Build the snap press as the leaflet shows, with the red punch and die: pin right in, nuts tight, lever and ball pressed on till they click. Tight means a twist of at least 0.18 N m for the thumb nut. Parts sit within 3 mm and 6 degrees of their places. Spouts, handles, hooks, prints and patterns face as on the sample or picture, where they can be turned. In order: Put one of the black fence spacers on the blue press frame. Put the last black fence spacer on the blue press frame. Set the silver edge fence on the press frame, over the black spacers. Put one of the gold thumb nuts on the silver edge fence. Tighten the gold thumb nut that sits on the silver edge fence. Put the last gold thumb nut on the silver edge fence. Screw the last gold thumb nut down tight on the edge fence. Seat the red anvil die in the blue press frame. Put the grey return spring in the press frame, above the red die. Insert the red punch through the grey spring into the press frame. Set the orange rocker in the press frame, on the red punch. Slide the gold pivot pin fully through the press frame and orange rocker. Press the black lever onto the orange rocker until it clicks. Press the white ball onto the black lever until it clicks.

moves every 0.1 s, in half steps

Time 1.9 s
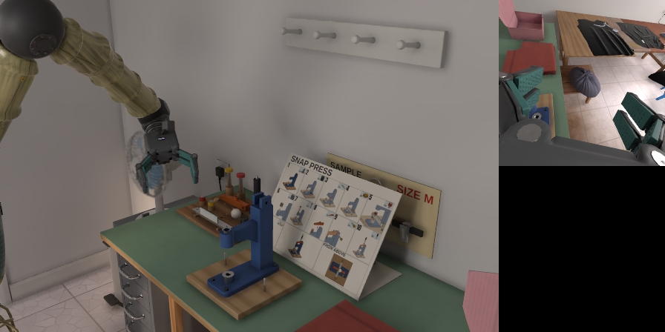C521 R451621538529555421405506470112e401521489

hold
B503500495
B512500482
B522499465
R504502499 B532499450
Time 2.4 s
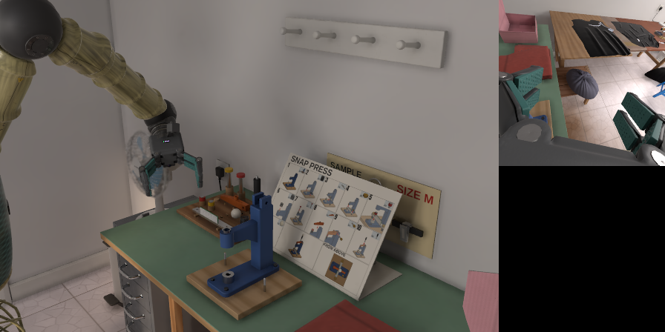C521 R455621529523555419403506477112e402521485

R501502496 B539498441
B542497434
R500500498 B541497434
B539498441
B532498453
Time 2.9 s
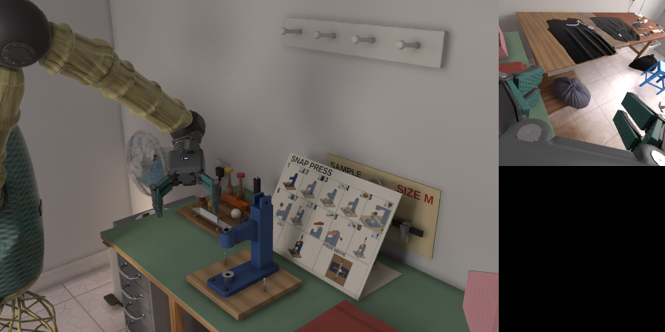C521 R465621498503555416400506500112e402521468

B523499465
R497496503 B512500483
R497496505
R499498506
hold
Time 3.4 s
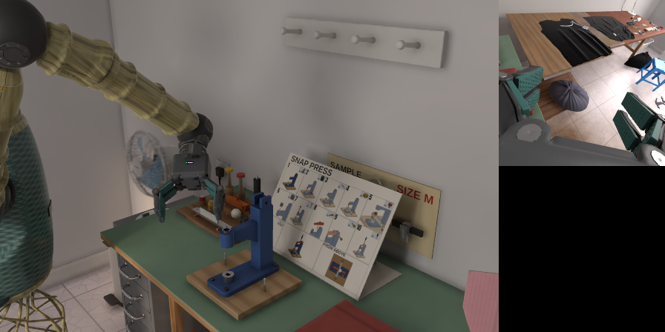C521 R467620493500555416400506504112e403521464

hold
R500500500
hold
hold
hold
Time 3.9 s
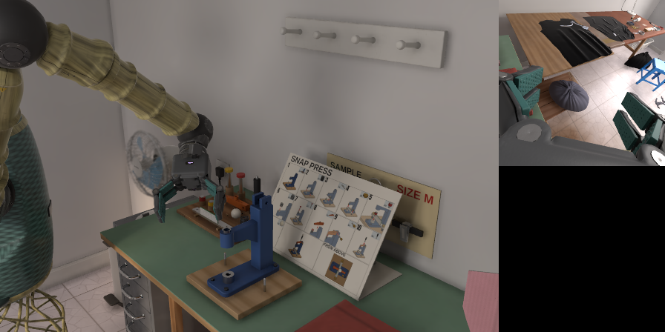C521 R467621492500555416400506504112e403521464

R503504512500496500500
R505510530500490500500
R509518555500480502500e525500535
R515526577500472502500e534502547
R516534591500468502500e539504558
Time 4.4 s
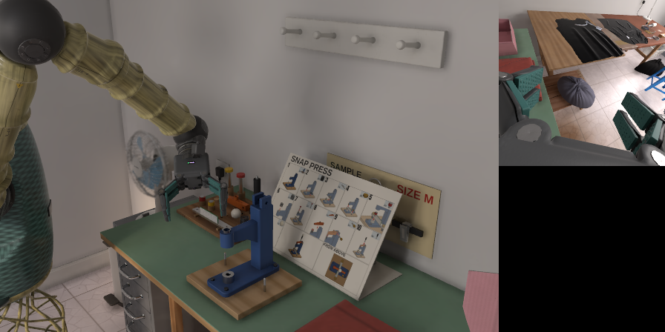C521 R469625505513555417401505488112e407521471

R517536597501466504500e540506564
R518536601501464504500e540508564
R518536601500464502500e538510563
R520536600502464501500e536512563
R520536598503464503460e534512562
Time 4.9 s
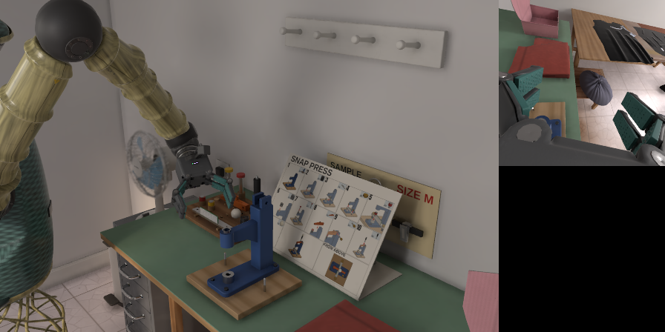C521 R474635532537556426410502457112e418523490

R518536599503464503460e531514560
R518536601502464501460e531516560
R520536600502462501460e529518559
R520538600501462504466e528520557
R520538600501464504500e528524555
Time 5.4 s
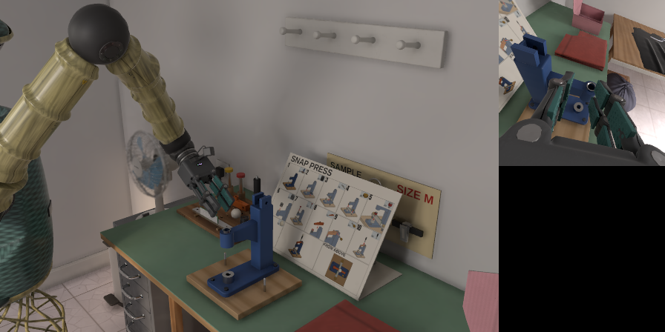C521 R479645559557557442429500430036e426527507

R522536600502464501500e527524553
R522538600502462501500e526524549
R522538600501462504500e526526547
R524538599501462504500e525528545
R526538599502462501500e525530543
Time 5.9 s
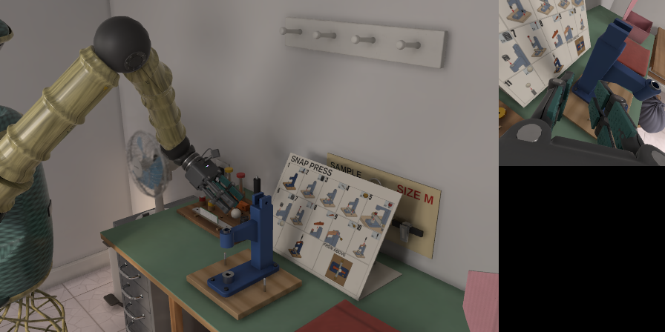C521 R485656586572560464456499410036e434535521

R526540597502462501500e524532539
R528540598503462503500e526536537
R530542598501462504500e527538535
R531540595500462502500e526540531
R531542593502462501500e526542529
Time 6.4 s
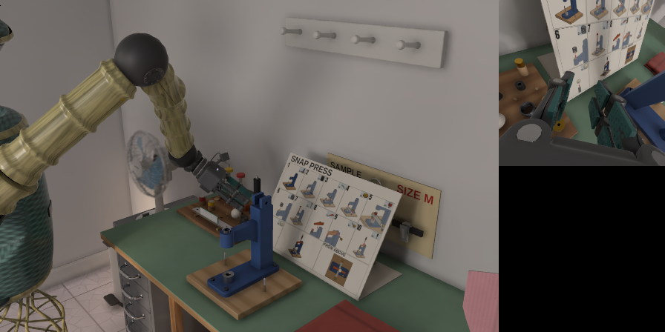C521 R493667612578562490488498401036e440545533

R533542593503462503500e527542526
R537542592503462503500e528546524
R540544589502462501500e530550522
R541544583502464501500e529552518
R538540573500468502500e526548514
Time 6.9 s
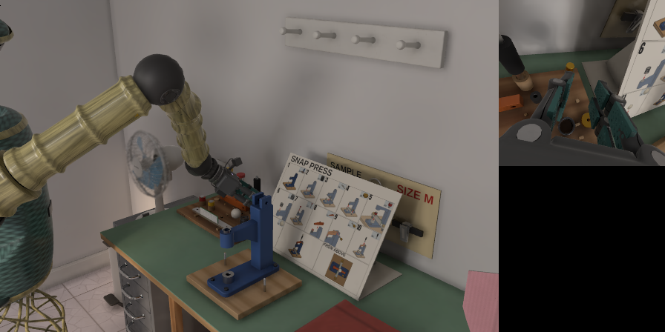C521 R503679636575564515521499402036e448557540

R529528553500476502500
R520516532502484500500
R510506514502490500500
R505502503
hold
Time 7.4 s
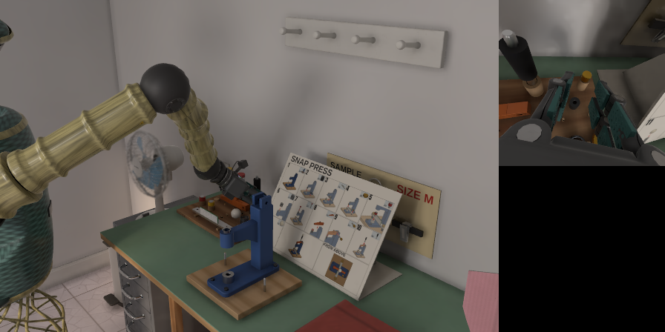C521 R506683642573564523531500405036e450563542

hold
hold
R503508503
R505516505
R505528505
R503536505
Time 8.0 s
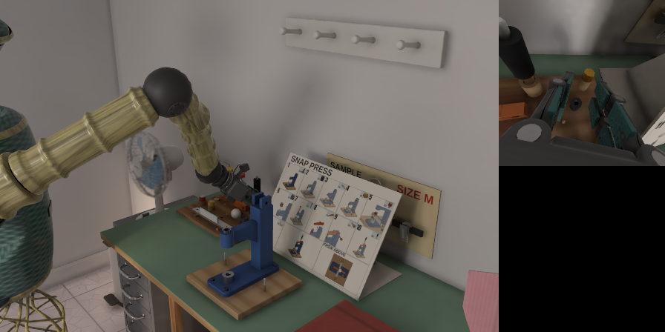C521 R508687643573564524531500405036e452565543

R503532503e513528509
R502522501e511520502
R500510500
hold
hold
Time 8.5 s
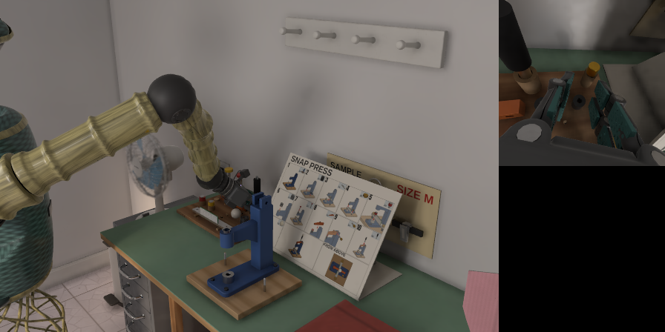C521 R508691643573564524531500405036e453569544

R500500500500500500475
hold
hold
hold
R500492500
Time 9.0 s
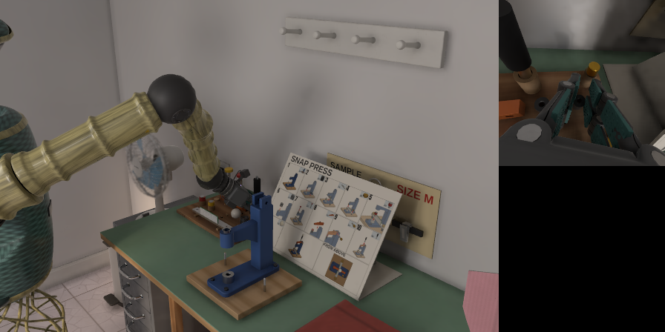C521 R508692643573564524531500405018e453569545

R500480500
R495466495500502500504
R488458484e487466481
R477454466500504500500e487460464
R464456445500504500500e484452452
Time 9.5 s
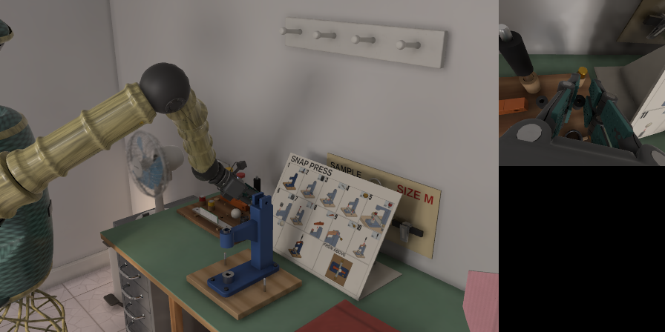C521 R504682638573564522529500404018e451562540

R455462427500506500500e482450445
R454472414498508500500e483456440
R457482408498508500500e487464437
R460490405498508500500e490472434
R462496402500508500500
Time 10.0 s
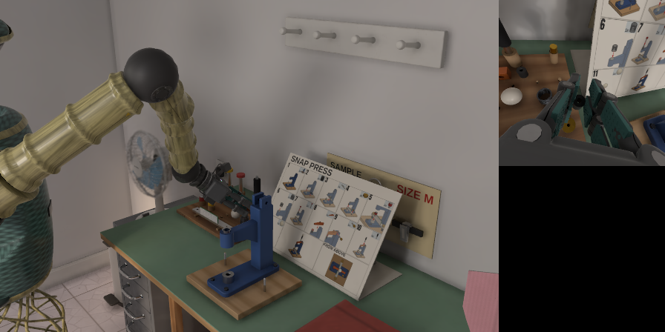C521 R493675614575564518523500403018e447551523

R464498402500508500500
R464500402498508500500e490484433
R466500401498510500500e491488428
R467504399498510500500
R467504399500508500500
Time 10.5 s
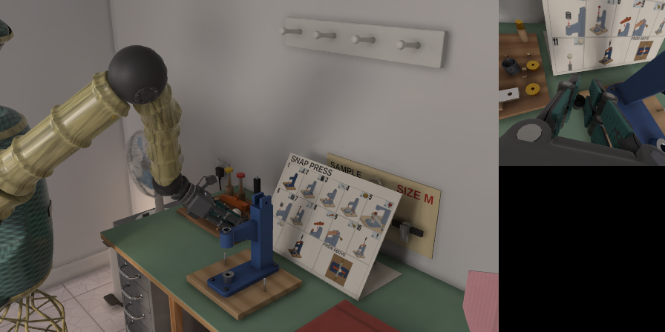C521 R483675587576564512516500401018e444547504

R466504403500508500500e486494425
R470504411498508500500e489500429
R476504428498506500500e488500443
R484504450e491498463
R491504473e496498483
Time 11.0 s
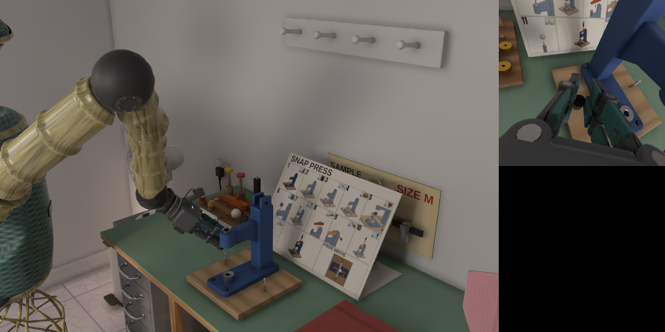C521 R477676568576564509512500401018e441546487

R498500490500502500500e499500494
R500500498
hold
hold
R506502501
R513504501
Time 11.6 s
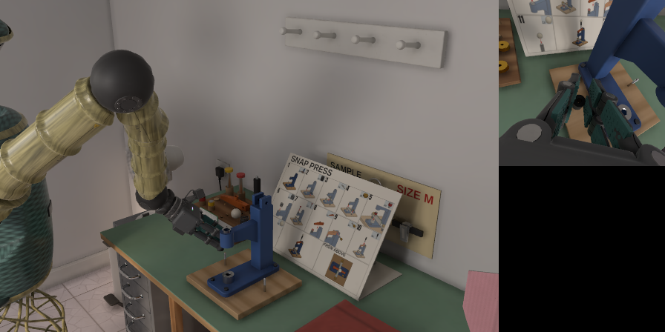C521 R477676568576564509511500401018e441546486

R515506501
R513506501
R509508502
R504508501
R500508502
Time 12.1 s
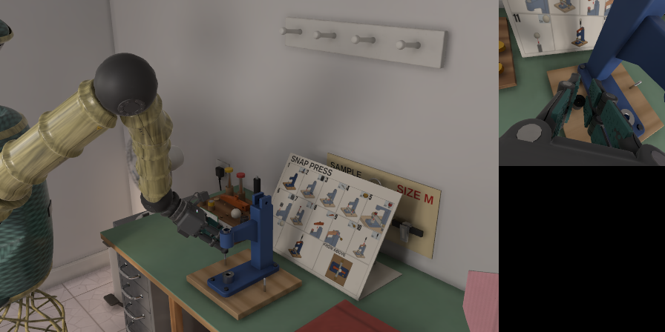C521 R480678568576564509511500401018e442548486

R500508500
R500510500
R500512500
R500516502
R499520502
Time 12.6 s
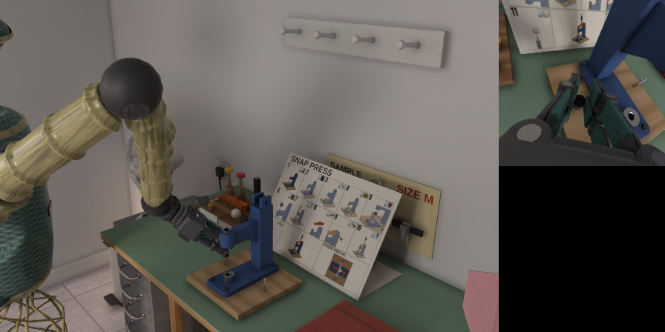C521 R480682568576564509511500401018e444550488

R498528500e520526505
R500534500e522532507
R500530500e518526508
R500520500e512518507
R498510500e507508502
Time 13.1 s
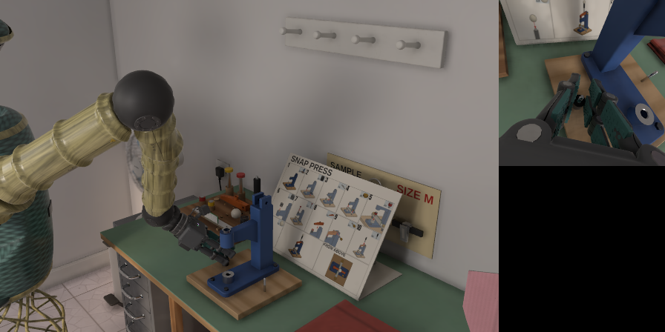C521 R480689568576564509511500401018e449557490

Re502504501
hold
hold
R500500500500500500514
hold
hold
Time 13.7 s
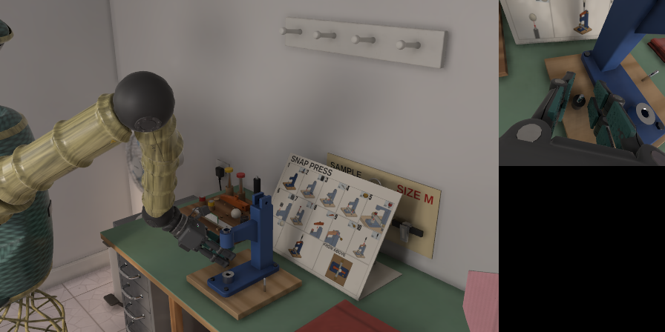C521 R480689568576564509511500401032e449557490

hold
R496494501
R490482500
R484470504500504502500
R482460511503508505500
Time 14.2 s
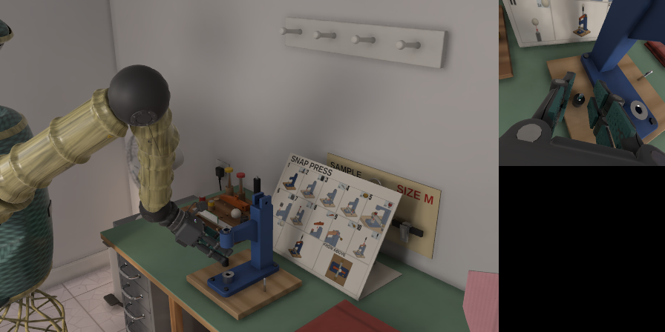C521 R478685568576565508509501400032e447554490

R489458521506514507500e481470505
R501466531509520510500e489480513
R510478541512526514500e498490525
R514488550514530515500e504498534
R515494554514530515500e511508538
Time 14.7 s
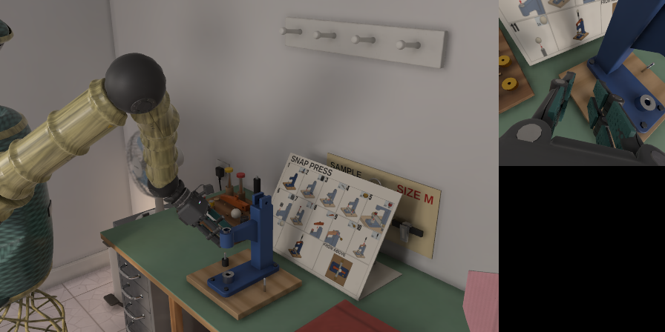C521 R479678578569573498486511402032e445549495

R516498556514530515500e513512538
R515500554514530515500e515516537
R515504554514530515500e519522535
R518504555514530515500e520524532
R516506556514530515500e518526533
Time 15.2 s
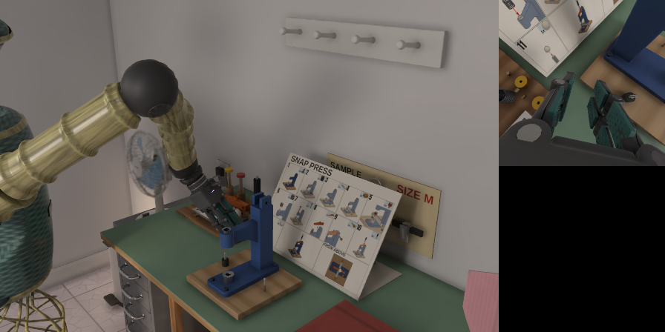C521 R483679593556583490457519412032e449554505

R516504556516530515500e518528533
R516506556516530515500e520530530
R518506557514530515500e520532530
R516508558514530515500e520534530
R518506557516530515500e517534529
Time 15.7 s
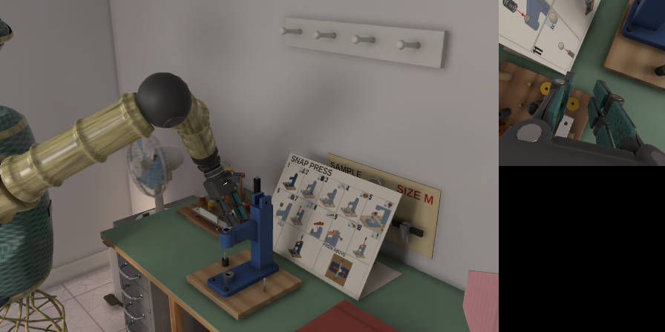C521 R488681609540591488431521431032e454562514

R516506556516530515500e517534527
R516508556514530515500e517538529
R518506557514530515500e517538529
R518508557516530515500e515538527
R516508558516530515500e515540527
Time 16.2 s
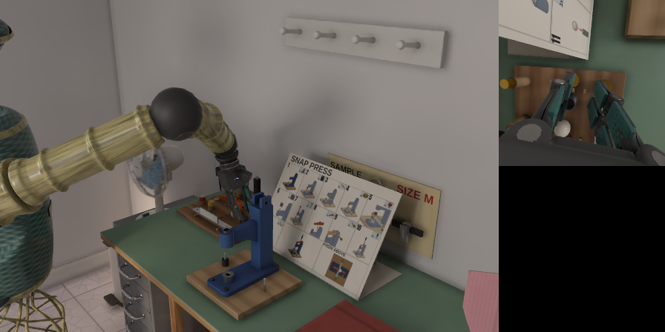C521 R493683624523597491411517457032e459572522

R516508556514530515500e515542527
R516508558514530515500e513540528
R516508558515530513500e511540528
R518508557515530513500
R518508555514528515500
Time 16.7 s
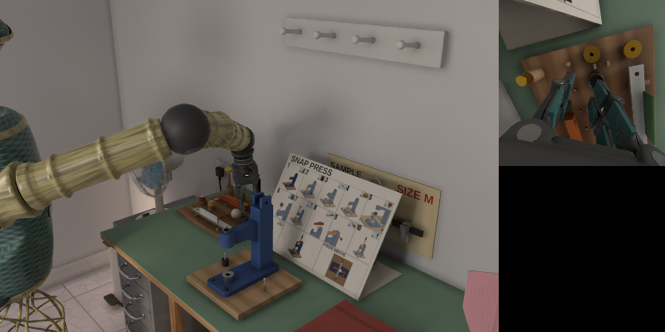C521 R497685640507600500401507486032e462584531

R515506554514528513500
R512506542511524510500
R509504529510516506500
R504502516505508505500
R501500506502502501500
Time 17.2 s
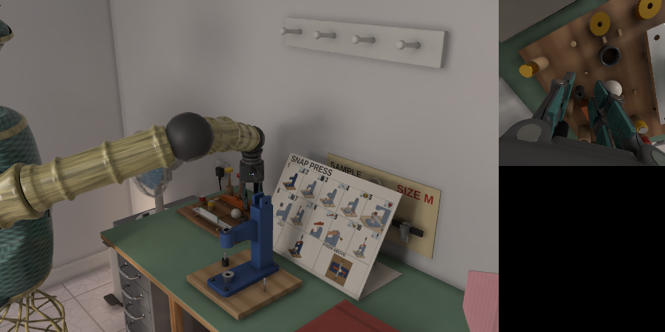C521 R500686648500600506400500502032e463590536

hold
hold
hold
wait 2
R500506498
R500516498e505516497
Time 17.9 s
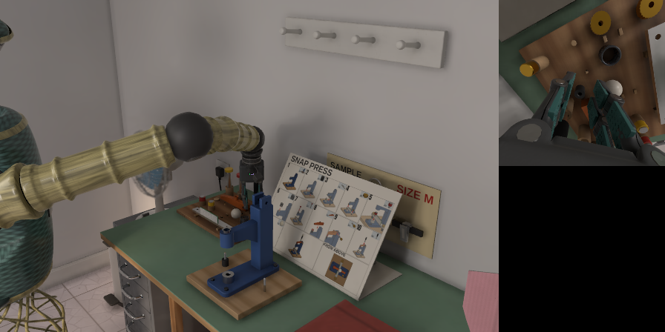C521 R500687648500600507400500502032e463590536

R498528500
R498534500
R498530500
R500518500
R500508500
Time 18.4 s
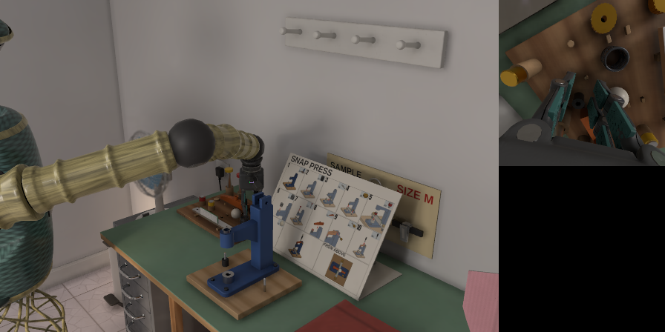C521 R500694648500600507400500502032e464595537

hold
hold
R500500500500500500479
hold
hold
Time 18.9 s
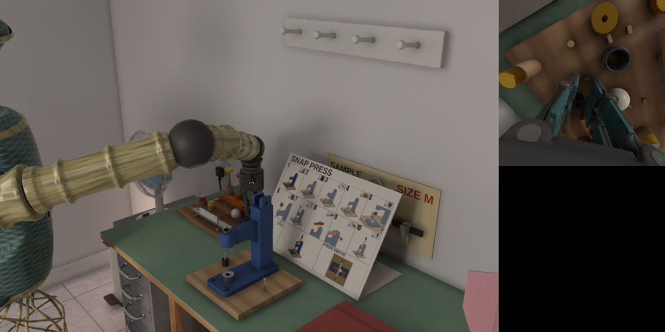C521 R500694648500600507400500502018e464595537

hold
R500496500
R500486500
R499470496
R499452486500496500504e499478478
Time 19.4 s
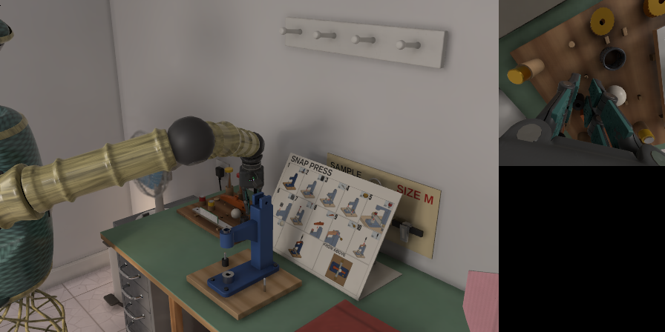C521 R500690647500600507400500502018e464593536

R501438469500492500500
R502432448500484500500
R502426432500480500500e496458425
R500424426500478502500e497466418
R502424423499478502500e493468419
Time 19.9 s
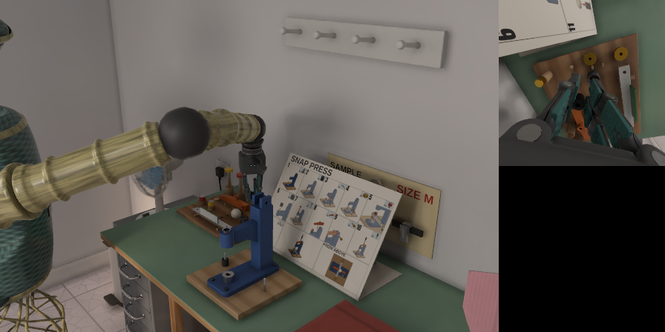C521 R500671631499600508401501485018e463583519

R502426423498476500500e489468422
R500426424498476500500e487470423
R501426421499478502500e485472421
R500430418499478502500e483476420
R500434416500476500500e480480418
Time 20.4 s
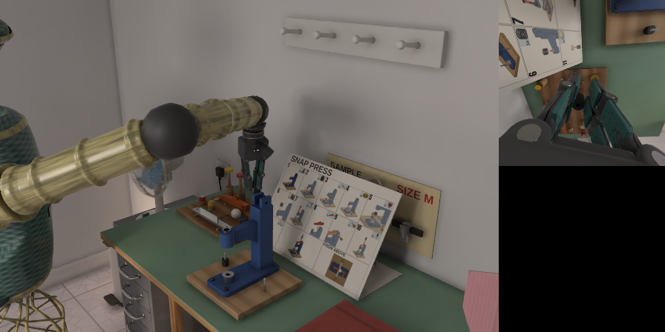C521 R501651610498600507406500465018e459575497

R500436414500476500500e478482419
R501440409498476500500e478488419
R500446405499476502500
R499452403499476502500
R497456402498476500500e472498418
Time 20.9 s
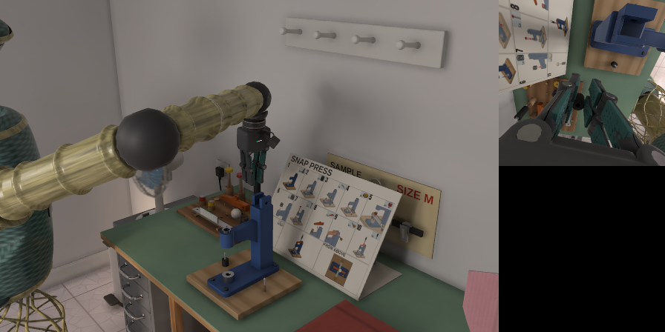C521 R500637585496600506417500445018e452571474

R497462402498476500500e469506417
R498468398498476500500e467508417
R497476396499476502500e466512418
R499486395499476502500e466518420
R502508397498472500500e469530423
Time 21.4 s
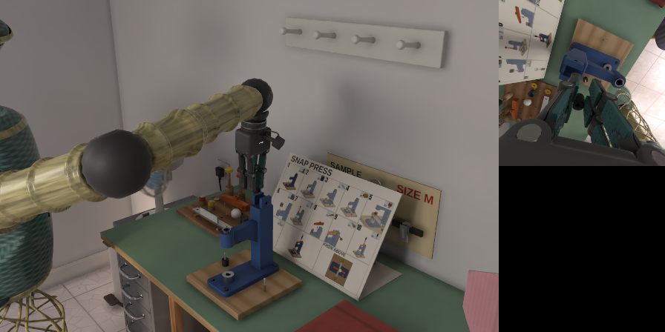C521 R500630557495600505431500427018e444574452

R507530402500468500500e472538429
R513558417500466500500e482546443
R517576434498466500500e489548455
R518592455498468500500e500548473
R519598469500470500500e504546483
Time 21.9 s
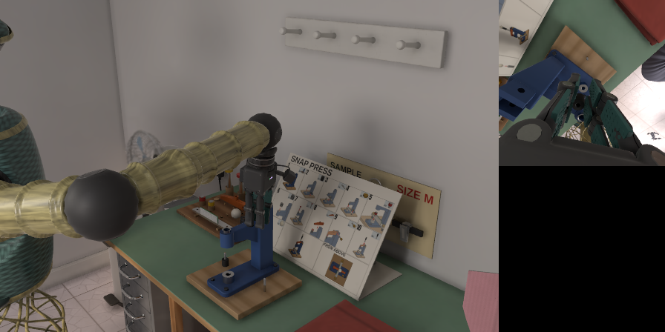C521 R504649538493600503457500410018e439586437

R519602477500472500500e510546491
R519602485500474498500e514544499
R519598493500476498500
R518588498500480498500
R513564501500486500500
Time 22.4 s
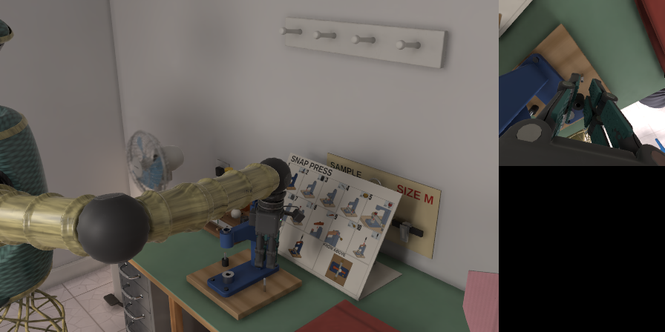C521 R509675535492600501478500403018e443597438

R506540501500490500500
R502516501
hold
hold
R500498500
hold
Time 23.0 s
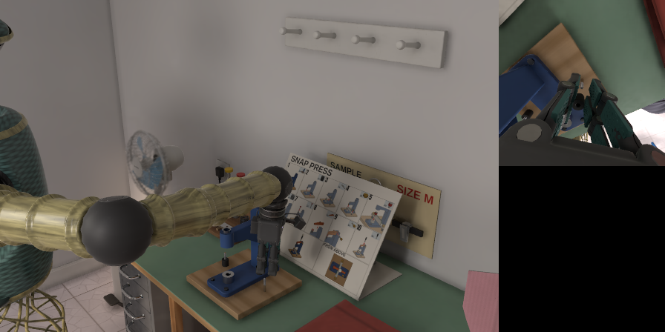C521 R509679535493600501481500402018e444598439

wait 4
R499498502
hold
hold
hold
R504502499e502510500
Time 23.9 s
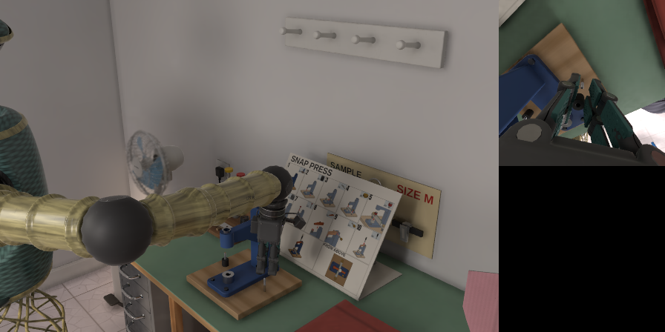C521 R509679535493600501481500402018e444598439

R510504498
R511508495
R512508497
R508508498
R504508499
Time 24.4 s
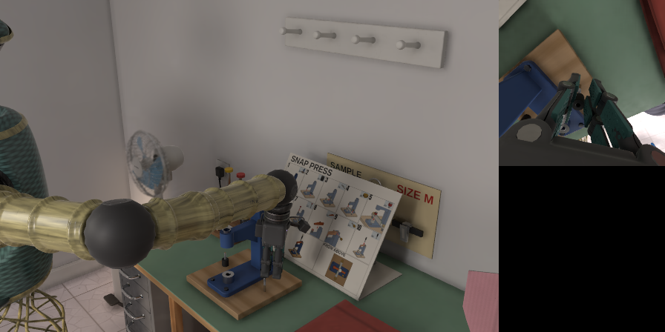C521 R512681534492600501481500402018e445600439

R500508500
R500508500
R500510502
R500512502
R498516500
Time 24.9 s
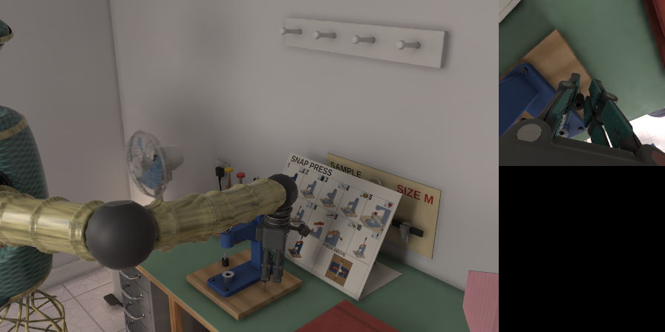C521 R512684534492600501481500402018e445601440

R498522500
R500530500
R500534500
R499528502e504518501
R499520502
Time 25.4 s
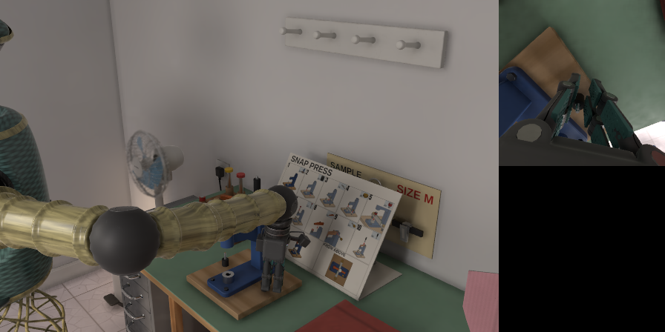C521 R512691534492600501481500402018e446604440

R498510500
hold
hold
R498500500500500500514
hold
hold
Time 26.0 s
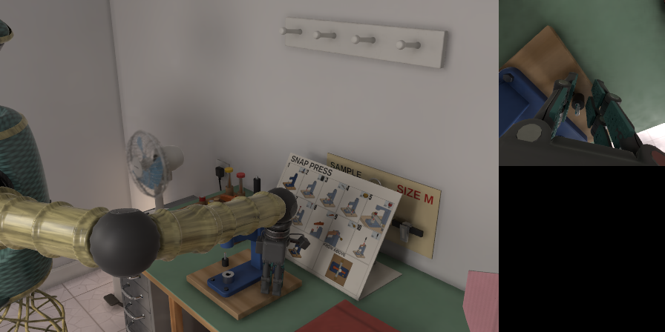C521 R512693534493600501481500402033e446605440

hold
R497492503
R490480502
R480458501500502498500
R467434500500504498500
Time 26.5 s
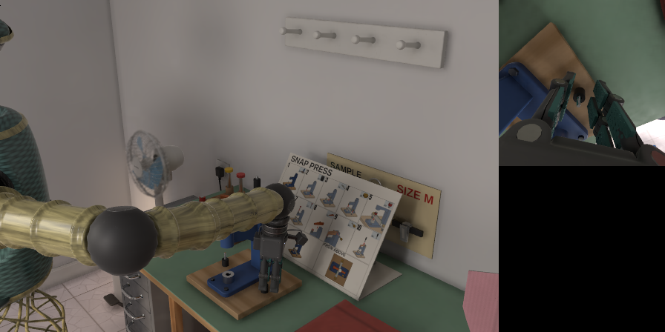C521 R510688534493600501480500402032e445603438

R460414497499506496500e473468474
R461404493497508495500e471468472
R462400489495510495500e469462473
R464398488495512495500e470460477
R462398495495512495500e473462482
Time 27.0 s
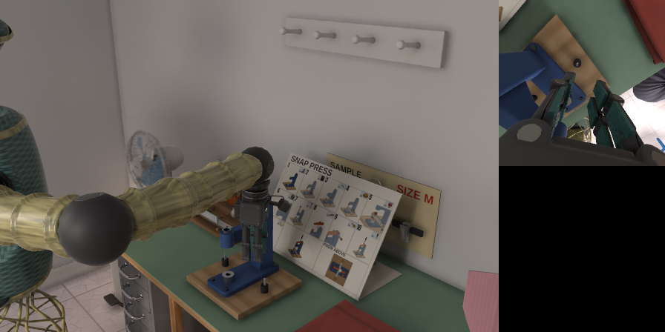C521 R500663532498600499472499404032e437593431

R458402504495514495500e477460489
R455416527494516493490e489456507
R454438556494516491500e508454531
R458468580494516491500e523454552
R466498595494516493500e537462569
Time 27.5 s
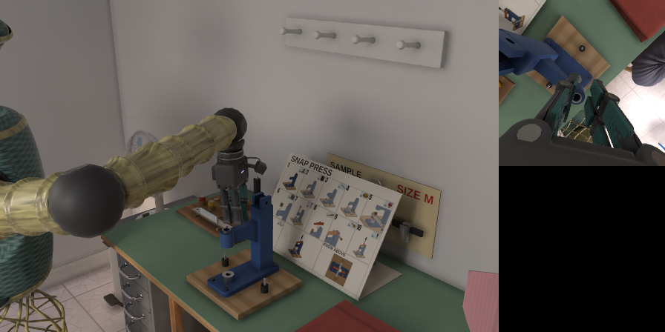C521 R488644542506600494459497409022e436581436

R473520599494514493500e547474581
R479534600496514493500e548480587
R479540598497512495500e547486590
R477540598497510495500e543486592
R477542598499510494500e540488597
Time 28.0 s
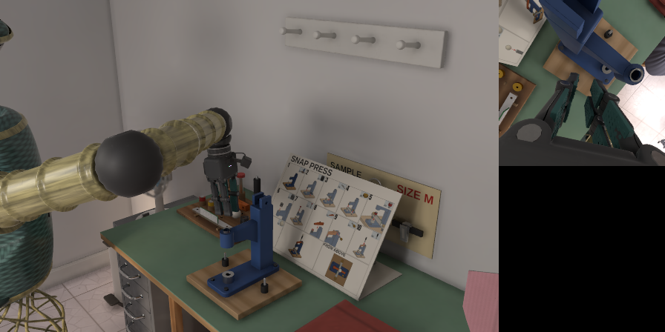C521 R482653568511599488448496415022e448576460

R474540597498512492500e536490598
R472538595496512493500e535494603
R472536595497510495500e532498605
R470536598499510494500e526498607
R468538596499510494500e521500610
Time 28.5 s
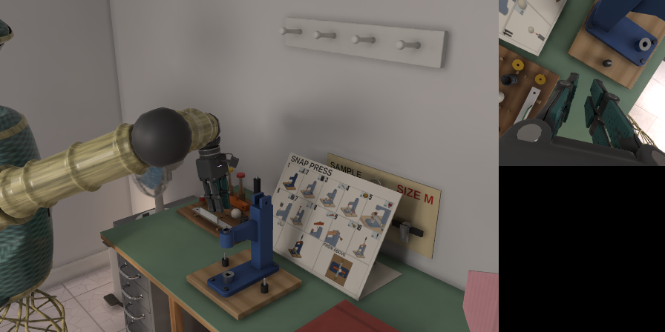C521 R475663595515598484439496421022e457574489

R467536594499510494500e517502611
R466534595496510493500e513506612
R464534595496512493500e508510615
R464534595499512494500e501512615
R464532597499510494500e497512614
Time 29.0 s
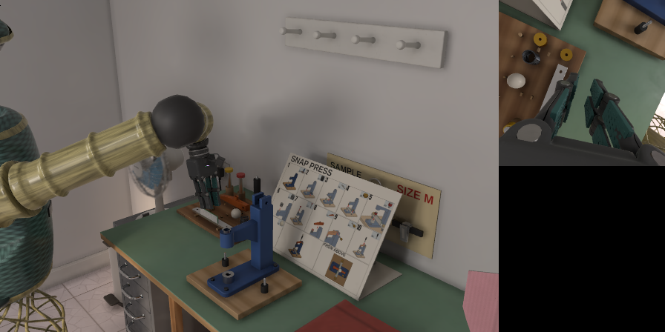C521 R465673621519596479430498428022e460576520

R464532595499510494500e493516615
R463534593496510493500e488520612
R466532587497510495500e484520603
R470524571499508494500e484518584
R481516548
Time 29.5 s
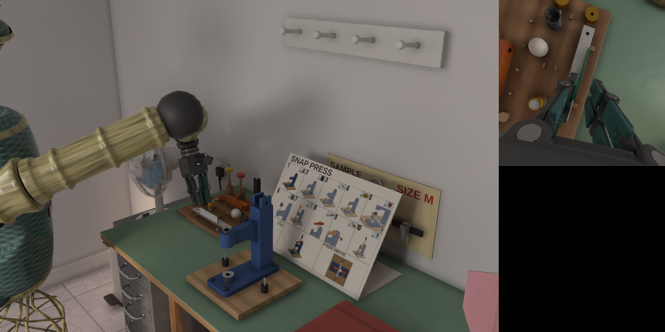C521 R456681644521594474424499435022e457581549

R490508525501502498500
hold
hold
R500500500
hold
hold
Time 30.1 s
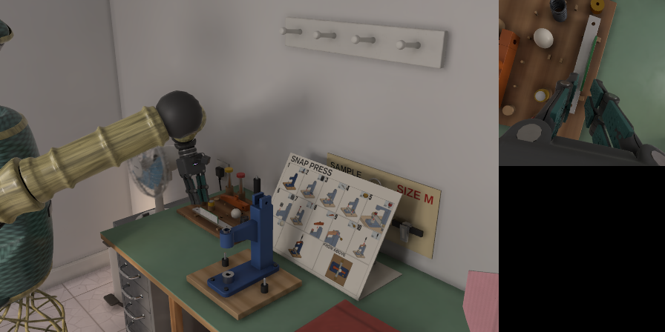C521 R455682648522594474423500436022e456581553

hold
hold
hold
R500500498
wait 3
R501506498
R505514495
R506526492
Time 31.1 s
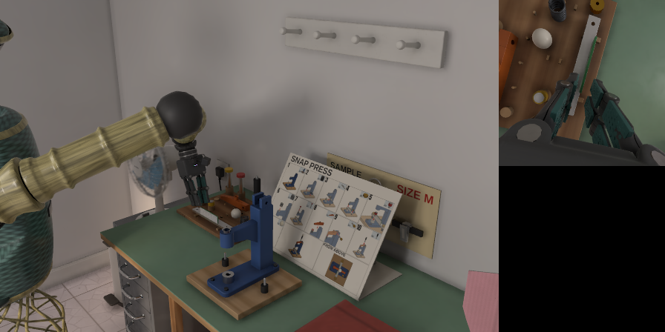C521 R455684647522594474423500436022e456582552

R506532492e508522500
R503528495
R502520500
R500510500
hold
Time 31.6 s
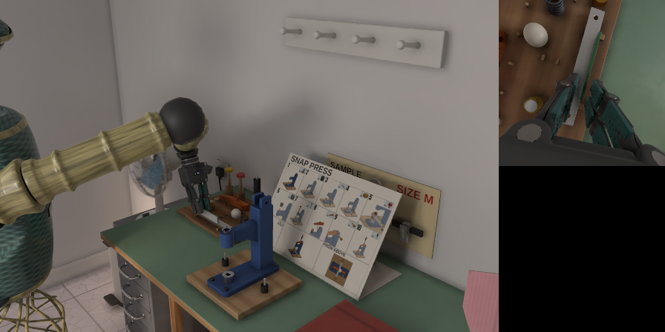C521 R456690646522594474423500436022e457585553

hold
R500498500500500500478
hold
hold
hold
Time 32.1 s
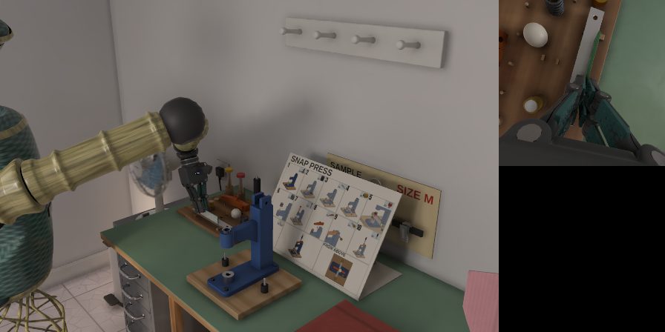C521 R456690646522594474423500436003e457585553

R500498500
R500486500
R500474498
R500468484
R502468467e505480462
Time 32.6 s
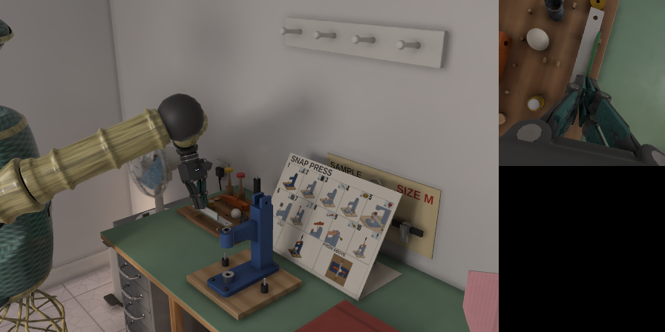C521 R456686645522594474423500436003e457582551

R508470438e510480440
R510476415e511476419
R511480403e510474407
R512480398e505474404
R512478398e501474403
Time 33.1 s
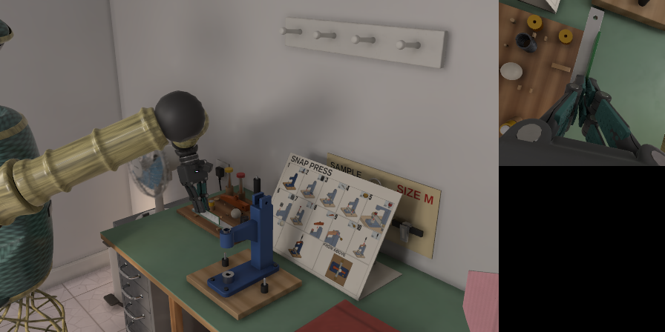C521 R459679623522594475424501436003e459576528

R512478396e499478402
R514478396e494478401
R516482397e492484399
R520486398e489492398
R525488399e486494400
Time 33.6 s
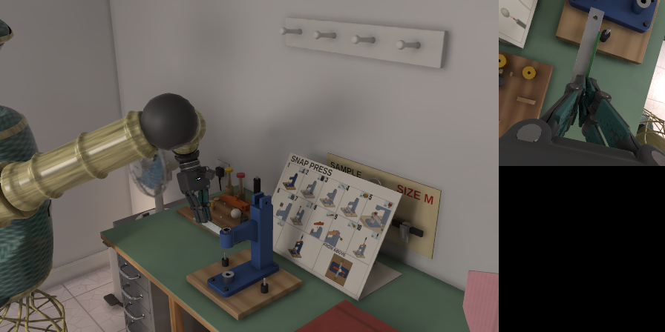C521 R463674595522594475424501436003e458571500

R531492400e482498401
R534496401e480504402
R540502404498502500500e479510406
R546506409e479512413
R548510416e481518422
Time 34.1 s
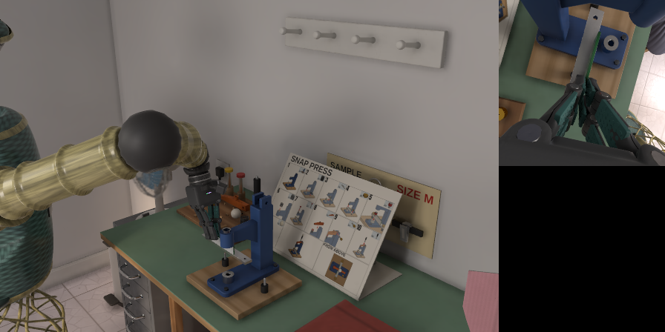C521 R473674568521594474423500436003e453573473

R546512429
R537512448
R523506470
R512502489
hold
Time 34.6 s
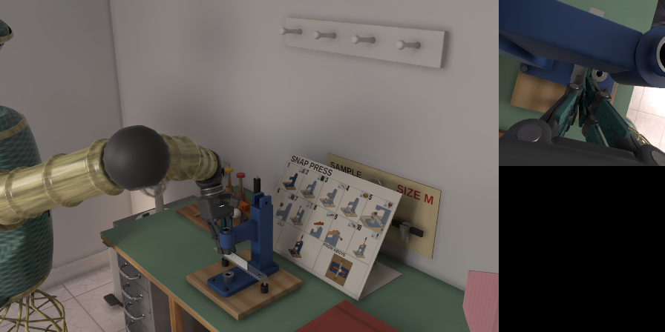C521 R482677556521594474423500436003e450575462

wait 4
R499498502
hold
hold
hold
R505500505
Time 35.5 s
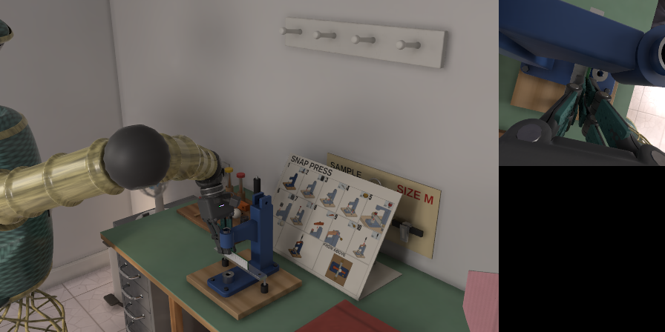C521 R482677556521594474423500436003e450575462

R510502508
R513504509e508510506
R511504510e508510506
R508504506e504504509
R505506505
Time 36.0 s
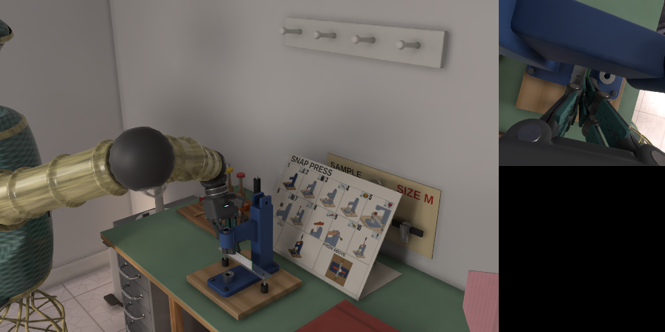C521 R485679558521594474423500436003e451577465

R500506502
R500508500
R498510500
R498510500
R500514500
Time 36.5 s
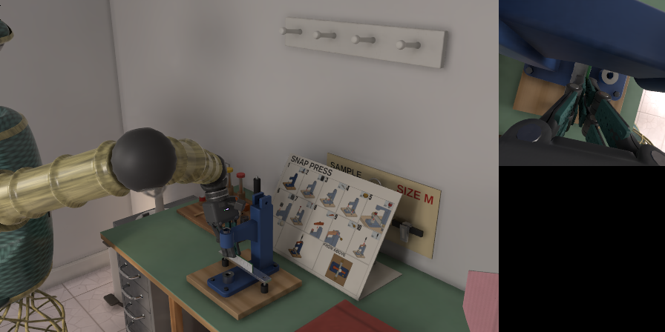C521 R485681558521594474423500436003e452578465

R500518500
R500516500
R500510502
R499504502
R498502500
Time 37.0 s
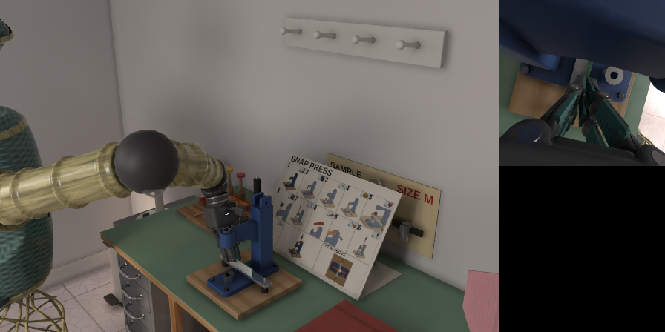C521 R485685558522594474423500436003e453579466

hold
hold
R500498500500500500512
hold
hold
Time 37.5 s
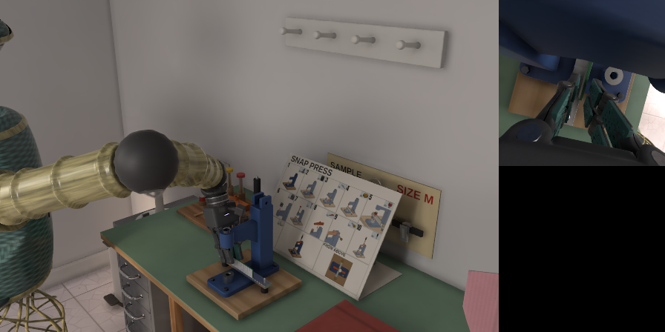C521 R485685558522594474423500436018e453579466

hold
R499498502
R495488505e500500500
R491476513e499492502
R487466522500496500500e498484511
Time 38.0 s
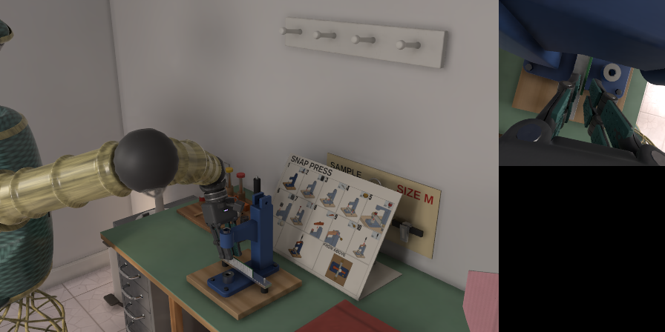C521 R483681560522594474423500436018e453578466

R487464530500488498500e498480517
R493478537499478496500e501486522
R500496541499472496500e507494527
R505504546499466496500e511500526
R506506548499462496526e511502526
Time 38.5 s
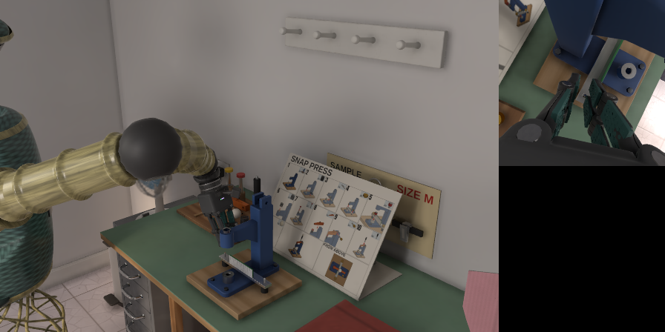C521 R483678571530593479441501419018e454575473

R504506549499462496500e510502524
R505506546501462496500e507502521
R505506546501462496500e507504519
R503506547501462496500e507506519
R504506549501462494500e507504521
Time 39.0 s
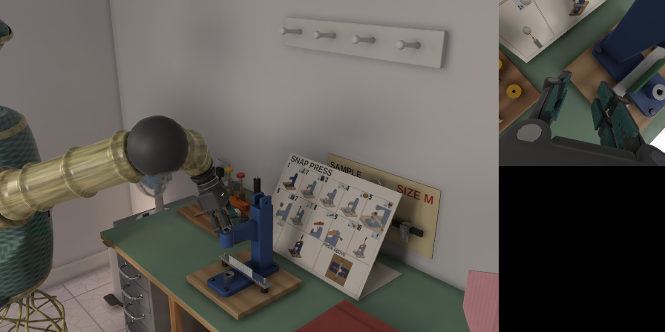C521 R484680584539592492473503404044e456576479

R504506549499462494500e509506518
R504506549499462496500
R504506549501462496500
R505506546501462496500
R503506547501462496500e507510513
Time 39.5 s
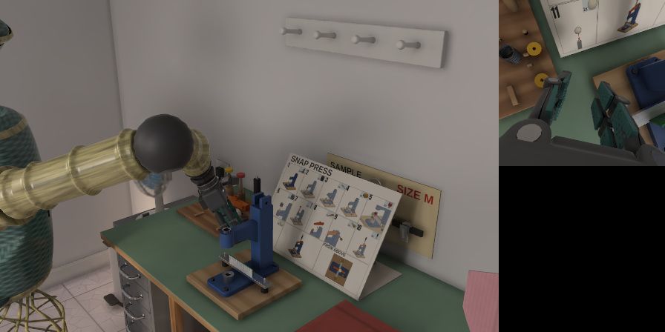C521 R485682597543590506509502400044e458577485

R504506549501462496500e507512513
R504506549501462496500e507512513
R504506549501462496500e507510513
R503506547501462496500e506508515
R503506545499464494500e506510517
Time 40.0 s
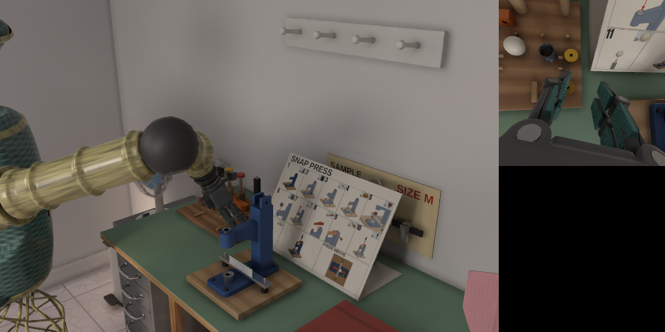C521 R486684610542588521543501410044e460579489

R502504541499468496500
R501502531501476498500
R502502518501484498500
R500502508
R499500504
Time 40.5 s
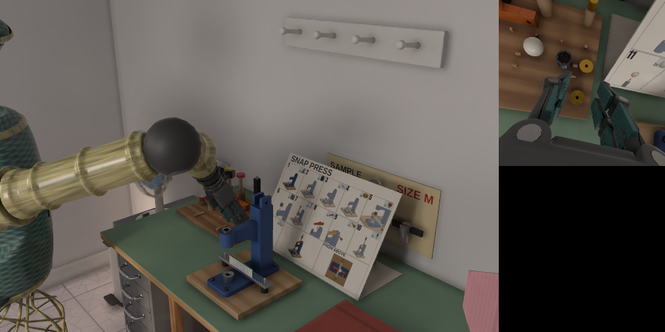C521 R487684615540587528557500418044e461581492

hold
hold
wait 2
R502506501
R505516503
R507528504e510524506
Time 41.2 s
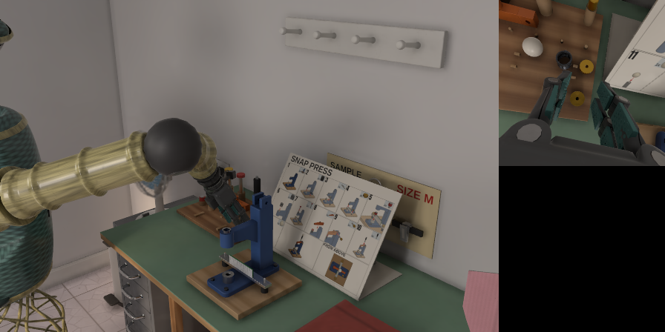C521 R487686616540587528557500418044e461581492

R508536506
R505530505
R500520502
R500508500
hold
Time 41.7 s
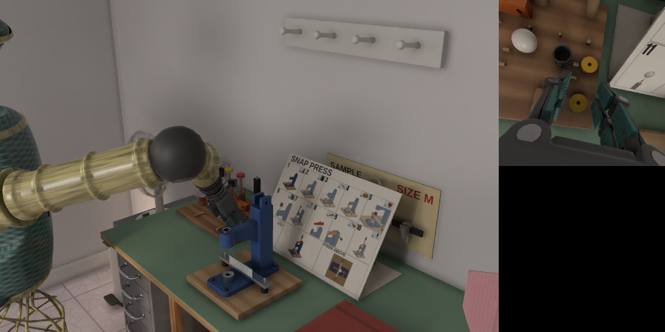C521 R488692617540587528557500418044e463586494

R500500500
R498500500500500500475
hold
hold
hold
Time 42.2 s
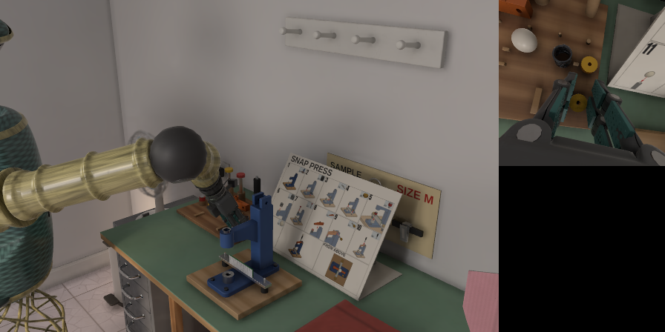C521 R488693617540587528557500418027e463586494

R500492500
R500478500
R499466494e492484483
R495462481500498500500
R493466456
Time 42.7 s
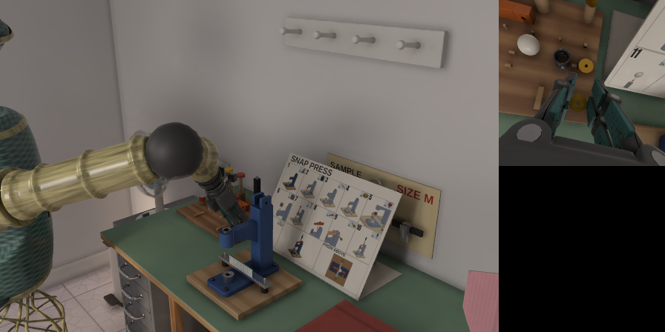C521 R488687615540587528558500418027e461583491

R489470429500496500500e477482421
R484474409500496500500e470488400
R484476399500494500500e461490392
R483478395498494500500e456492389
R483476397498496500500e451494391
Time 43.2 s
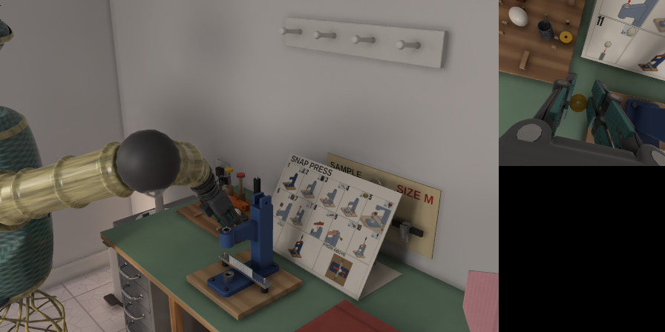C521 R484679591539587530561500421027e452579464

R484480399499496502500e447500392
R483486403499496502500e444508396
R485494421498496500500
R487504448
R491506473498498500500
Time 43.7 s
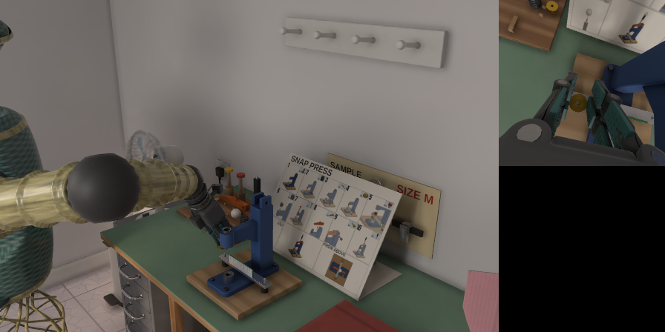C521 R480676568538587531564500423027e439581441

hold
hold
hold
R505500505
R508504508
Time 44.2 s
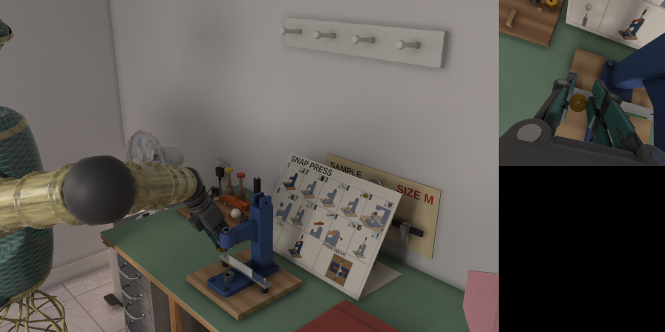C521 R480677567537587531564499423027e439581440

R511506510
R511506510
R506506507
R501508504
R500508502
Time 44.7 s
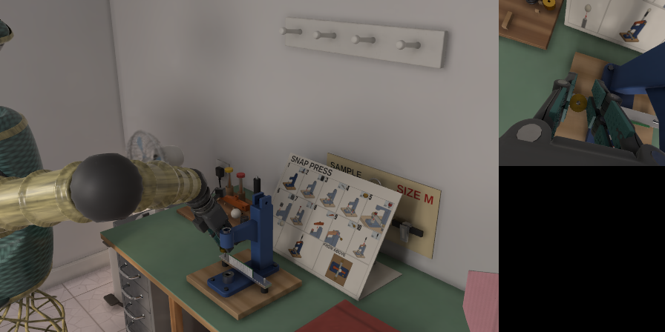C521 R482679569537588531564500423027e441581443

R500508500
R500508500e503512497
R500510500
R500510500
R500510502
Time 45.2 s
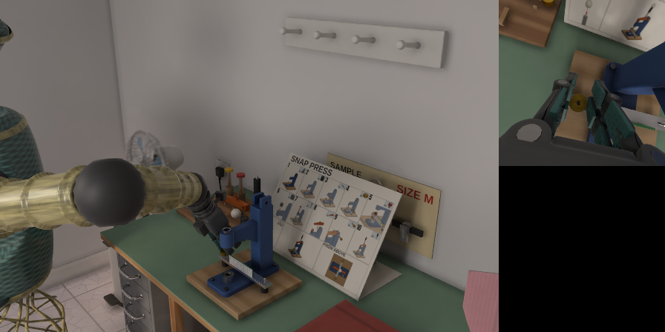C521 R482682569537587531564500424027e442583443

hold
hold
R500502500500500500510
R500502500500500500508
hold
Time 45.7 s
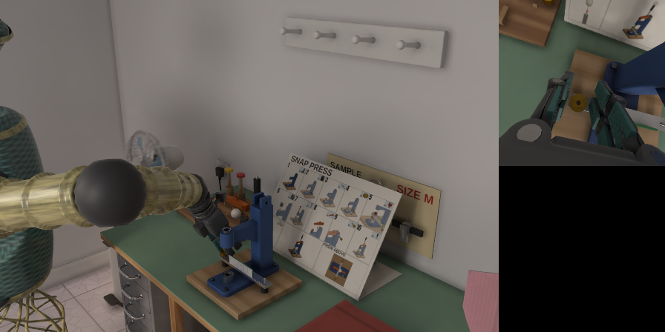C521 R482683569537588531564500423035e442584443

hold
R500500502
R500500502497500503500
R503502503492500510500
R505502505487500515500
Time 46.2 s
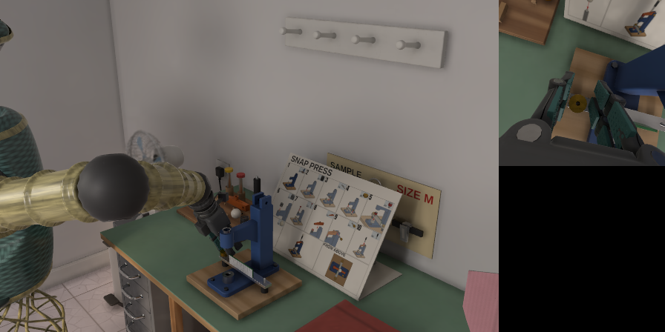C521 R483683570533590528564500423035e443582445

R505504505482500519500
R505506505481500523500
R506506507479500526500e525488552
R506506507478500526500e527496553
R506506507479500524500e525496554
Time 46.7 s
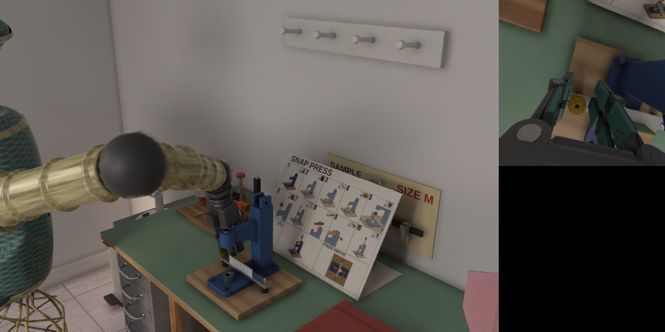C521 R484685571512599510564500424035e449577458

R506504507482500521500
R503500505486500518500
R500502502491500513500
R500502502493500506500
hold
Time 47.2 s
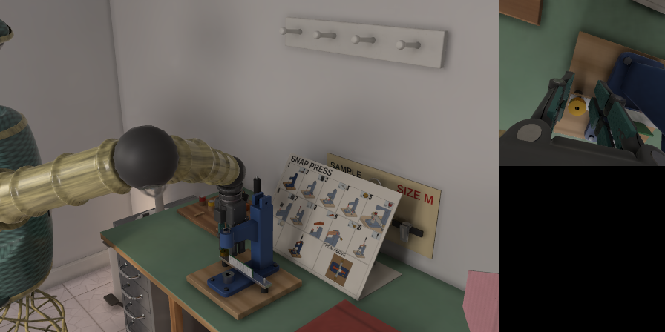C521 R485685572500600500565500424035e453577467

hold
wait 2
R500500500
R502500500
hold
hold
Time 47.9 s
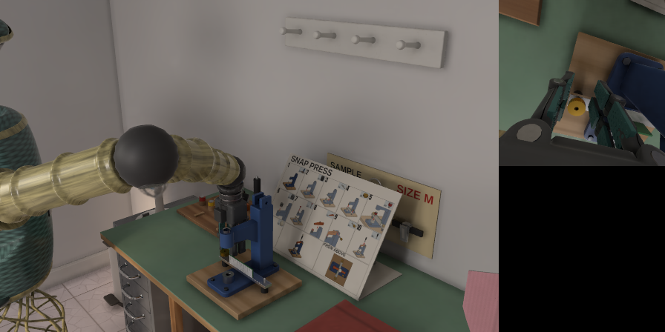C521 R485685572500600500565500424035e453577467

R500500500
hold
R500500500500500500494
hold
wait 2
R496500499
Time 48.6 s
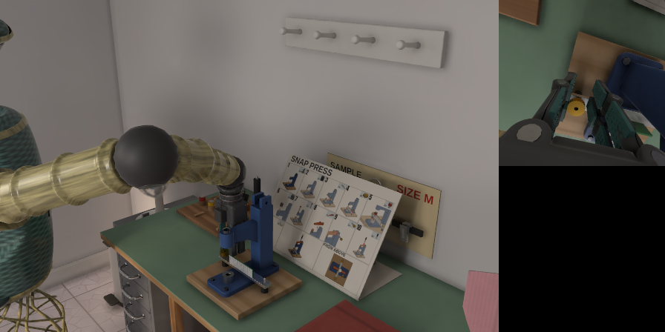C521 R485685572500600500565500424029e453577467

R485500497
R473498492
R459498477
R451500467e481500457
R457498465
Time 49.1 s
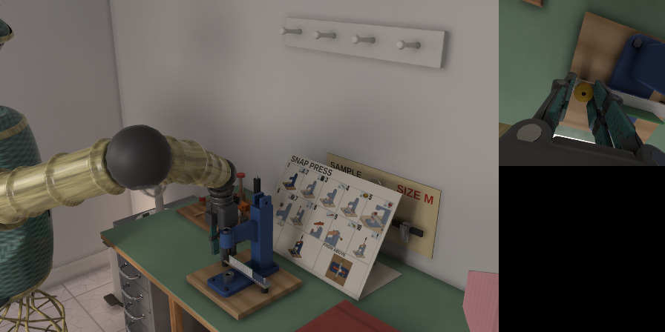C521 R478686567501600500564499424030e450576462

R474498471
R499498488
R524500506
R543502524
R552502535e522508540
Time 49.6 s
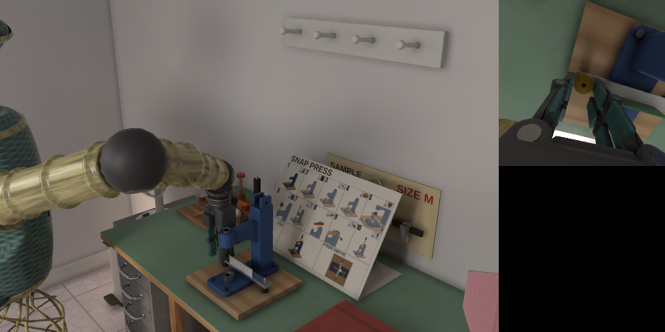C521 R479685566500600500565500424030e450576461

R545500534e520508538
R527500528
R503500512
R476500496
R457500477
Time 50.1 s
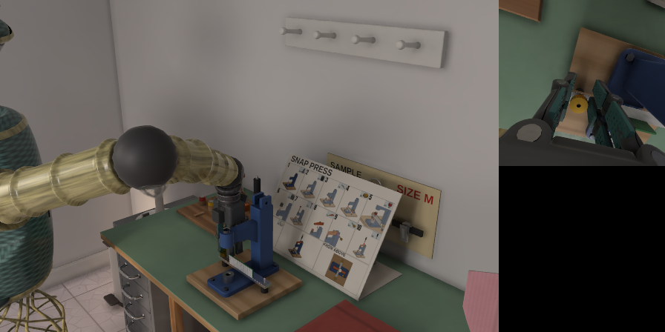C521 R483686570500600500564500423030e452577466

R450500465
R458498465e481502457
R475498473
R499500488
R524500504
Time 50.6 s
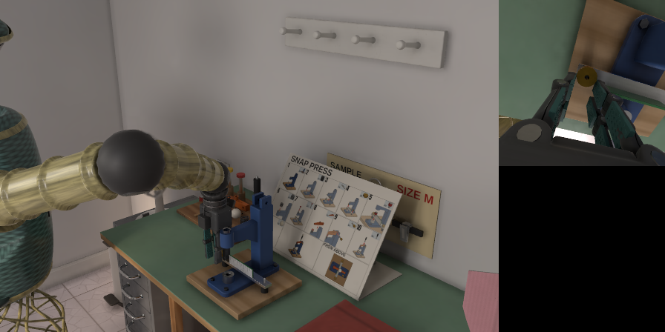C521 R475686563501600500565500424029e448576458

R543500523
R552500535
R545500534e520508540
R529500528500502498500
R503500512
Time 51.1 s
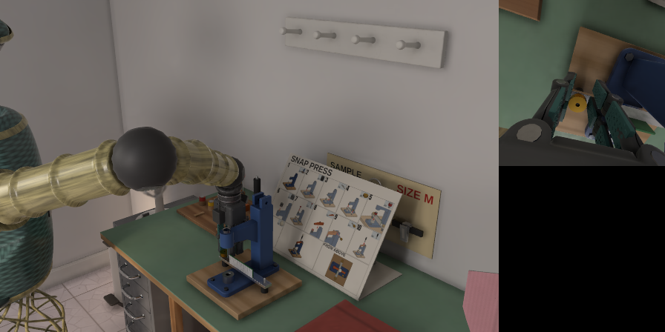C521 R484686571499600500564500424029e452578466

R478500495
R459500477
R450500465
R457500467e482500461
R473498474e488508468
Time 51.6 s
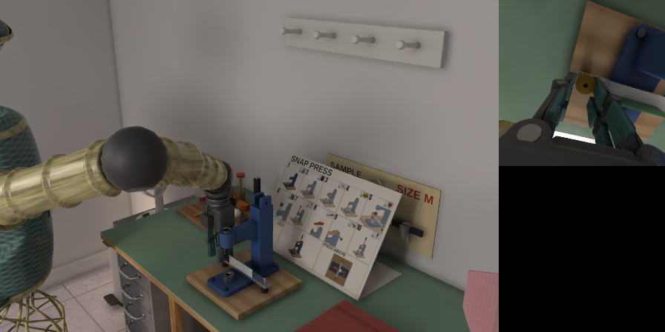C521 R476686565501600500564499423029e449576460

R501500487e496506484
R526500504e506504507
R543500523e515504529
R554500534e521504542
R545500534e519502543
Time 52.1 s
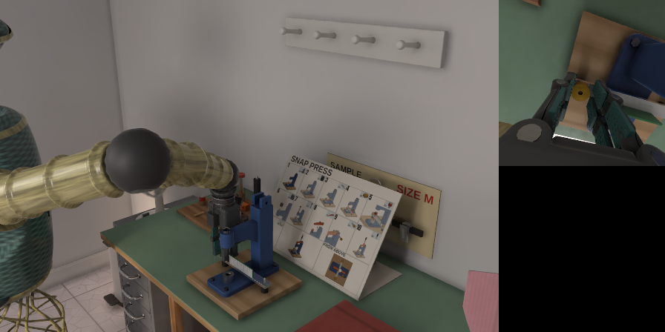C521 R481686568499600500565501424030e451577463

R527500528e514502532
R503500512
R478500495
R459498477
R450500465
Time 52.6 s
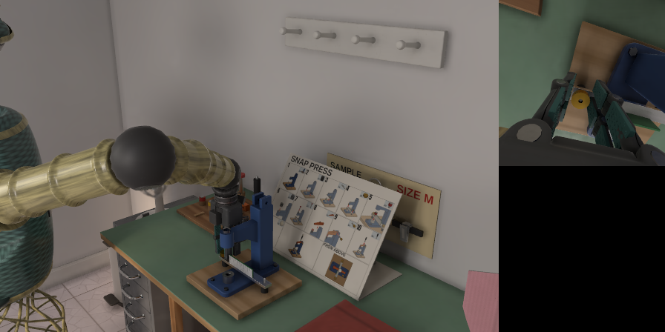C521 R481686569500600500564500423030e451576464

R457500467
R475498473e486504468
R499498488
R524500504
R543502523
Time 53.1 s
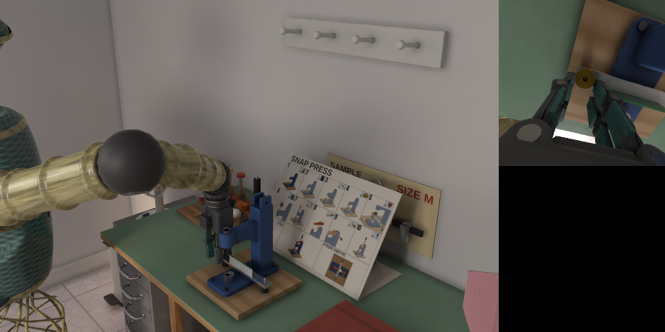C521 R477686564500600500565500424030e449576459

R552500535
R545500534e520506540
R530500530e516506533
R518500516
hold
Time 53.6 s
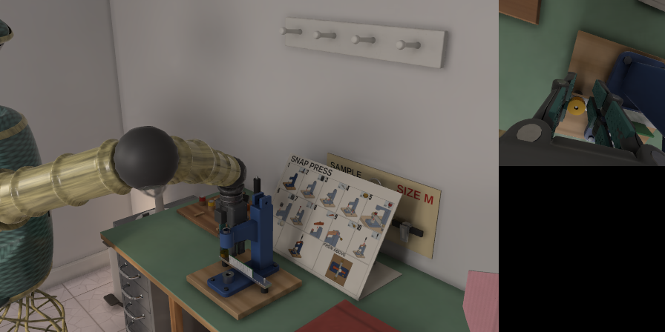C521 R485686572499600500564500423029e453578467

R500500502
hold
hold
hold
R499498502
hold
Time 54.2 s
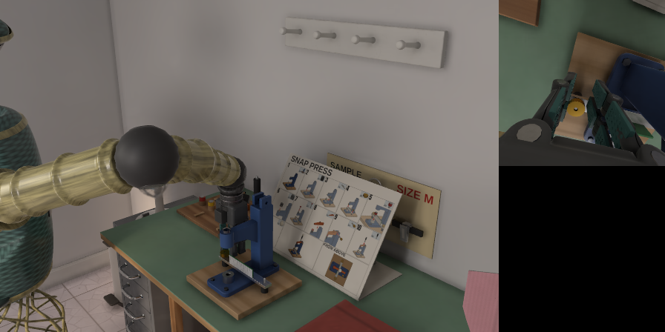C521 R485686572500600500564500423029e453577468

hold
hold
R485500496
R469500489
R457500476
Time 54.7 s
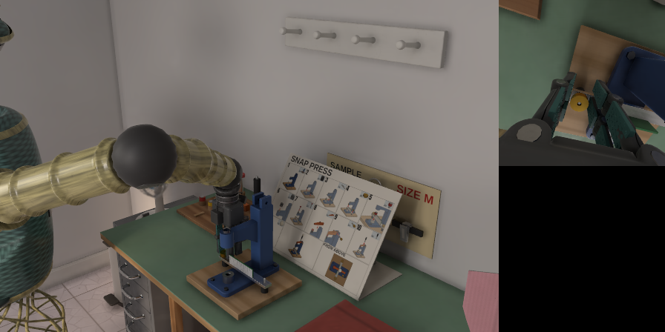C521 R482686570501600500564499424030e452576466

R449500467e482498459
R457498465e481504457
R473498472
R497498488
R524500506
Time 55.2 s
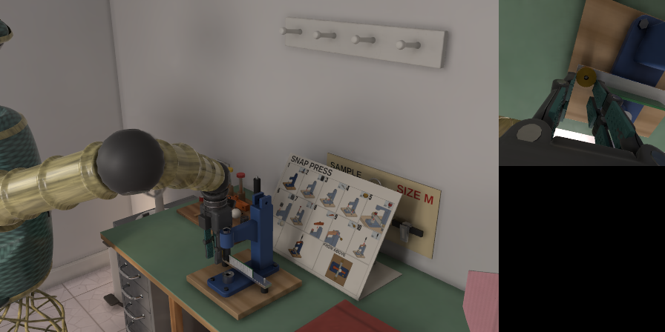C521 R476686564500600500564500424029e448576458

R543502524
R552502535e522508540
R543502535e520508540
R526500529e514504534
R501500512
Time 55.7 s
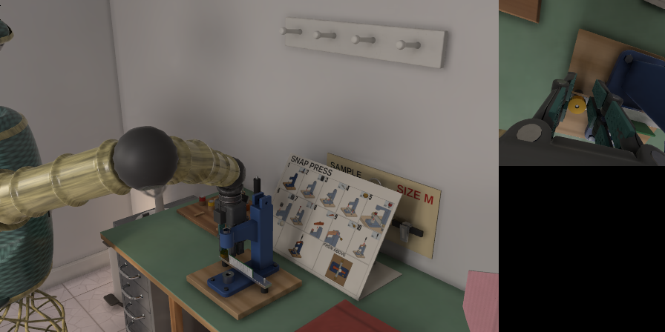C521 R485686571499600500564500423029e452578467

R476500496
R459498477
R449500467
R457498467e482500459
R473498472
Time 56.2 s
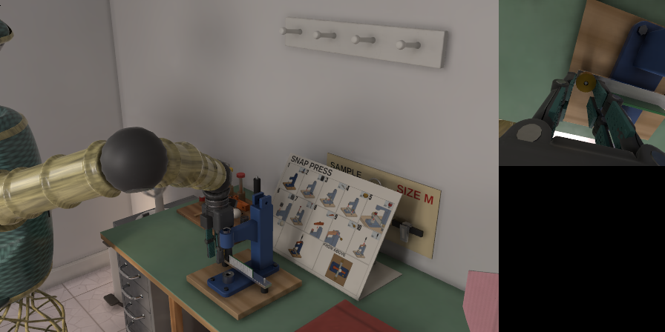C521 R476686564501600500564499423029e449576460

R497498488
R524500504
R543502524
R550502535e522508540
R543500535e520508540
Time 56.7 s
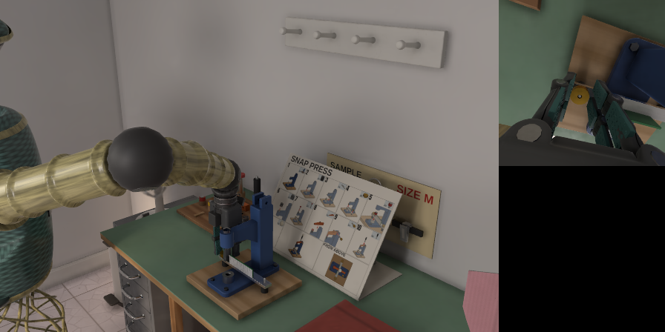C521 R482686569499600500565501424030e451577464

R527500528
R503500514
R479500497
R457500477
R446500466e482498459
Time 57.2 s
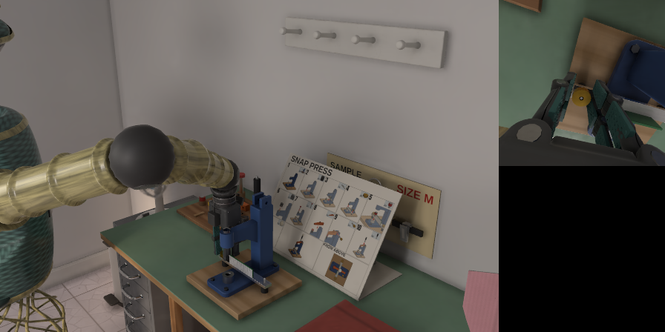C521 R480686568501600500565499424030e451576465

R454498464
R470500470
R499500486
R524500504
R541500525
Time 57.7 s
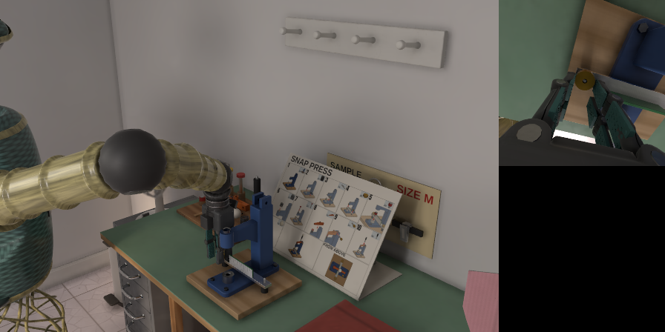C521 R477686565500600500565500424030e449576459

R554500536
R548502538e521508542
R530500532e516506531
R501500514
R476500496
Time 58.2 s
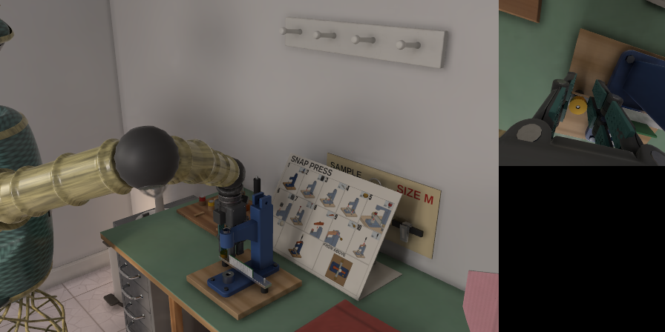C521 R484687571500600500564500423029e453577467

R457498477
R451500467
R467500473e486502468
R488498484500500502487
hold
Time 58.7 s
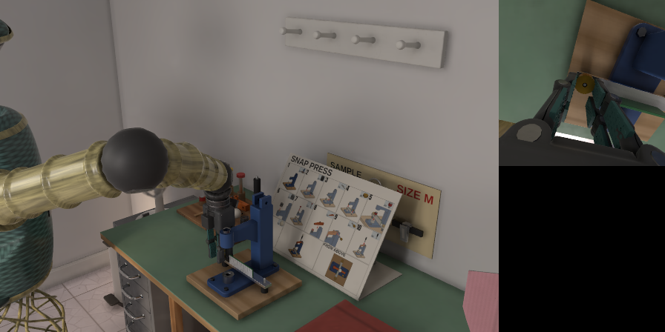C521 R477686565500600500565500424025e449576460

hold
hold
R498500500500504500500
R498500500500518500500
R497500503498532500500
R497500503498540500500
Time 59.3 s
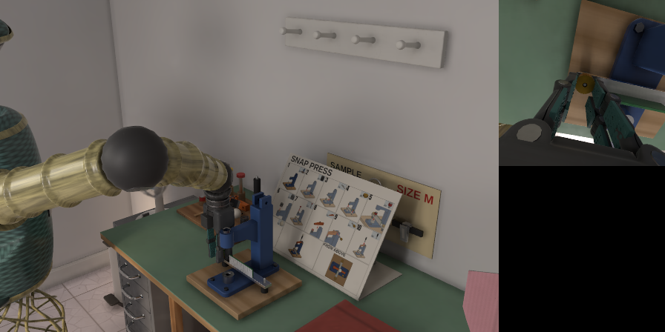C521 R477686565500600500557500418025e449575461

R497500505500544500500e499494506
R497500505500544500500
R497500505500544500500
R499500504500542500500
R499500504500542500500e500492510
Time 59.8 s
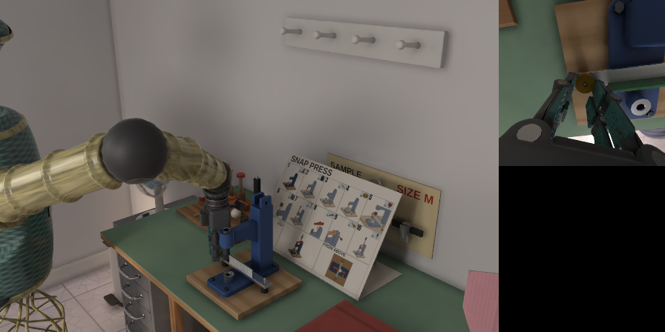C521 R476686567500600500523500403027e449572464

R499500504500542500500
R501500504500540500500
R500498502500524500500
hold
R500498500500502500500
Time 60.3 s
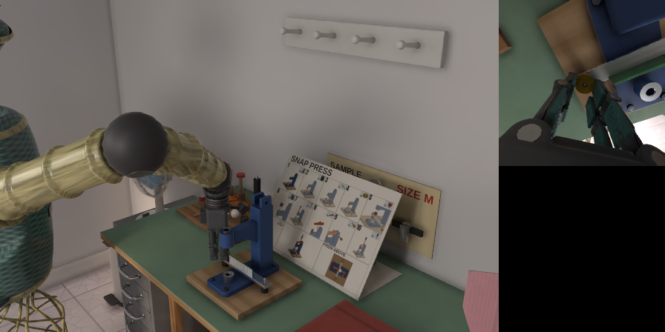C521 R476687568500600500498500400026e449571466

hold
R500498500500502500500
R500498502500516500500
R501498504500532500500e500494508
R501498506500538498500
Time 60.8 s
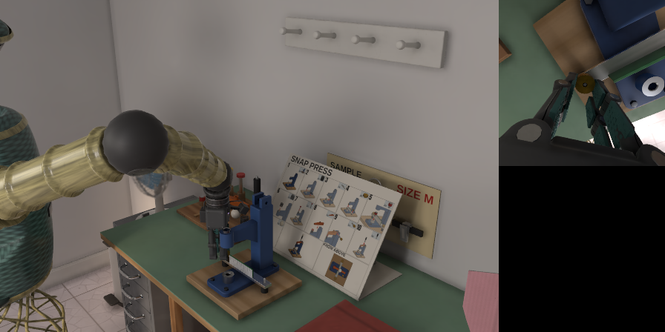C521 R476687568500600500485500401026e449570467

R501498506500534498500
R499498504500522500500
hold
hold
R500498500500504500510
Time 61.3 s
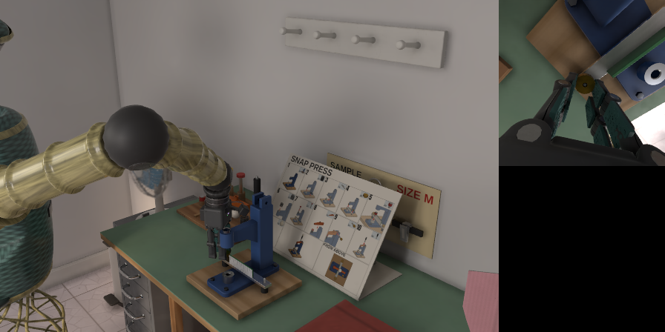C521 R476687569500600500470500404025e449568468

hold
hold
hold
R500498500
R498486500e497498495
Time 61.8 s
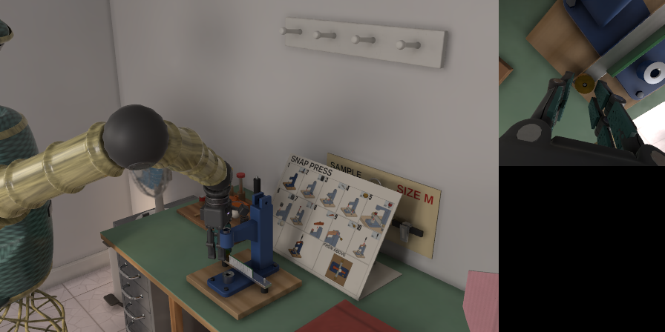C521 R476686569500600500469500405035e449568468

R499472502e494494493
R503462512500504500500e494486501
R507464527500508500500e498484519
R514478556500516500500e511486553
R518492584500524500506e523490585
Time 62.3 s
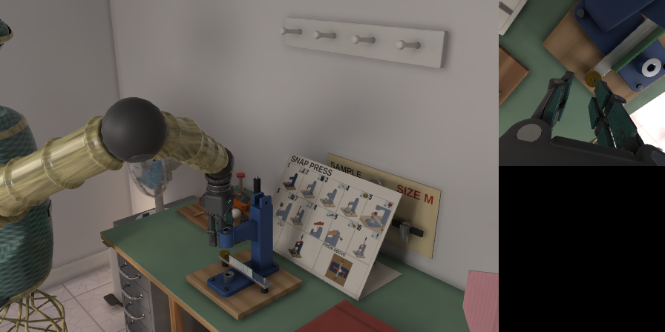C521 R478678575500600500463500407035e449565473

R523500602500528500500e529496600
R522504606500530500500e528502606
R524506605500530500500e522502608
R528508606500532500500e520508606
R536514604501532498500e519518602
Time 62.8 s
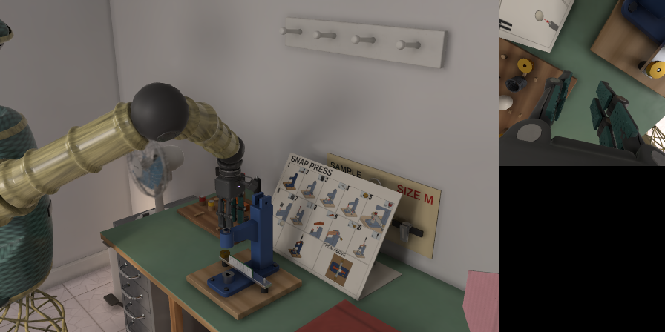C521 R485680603499600499438499421041e455565501

R544518596501532498500
R555526581502532500500
R560528568502530500500
R548526546501522498500
R533518525501512498500e509524527
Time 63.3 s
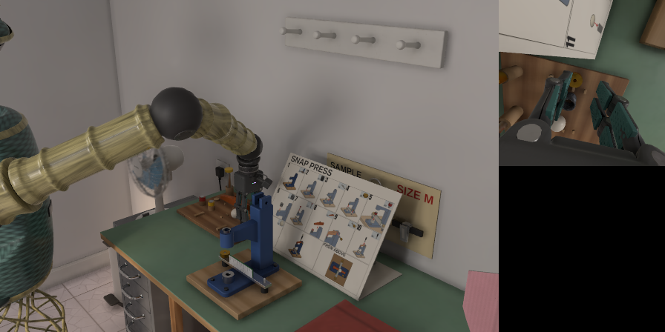C521 R498686623499600499420499441041e459573524

R516506508501506498500
R506502501
hold
hold
hold
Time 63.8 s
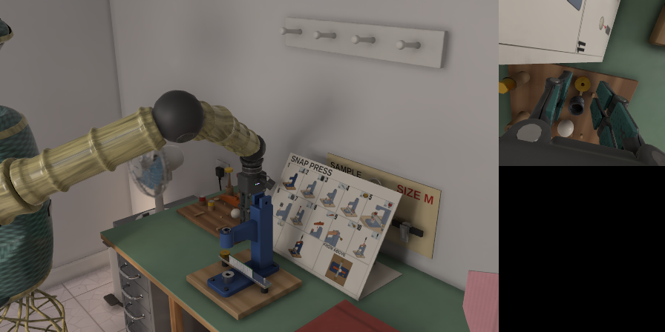C521 R500687625500600500418500443041e460575525

hold
hold
hold
R500500498
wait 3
R498506500
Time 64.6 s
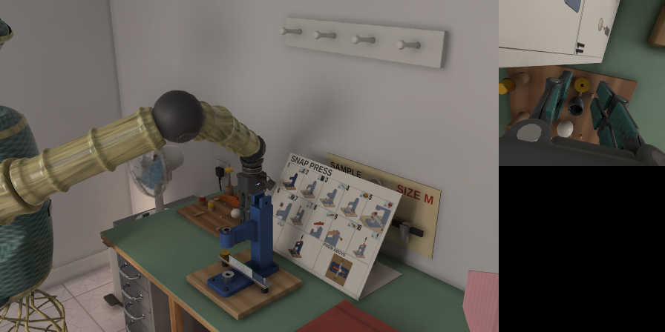C521 R500687624500600500418500443041e460575525

R498516500
R498528500
R500534500
R500528500
R500518500
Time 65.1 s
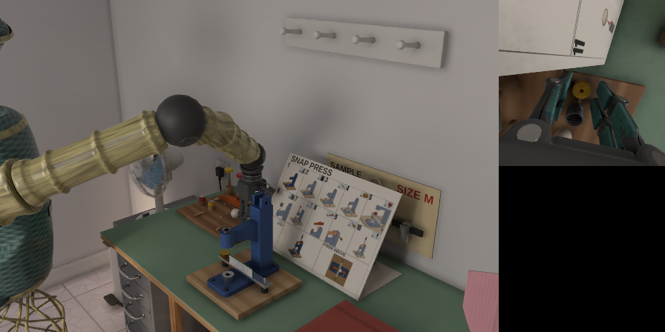C521 R500694624500600500418500443041e461578526

hold
hold
R500500500500500500478
hold
hold
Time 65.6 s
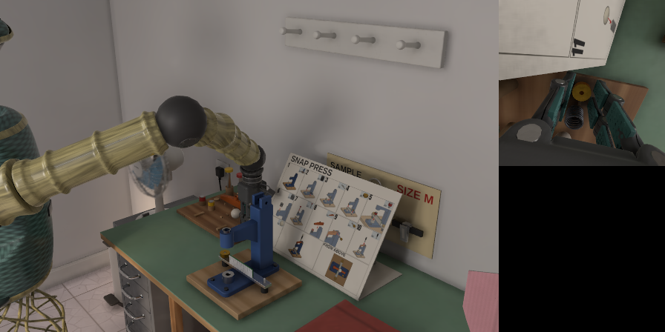C521 R500695624500600500418500443023e461578527

hold
R498498500
R498486500
R498474500e498492490
R492464494500496500500
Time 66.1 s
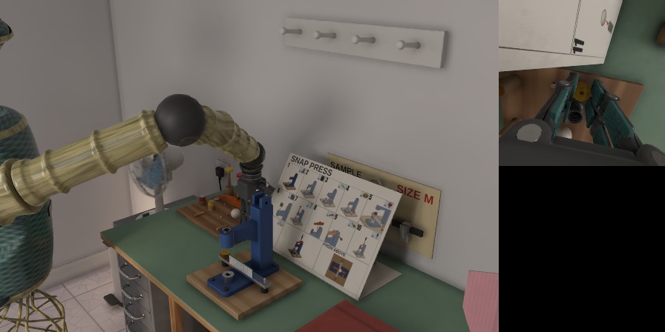C521 R499691624500600500418500442023e460577526

R481464482500492500500
R460470462500486500500
R442478446500480500500
R431482435500476500500e486466427
R425482428499474502500e485472423
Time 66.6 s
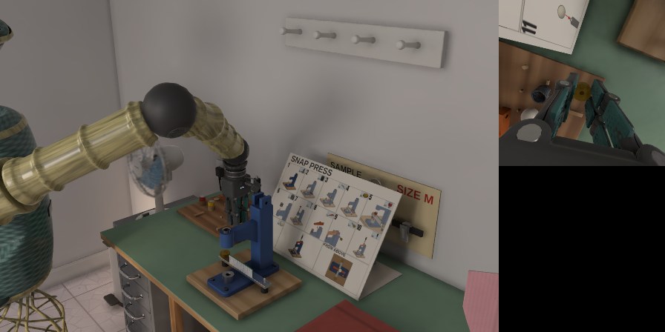C521 R486685611501600501429501430023e457568513

R428482425499472502500e483472422
R433482422499472502500e480474418
R442482415499472502500e479480413
R451482407498470500500e475486405
R462482402498470500500e473492399
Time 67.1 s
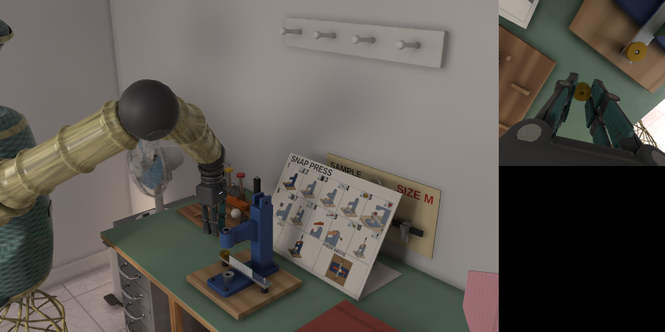C521 R470680588501600500450501413023e451561489

R470482400499470502500e471498396
R476482401499472502500e466502395
R481484398498472500500e461508392
R489484396498472500500e457512391
R493484397498472500500e453518392
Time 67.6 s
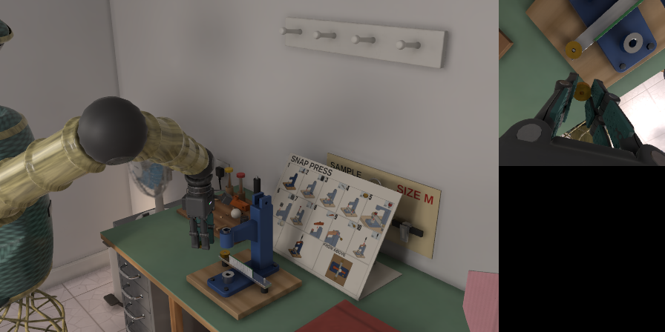C521 R465675561500600500475500403023e441562460

R497486396498472500500e449522391
R501486395498472500500e445528394
R507486395498470500500e442534397
R514488398498468500500e442538405
R523492408498466500500e450540422
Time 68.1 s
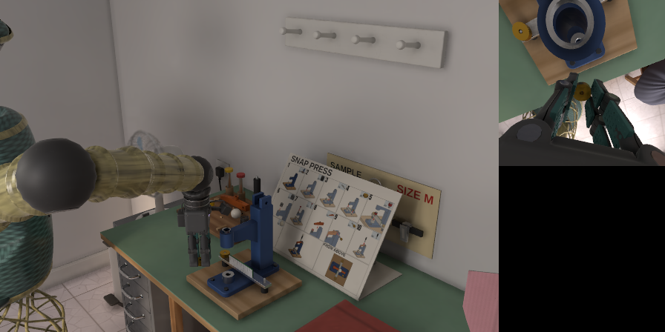C521 R467672533500600501503501400023e426571431

R534494422498464500500e463538439
R545500442498462500500
R556504460498462500500
R565510480498464499500
R571514497500464498500
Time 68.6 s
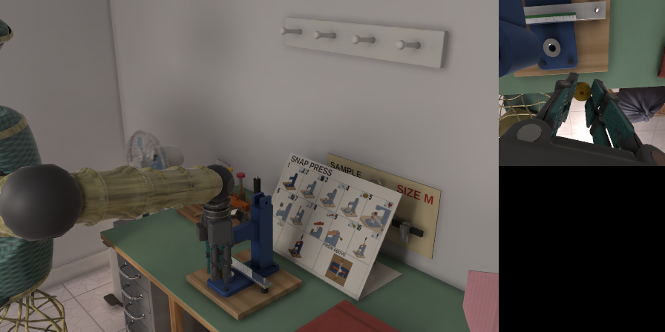C521 R481673522500600500537500407023e422578423

R580518517500464498500e545506542
R586522532500464500500e557506556
R585522543500468498500e559504564
R573520546500474498500e554504561
R552514537500482498500
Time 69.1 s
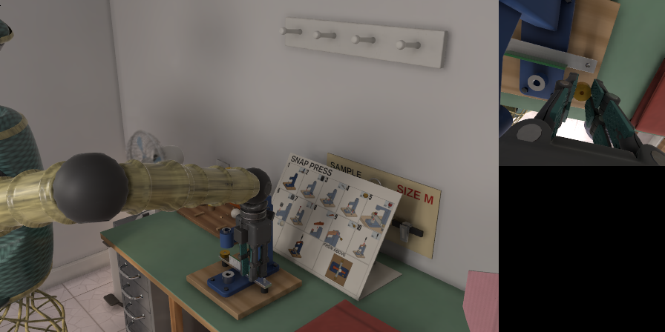C521 R502679531499600499562500421023e436579437

R532508523501490498500
R515502511501496498500
hold
hold
hold
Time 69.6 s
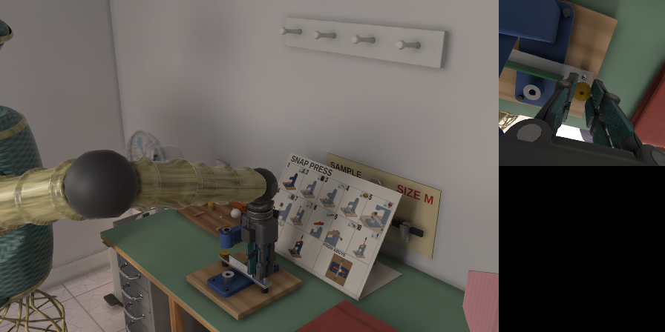C521 R505679533500600500564500423023e439579441

hold
R503502505
R508504508
R511506510499500502500
R511506510
R508508506
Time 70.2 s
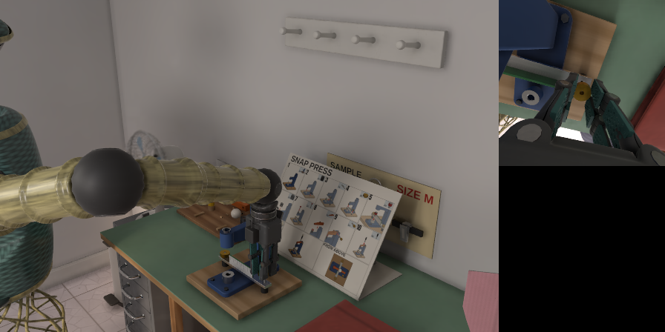C521 R507681535499600499564500423023e441579444

R503508503
R500508502
R498508500
R498508500
R500508500
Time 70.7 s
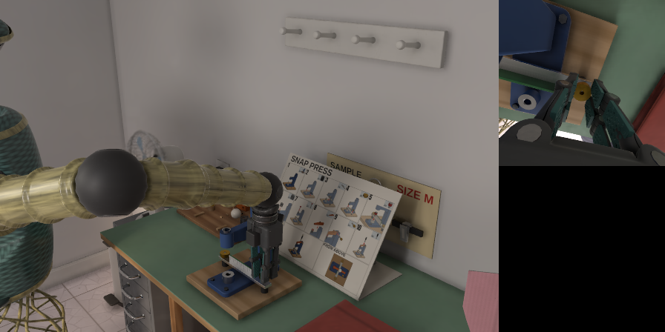C521 R507683535499600499564500423023e442580445

R500508502
R500508502
hold
R500502500
hold
hold
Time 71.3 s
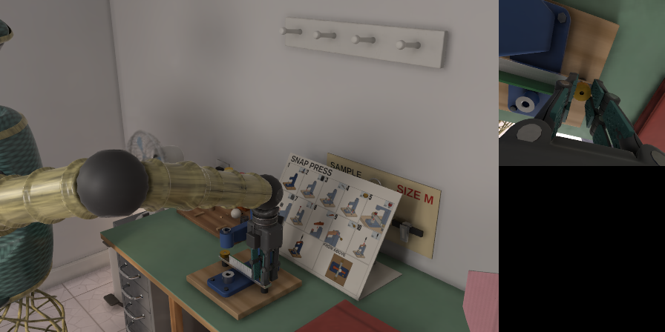C521 R507685535499600499564500423023e443581445

R500502500500500500510
R500502500500500500506
hold
hold
R505500503
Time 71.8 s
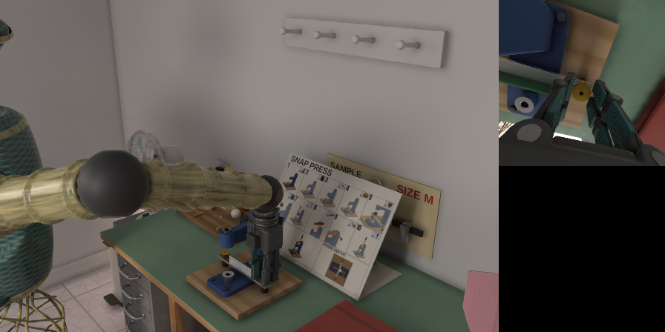C521 R507685535499600499564500423029e443581445

R520502507501500498500
R527502516
R526502522e518508524
R511502518
R486502503
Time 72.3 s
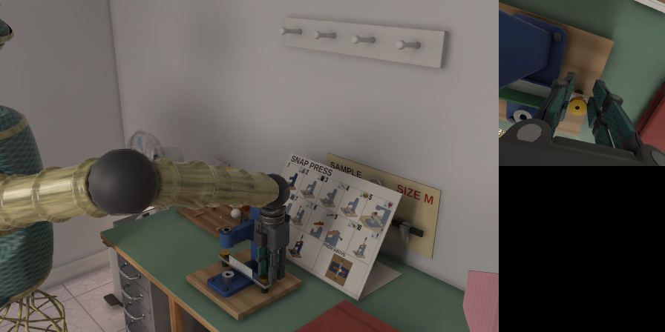C521 R512686539499600500564500423029e446582449

R466498486
R452498471
R450498465
R463498466e474506459
R485498479e486508477
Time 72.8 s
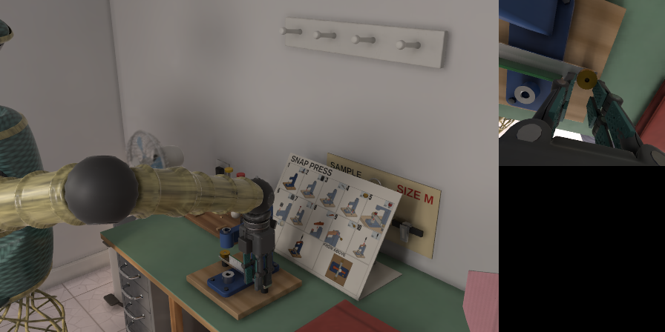C521 R502686531501600500564500423029e439581440

R512500497e505506503
R534500514e521504526
R546502530e531502544
R550500535e530500548
R535500535e525500541
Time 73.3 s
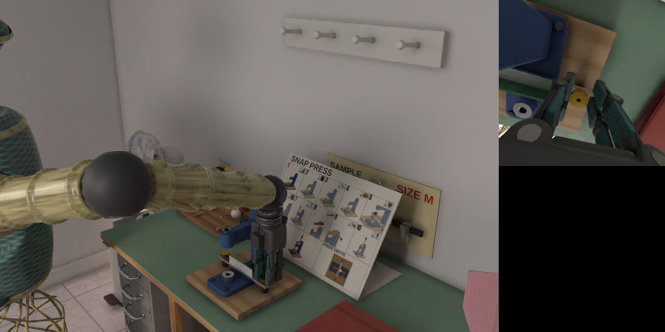C521 R511686537499600500564501423030e444582447

R515500521
R489500505
R466500486
R452498471
R450498465
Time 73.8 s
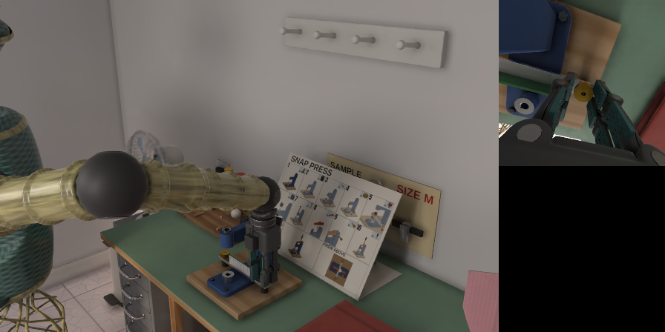C521 R505686534501600500564499423030e442581445

R463498468
R485498479e488510476
R511498495
R534502514
R547502532
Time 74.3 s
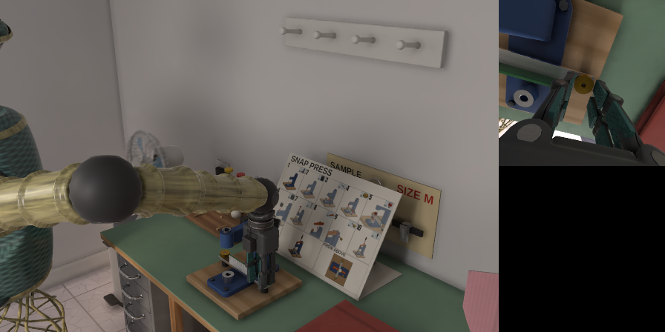C521 R506686533499600500565500424030e441582442

R550502535
R535502535
R515500521
R488500503
R466498486e483500471
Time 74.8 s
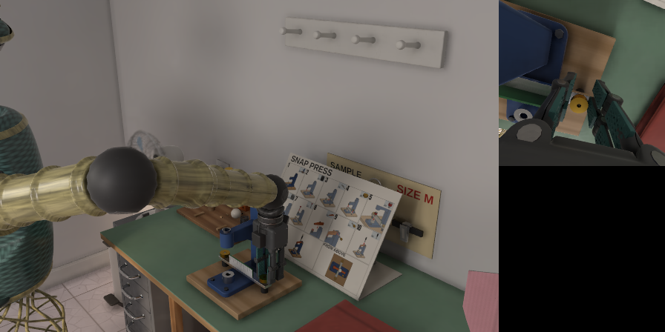C521 R510686538500600500564500423030e445581449

R452498471e473504455
R450500465
R463498468
R487498481
R512500497
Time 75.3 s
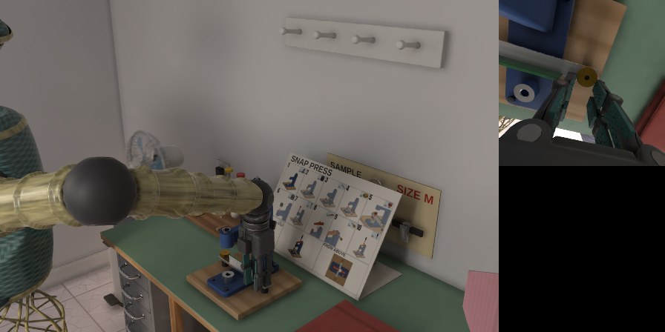C521 R503686531500600500564500423030e439581440

R534500514
R547500532
R550500535e532504546
R535500535
R513500521
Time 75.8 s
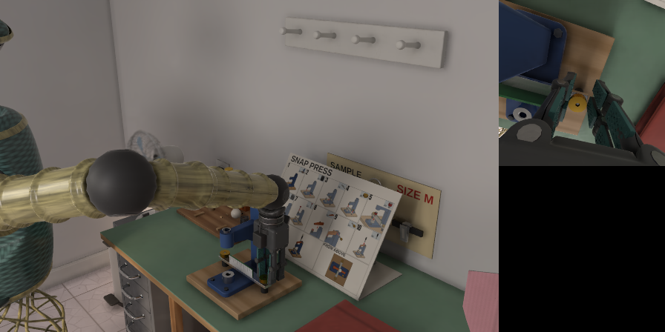C521 R512686538499600500564501423029e445582449

R489500505
R466500486
R452498471
R450498465
R464498470e475508459
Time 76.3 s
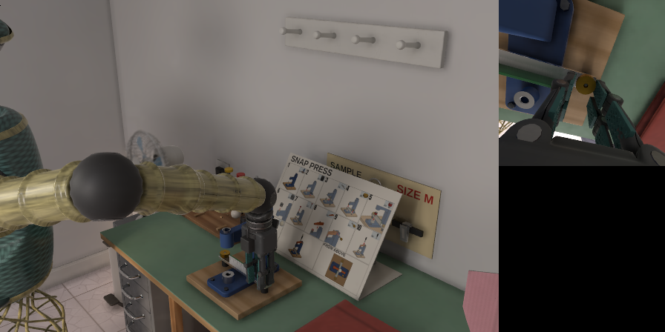C521 R503686532501600500564499423030e441580442

R487498481
R511500495
R532500515
R548500529
R548500536
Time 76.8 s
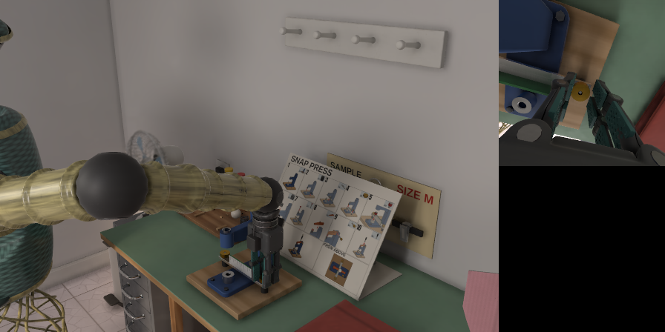C521 R509686535499600500565501424031e443582445

R535500533
R522500523
R511500512
hold
hold
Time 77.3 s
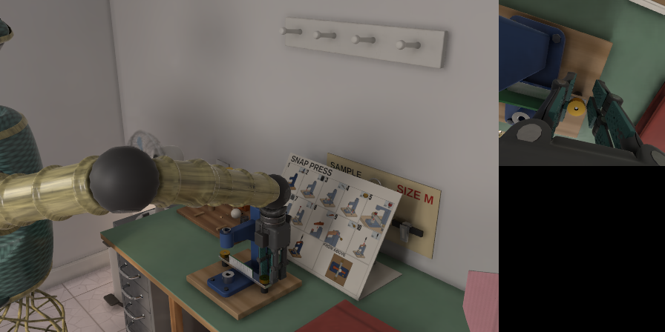C521 R513686539500600500564500423029e446581451

hold
hold
R500500502
hold
R499498502
R499498502
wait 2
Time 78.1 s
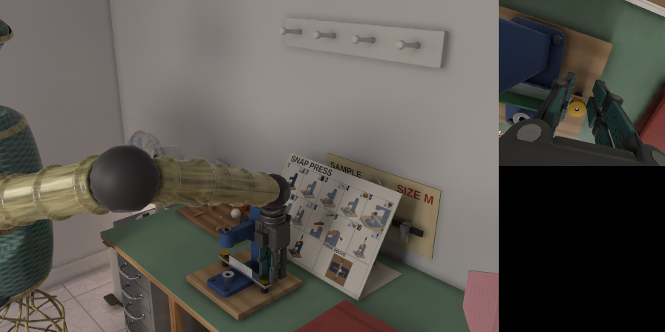C521 R513686540500600500564500423029e446581451

R485500496e495506489
R469500489
R457498476
R449498469
R457498467
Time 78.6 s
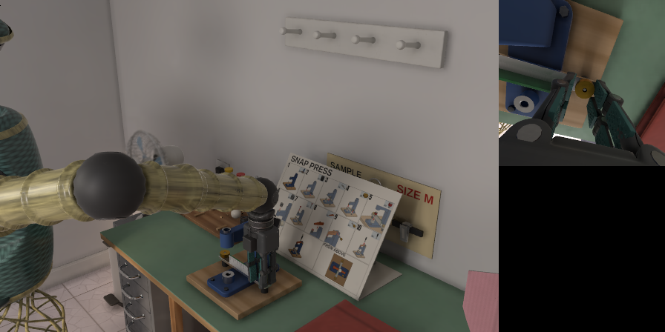C521 R505686533501600500564499423030e442581444

R473498472
R497500488
R522500507e511506512
R541500525e527508535
R550500535e532502548
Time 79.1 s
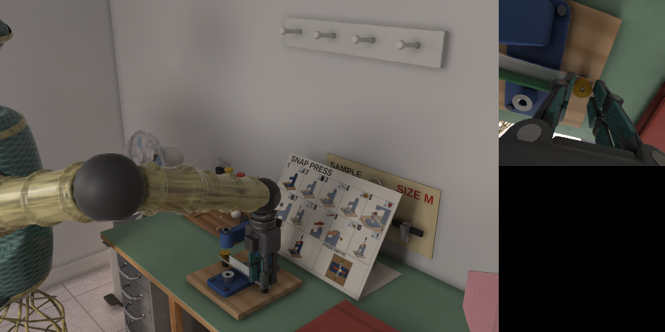C521 R508686534499600500564500424030e442582443

R544500537e530500546
R526500531e521500534
R501500512e504498509
R474500496e490496486
R457498477e477496464
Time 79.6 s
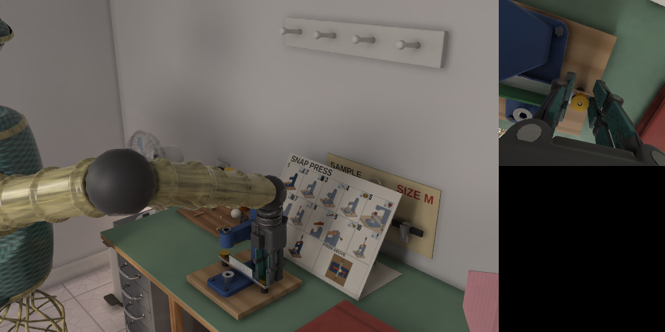C521 R509686537500600500564499423030e445581449

R449498467e470500454
R455498468
R471498474
R495498487
R521500503
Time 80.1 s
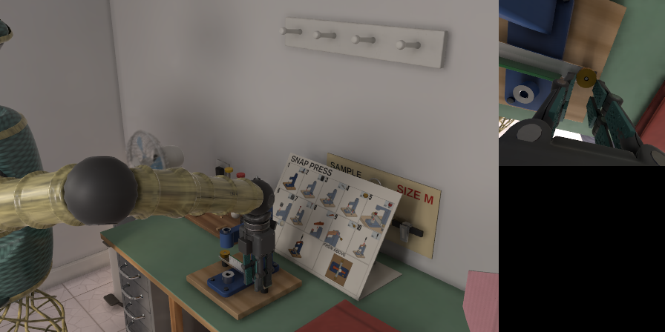C521 R503686531500600500564500423030e439581440

R541502523
R550502535
R534500529
R513500518500502498487
hold
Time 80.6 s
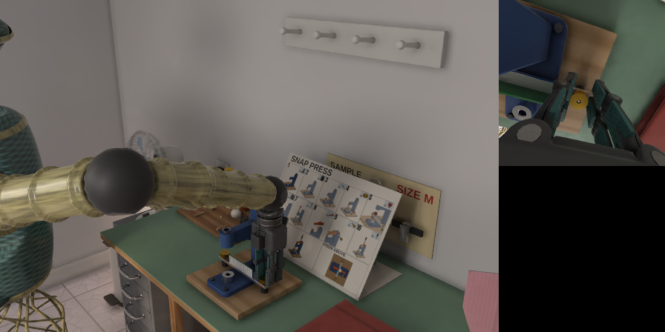C521 R510686537499600500564501423026e445581448

hold
R500500502500500498500
R500500502500502498500e500504498
R502500500500516498500e500502498
R504500499500532500500
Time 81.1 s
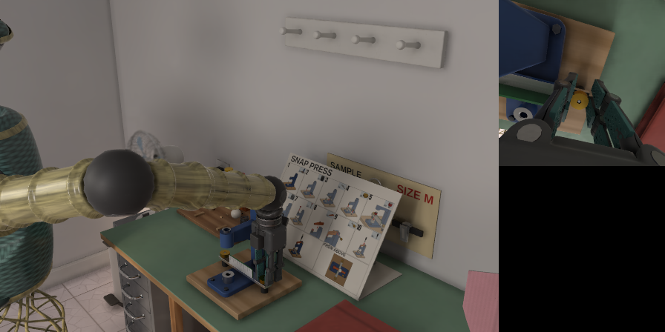C521 R510686537500600500559500419025e445581448

R503500497500542500500
R503500497500542498500
R503500497500542498500e499494502
R501500496500544500500
R501498496500544500500
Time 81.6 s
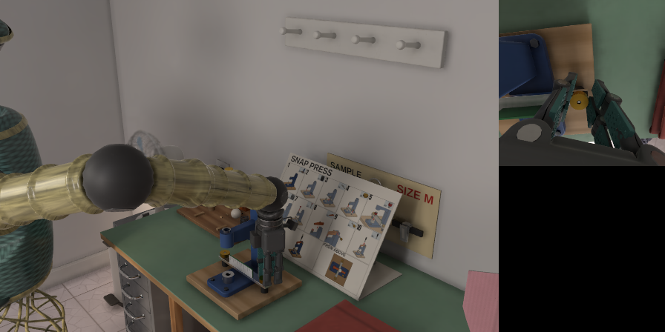C521 R511687536500600500526500403027e444579449

R501498496500542500500
R501498496500540500500
R499498496498538500500e498494500
R500498498498524500500
hold
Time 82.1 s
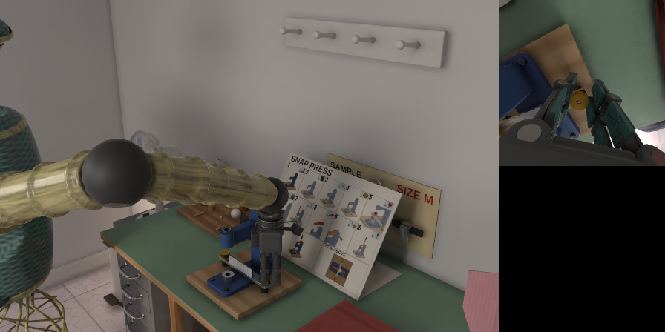C521 R511687535499600499497499400026e444577449

hold
R498498499500516500500
R497498497500532500500
R499498496500538500500
R499498496498534499500
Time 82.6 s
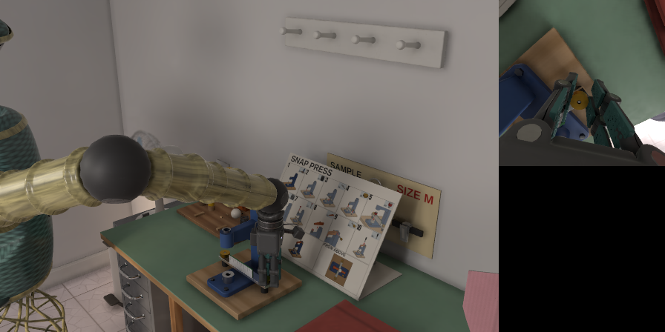C521 R511687534499600500476500403025e443576450

R500498498498522500500
R498498499500512500500
hold
hold
R500498500500504500510
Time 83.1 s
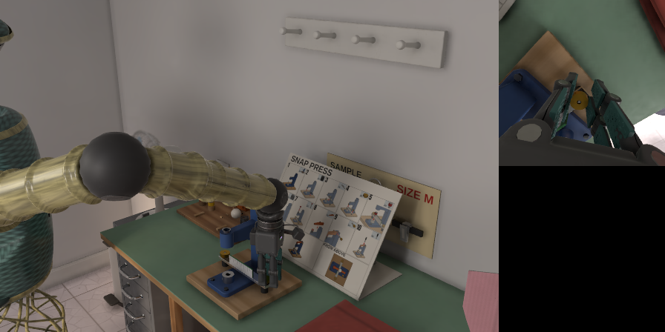C521 R511687534500600500470500405026e443575450

hold
hold
hold
R498498500
R498484500
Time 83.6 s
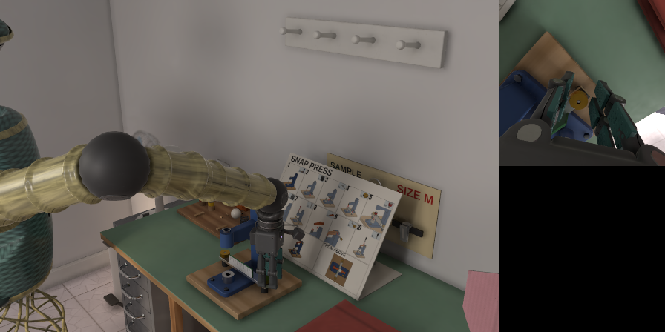C521 R511686533500600500469500405036e443575450

R498468500e492494492
R488446493499498496500e478486477
R477432483501496494500
R460420471502492489500
R448418463503488485500
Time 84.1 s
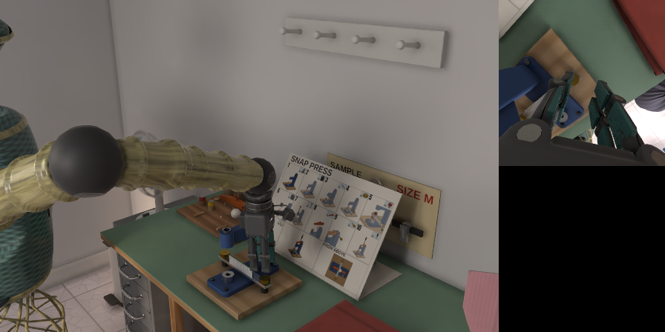C521 R504669529506600500473502404036e434569442

R443416458502488483500
R442418463502486481500e418494419
R437422485503484479500e425500430
R434428510503482477500e438496447
R440444548503482477500e465482482
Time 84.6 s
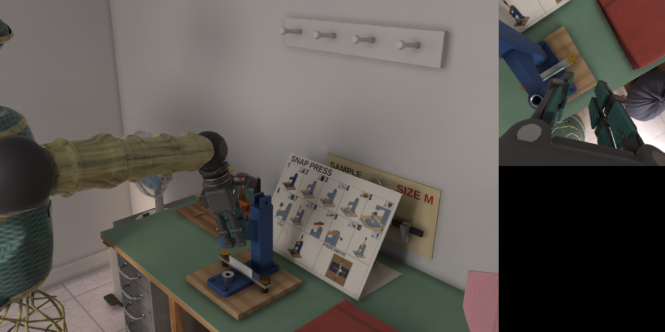C521 R488648525526596506489509401036e414566422

R445464579503482477503e493470514
R458486599503484479500e516462541
R468498605504486481500e531456560
R472508606502486483500e540458573
R475514607502486483500e547460581
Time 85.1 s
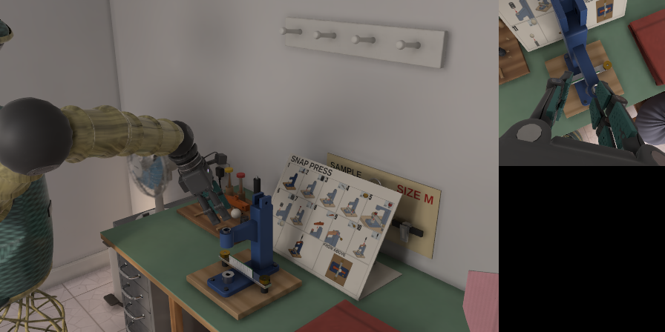C521 R478646552543590513505512401039e418556434

R477518609504488483500e548464589
R477520609504488483500e552470594
R477524607504488483500e553478598
R477526609504486483500e552484603
R479528606504486483500e551492607
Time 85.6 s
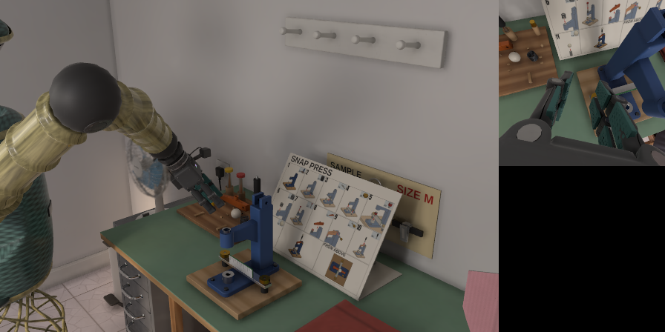C521 R472652580555581521518512402039e431548460

R479528606504488483500e551500609
R479528606504488483500e552508611
R479530606504486483500e548514614
R477532607504486483500e545518617
R478532604504488483500e541524618
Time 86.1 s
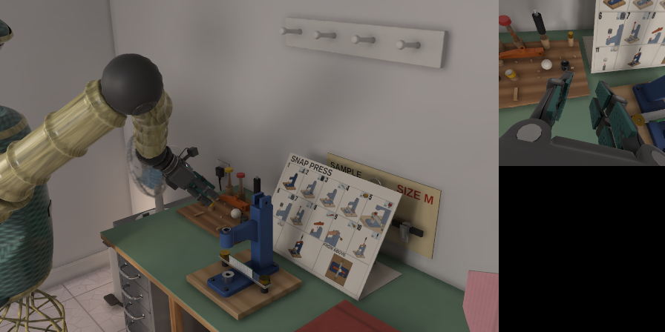C521 R465660609564571530531511406039e444549491

R479532606504488483500e535530619
R479534606504488483500e529534620
R478534604504486483500e523538620
R478534604504486481500e518538617
R478536604504488481500e513542620
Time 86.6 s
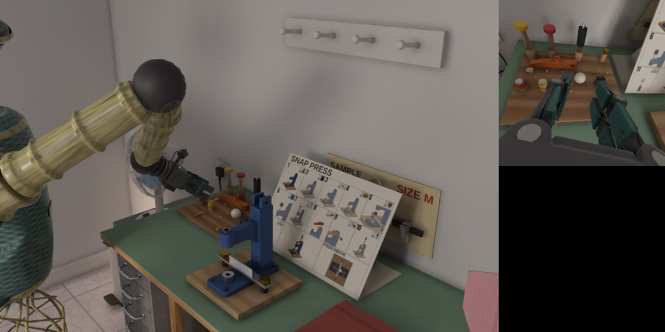C521 R459669636571559539544507410039e451557523

R478538604504488483500e508544615
R478536604504488483500e502544611
R478536602504488483500e496546608
R479534598502488483500e492546601
R483532591502488483500e489542589
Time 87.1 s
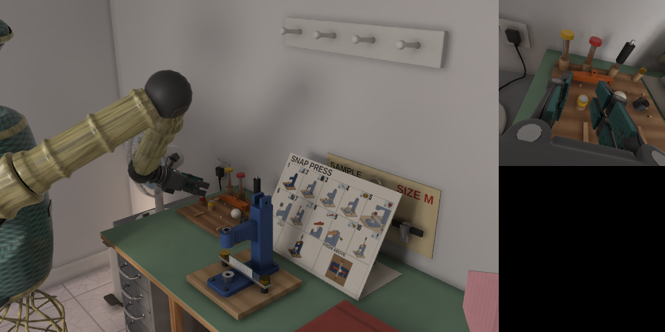C521 R453678663574547548554502416039e450569553

R487524567503492487500e489532566
R492516541502494493500e493522539
R496506519e496510517
Re499504504
hold
hold
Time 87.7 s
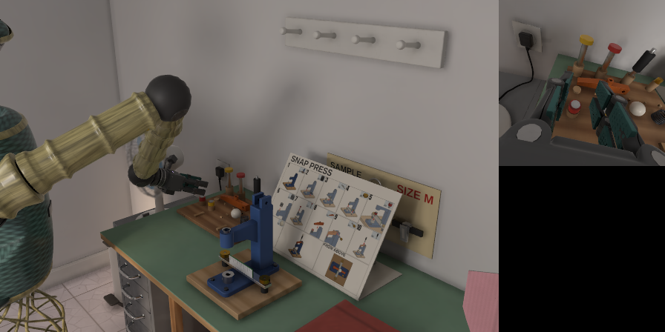C521 R451681671574542552557500418039e448574563

hold
R503506503
R506512507
R508524508
R510532508e507528513
R507530504e507526511
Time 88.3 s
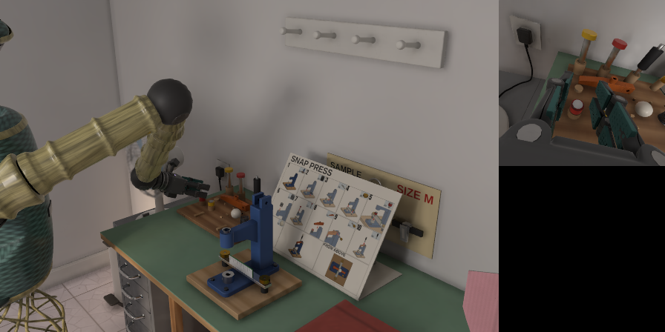C521 R453685673574543552557500418039e449577565

R502520501e504518507
Re501510504
hold
R500500500500500500475
hold
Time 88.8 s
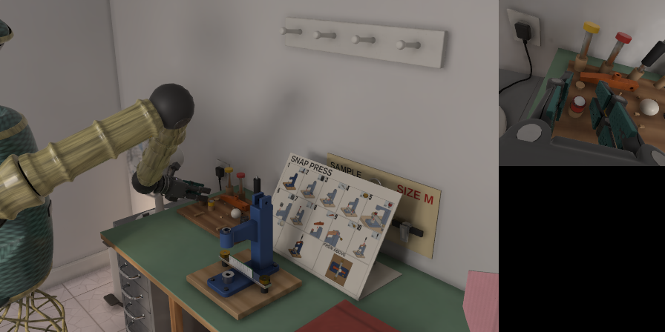C521 R453688673574542552557500418038e450580566

hold
hold
hold
hold
R500486500
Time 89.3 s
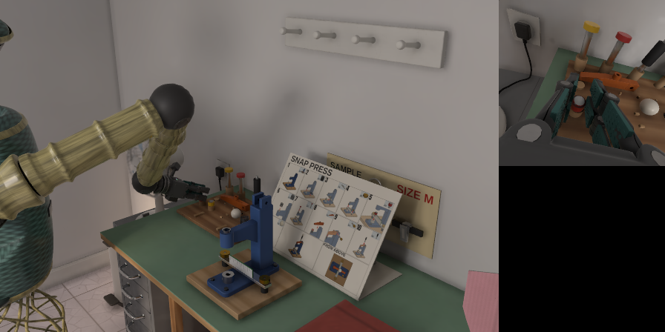C521 R453688673574543552557500418021e450580566

R500470498
R500460492500502500500e496470483
R502460481500504500500e497470478
R506472455500510500500e502476473
R510486430500516498500e506484468
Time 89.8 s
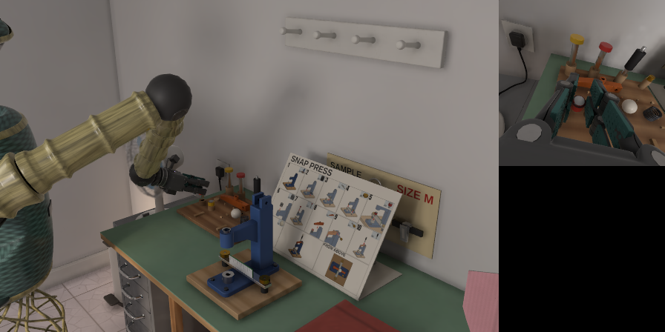C521 R454679666577542548553500415021e449573561

R513494408500522498500e509488463
R514496396500524500500e510486456
R515496391500524500500e511486452
R515498391498526500500e511490452
R515498391498526500500e511492452
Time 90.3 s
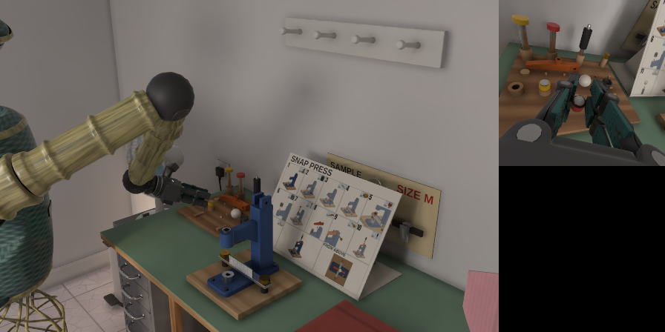C521 R458678638585543530534500406021e452569548

R515496391500526498500e510492450
R515496391500526498500e510492448
R515496391500526500500e510494446
R515496391500526500500e509494442
R515498391498526500500e508496440
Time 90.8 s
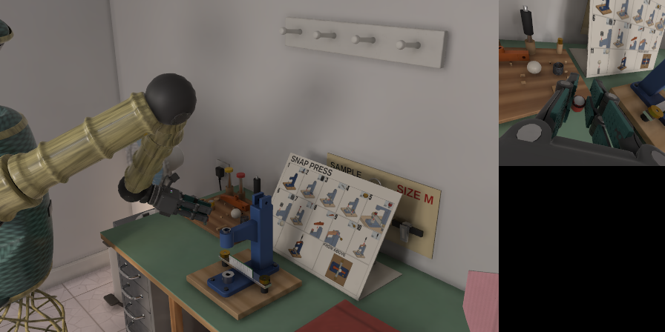C521 R462677609590543511512500401021e455567533

R517498391498526499500e508498438
R517496391500526498500e505496437
R517498391500526500500e504496433
R517496391500526500500e503496427
R519498392498526500500e489478447
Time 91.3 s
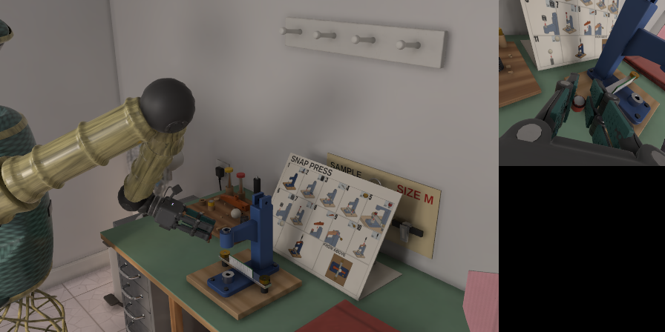C521 R466677580590542490489500401021e456566514

R521498392498526500500e478462462
R524496395500526498500e484472450
R526498395500526500500e488488433
R531502398500526500500e492498426
R530502412500522500500e492502432
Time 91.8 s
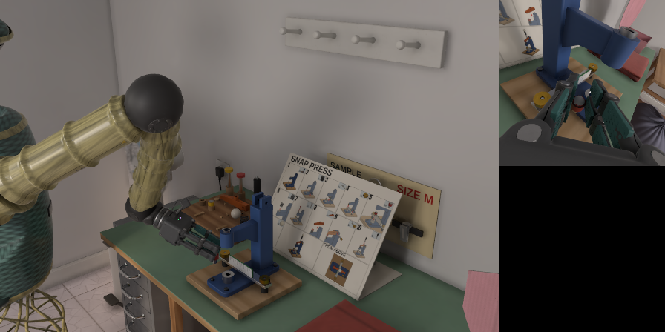C521 R474676552586542470467500406021e452560498

R526500438498516500500e493504452
R520500462498512500500e495502472
R511500485
R503500497
hold
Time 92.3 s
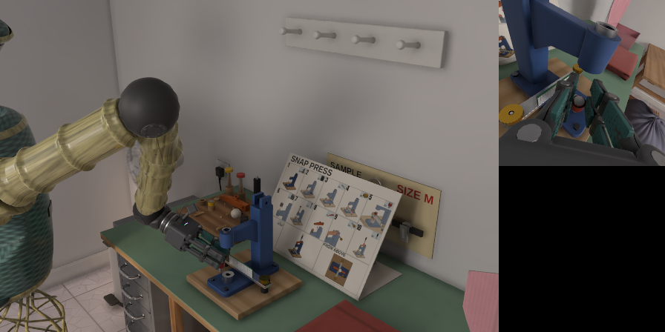C521 R477677545583542464461499408021e451560491

hold
R508500498
R517500494
R521502493502500500500
R519502493
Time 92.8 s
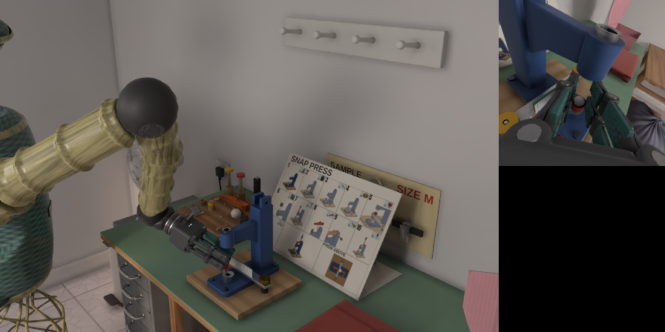C521 R481677544583542464461500408021e451560489

R513502495
R508502498
R502504500
R500506500e506512499
R500510500
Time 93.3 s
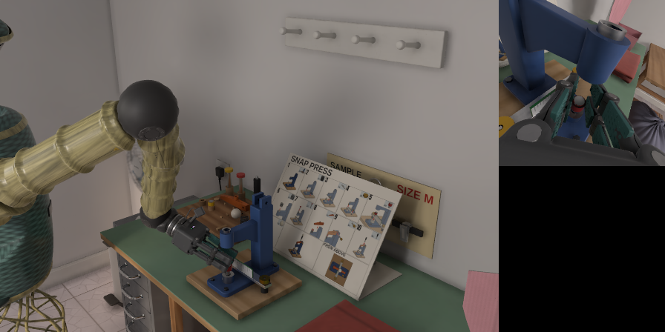C521 R482678543583542464461500408021e451561488

R500512500
R499514502
R499516502
R500510500
R500504500
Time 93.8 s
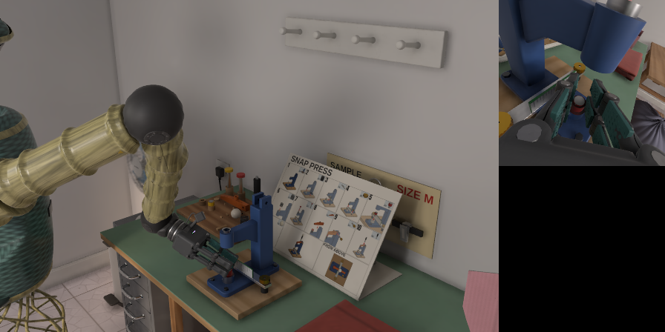C521 R482682543583542464461500408021e453564490

hold
hold
R500498500500500500513
hold
R498500500
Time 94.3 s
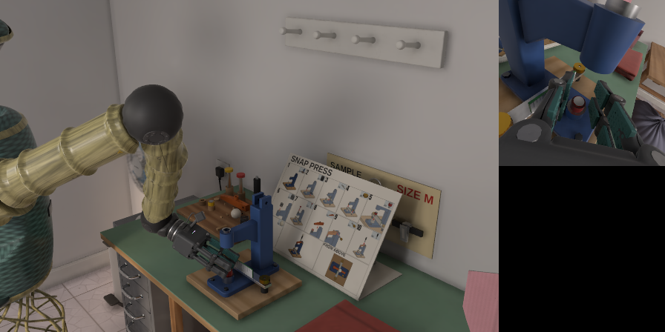C521 R482682543583542464461500408035e453564490

hold
R493498504
R483494508
R467490516e502500516
R452488524e504500524
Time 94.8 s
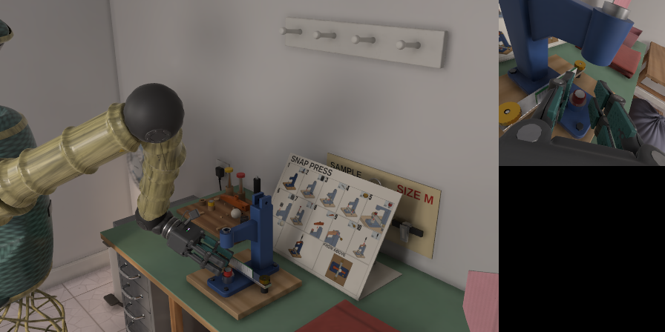C521 R477680545583543464461500408035e453563492

R458482539501496504500e498492527
R479476559500490508500e493480522
R502476578501486514511e488474519
R516482591501482520500e490478517
R522490600501478522500e494486516
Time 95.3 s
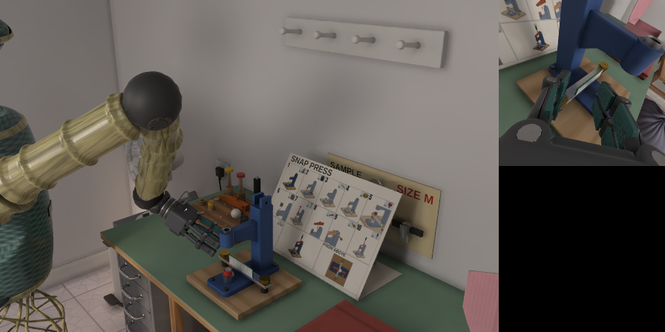C521 R475675564581553474472496404046e451559498

R523498603503478522500e499494521
R526506605503478522500e504504524
R528510604503478522500e508510525
R529514602503478522500e511516526
R529514602503478520500e513520528
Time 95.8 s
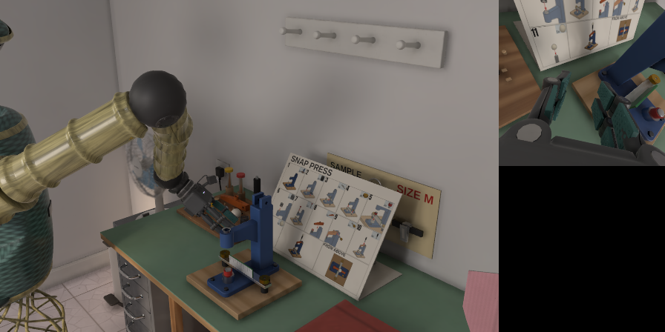C521 R482678592572568490491494401046e453560506

R527516603503478520500e515524529
R527516601503478522500e515524529
R529516600503476522500e514524532
R529514602503476522500e516534533
R529514600505478519500e517536535
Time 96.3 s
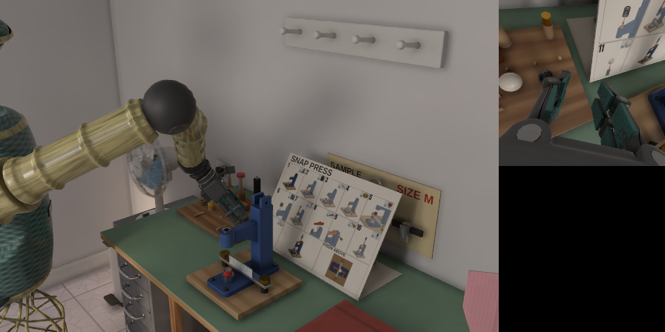C521 R489682619558581504512496401046e457567516

R527512592505480519500e515534535
R522508575502484516500e511530530
R515504552502488510500e509524520
R509502527503494505500
R504500509
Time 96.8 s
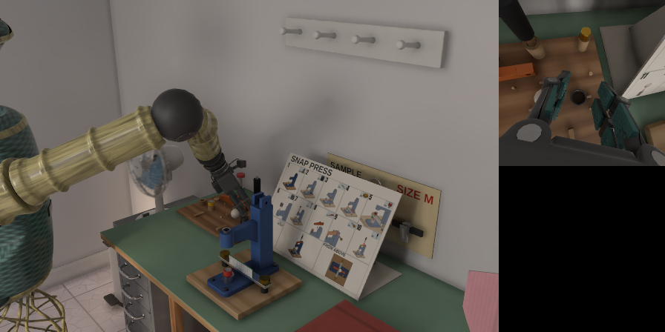C521 R493683634548587511522500403046e459573523

hold
hold
R504506499
R508516500
R510528500
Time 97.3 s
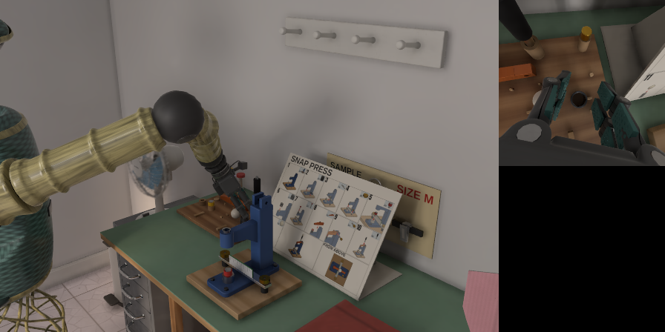C521 R495686634548587512523500403046e460575524

R508534500e508522506
R506530499e507522504
R502520500e505514503
R498510500
hold
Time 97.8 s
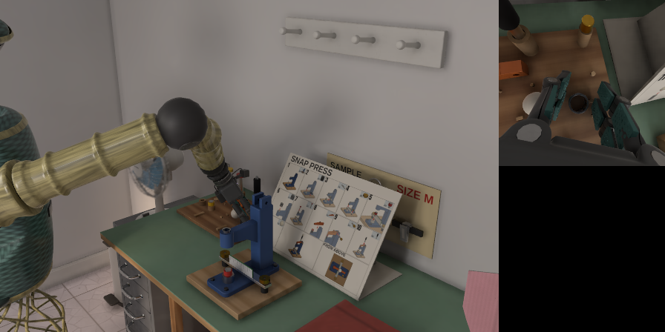C521 R496692634548587511523500403046e461579525

hold
R500498500500500500475
hold
hold
hold
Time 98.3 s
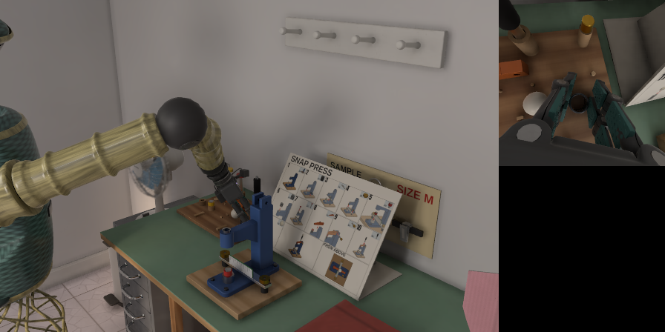C521 R496692634548587511523500403029e461579525

R500498500
R500488500
R500474498
R498462490e493478481
R494454477e492474467
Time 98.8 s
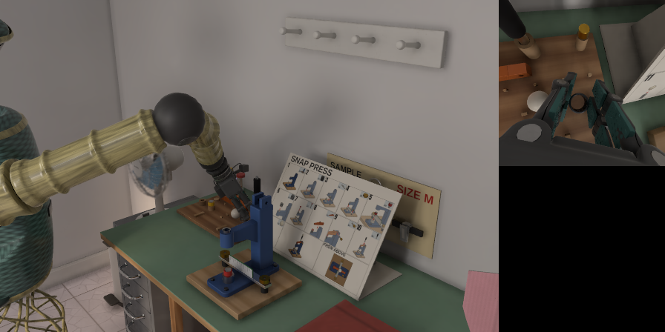C521 R495686633548587512523500403029e460576523

R490452449e489466445
R486454425e484460426
R485454415e481462414
R483454412e478466409
R482454410e473466408
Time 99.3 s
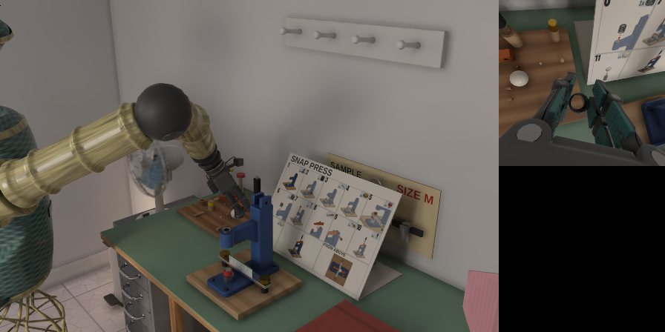C521 R491673612548587512523501403029e456566502

R482452410498502500500e471468406
R484452411e467470405
R484452411e462476404
R482452410e459480401
R482454410e455482402
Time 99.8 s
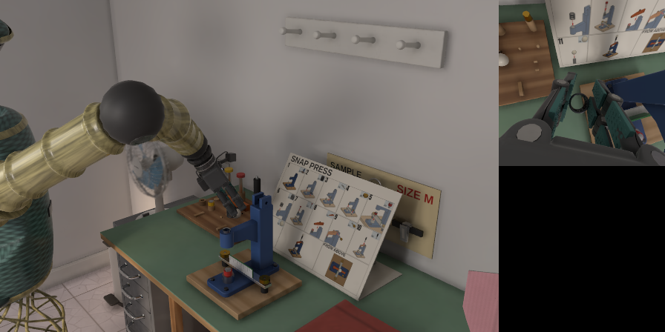C521 R487660588549587511522500403029e446559476

R484454409e452486403
R484454409e447494400
R484456409e445500400
R486458409e443506401
R485460407498502500500e439512402
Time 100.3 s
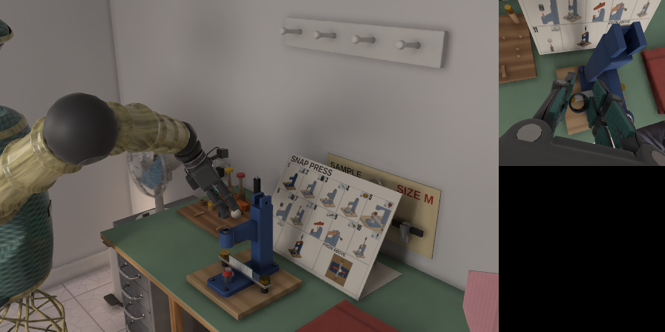C521 R482648563549587511522500402029e432558448

R485464407e437520402
R488472410500502500500e440530408
R494484417e447534418
R500498440e464530445
R502510467499502502500e485520473
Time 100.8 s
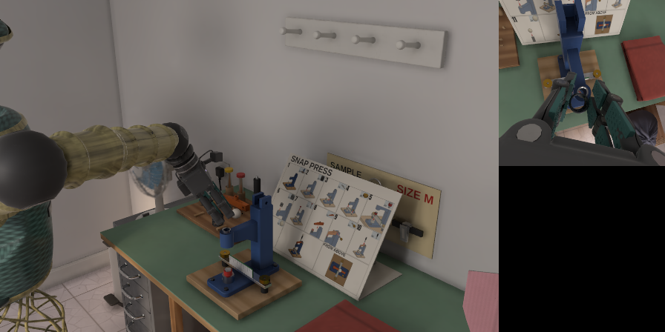C521 R480644543548587511521501402029e417566426

R503508487
R501502498
hold
hold
hold
R507502504
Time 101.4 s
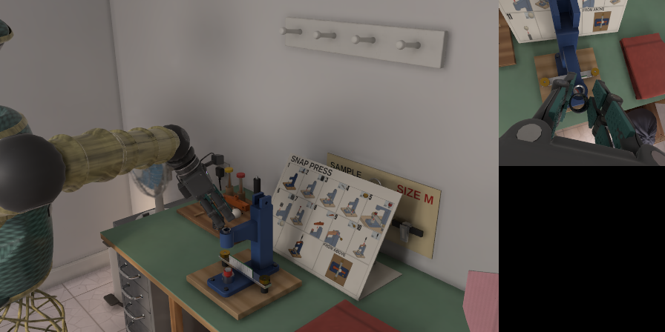C521 R481645542548587510521500402029e417567424

R516502506
R522504505
R520504505
R513506503
R507506502
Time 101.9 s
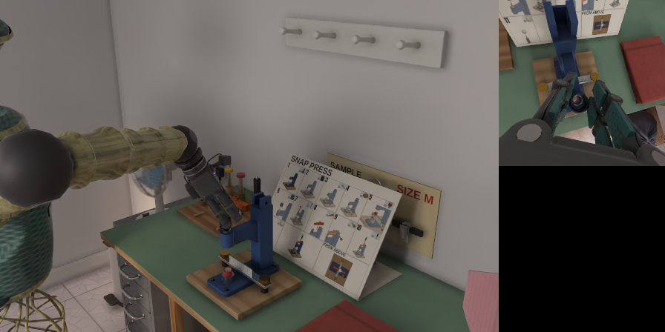C521 R485646543548587510521500402029e419566427

R502508501
R500508502
R500510500
R498508500
R498504500
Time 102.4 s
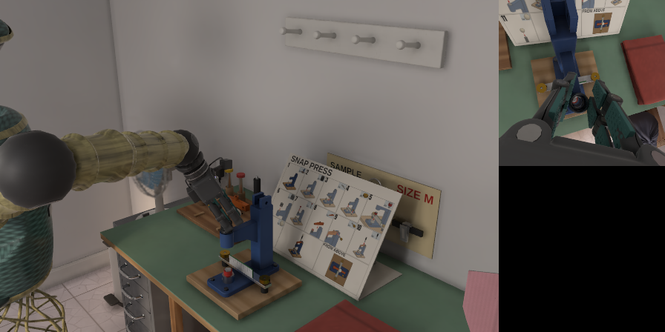C521 R486648543548587511521501402029e420567427

hold
hold
R500502502500500500513
hold
hold
hold
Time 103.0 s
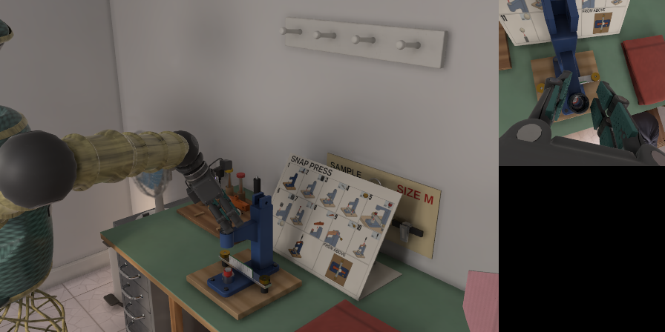C521 R486649543548587511521501402042e420567427

R496492499
R491480498e492500492
R486468501e488496495
R482458509500498500500e487486499
R485462530500496500500e500476516
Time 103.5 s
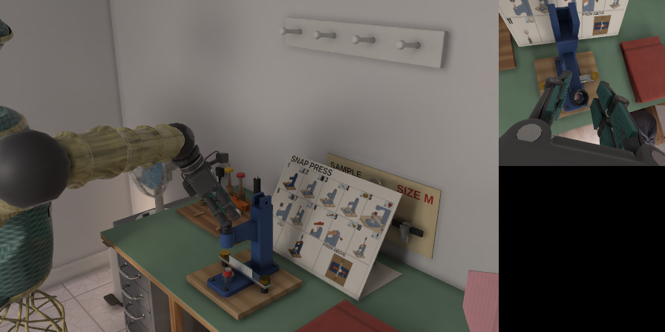C521 R483643543548587511521501402042e418565426

R491476558500494498500e521468544
R499496581498492500500e539464569
R503506598500488500500e549464583
R503512604502488500500e553470590
R503514604502488500500e551476592
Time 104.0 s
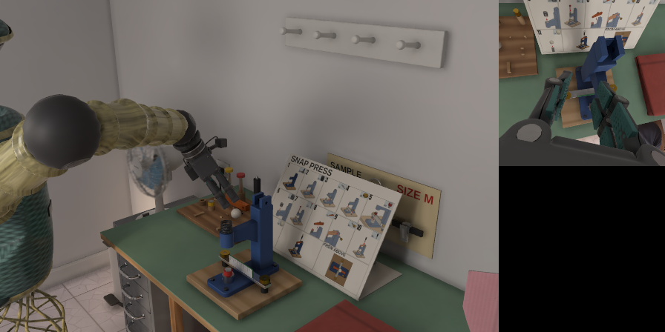C521 R483641565547587515529500404042e428556445

R505518606500488500506e551484592
R505518606500486498500e548490595
R505518606501486498500e543494592
R505518606502488500500e541498593
R505518606502488500500e539502593
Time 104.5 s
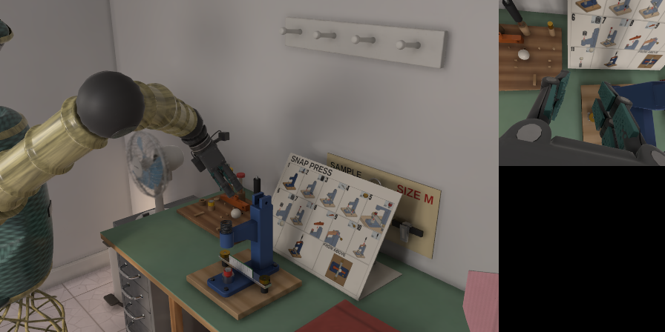C521 R484646593546587519540500408048e440553471

R507518605502488500500e537506592
R505518606502488500500e534508590
R505520604501488498500e531512591
R507520605501486498500e526516590
R507520605502486500500e524520589
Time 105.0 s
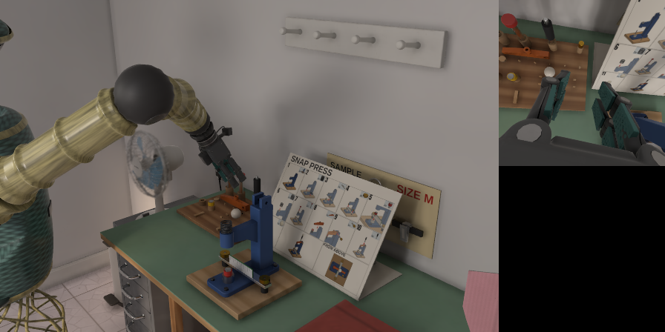C521 R485651622543587525550500413048e449555497

R507518603502488500500e522522589
R507520603501488498500e519526588
R507520605501488498500e517528588
R507520605502488500500e513530587
R507518605502488500500e511534586
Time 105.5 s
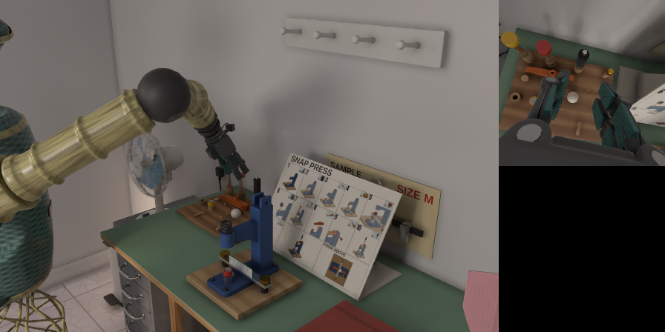C521 R487657650540587530559500419048e454562522

R507520603501486498500e508538584
R508520599501488498500e505536581
R507518595501490498500e502538578
R507512579501490498500
R505508552
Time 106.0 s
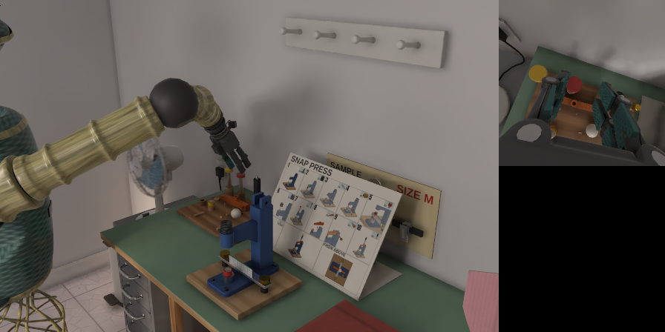C521 R488662676538586534567499426048e455572543

R505504528502496500500
hold
hold
hold
hold
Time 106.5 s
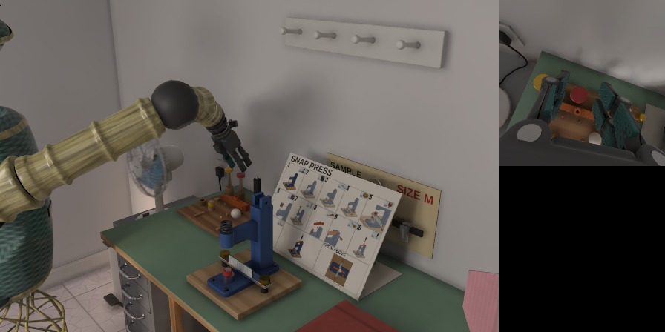C521 R489663679537586535569500427048e455573546

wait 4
R500500498
hold
hold
hold
R501506504
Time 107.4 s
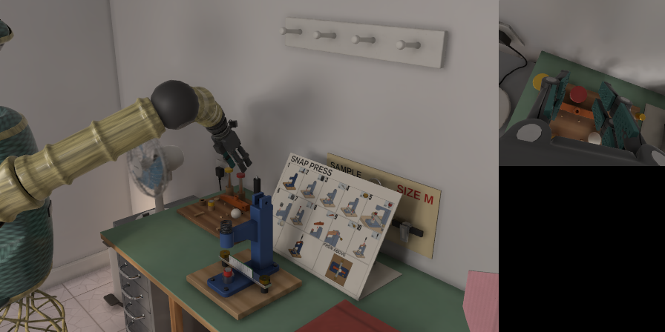C521 R489663679537586535569500427048e455573546

R505514505
R508526506
R508532506e508522508
R503528505e508520506
R500520502e503512503
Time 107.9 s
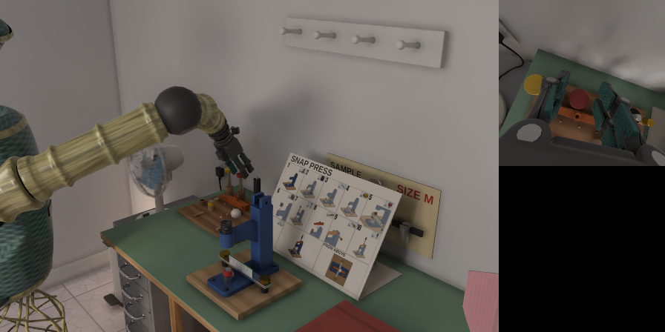C521 R491670681537586535569500427048e456578548

R500508500
hold
R500498500500500500475
hold
hold
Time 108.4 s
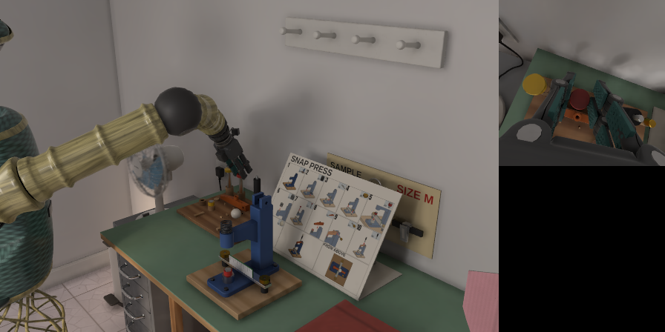C521 R490670681537586535569500427031e456578548

hold
R500498500
R500488500
R498470500
R498448500
R497434497e494474485
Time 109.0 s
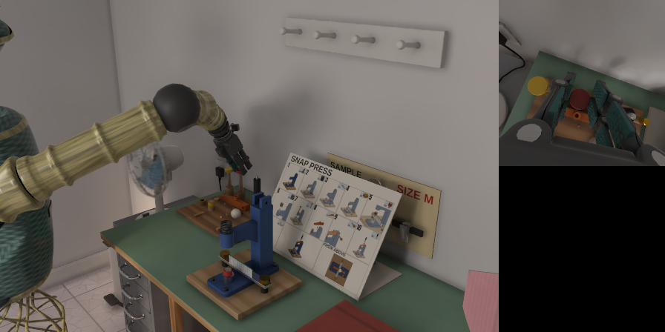C521 R490665681537586535569500427031e455575548

R497440480500502500500e497472472
R496456460500504500500e498468457
R494464434502506500500e497464439
R493464413500508500500e495458421
R492464401500510500500e493458413
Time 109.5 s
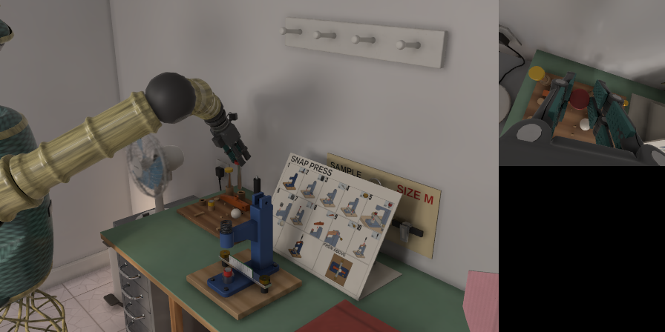C521 R489652667539586534566500425031e454566534

R492464399498510500500e491458412
R492466399499510502500e488462410
R492466399499510502500e484466409
R491466397498510500500e482470408
R491464397498510500500e480472408
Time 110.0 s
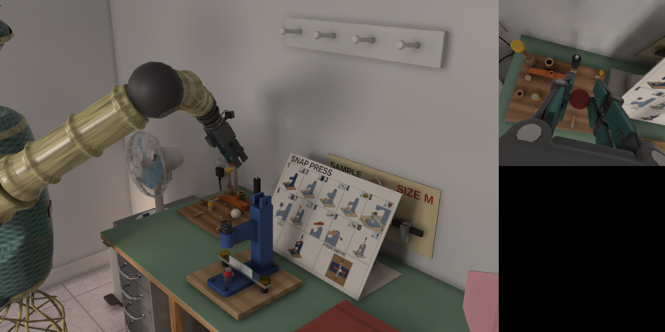C521 R487643640542586530559500419031e450556509

R492464399500510500500e476474409
R492466401500510500500e473478408
R492466399499510502500e469482409
R492466399499510502500e467484407
R492464399500510500500e465488406
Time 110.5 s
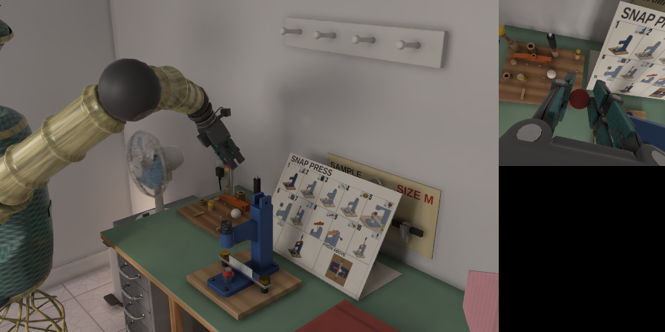C521 R485634613544586526551500414031e443550483

R492464399500510500500e463494406
R491466397498510500500e459498407
R494468399498510500500e457502408
R494468399498512500500e455506408
R494470399498512500500e453510409
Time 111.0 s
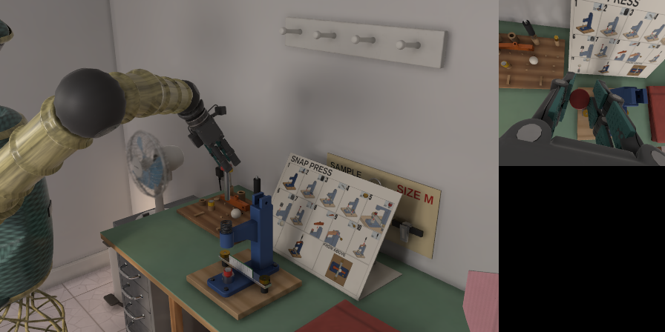C521 R483625586546586522543500410031e432550458

R493470397498510500500e451516409
R495472396500510500500e451522409
R497474396500510500500e450526411
R498478398498510500500e449532416
R499484402499510502500e452538423
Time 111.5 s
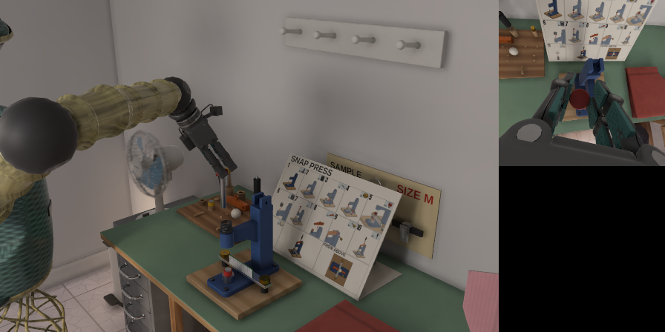C521 R482618558548586518535500406031e418557433

R502492409498510500500e458540430
R506498433500508500500
R505504462
R504504485498502500500
hold
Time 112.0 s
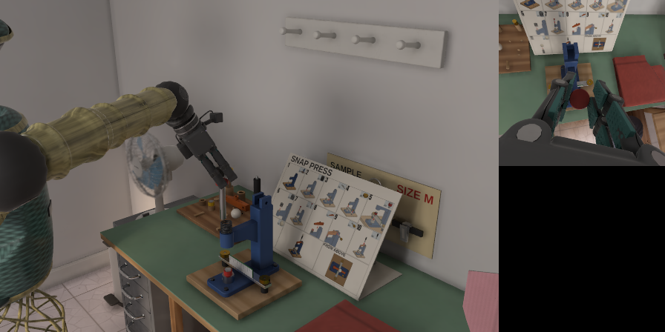C521 R483618542549586516530500405031e411564421

hold
R498498500
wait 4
R499498502
hold
R499498502
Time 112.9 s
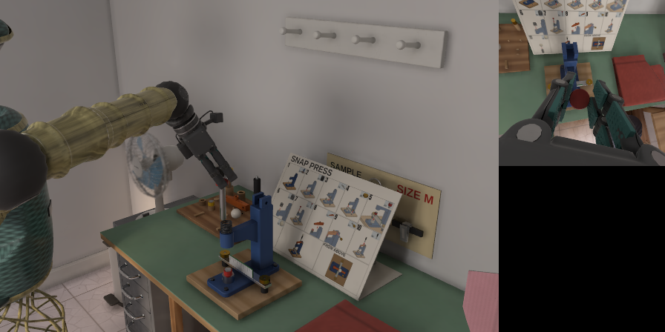C521 R483618542549586515529500404031e411564421

hold
hold
R503500503
R507502504
R507504504
R505506503498500499500
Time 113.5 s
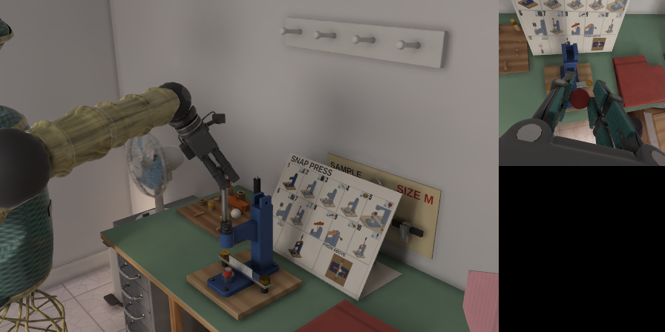C521 R484619543549586515529500404031e412564422

R502512500
R498518500500500500500
R498522500
R500524500
R500518502
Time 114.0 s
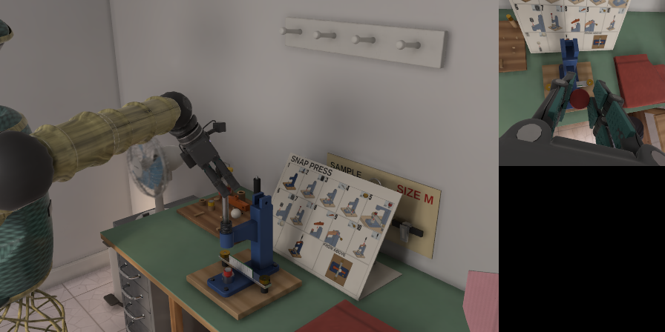C521 R484625543549586515530499404031e413565422

R499510502
R498508500
R498510500
R500514500
R499520502e508512498
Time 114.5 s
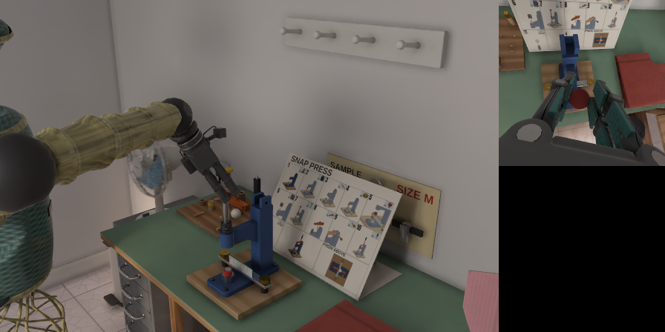C521 R484628543549586514529499404031e414566423

R499528502e510516498
R500536500
R500544500
R498548500
R498544500
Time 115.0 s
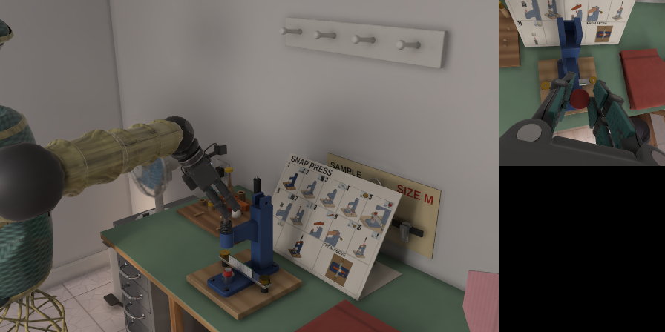C521 R484640543549586514529499404031e417569422

R499534502
R499520502
R498510500e503510497
R498504500
hold
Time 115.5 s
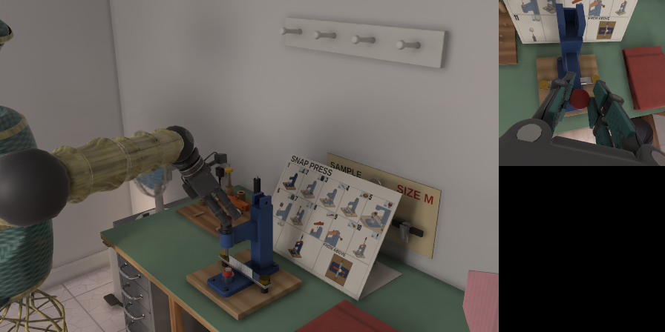C521 R484644543549586515530499404031e418572423

hold
hold
R500498502500500500513
hold
hold
R498500500
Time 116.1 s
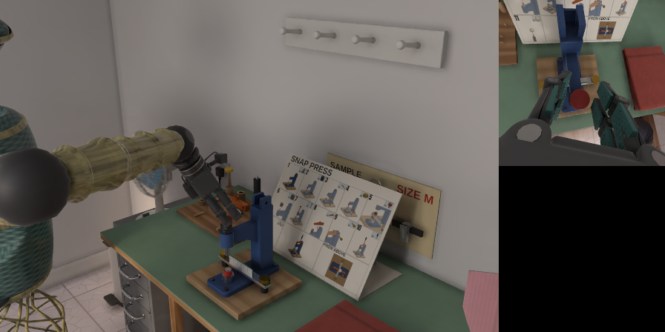C521 R484644543549586515530499404044e418571423

R496492499
R491480498
R487468505500502500500
R483464516500506500500
R487472540500510500500
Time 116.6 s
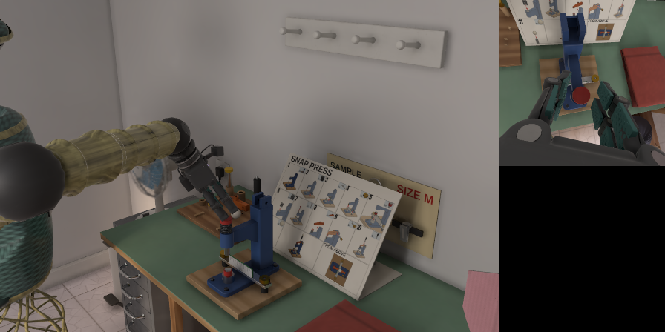C521 R482639544549586514528500404044e417568423

R492488570500518500500e542446578
R498506593498524500500e562438612
R501520605498526500500e569442631
R503528606500526500481e565452641
R503534604502528500500e560462644
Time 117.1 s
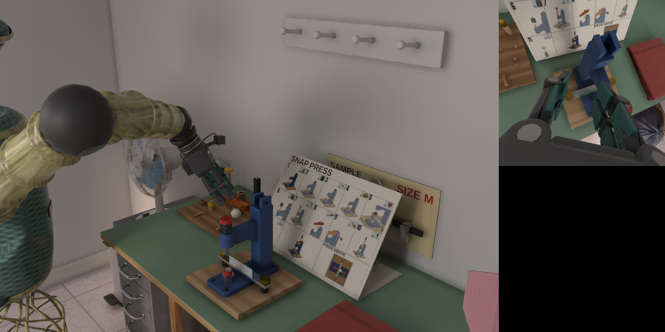C521 R481641568551586502507499400044e432553454

R505536604502528500500e555474643
R505536604502526500500e552486644
R507538603500526500500e545496641
R507540603500526500500e539504641
R506540601502526500500e531512636
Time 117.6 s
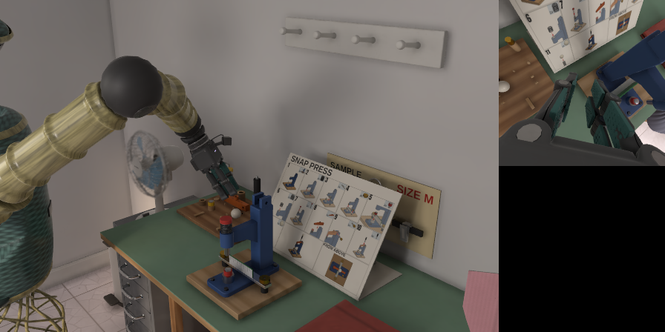C521 R483651596549586489481499402025e445550493

R506540601502526500500e526520634
R506540599502528500500e522528631
R506542601502528500500e517534630
R506542601500526500500e512538627
R504542602500526500500e507544622
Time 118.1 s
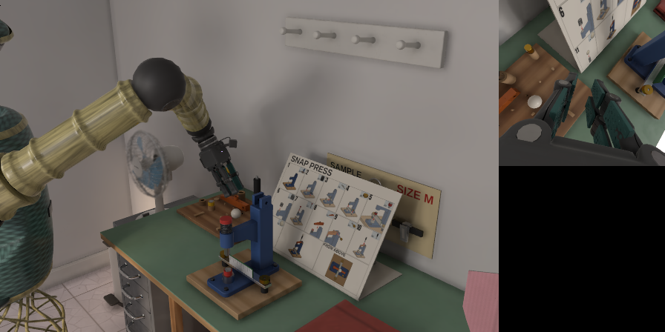C521 R485663623545586477456499410025e450558529

R506542599501526498500e502550619
R506542599501526498500e499556615
R506542601502526500500e495560613
R506542601502526500500e488566612
R507542597502526500500e483570607
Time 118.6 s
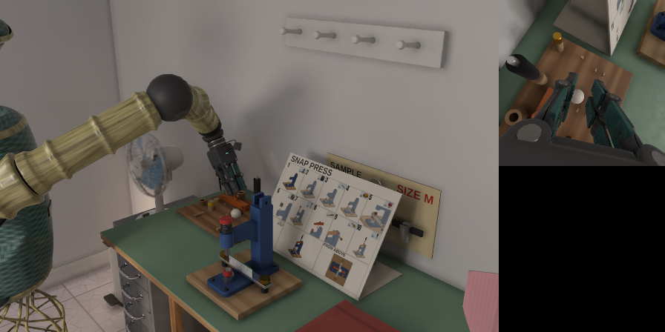C521 R486674651537587467434499425025e449574561

R508540593502524500500e478570602
R506532577501520498500e478562586
R505522552500512498500
R502510526501506498500
R502502508502502500500
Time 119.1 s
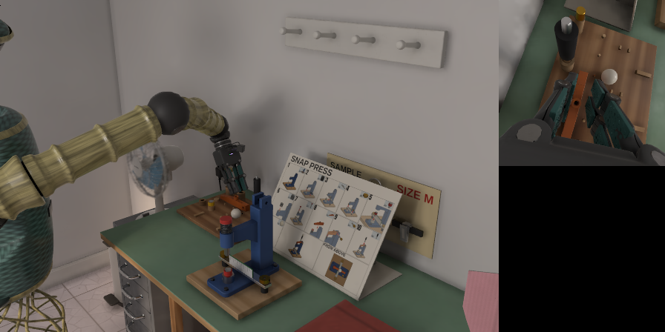C521 R487682669532586461423500436025e444588581

hold
hold
hold
hold
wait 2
R501500498
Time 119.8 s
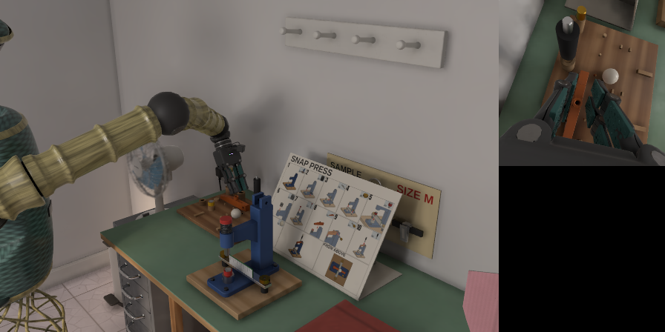C521 R487682669532587462423500436025e444588581

hold
hold
hold
R504508493
R509516487
R508524490
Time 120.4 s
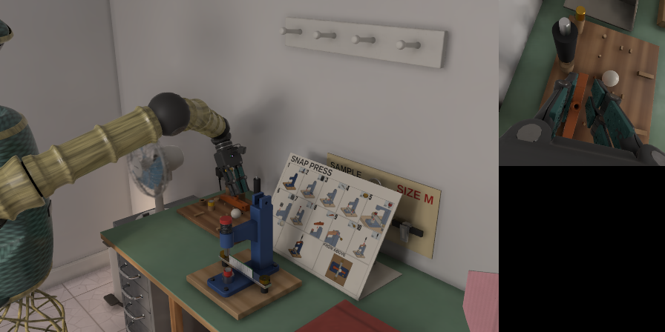C521 R489684667532587462423500436025e445589580

R501528498
R499528502
R500524500e505518503
R500514498
hold
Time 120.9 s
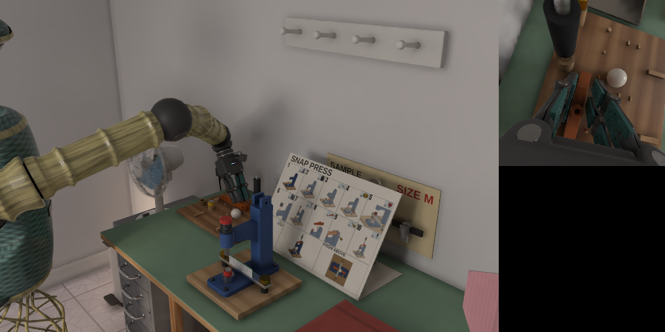C521 R489690666532587462423500436025e446593580

hold
R500498500500500500484
hold
R500500500
hold
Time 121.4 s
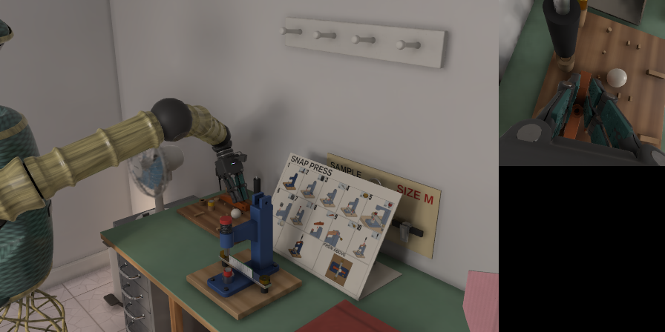C521 R489690666532587462423500436017e446592580

R500498500
R500486500
R500472498
R499456488500496500500
R500444473498488500500e507456463
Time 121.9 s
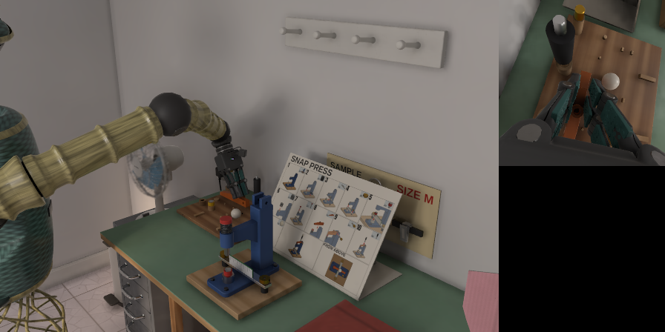C521 R489684665533586462425500434017e446588579

R504440448498478500500e515438435
R507442426496470501500e518428413
R508438414496466501500e517426401
R506438414496466501500e514430396
R506438414496466501500e509434393
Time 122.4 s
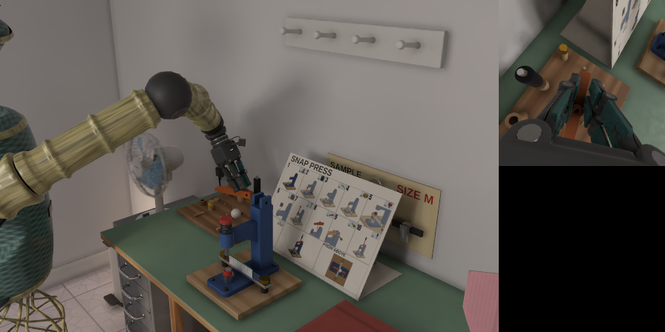C521 R491668644544585471447498415017e450570556

R506440414494464501500e504438392
R506438414494464501500e500444389
R506438414495464503500e495448386
R506440414495466503500e492454383
R508440414496466501500e489462379
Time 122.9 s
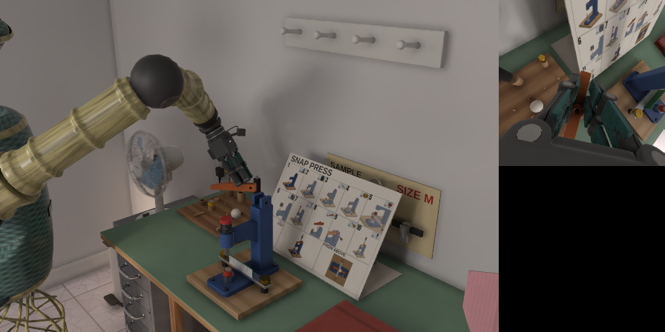C521 R493652621551585483479493403017e449555525

R508440414496464501500e484468376
R506442414494464501500e480476375
R506444414494464501500e477484374
R507448412494464501500e475490372
R507450412496466501500e471498371
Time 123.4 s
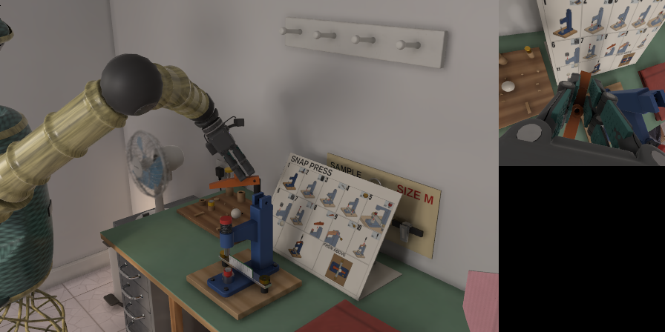C521 R495637597554584497513488402017e444549490

R507454412496466501500e467508374
R508458414494464501500e466516377
R508462414494464501500e464522377
R509468411496464501500e463534381
R509476411496464501500e460540386
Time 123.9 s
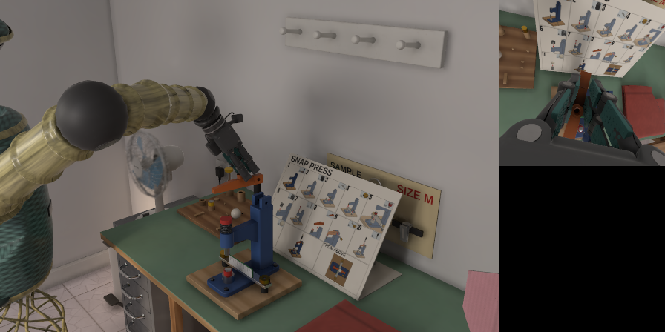C521 R497628573552585512545485412017e434554456

R510486415494466501500e463544398
R510496423494470501500e468546413
R509504444496478501500
R506506466498486500500
R501504485
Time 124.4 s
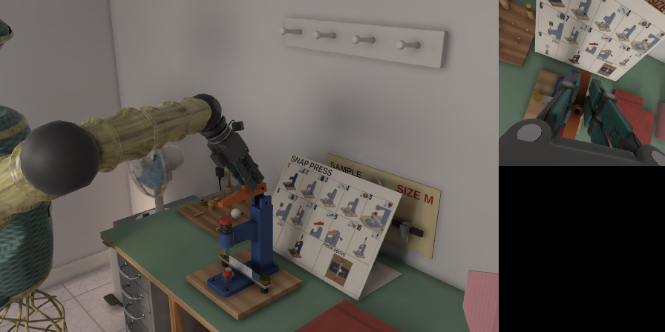C521 R500628557548585521563483424017e427565435

hold
hold
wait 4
R499498502
R499498502
hold
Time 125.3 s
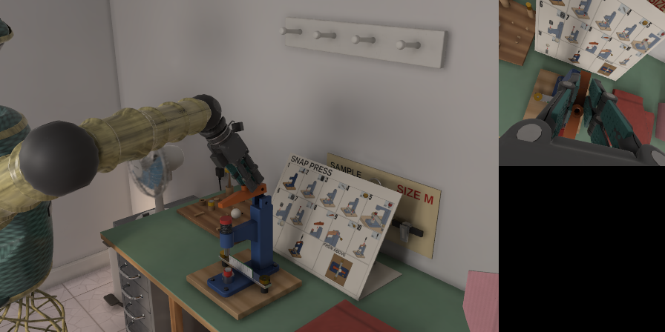C521 R499628557548585521563483424017e426565435

hold
R499500502
R499502504
R499506504
R499508504
R497508505
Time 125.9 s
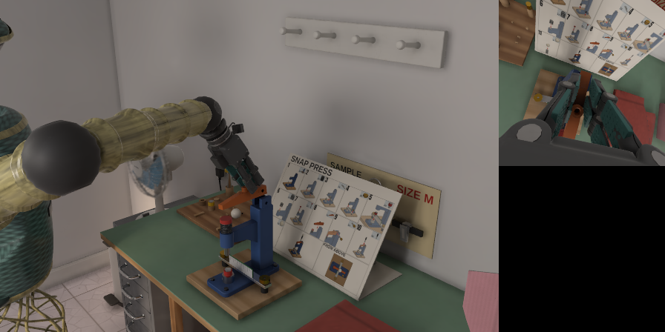C521 R499630558548585521563483424017e427565436

R495508505500500502500
R498506500508500508500
R503506495518498516500
R505512495520498516500
R505518495513500511500
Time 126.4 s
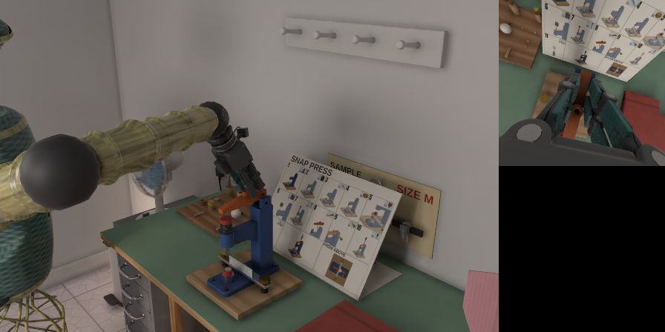C521 R500633557540587530564496424017e427570432

R502518500505502505500
R500514502502500501500e505516497
R500510502
R500508502
hold
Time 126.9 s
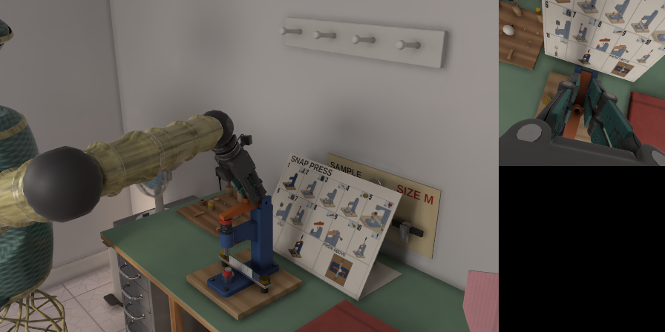C521 R501637557538587532564500423017e428574431

hold
R499500502500500500512
hold
hold
R500500500
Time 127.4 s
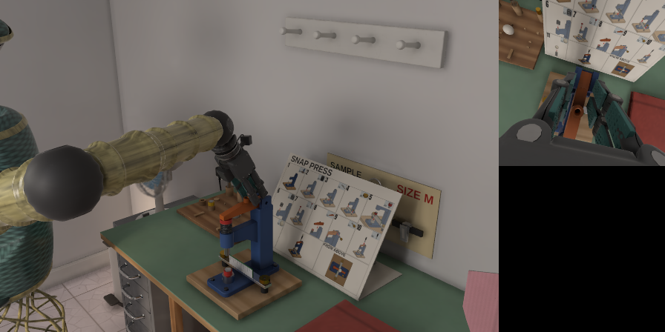C521 R501637558538587532564500423030e428574431

R500498500
R500486500
R499470502
R497456505
R495454514501502498500
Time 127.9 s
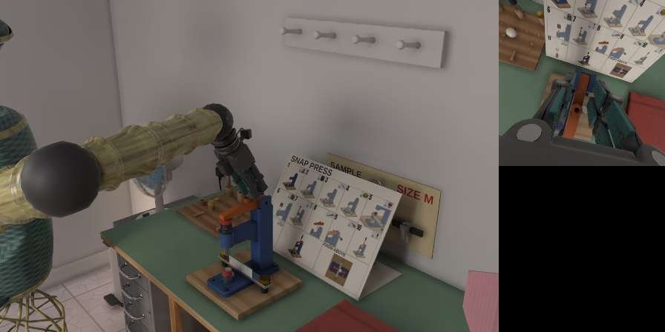C521 R501632558538587532564500423030e427572431

R491474537503502495500
R484502562505502495500e521482536
R479522583504504493500e534482554
R476530596506506490503e539478567
R478532604507506488500e542476578
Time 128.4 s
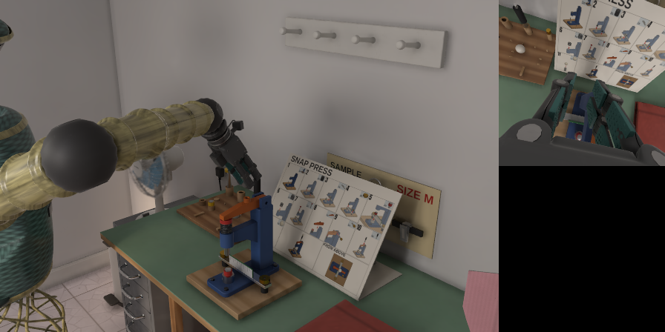C521 R496632575544583534562499421030e433566443

R486536604507506488500e545482584
R496542602508504490500e548492589
R504546600510504489500e549500591
R509548597509506487500e549510593
R514550598507506488500e551518599
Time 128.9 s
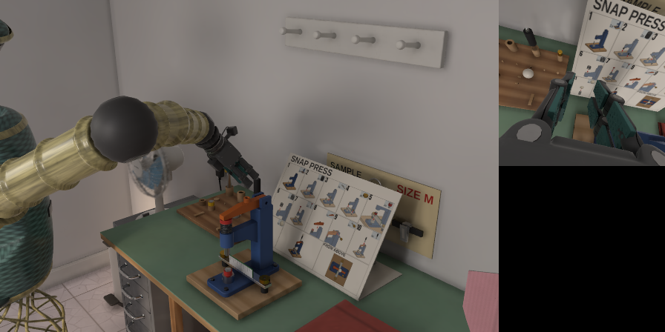C521 R496644602554576537557499418033e446564468

R519550596507504488500e550530597
R523552595510504489500e547538593
R530554589510506489500e545546592
R535556586507506488500e542554589
R541560583507504488500
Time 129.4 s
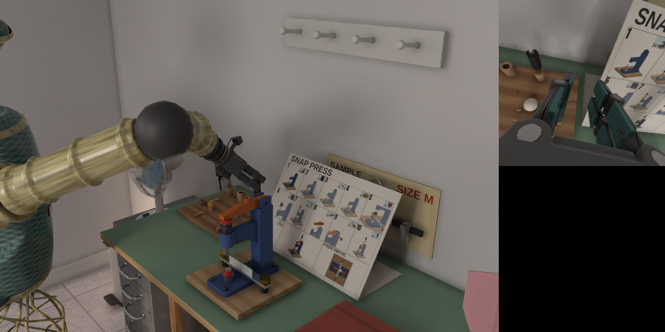C521 R503658627563567539553499415033e458574494

R547562575509504487500
R554560563509506487500e530570565
R557556550507506488500e525570554
R547544532506504490500
R533526517
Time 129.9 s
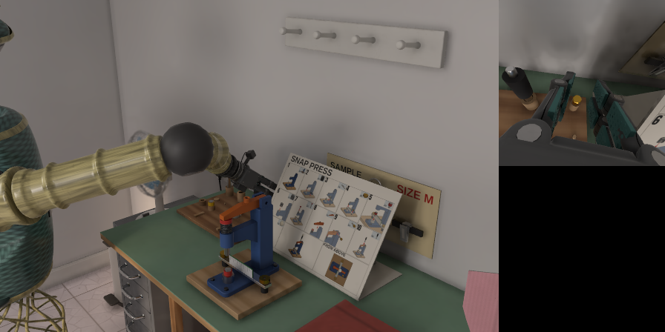C521 R516674643571559540549500413033e465590511

R515510504
R506502499501500498500
hold
hold
hold
hold
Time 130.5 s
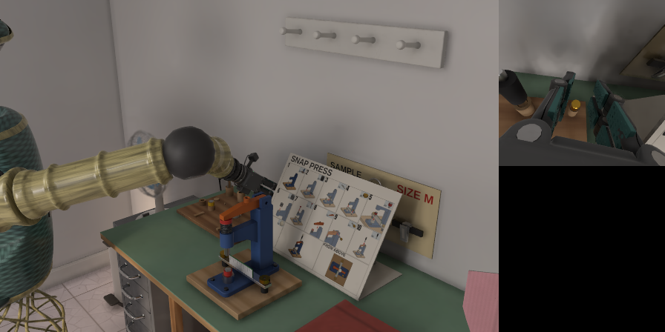C521 R518675644571557540549500413033e466591512

hold
R502500500
hold
hold
R500500498
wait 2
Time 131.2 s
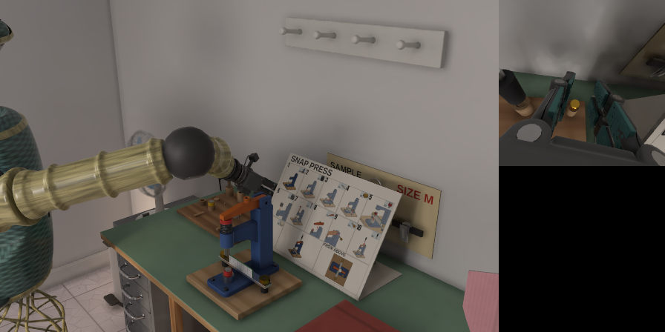C521 R518675643571557540549500413033e466591511

R503506503
R505514505
R508526506e506522509
R508534506e508530506
R503532503
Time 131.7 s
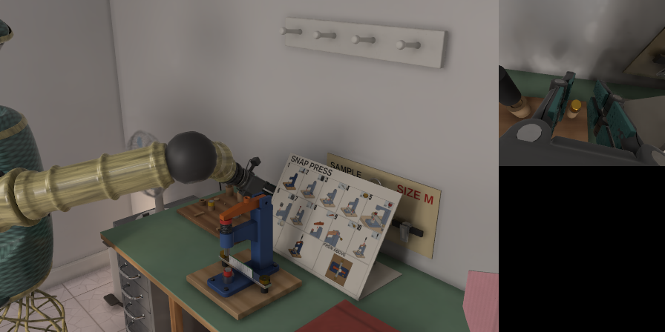C521 R519680644571557540549500413033e467595513

R500522502
hold
hold
R500500500500500500477
hold
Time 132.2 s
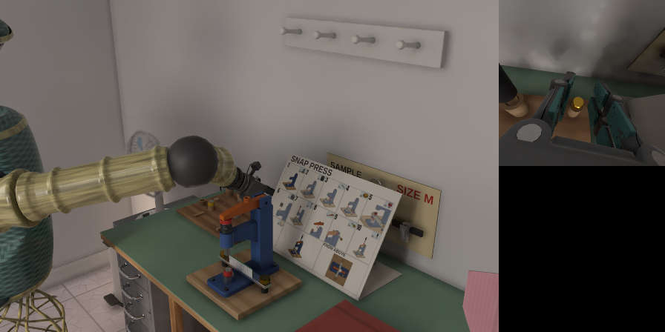C521 R520683645571557540549500413029e467597514

hold
hold
R498498500
R498486500500500500493
R500470500
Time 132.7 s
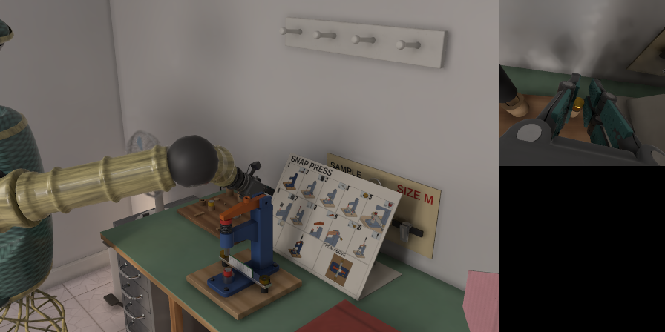C521 R520682645572557540549500413016e467596514

R498446500e492466492
R496428501500500502500e489458488
R488412501505504511500e486448483
R480402503511506518500e482442478
R474396502513508521500e481446474
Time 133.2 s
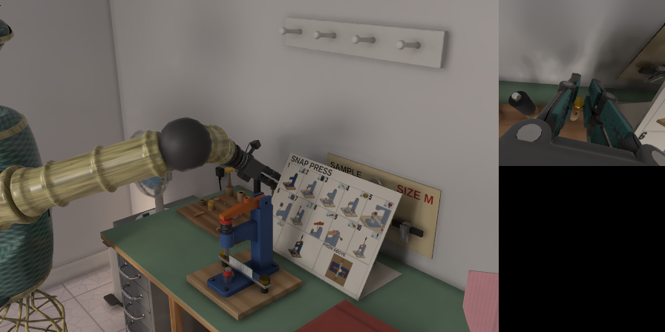C521 R517662645568560541547507412016e464584510

R473398500516508523500e482452469
R480404486517508527500e483460455
R488410466519510528500e483470438
R498428441520510530500e484486417
R508442422520510530500e485500405
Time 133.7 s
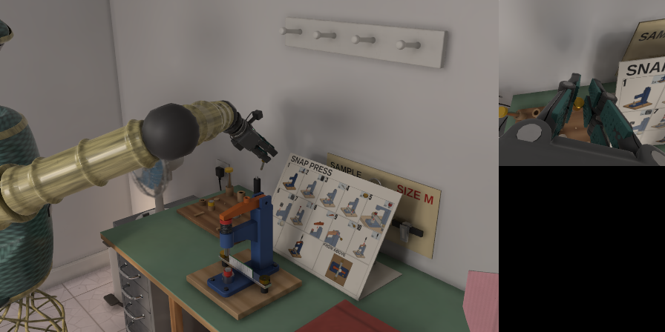C521 R513638638556569546534531411016e459575495

R515458408520510530500e485514395
R517468401520510530500e484524393
R520478398517510529500e482532393
R524484397517510527500e480536400
R526490395517508527500e476542403
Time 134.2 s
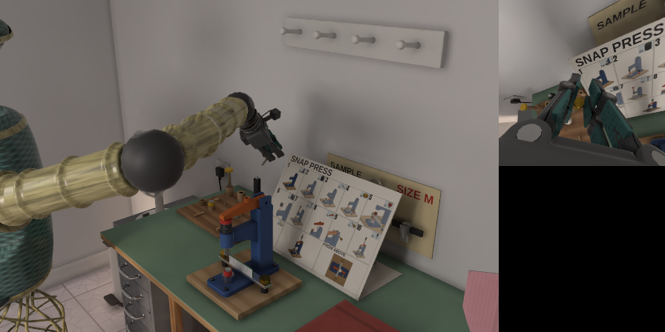C521 R517629612542573554515553416016e454581467

R526490395516508525500e473542408
R526494395514508525500e471540414
R526496397514508525500e470542421
R524500397514508525500e469546423
R524500395516510525500e468546429
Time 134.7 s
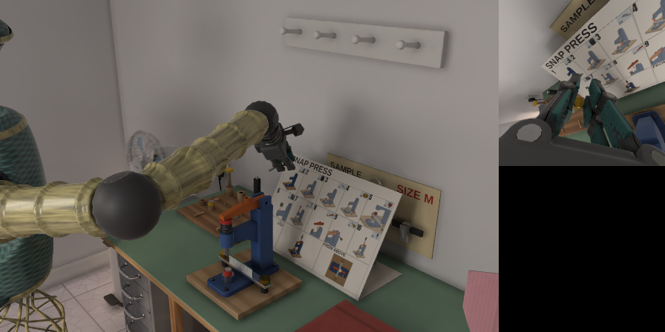C521 R524627584529573562494566425016e446592444

R520506396517510527500e467544434
R519508399517508527500e466544438
R515514402517510529500e465544443
R510522405520510530500
R501532413520510530500
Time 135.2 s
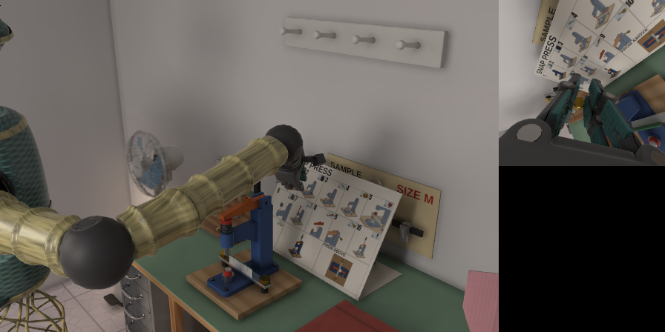C521 R529631556517568572469573439016e437604428

R495542427520510530500
R483552448517510529500
R475560467516508525500
R476550485511506518500
R481534498507504511500
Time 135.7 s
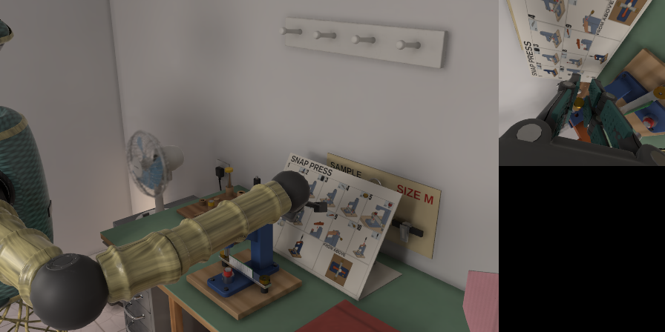C521 R524644543508559581447571454016e429614418

R491516504
R497504503
hold
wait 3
R499498502
R497498505
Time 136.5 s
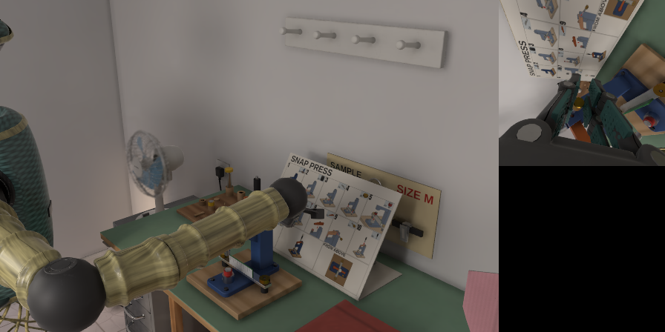C521 R523647543508558581446571455016e428615417

hold
hold
hold
R496496501500498500500
R492496502
R491496504
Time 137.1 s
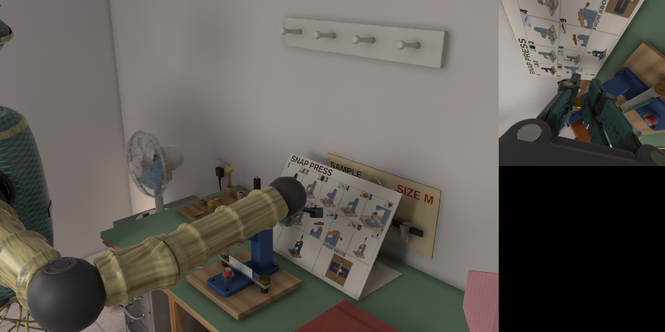C521 R522646543507558581446571454016e428615417

R491496506
R492498508500498500500
R492498510
R492498510
R492498510e502506501
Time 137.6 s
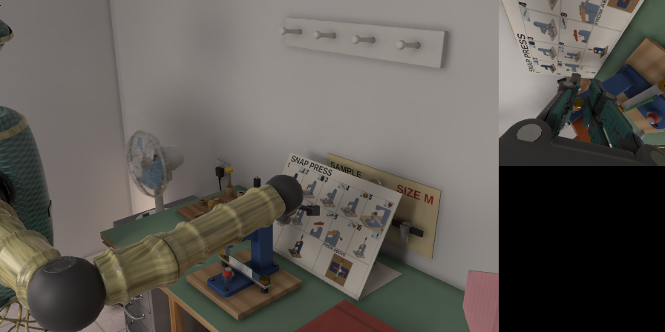C521 R520646545507558581446571454016e428614417

R489500513
R482500521
R476498528
R471498534
R475498531
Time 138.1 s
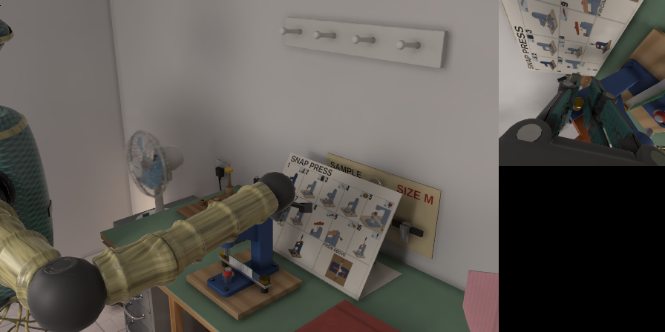C521 R516646550507558581446571454016e428615417

R481498523
R487498515
hold
hold
R495500505
R499500502500500500513
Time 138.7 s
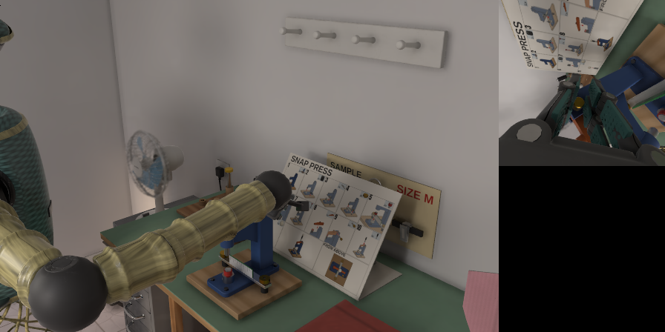C521 R515646551507558581446571454016e429614417

hold
hold
R500500500
R501498498
R508492490
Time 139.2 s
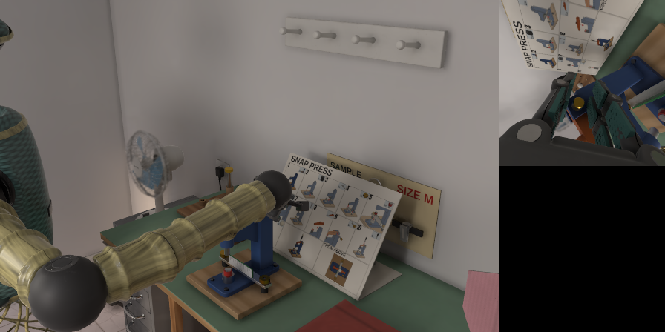C521 R515646552507558581446571454030e429614417

R515484484
R519470487498498499500
R517458496494494493500
R513446518489490488500
R505442538486488485500e529468534
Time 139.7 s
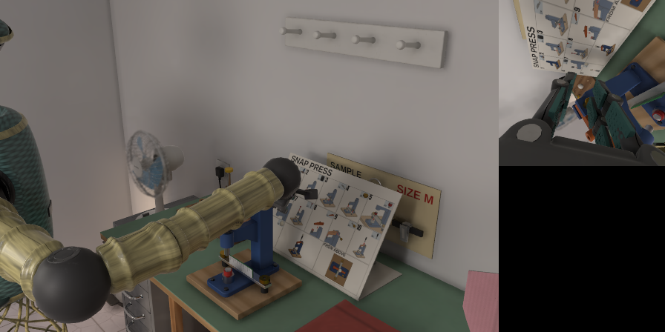C521 R520637550506561579452571449030e431610420

R499456564483486480500e538466546
R493476580480484478511e542464554
R486494594480482476500e546462563
R484504603479482474500e548462571
R482514605479482474500e548462577
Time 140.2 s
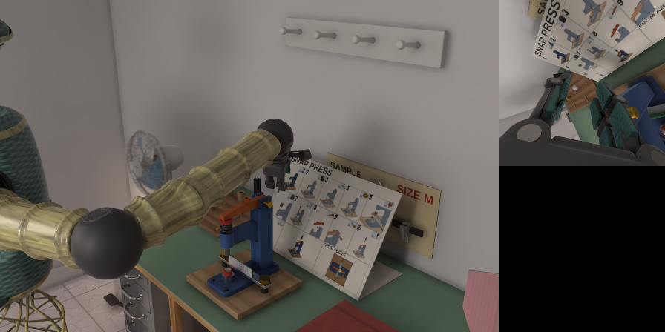C521 R518631572509572568476568431041e442601435

R482520605479482474500e544462578
R480524606479482474500e543464584
R480526606480482476500e540462589
R480528604480484476500e537464592
R480528604480484476500e533466595
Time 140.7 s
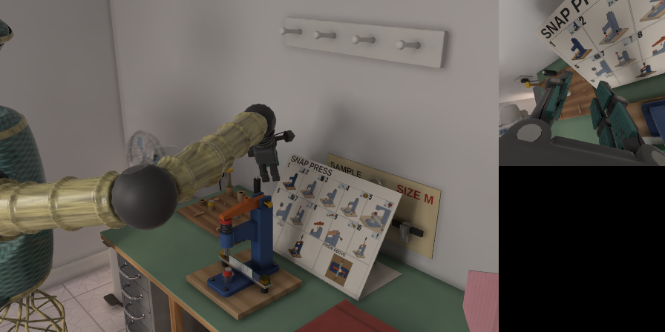C521 R513638600516582555503555417041e454591459

R480530602480484476500e533472603
R481532601480482476500
R483536601480482476500
R483536601480484476500e519474613
R481538601480484476500e516482616
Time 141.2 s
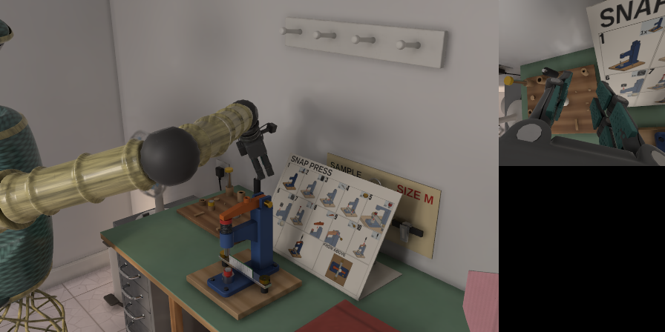C521 R508647628526587542528535411041e461583488

R483542599482482476500e512488616
R484546596482482476500e506488618
R486548594480482476500e500492619
R487550590480484476500e497498616
R488550579482486478500e495504604
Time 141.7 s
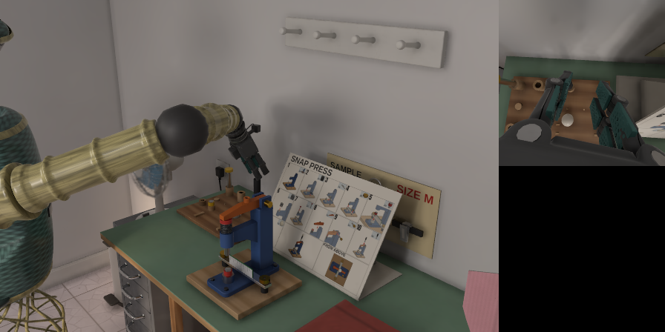C521 R504660654539587531548510413041e462581520

R491540558488490484500
R496526534493492489500
R501510512
R499502502
hold
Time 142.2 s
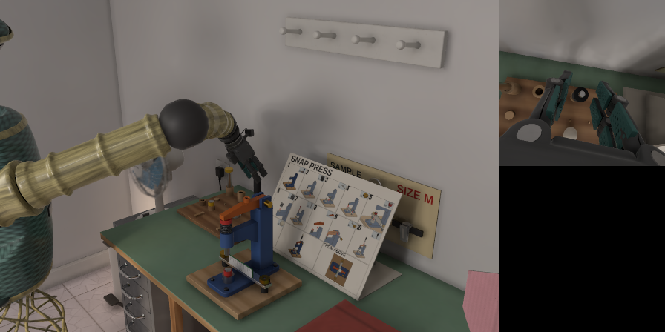C521 R503666662545585529554500416041e461581532

hold
hold
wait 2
R501500498
hold
R500500498
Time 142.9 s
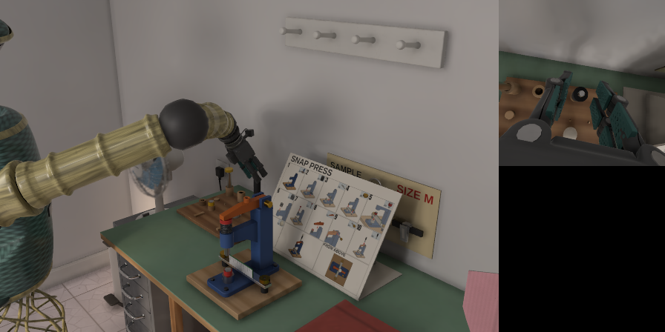C521 R503666662545585529554500416041e461581532

hold
R500500500
hold
R502504501
R505510503
R505520503
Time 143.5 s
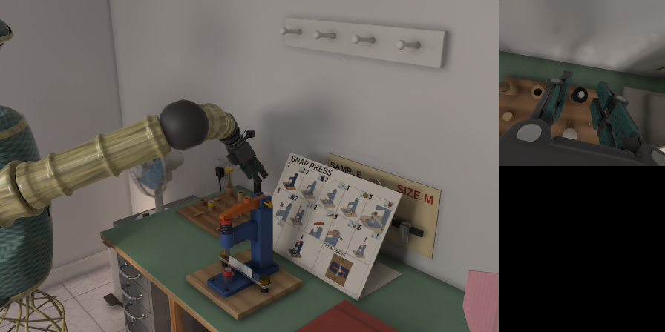C521 R504667662545585529554500416041e461582532

R507532504e506522509
R507532504e506524509
R505526503e505518505
R500512500
R498504500
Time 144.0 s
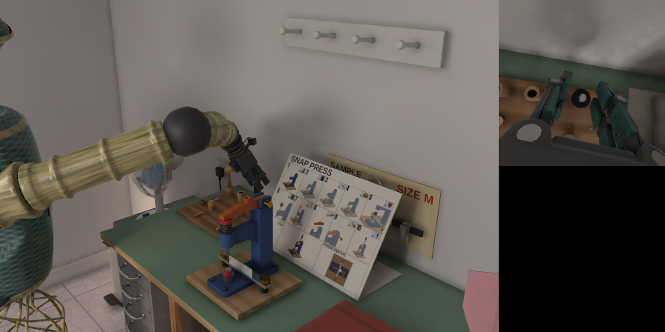C521 R505674663545585529554500416041e463586533

hold
hold
R500498500500500500475
hold
hold
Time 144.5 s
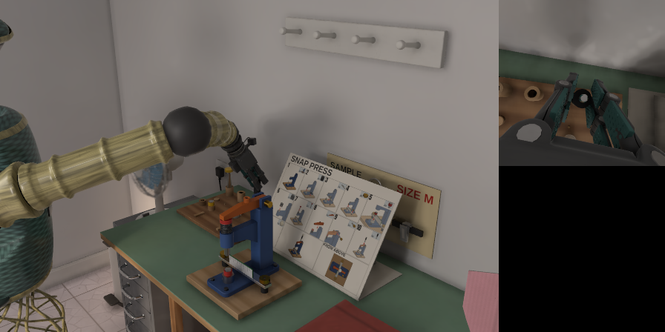C521 R505674663545585529554500416024e463586534

hold
R498494500
R498480500
R500458500
R500438500e492474492
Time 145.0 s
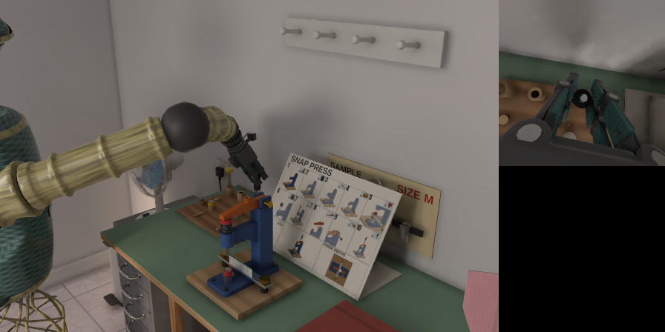C521 R505668663545585529554500416024e462583533

R498434490e492470483
R496442474498502500500e493470471
R494448452500504500500e494468452
R491454428500504500500e493464430
R491452412500504500500e491464414
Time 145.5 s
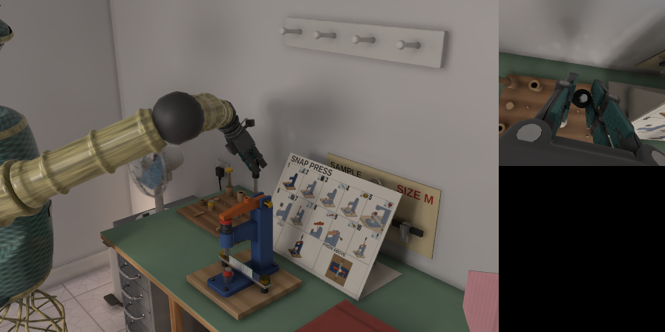C521 R503653651546585528552500414024e460575522

R489452406499506502500e488466408
R489452404499506502500e484466409
R489452404498506500500e480468408
R487454404498506500500e478472409
R487454406500506500500e476476409
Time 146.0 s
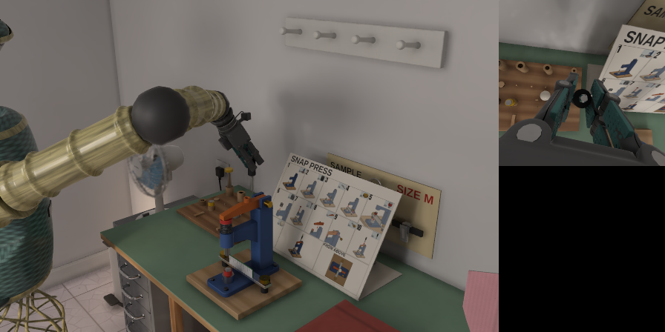C521 R500640625547585525547500412024e455566497

R489452406500506500500e471478408
R489452404499506502500e468480409
R489452404499506502500e466484410
R489452404498506500500e464488410
R489454404498504500500e462492411
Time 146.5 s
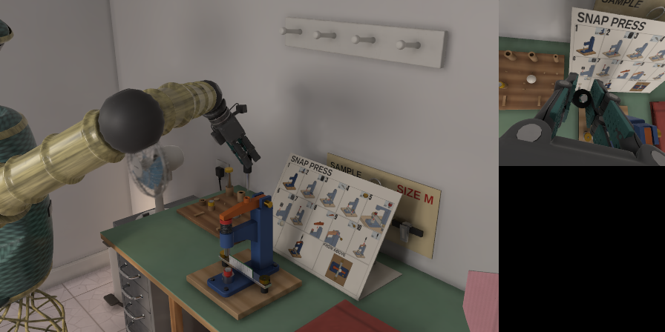C521 R497627599548585523543500410024e446562472

R489454404498506500500e458496411
R491454403e456500414
R491454403498506500500e454502414
R491456403500506502500e453506417
R491458403500506500500e451512419
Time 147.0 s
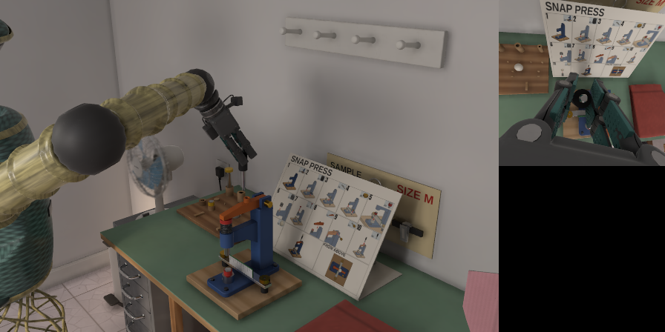C521 R495615573549585521538501408024e434562448

R493462403498506500500e452516423
R494468407498506500500e454518429
R496480425498506500500e463520443
R500494449e477516464
R504502474
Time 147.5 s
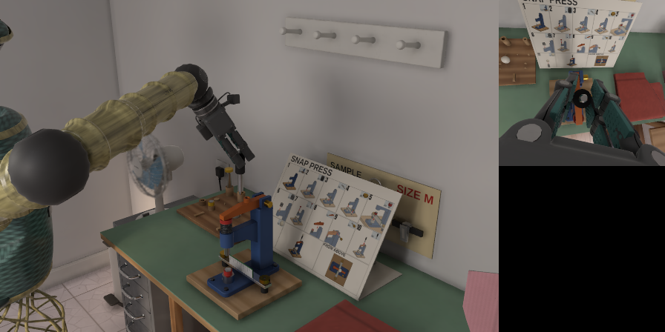C521 R494610553549585518535500406024e424567431

R502502491
hold
hold
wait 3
R499498502
hold
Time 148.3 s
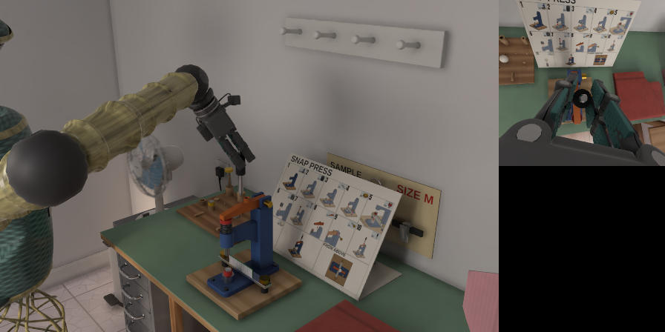C521 R494610553549585518535499406024e423567430

hold
hold
R505500505
R512502507
R516504506
R515504504
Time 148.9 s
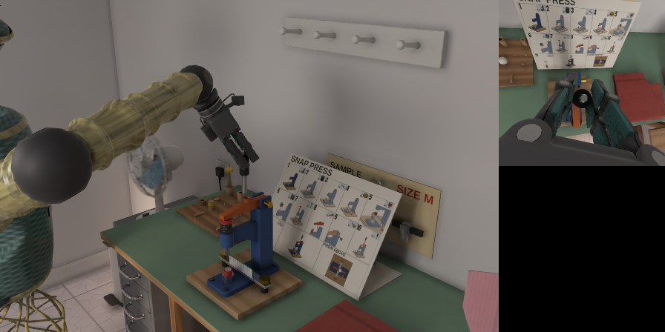C521 R497611554549585518534499406024e424567432

R509504504
R503504503
R500504502
R500506500
R500508500
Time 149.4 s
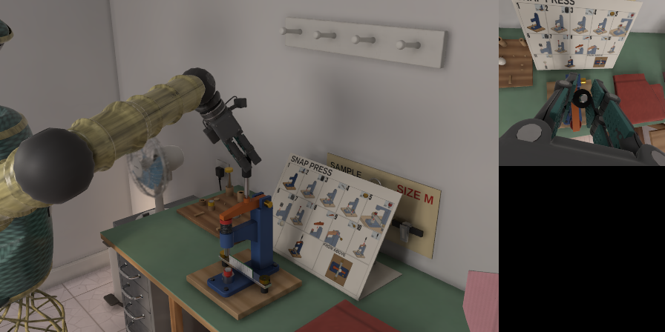C521 R498612554549585518535500406024e425567432

R499510502
R499510502
R498510500
hold
hold
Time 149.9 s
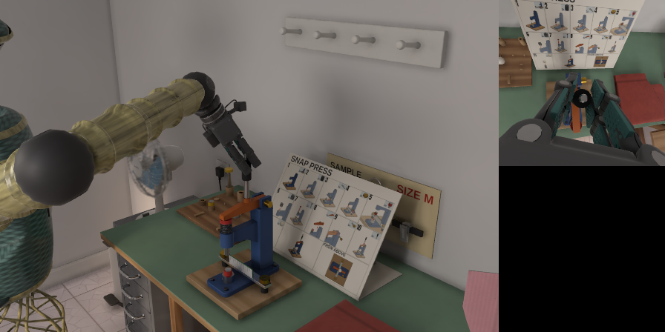C521 R497614554550585518535500406024e425568432

hold
R502508501
R505514503
R505522503
R507528502e510516500
R507528504500500502500e510514500
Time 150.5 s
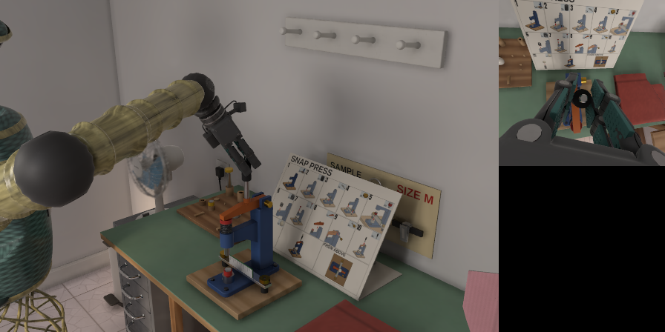C521 R498615554550585518534500406024e426568432

hold
hold
hold
R505514503
R500506502
R500498502
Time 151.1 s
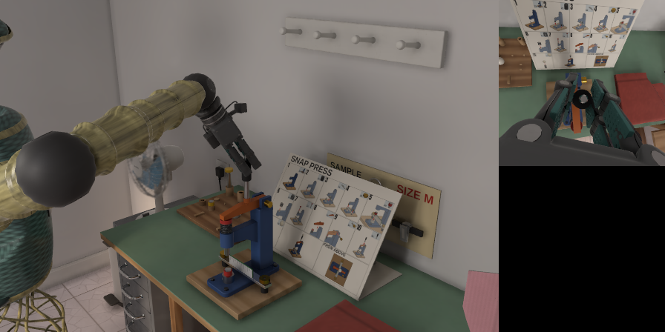C521 R498615554549585518534500406023e426568432

R499494502
R499492502
hold
R496494501
hold
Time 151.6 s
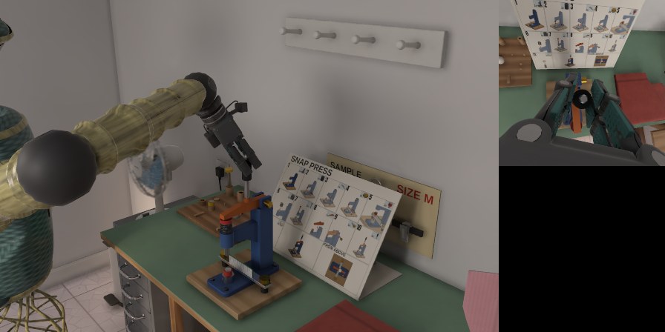C521 R498615554549585518534500406023e426568432

R496494501502500500513
hold
R496494501500500500500
R498500500
R500502500
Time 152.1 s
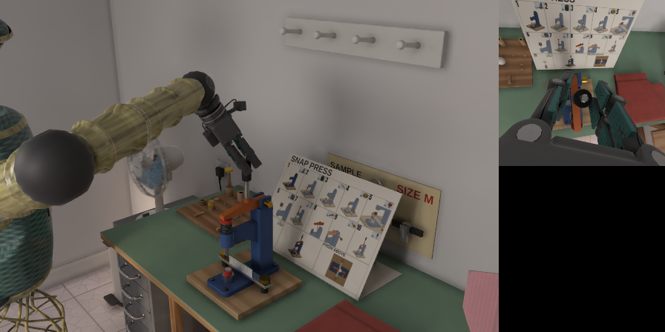C521 R497614554549585518534500406037e425568432

R491494496
R476482494
R458470490e481498482
R448466490e477496481
R443480512e487488497
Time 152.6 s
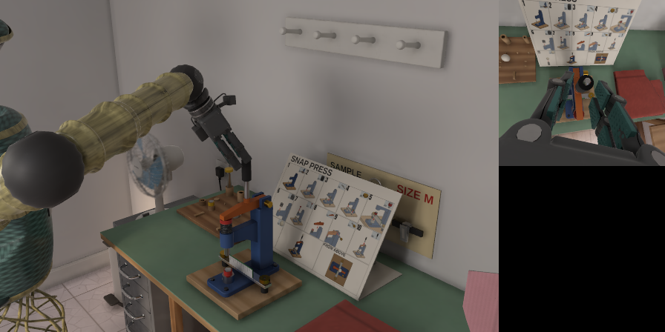C521 R490609552550585518534500406037e422567429

R444498538500498500500e502480518
R451522561498496500500e519476536
R460536572499496502514e529474551
R474552578e540478562
R485562584500496500500e549486573
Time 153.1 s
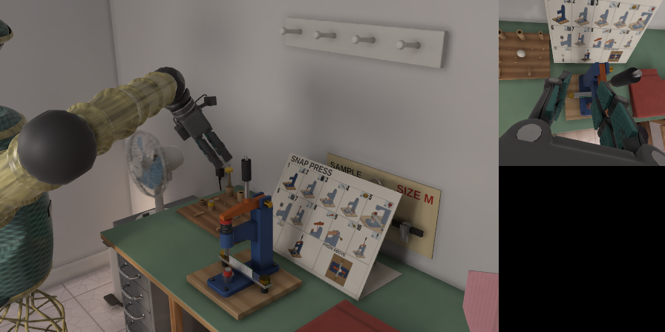C521 R478615568549585518536500407051e427561439

R495568588500496500500e552490578
R500570584500496502500e552496580
R504572583e553502582
R506572583502496500500e551508584
R506572583502496500500e549514585
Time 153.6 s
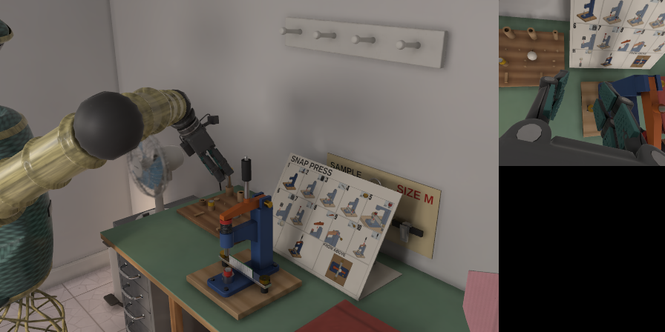C521 R478634591547586520539500408051e441560462

R508572583500496500500e548518587
R510574582500496500500e547522590
R512572582502496500500e544526588
R512572582502496500500e540530587
R512572582502496500500e538538589
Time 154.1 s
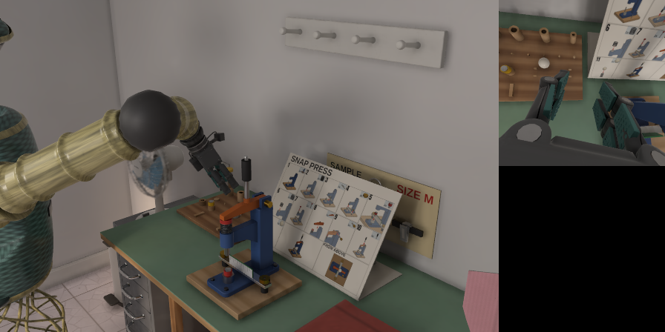C521 R480654613546586521542500409051e453566487

R512572582500496500500e534540588
R512572582500496500500e530540589
R512572582e528544588
R514572581502496500500e523546587
R515568577e519548580
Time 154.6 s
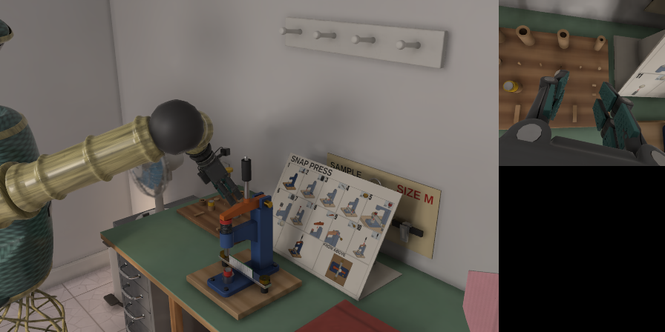C521 R483674635545586523545500411051e461577511

R513562571502496500500e516548572
R511544553e509536553
R508526533e505524536
R504510516e502510516
Re501504504
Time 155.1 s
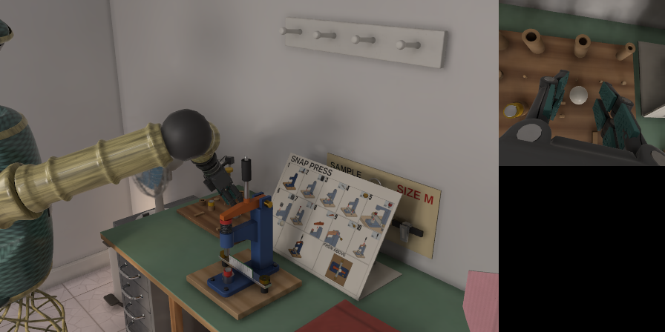C521 R485685647545586524546500411051e463585524

hold
hold
hold
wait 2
R501498498
hold
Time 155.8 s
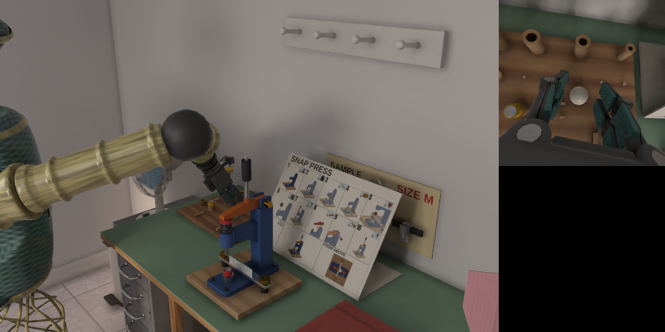C521 R485685647545586524547500412051e463585524

hold
hold
R502508501
R505516503
R505528505e506520507
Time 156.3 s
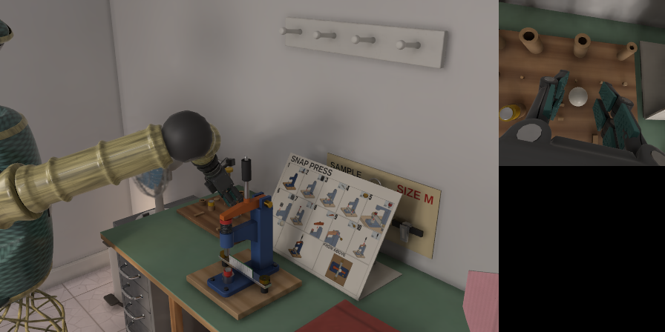C521 R486687647545586524547501412051e464586524

R507534504e507524511
R505530503e504520509
R500520502e503512503
R498510500e501506504
Re500500502
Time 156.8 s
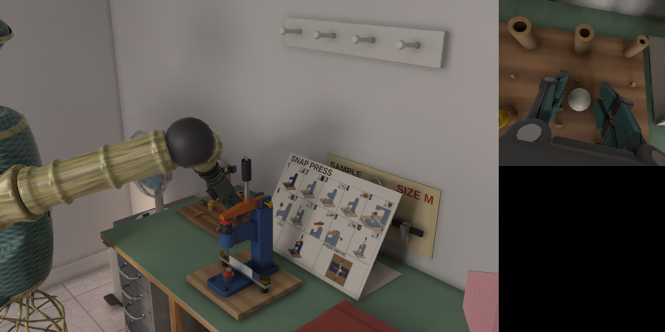C521 R487693648545586524547500411051e465590526

hold
R500498500500500500475
hold
hold
hold
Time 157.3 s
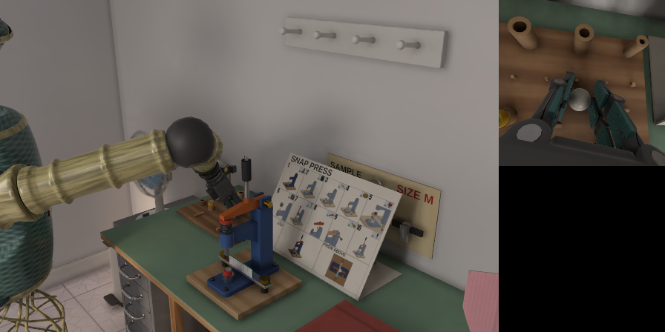C521 R487693648545586524547500411033e465590526

R500498500
R498486500
R500472498
R499454488e493474481
R500440473500502500500e493468463
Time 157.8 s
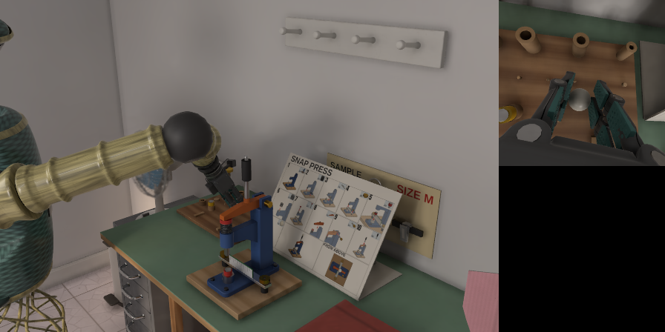C521 R486686646545586524546500411033e464587524

R501430452500504500500e489458447
R499426438498504500500e486452433
R497424431498504500500e482450426
R499424428500506500500e479452423
R499424428500506500500e477458423
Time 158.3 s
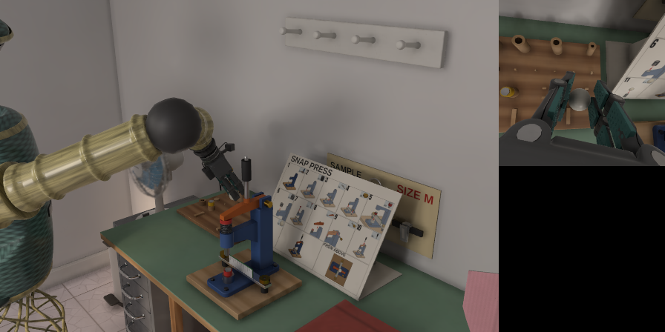C521 R486666629547586522543500410033e460574506

R499424428498506500500e475460422
R499424428498506500500e471462425
R499424430e469464423
R501424428499506502500e467466424
R501424428499506502500e465470424
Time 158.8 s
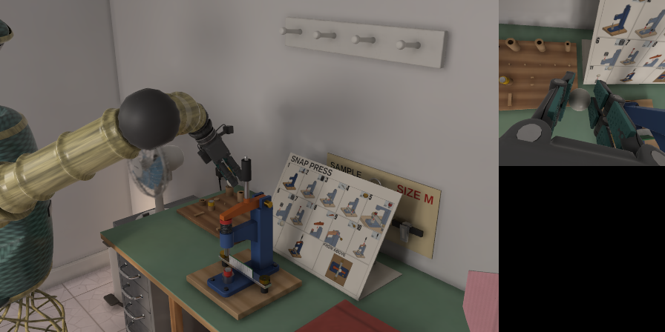C521 R486645609547586520538500408033e452564484

R501424430500506500500e463474425
R499424428500506500500e461478425
R499424428498506500500e460480427
R501426428498506500500e458482430
R503428427e458486430
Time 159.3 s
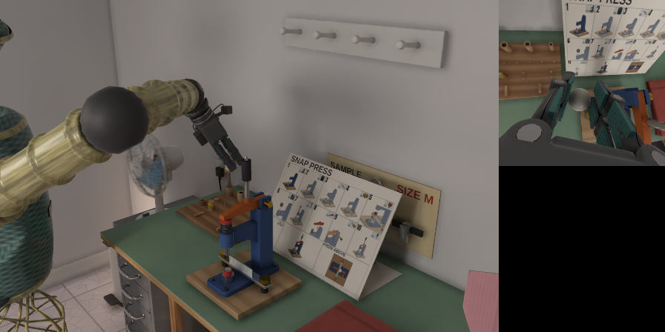C521 R486625590548586517534500406033e441559464

R502428425498506500500e458490430
R503430421e457496432
R506432422500506500500e457500434
R507434420500506500500e458502436
R509440418498506500500e458506438
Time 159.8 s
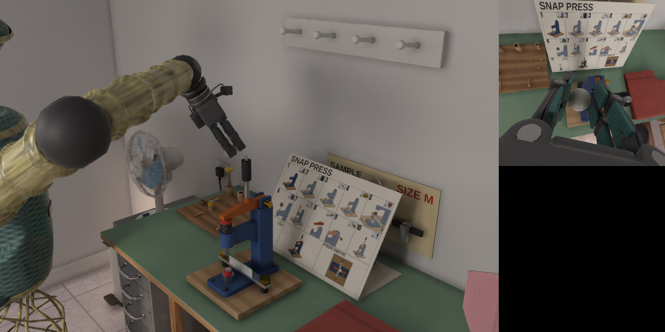C521 R488606568549586515529500404033e430558445

R511450419498506500500e461512442
R514464424500506500500e467516448
R515480443e478516460
R512494464e488512476
R506500484498502500500e496506491
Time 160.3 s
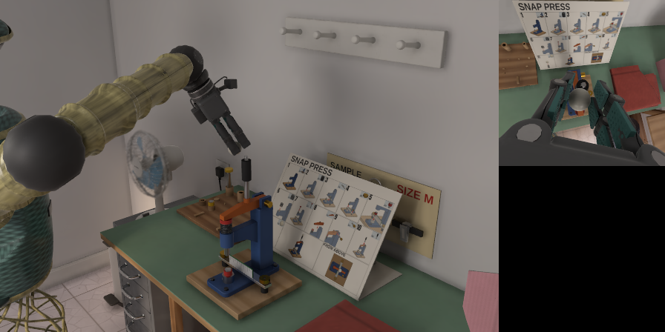C521 R491600553549586514526500404033e422562433

hold
hold
hold
hold
R512500505
R522500507
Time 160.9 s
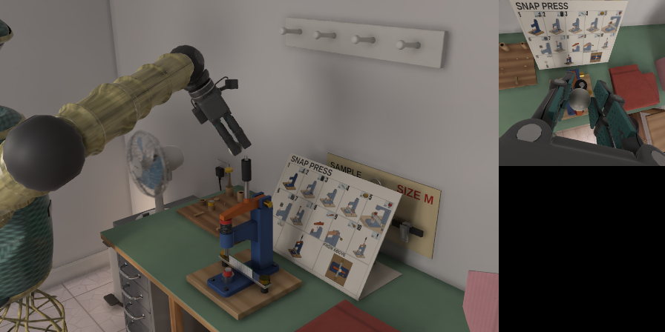C521 R492600553549586513526500403033e422562433

R527502510
R527504508
R518504506
R509504504
R502506501500500498500
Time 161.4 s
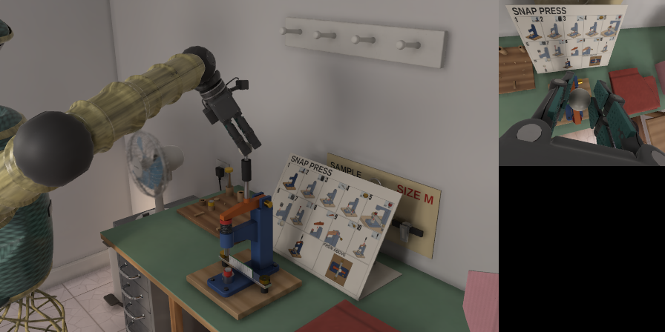C521 R498601554549586513526500403033e425561436

R500508500
R498510500
R498510500
R499510502
R500512502
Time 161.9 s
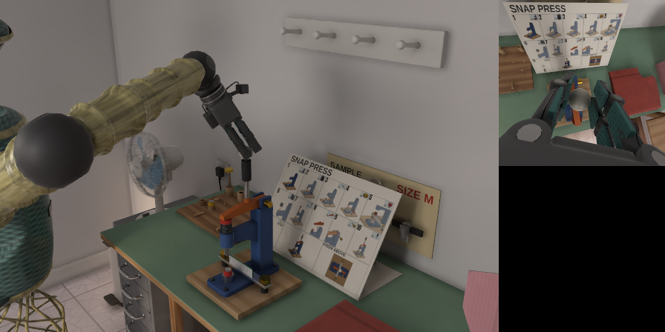C521 R498604554549586513526500403033e425562435

hold
hold
hold
hold
R500508502500500500490e506510499
R502514501
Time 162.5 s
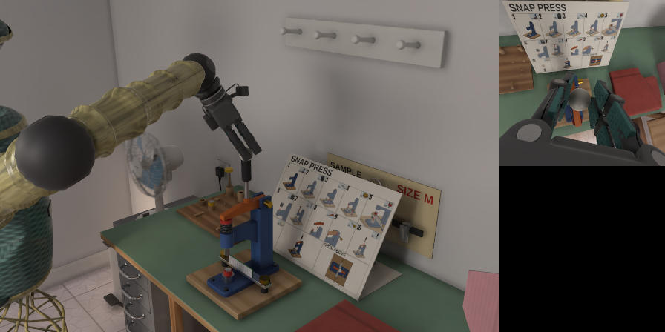C521 R498605554550586513526500403033e425563435

R504522501
R507530502
hold
hold
R504518501
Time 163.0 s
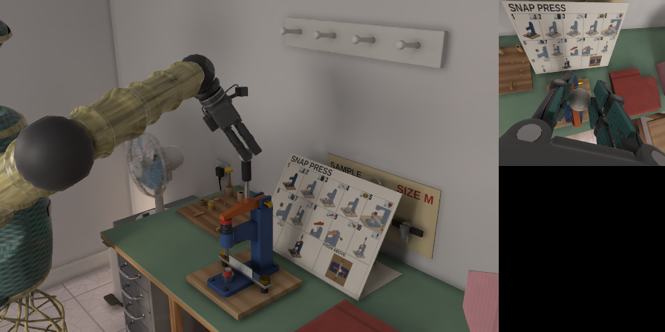C521 R498605554550586513526499403033e425563435

R500506502
R500500500
R498494500
hold
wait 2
R499494502500500500514
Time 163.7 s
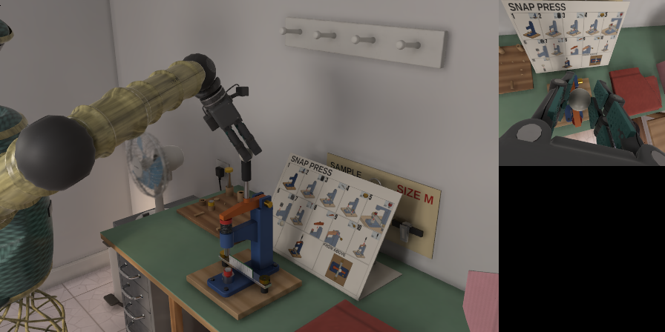C521 R498605554549586513526500403033e425563435

hold
hold
R498500500
R496498499
R489488498
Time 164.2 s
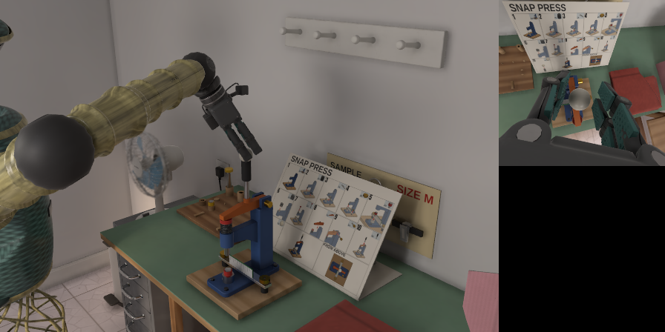C521 R498604554549586513526500403047e425563435

R476472496
R463460491e482494486
R445458487e476496479
R427466481e468496471
R419472479500500500523e463496468
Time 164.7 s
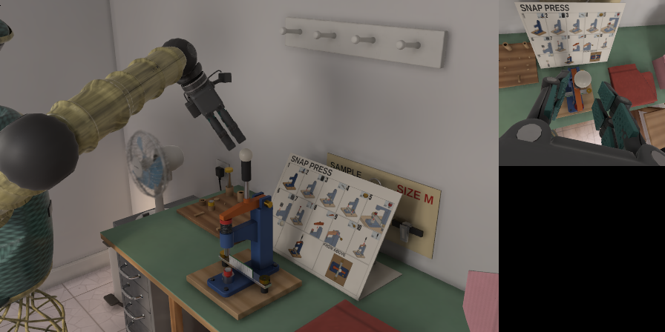C521 R486595551549586513526500403047e419561430

R421476480e466498471
R437484485
R459490492
R478494495
hold
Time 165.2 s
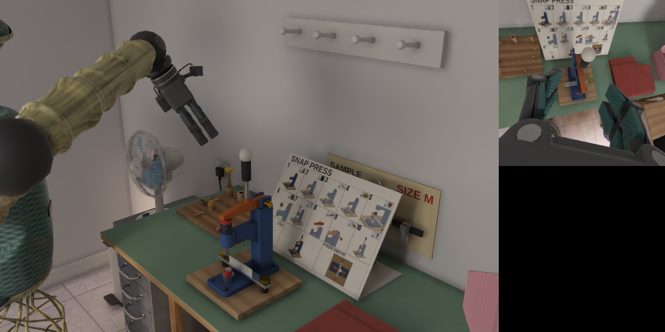C521 R471591547550586513526500403070e412561425

hold
hold
hold
hold
R499500502
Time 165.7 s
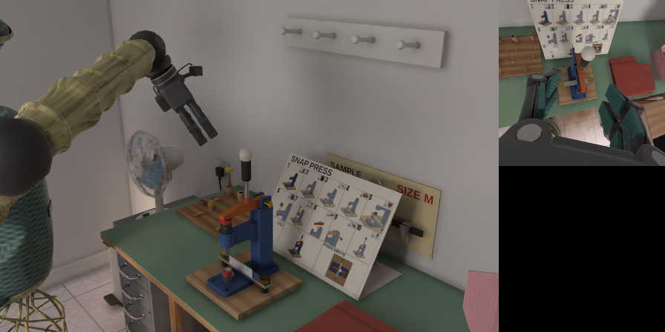C521 R471591547549586513526500403070e412561425

hold
R499500502
hold
hold
hold
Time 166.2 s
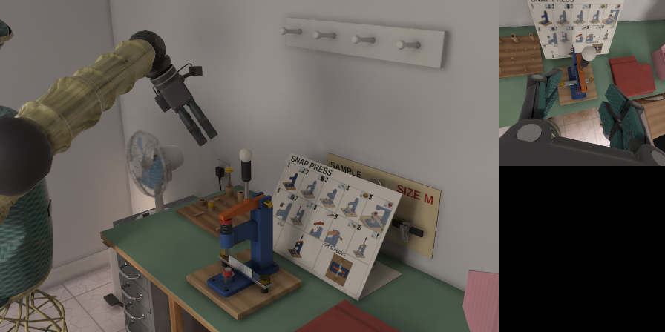C521 R471591547549586513526500403070e412560425

done
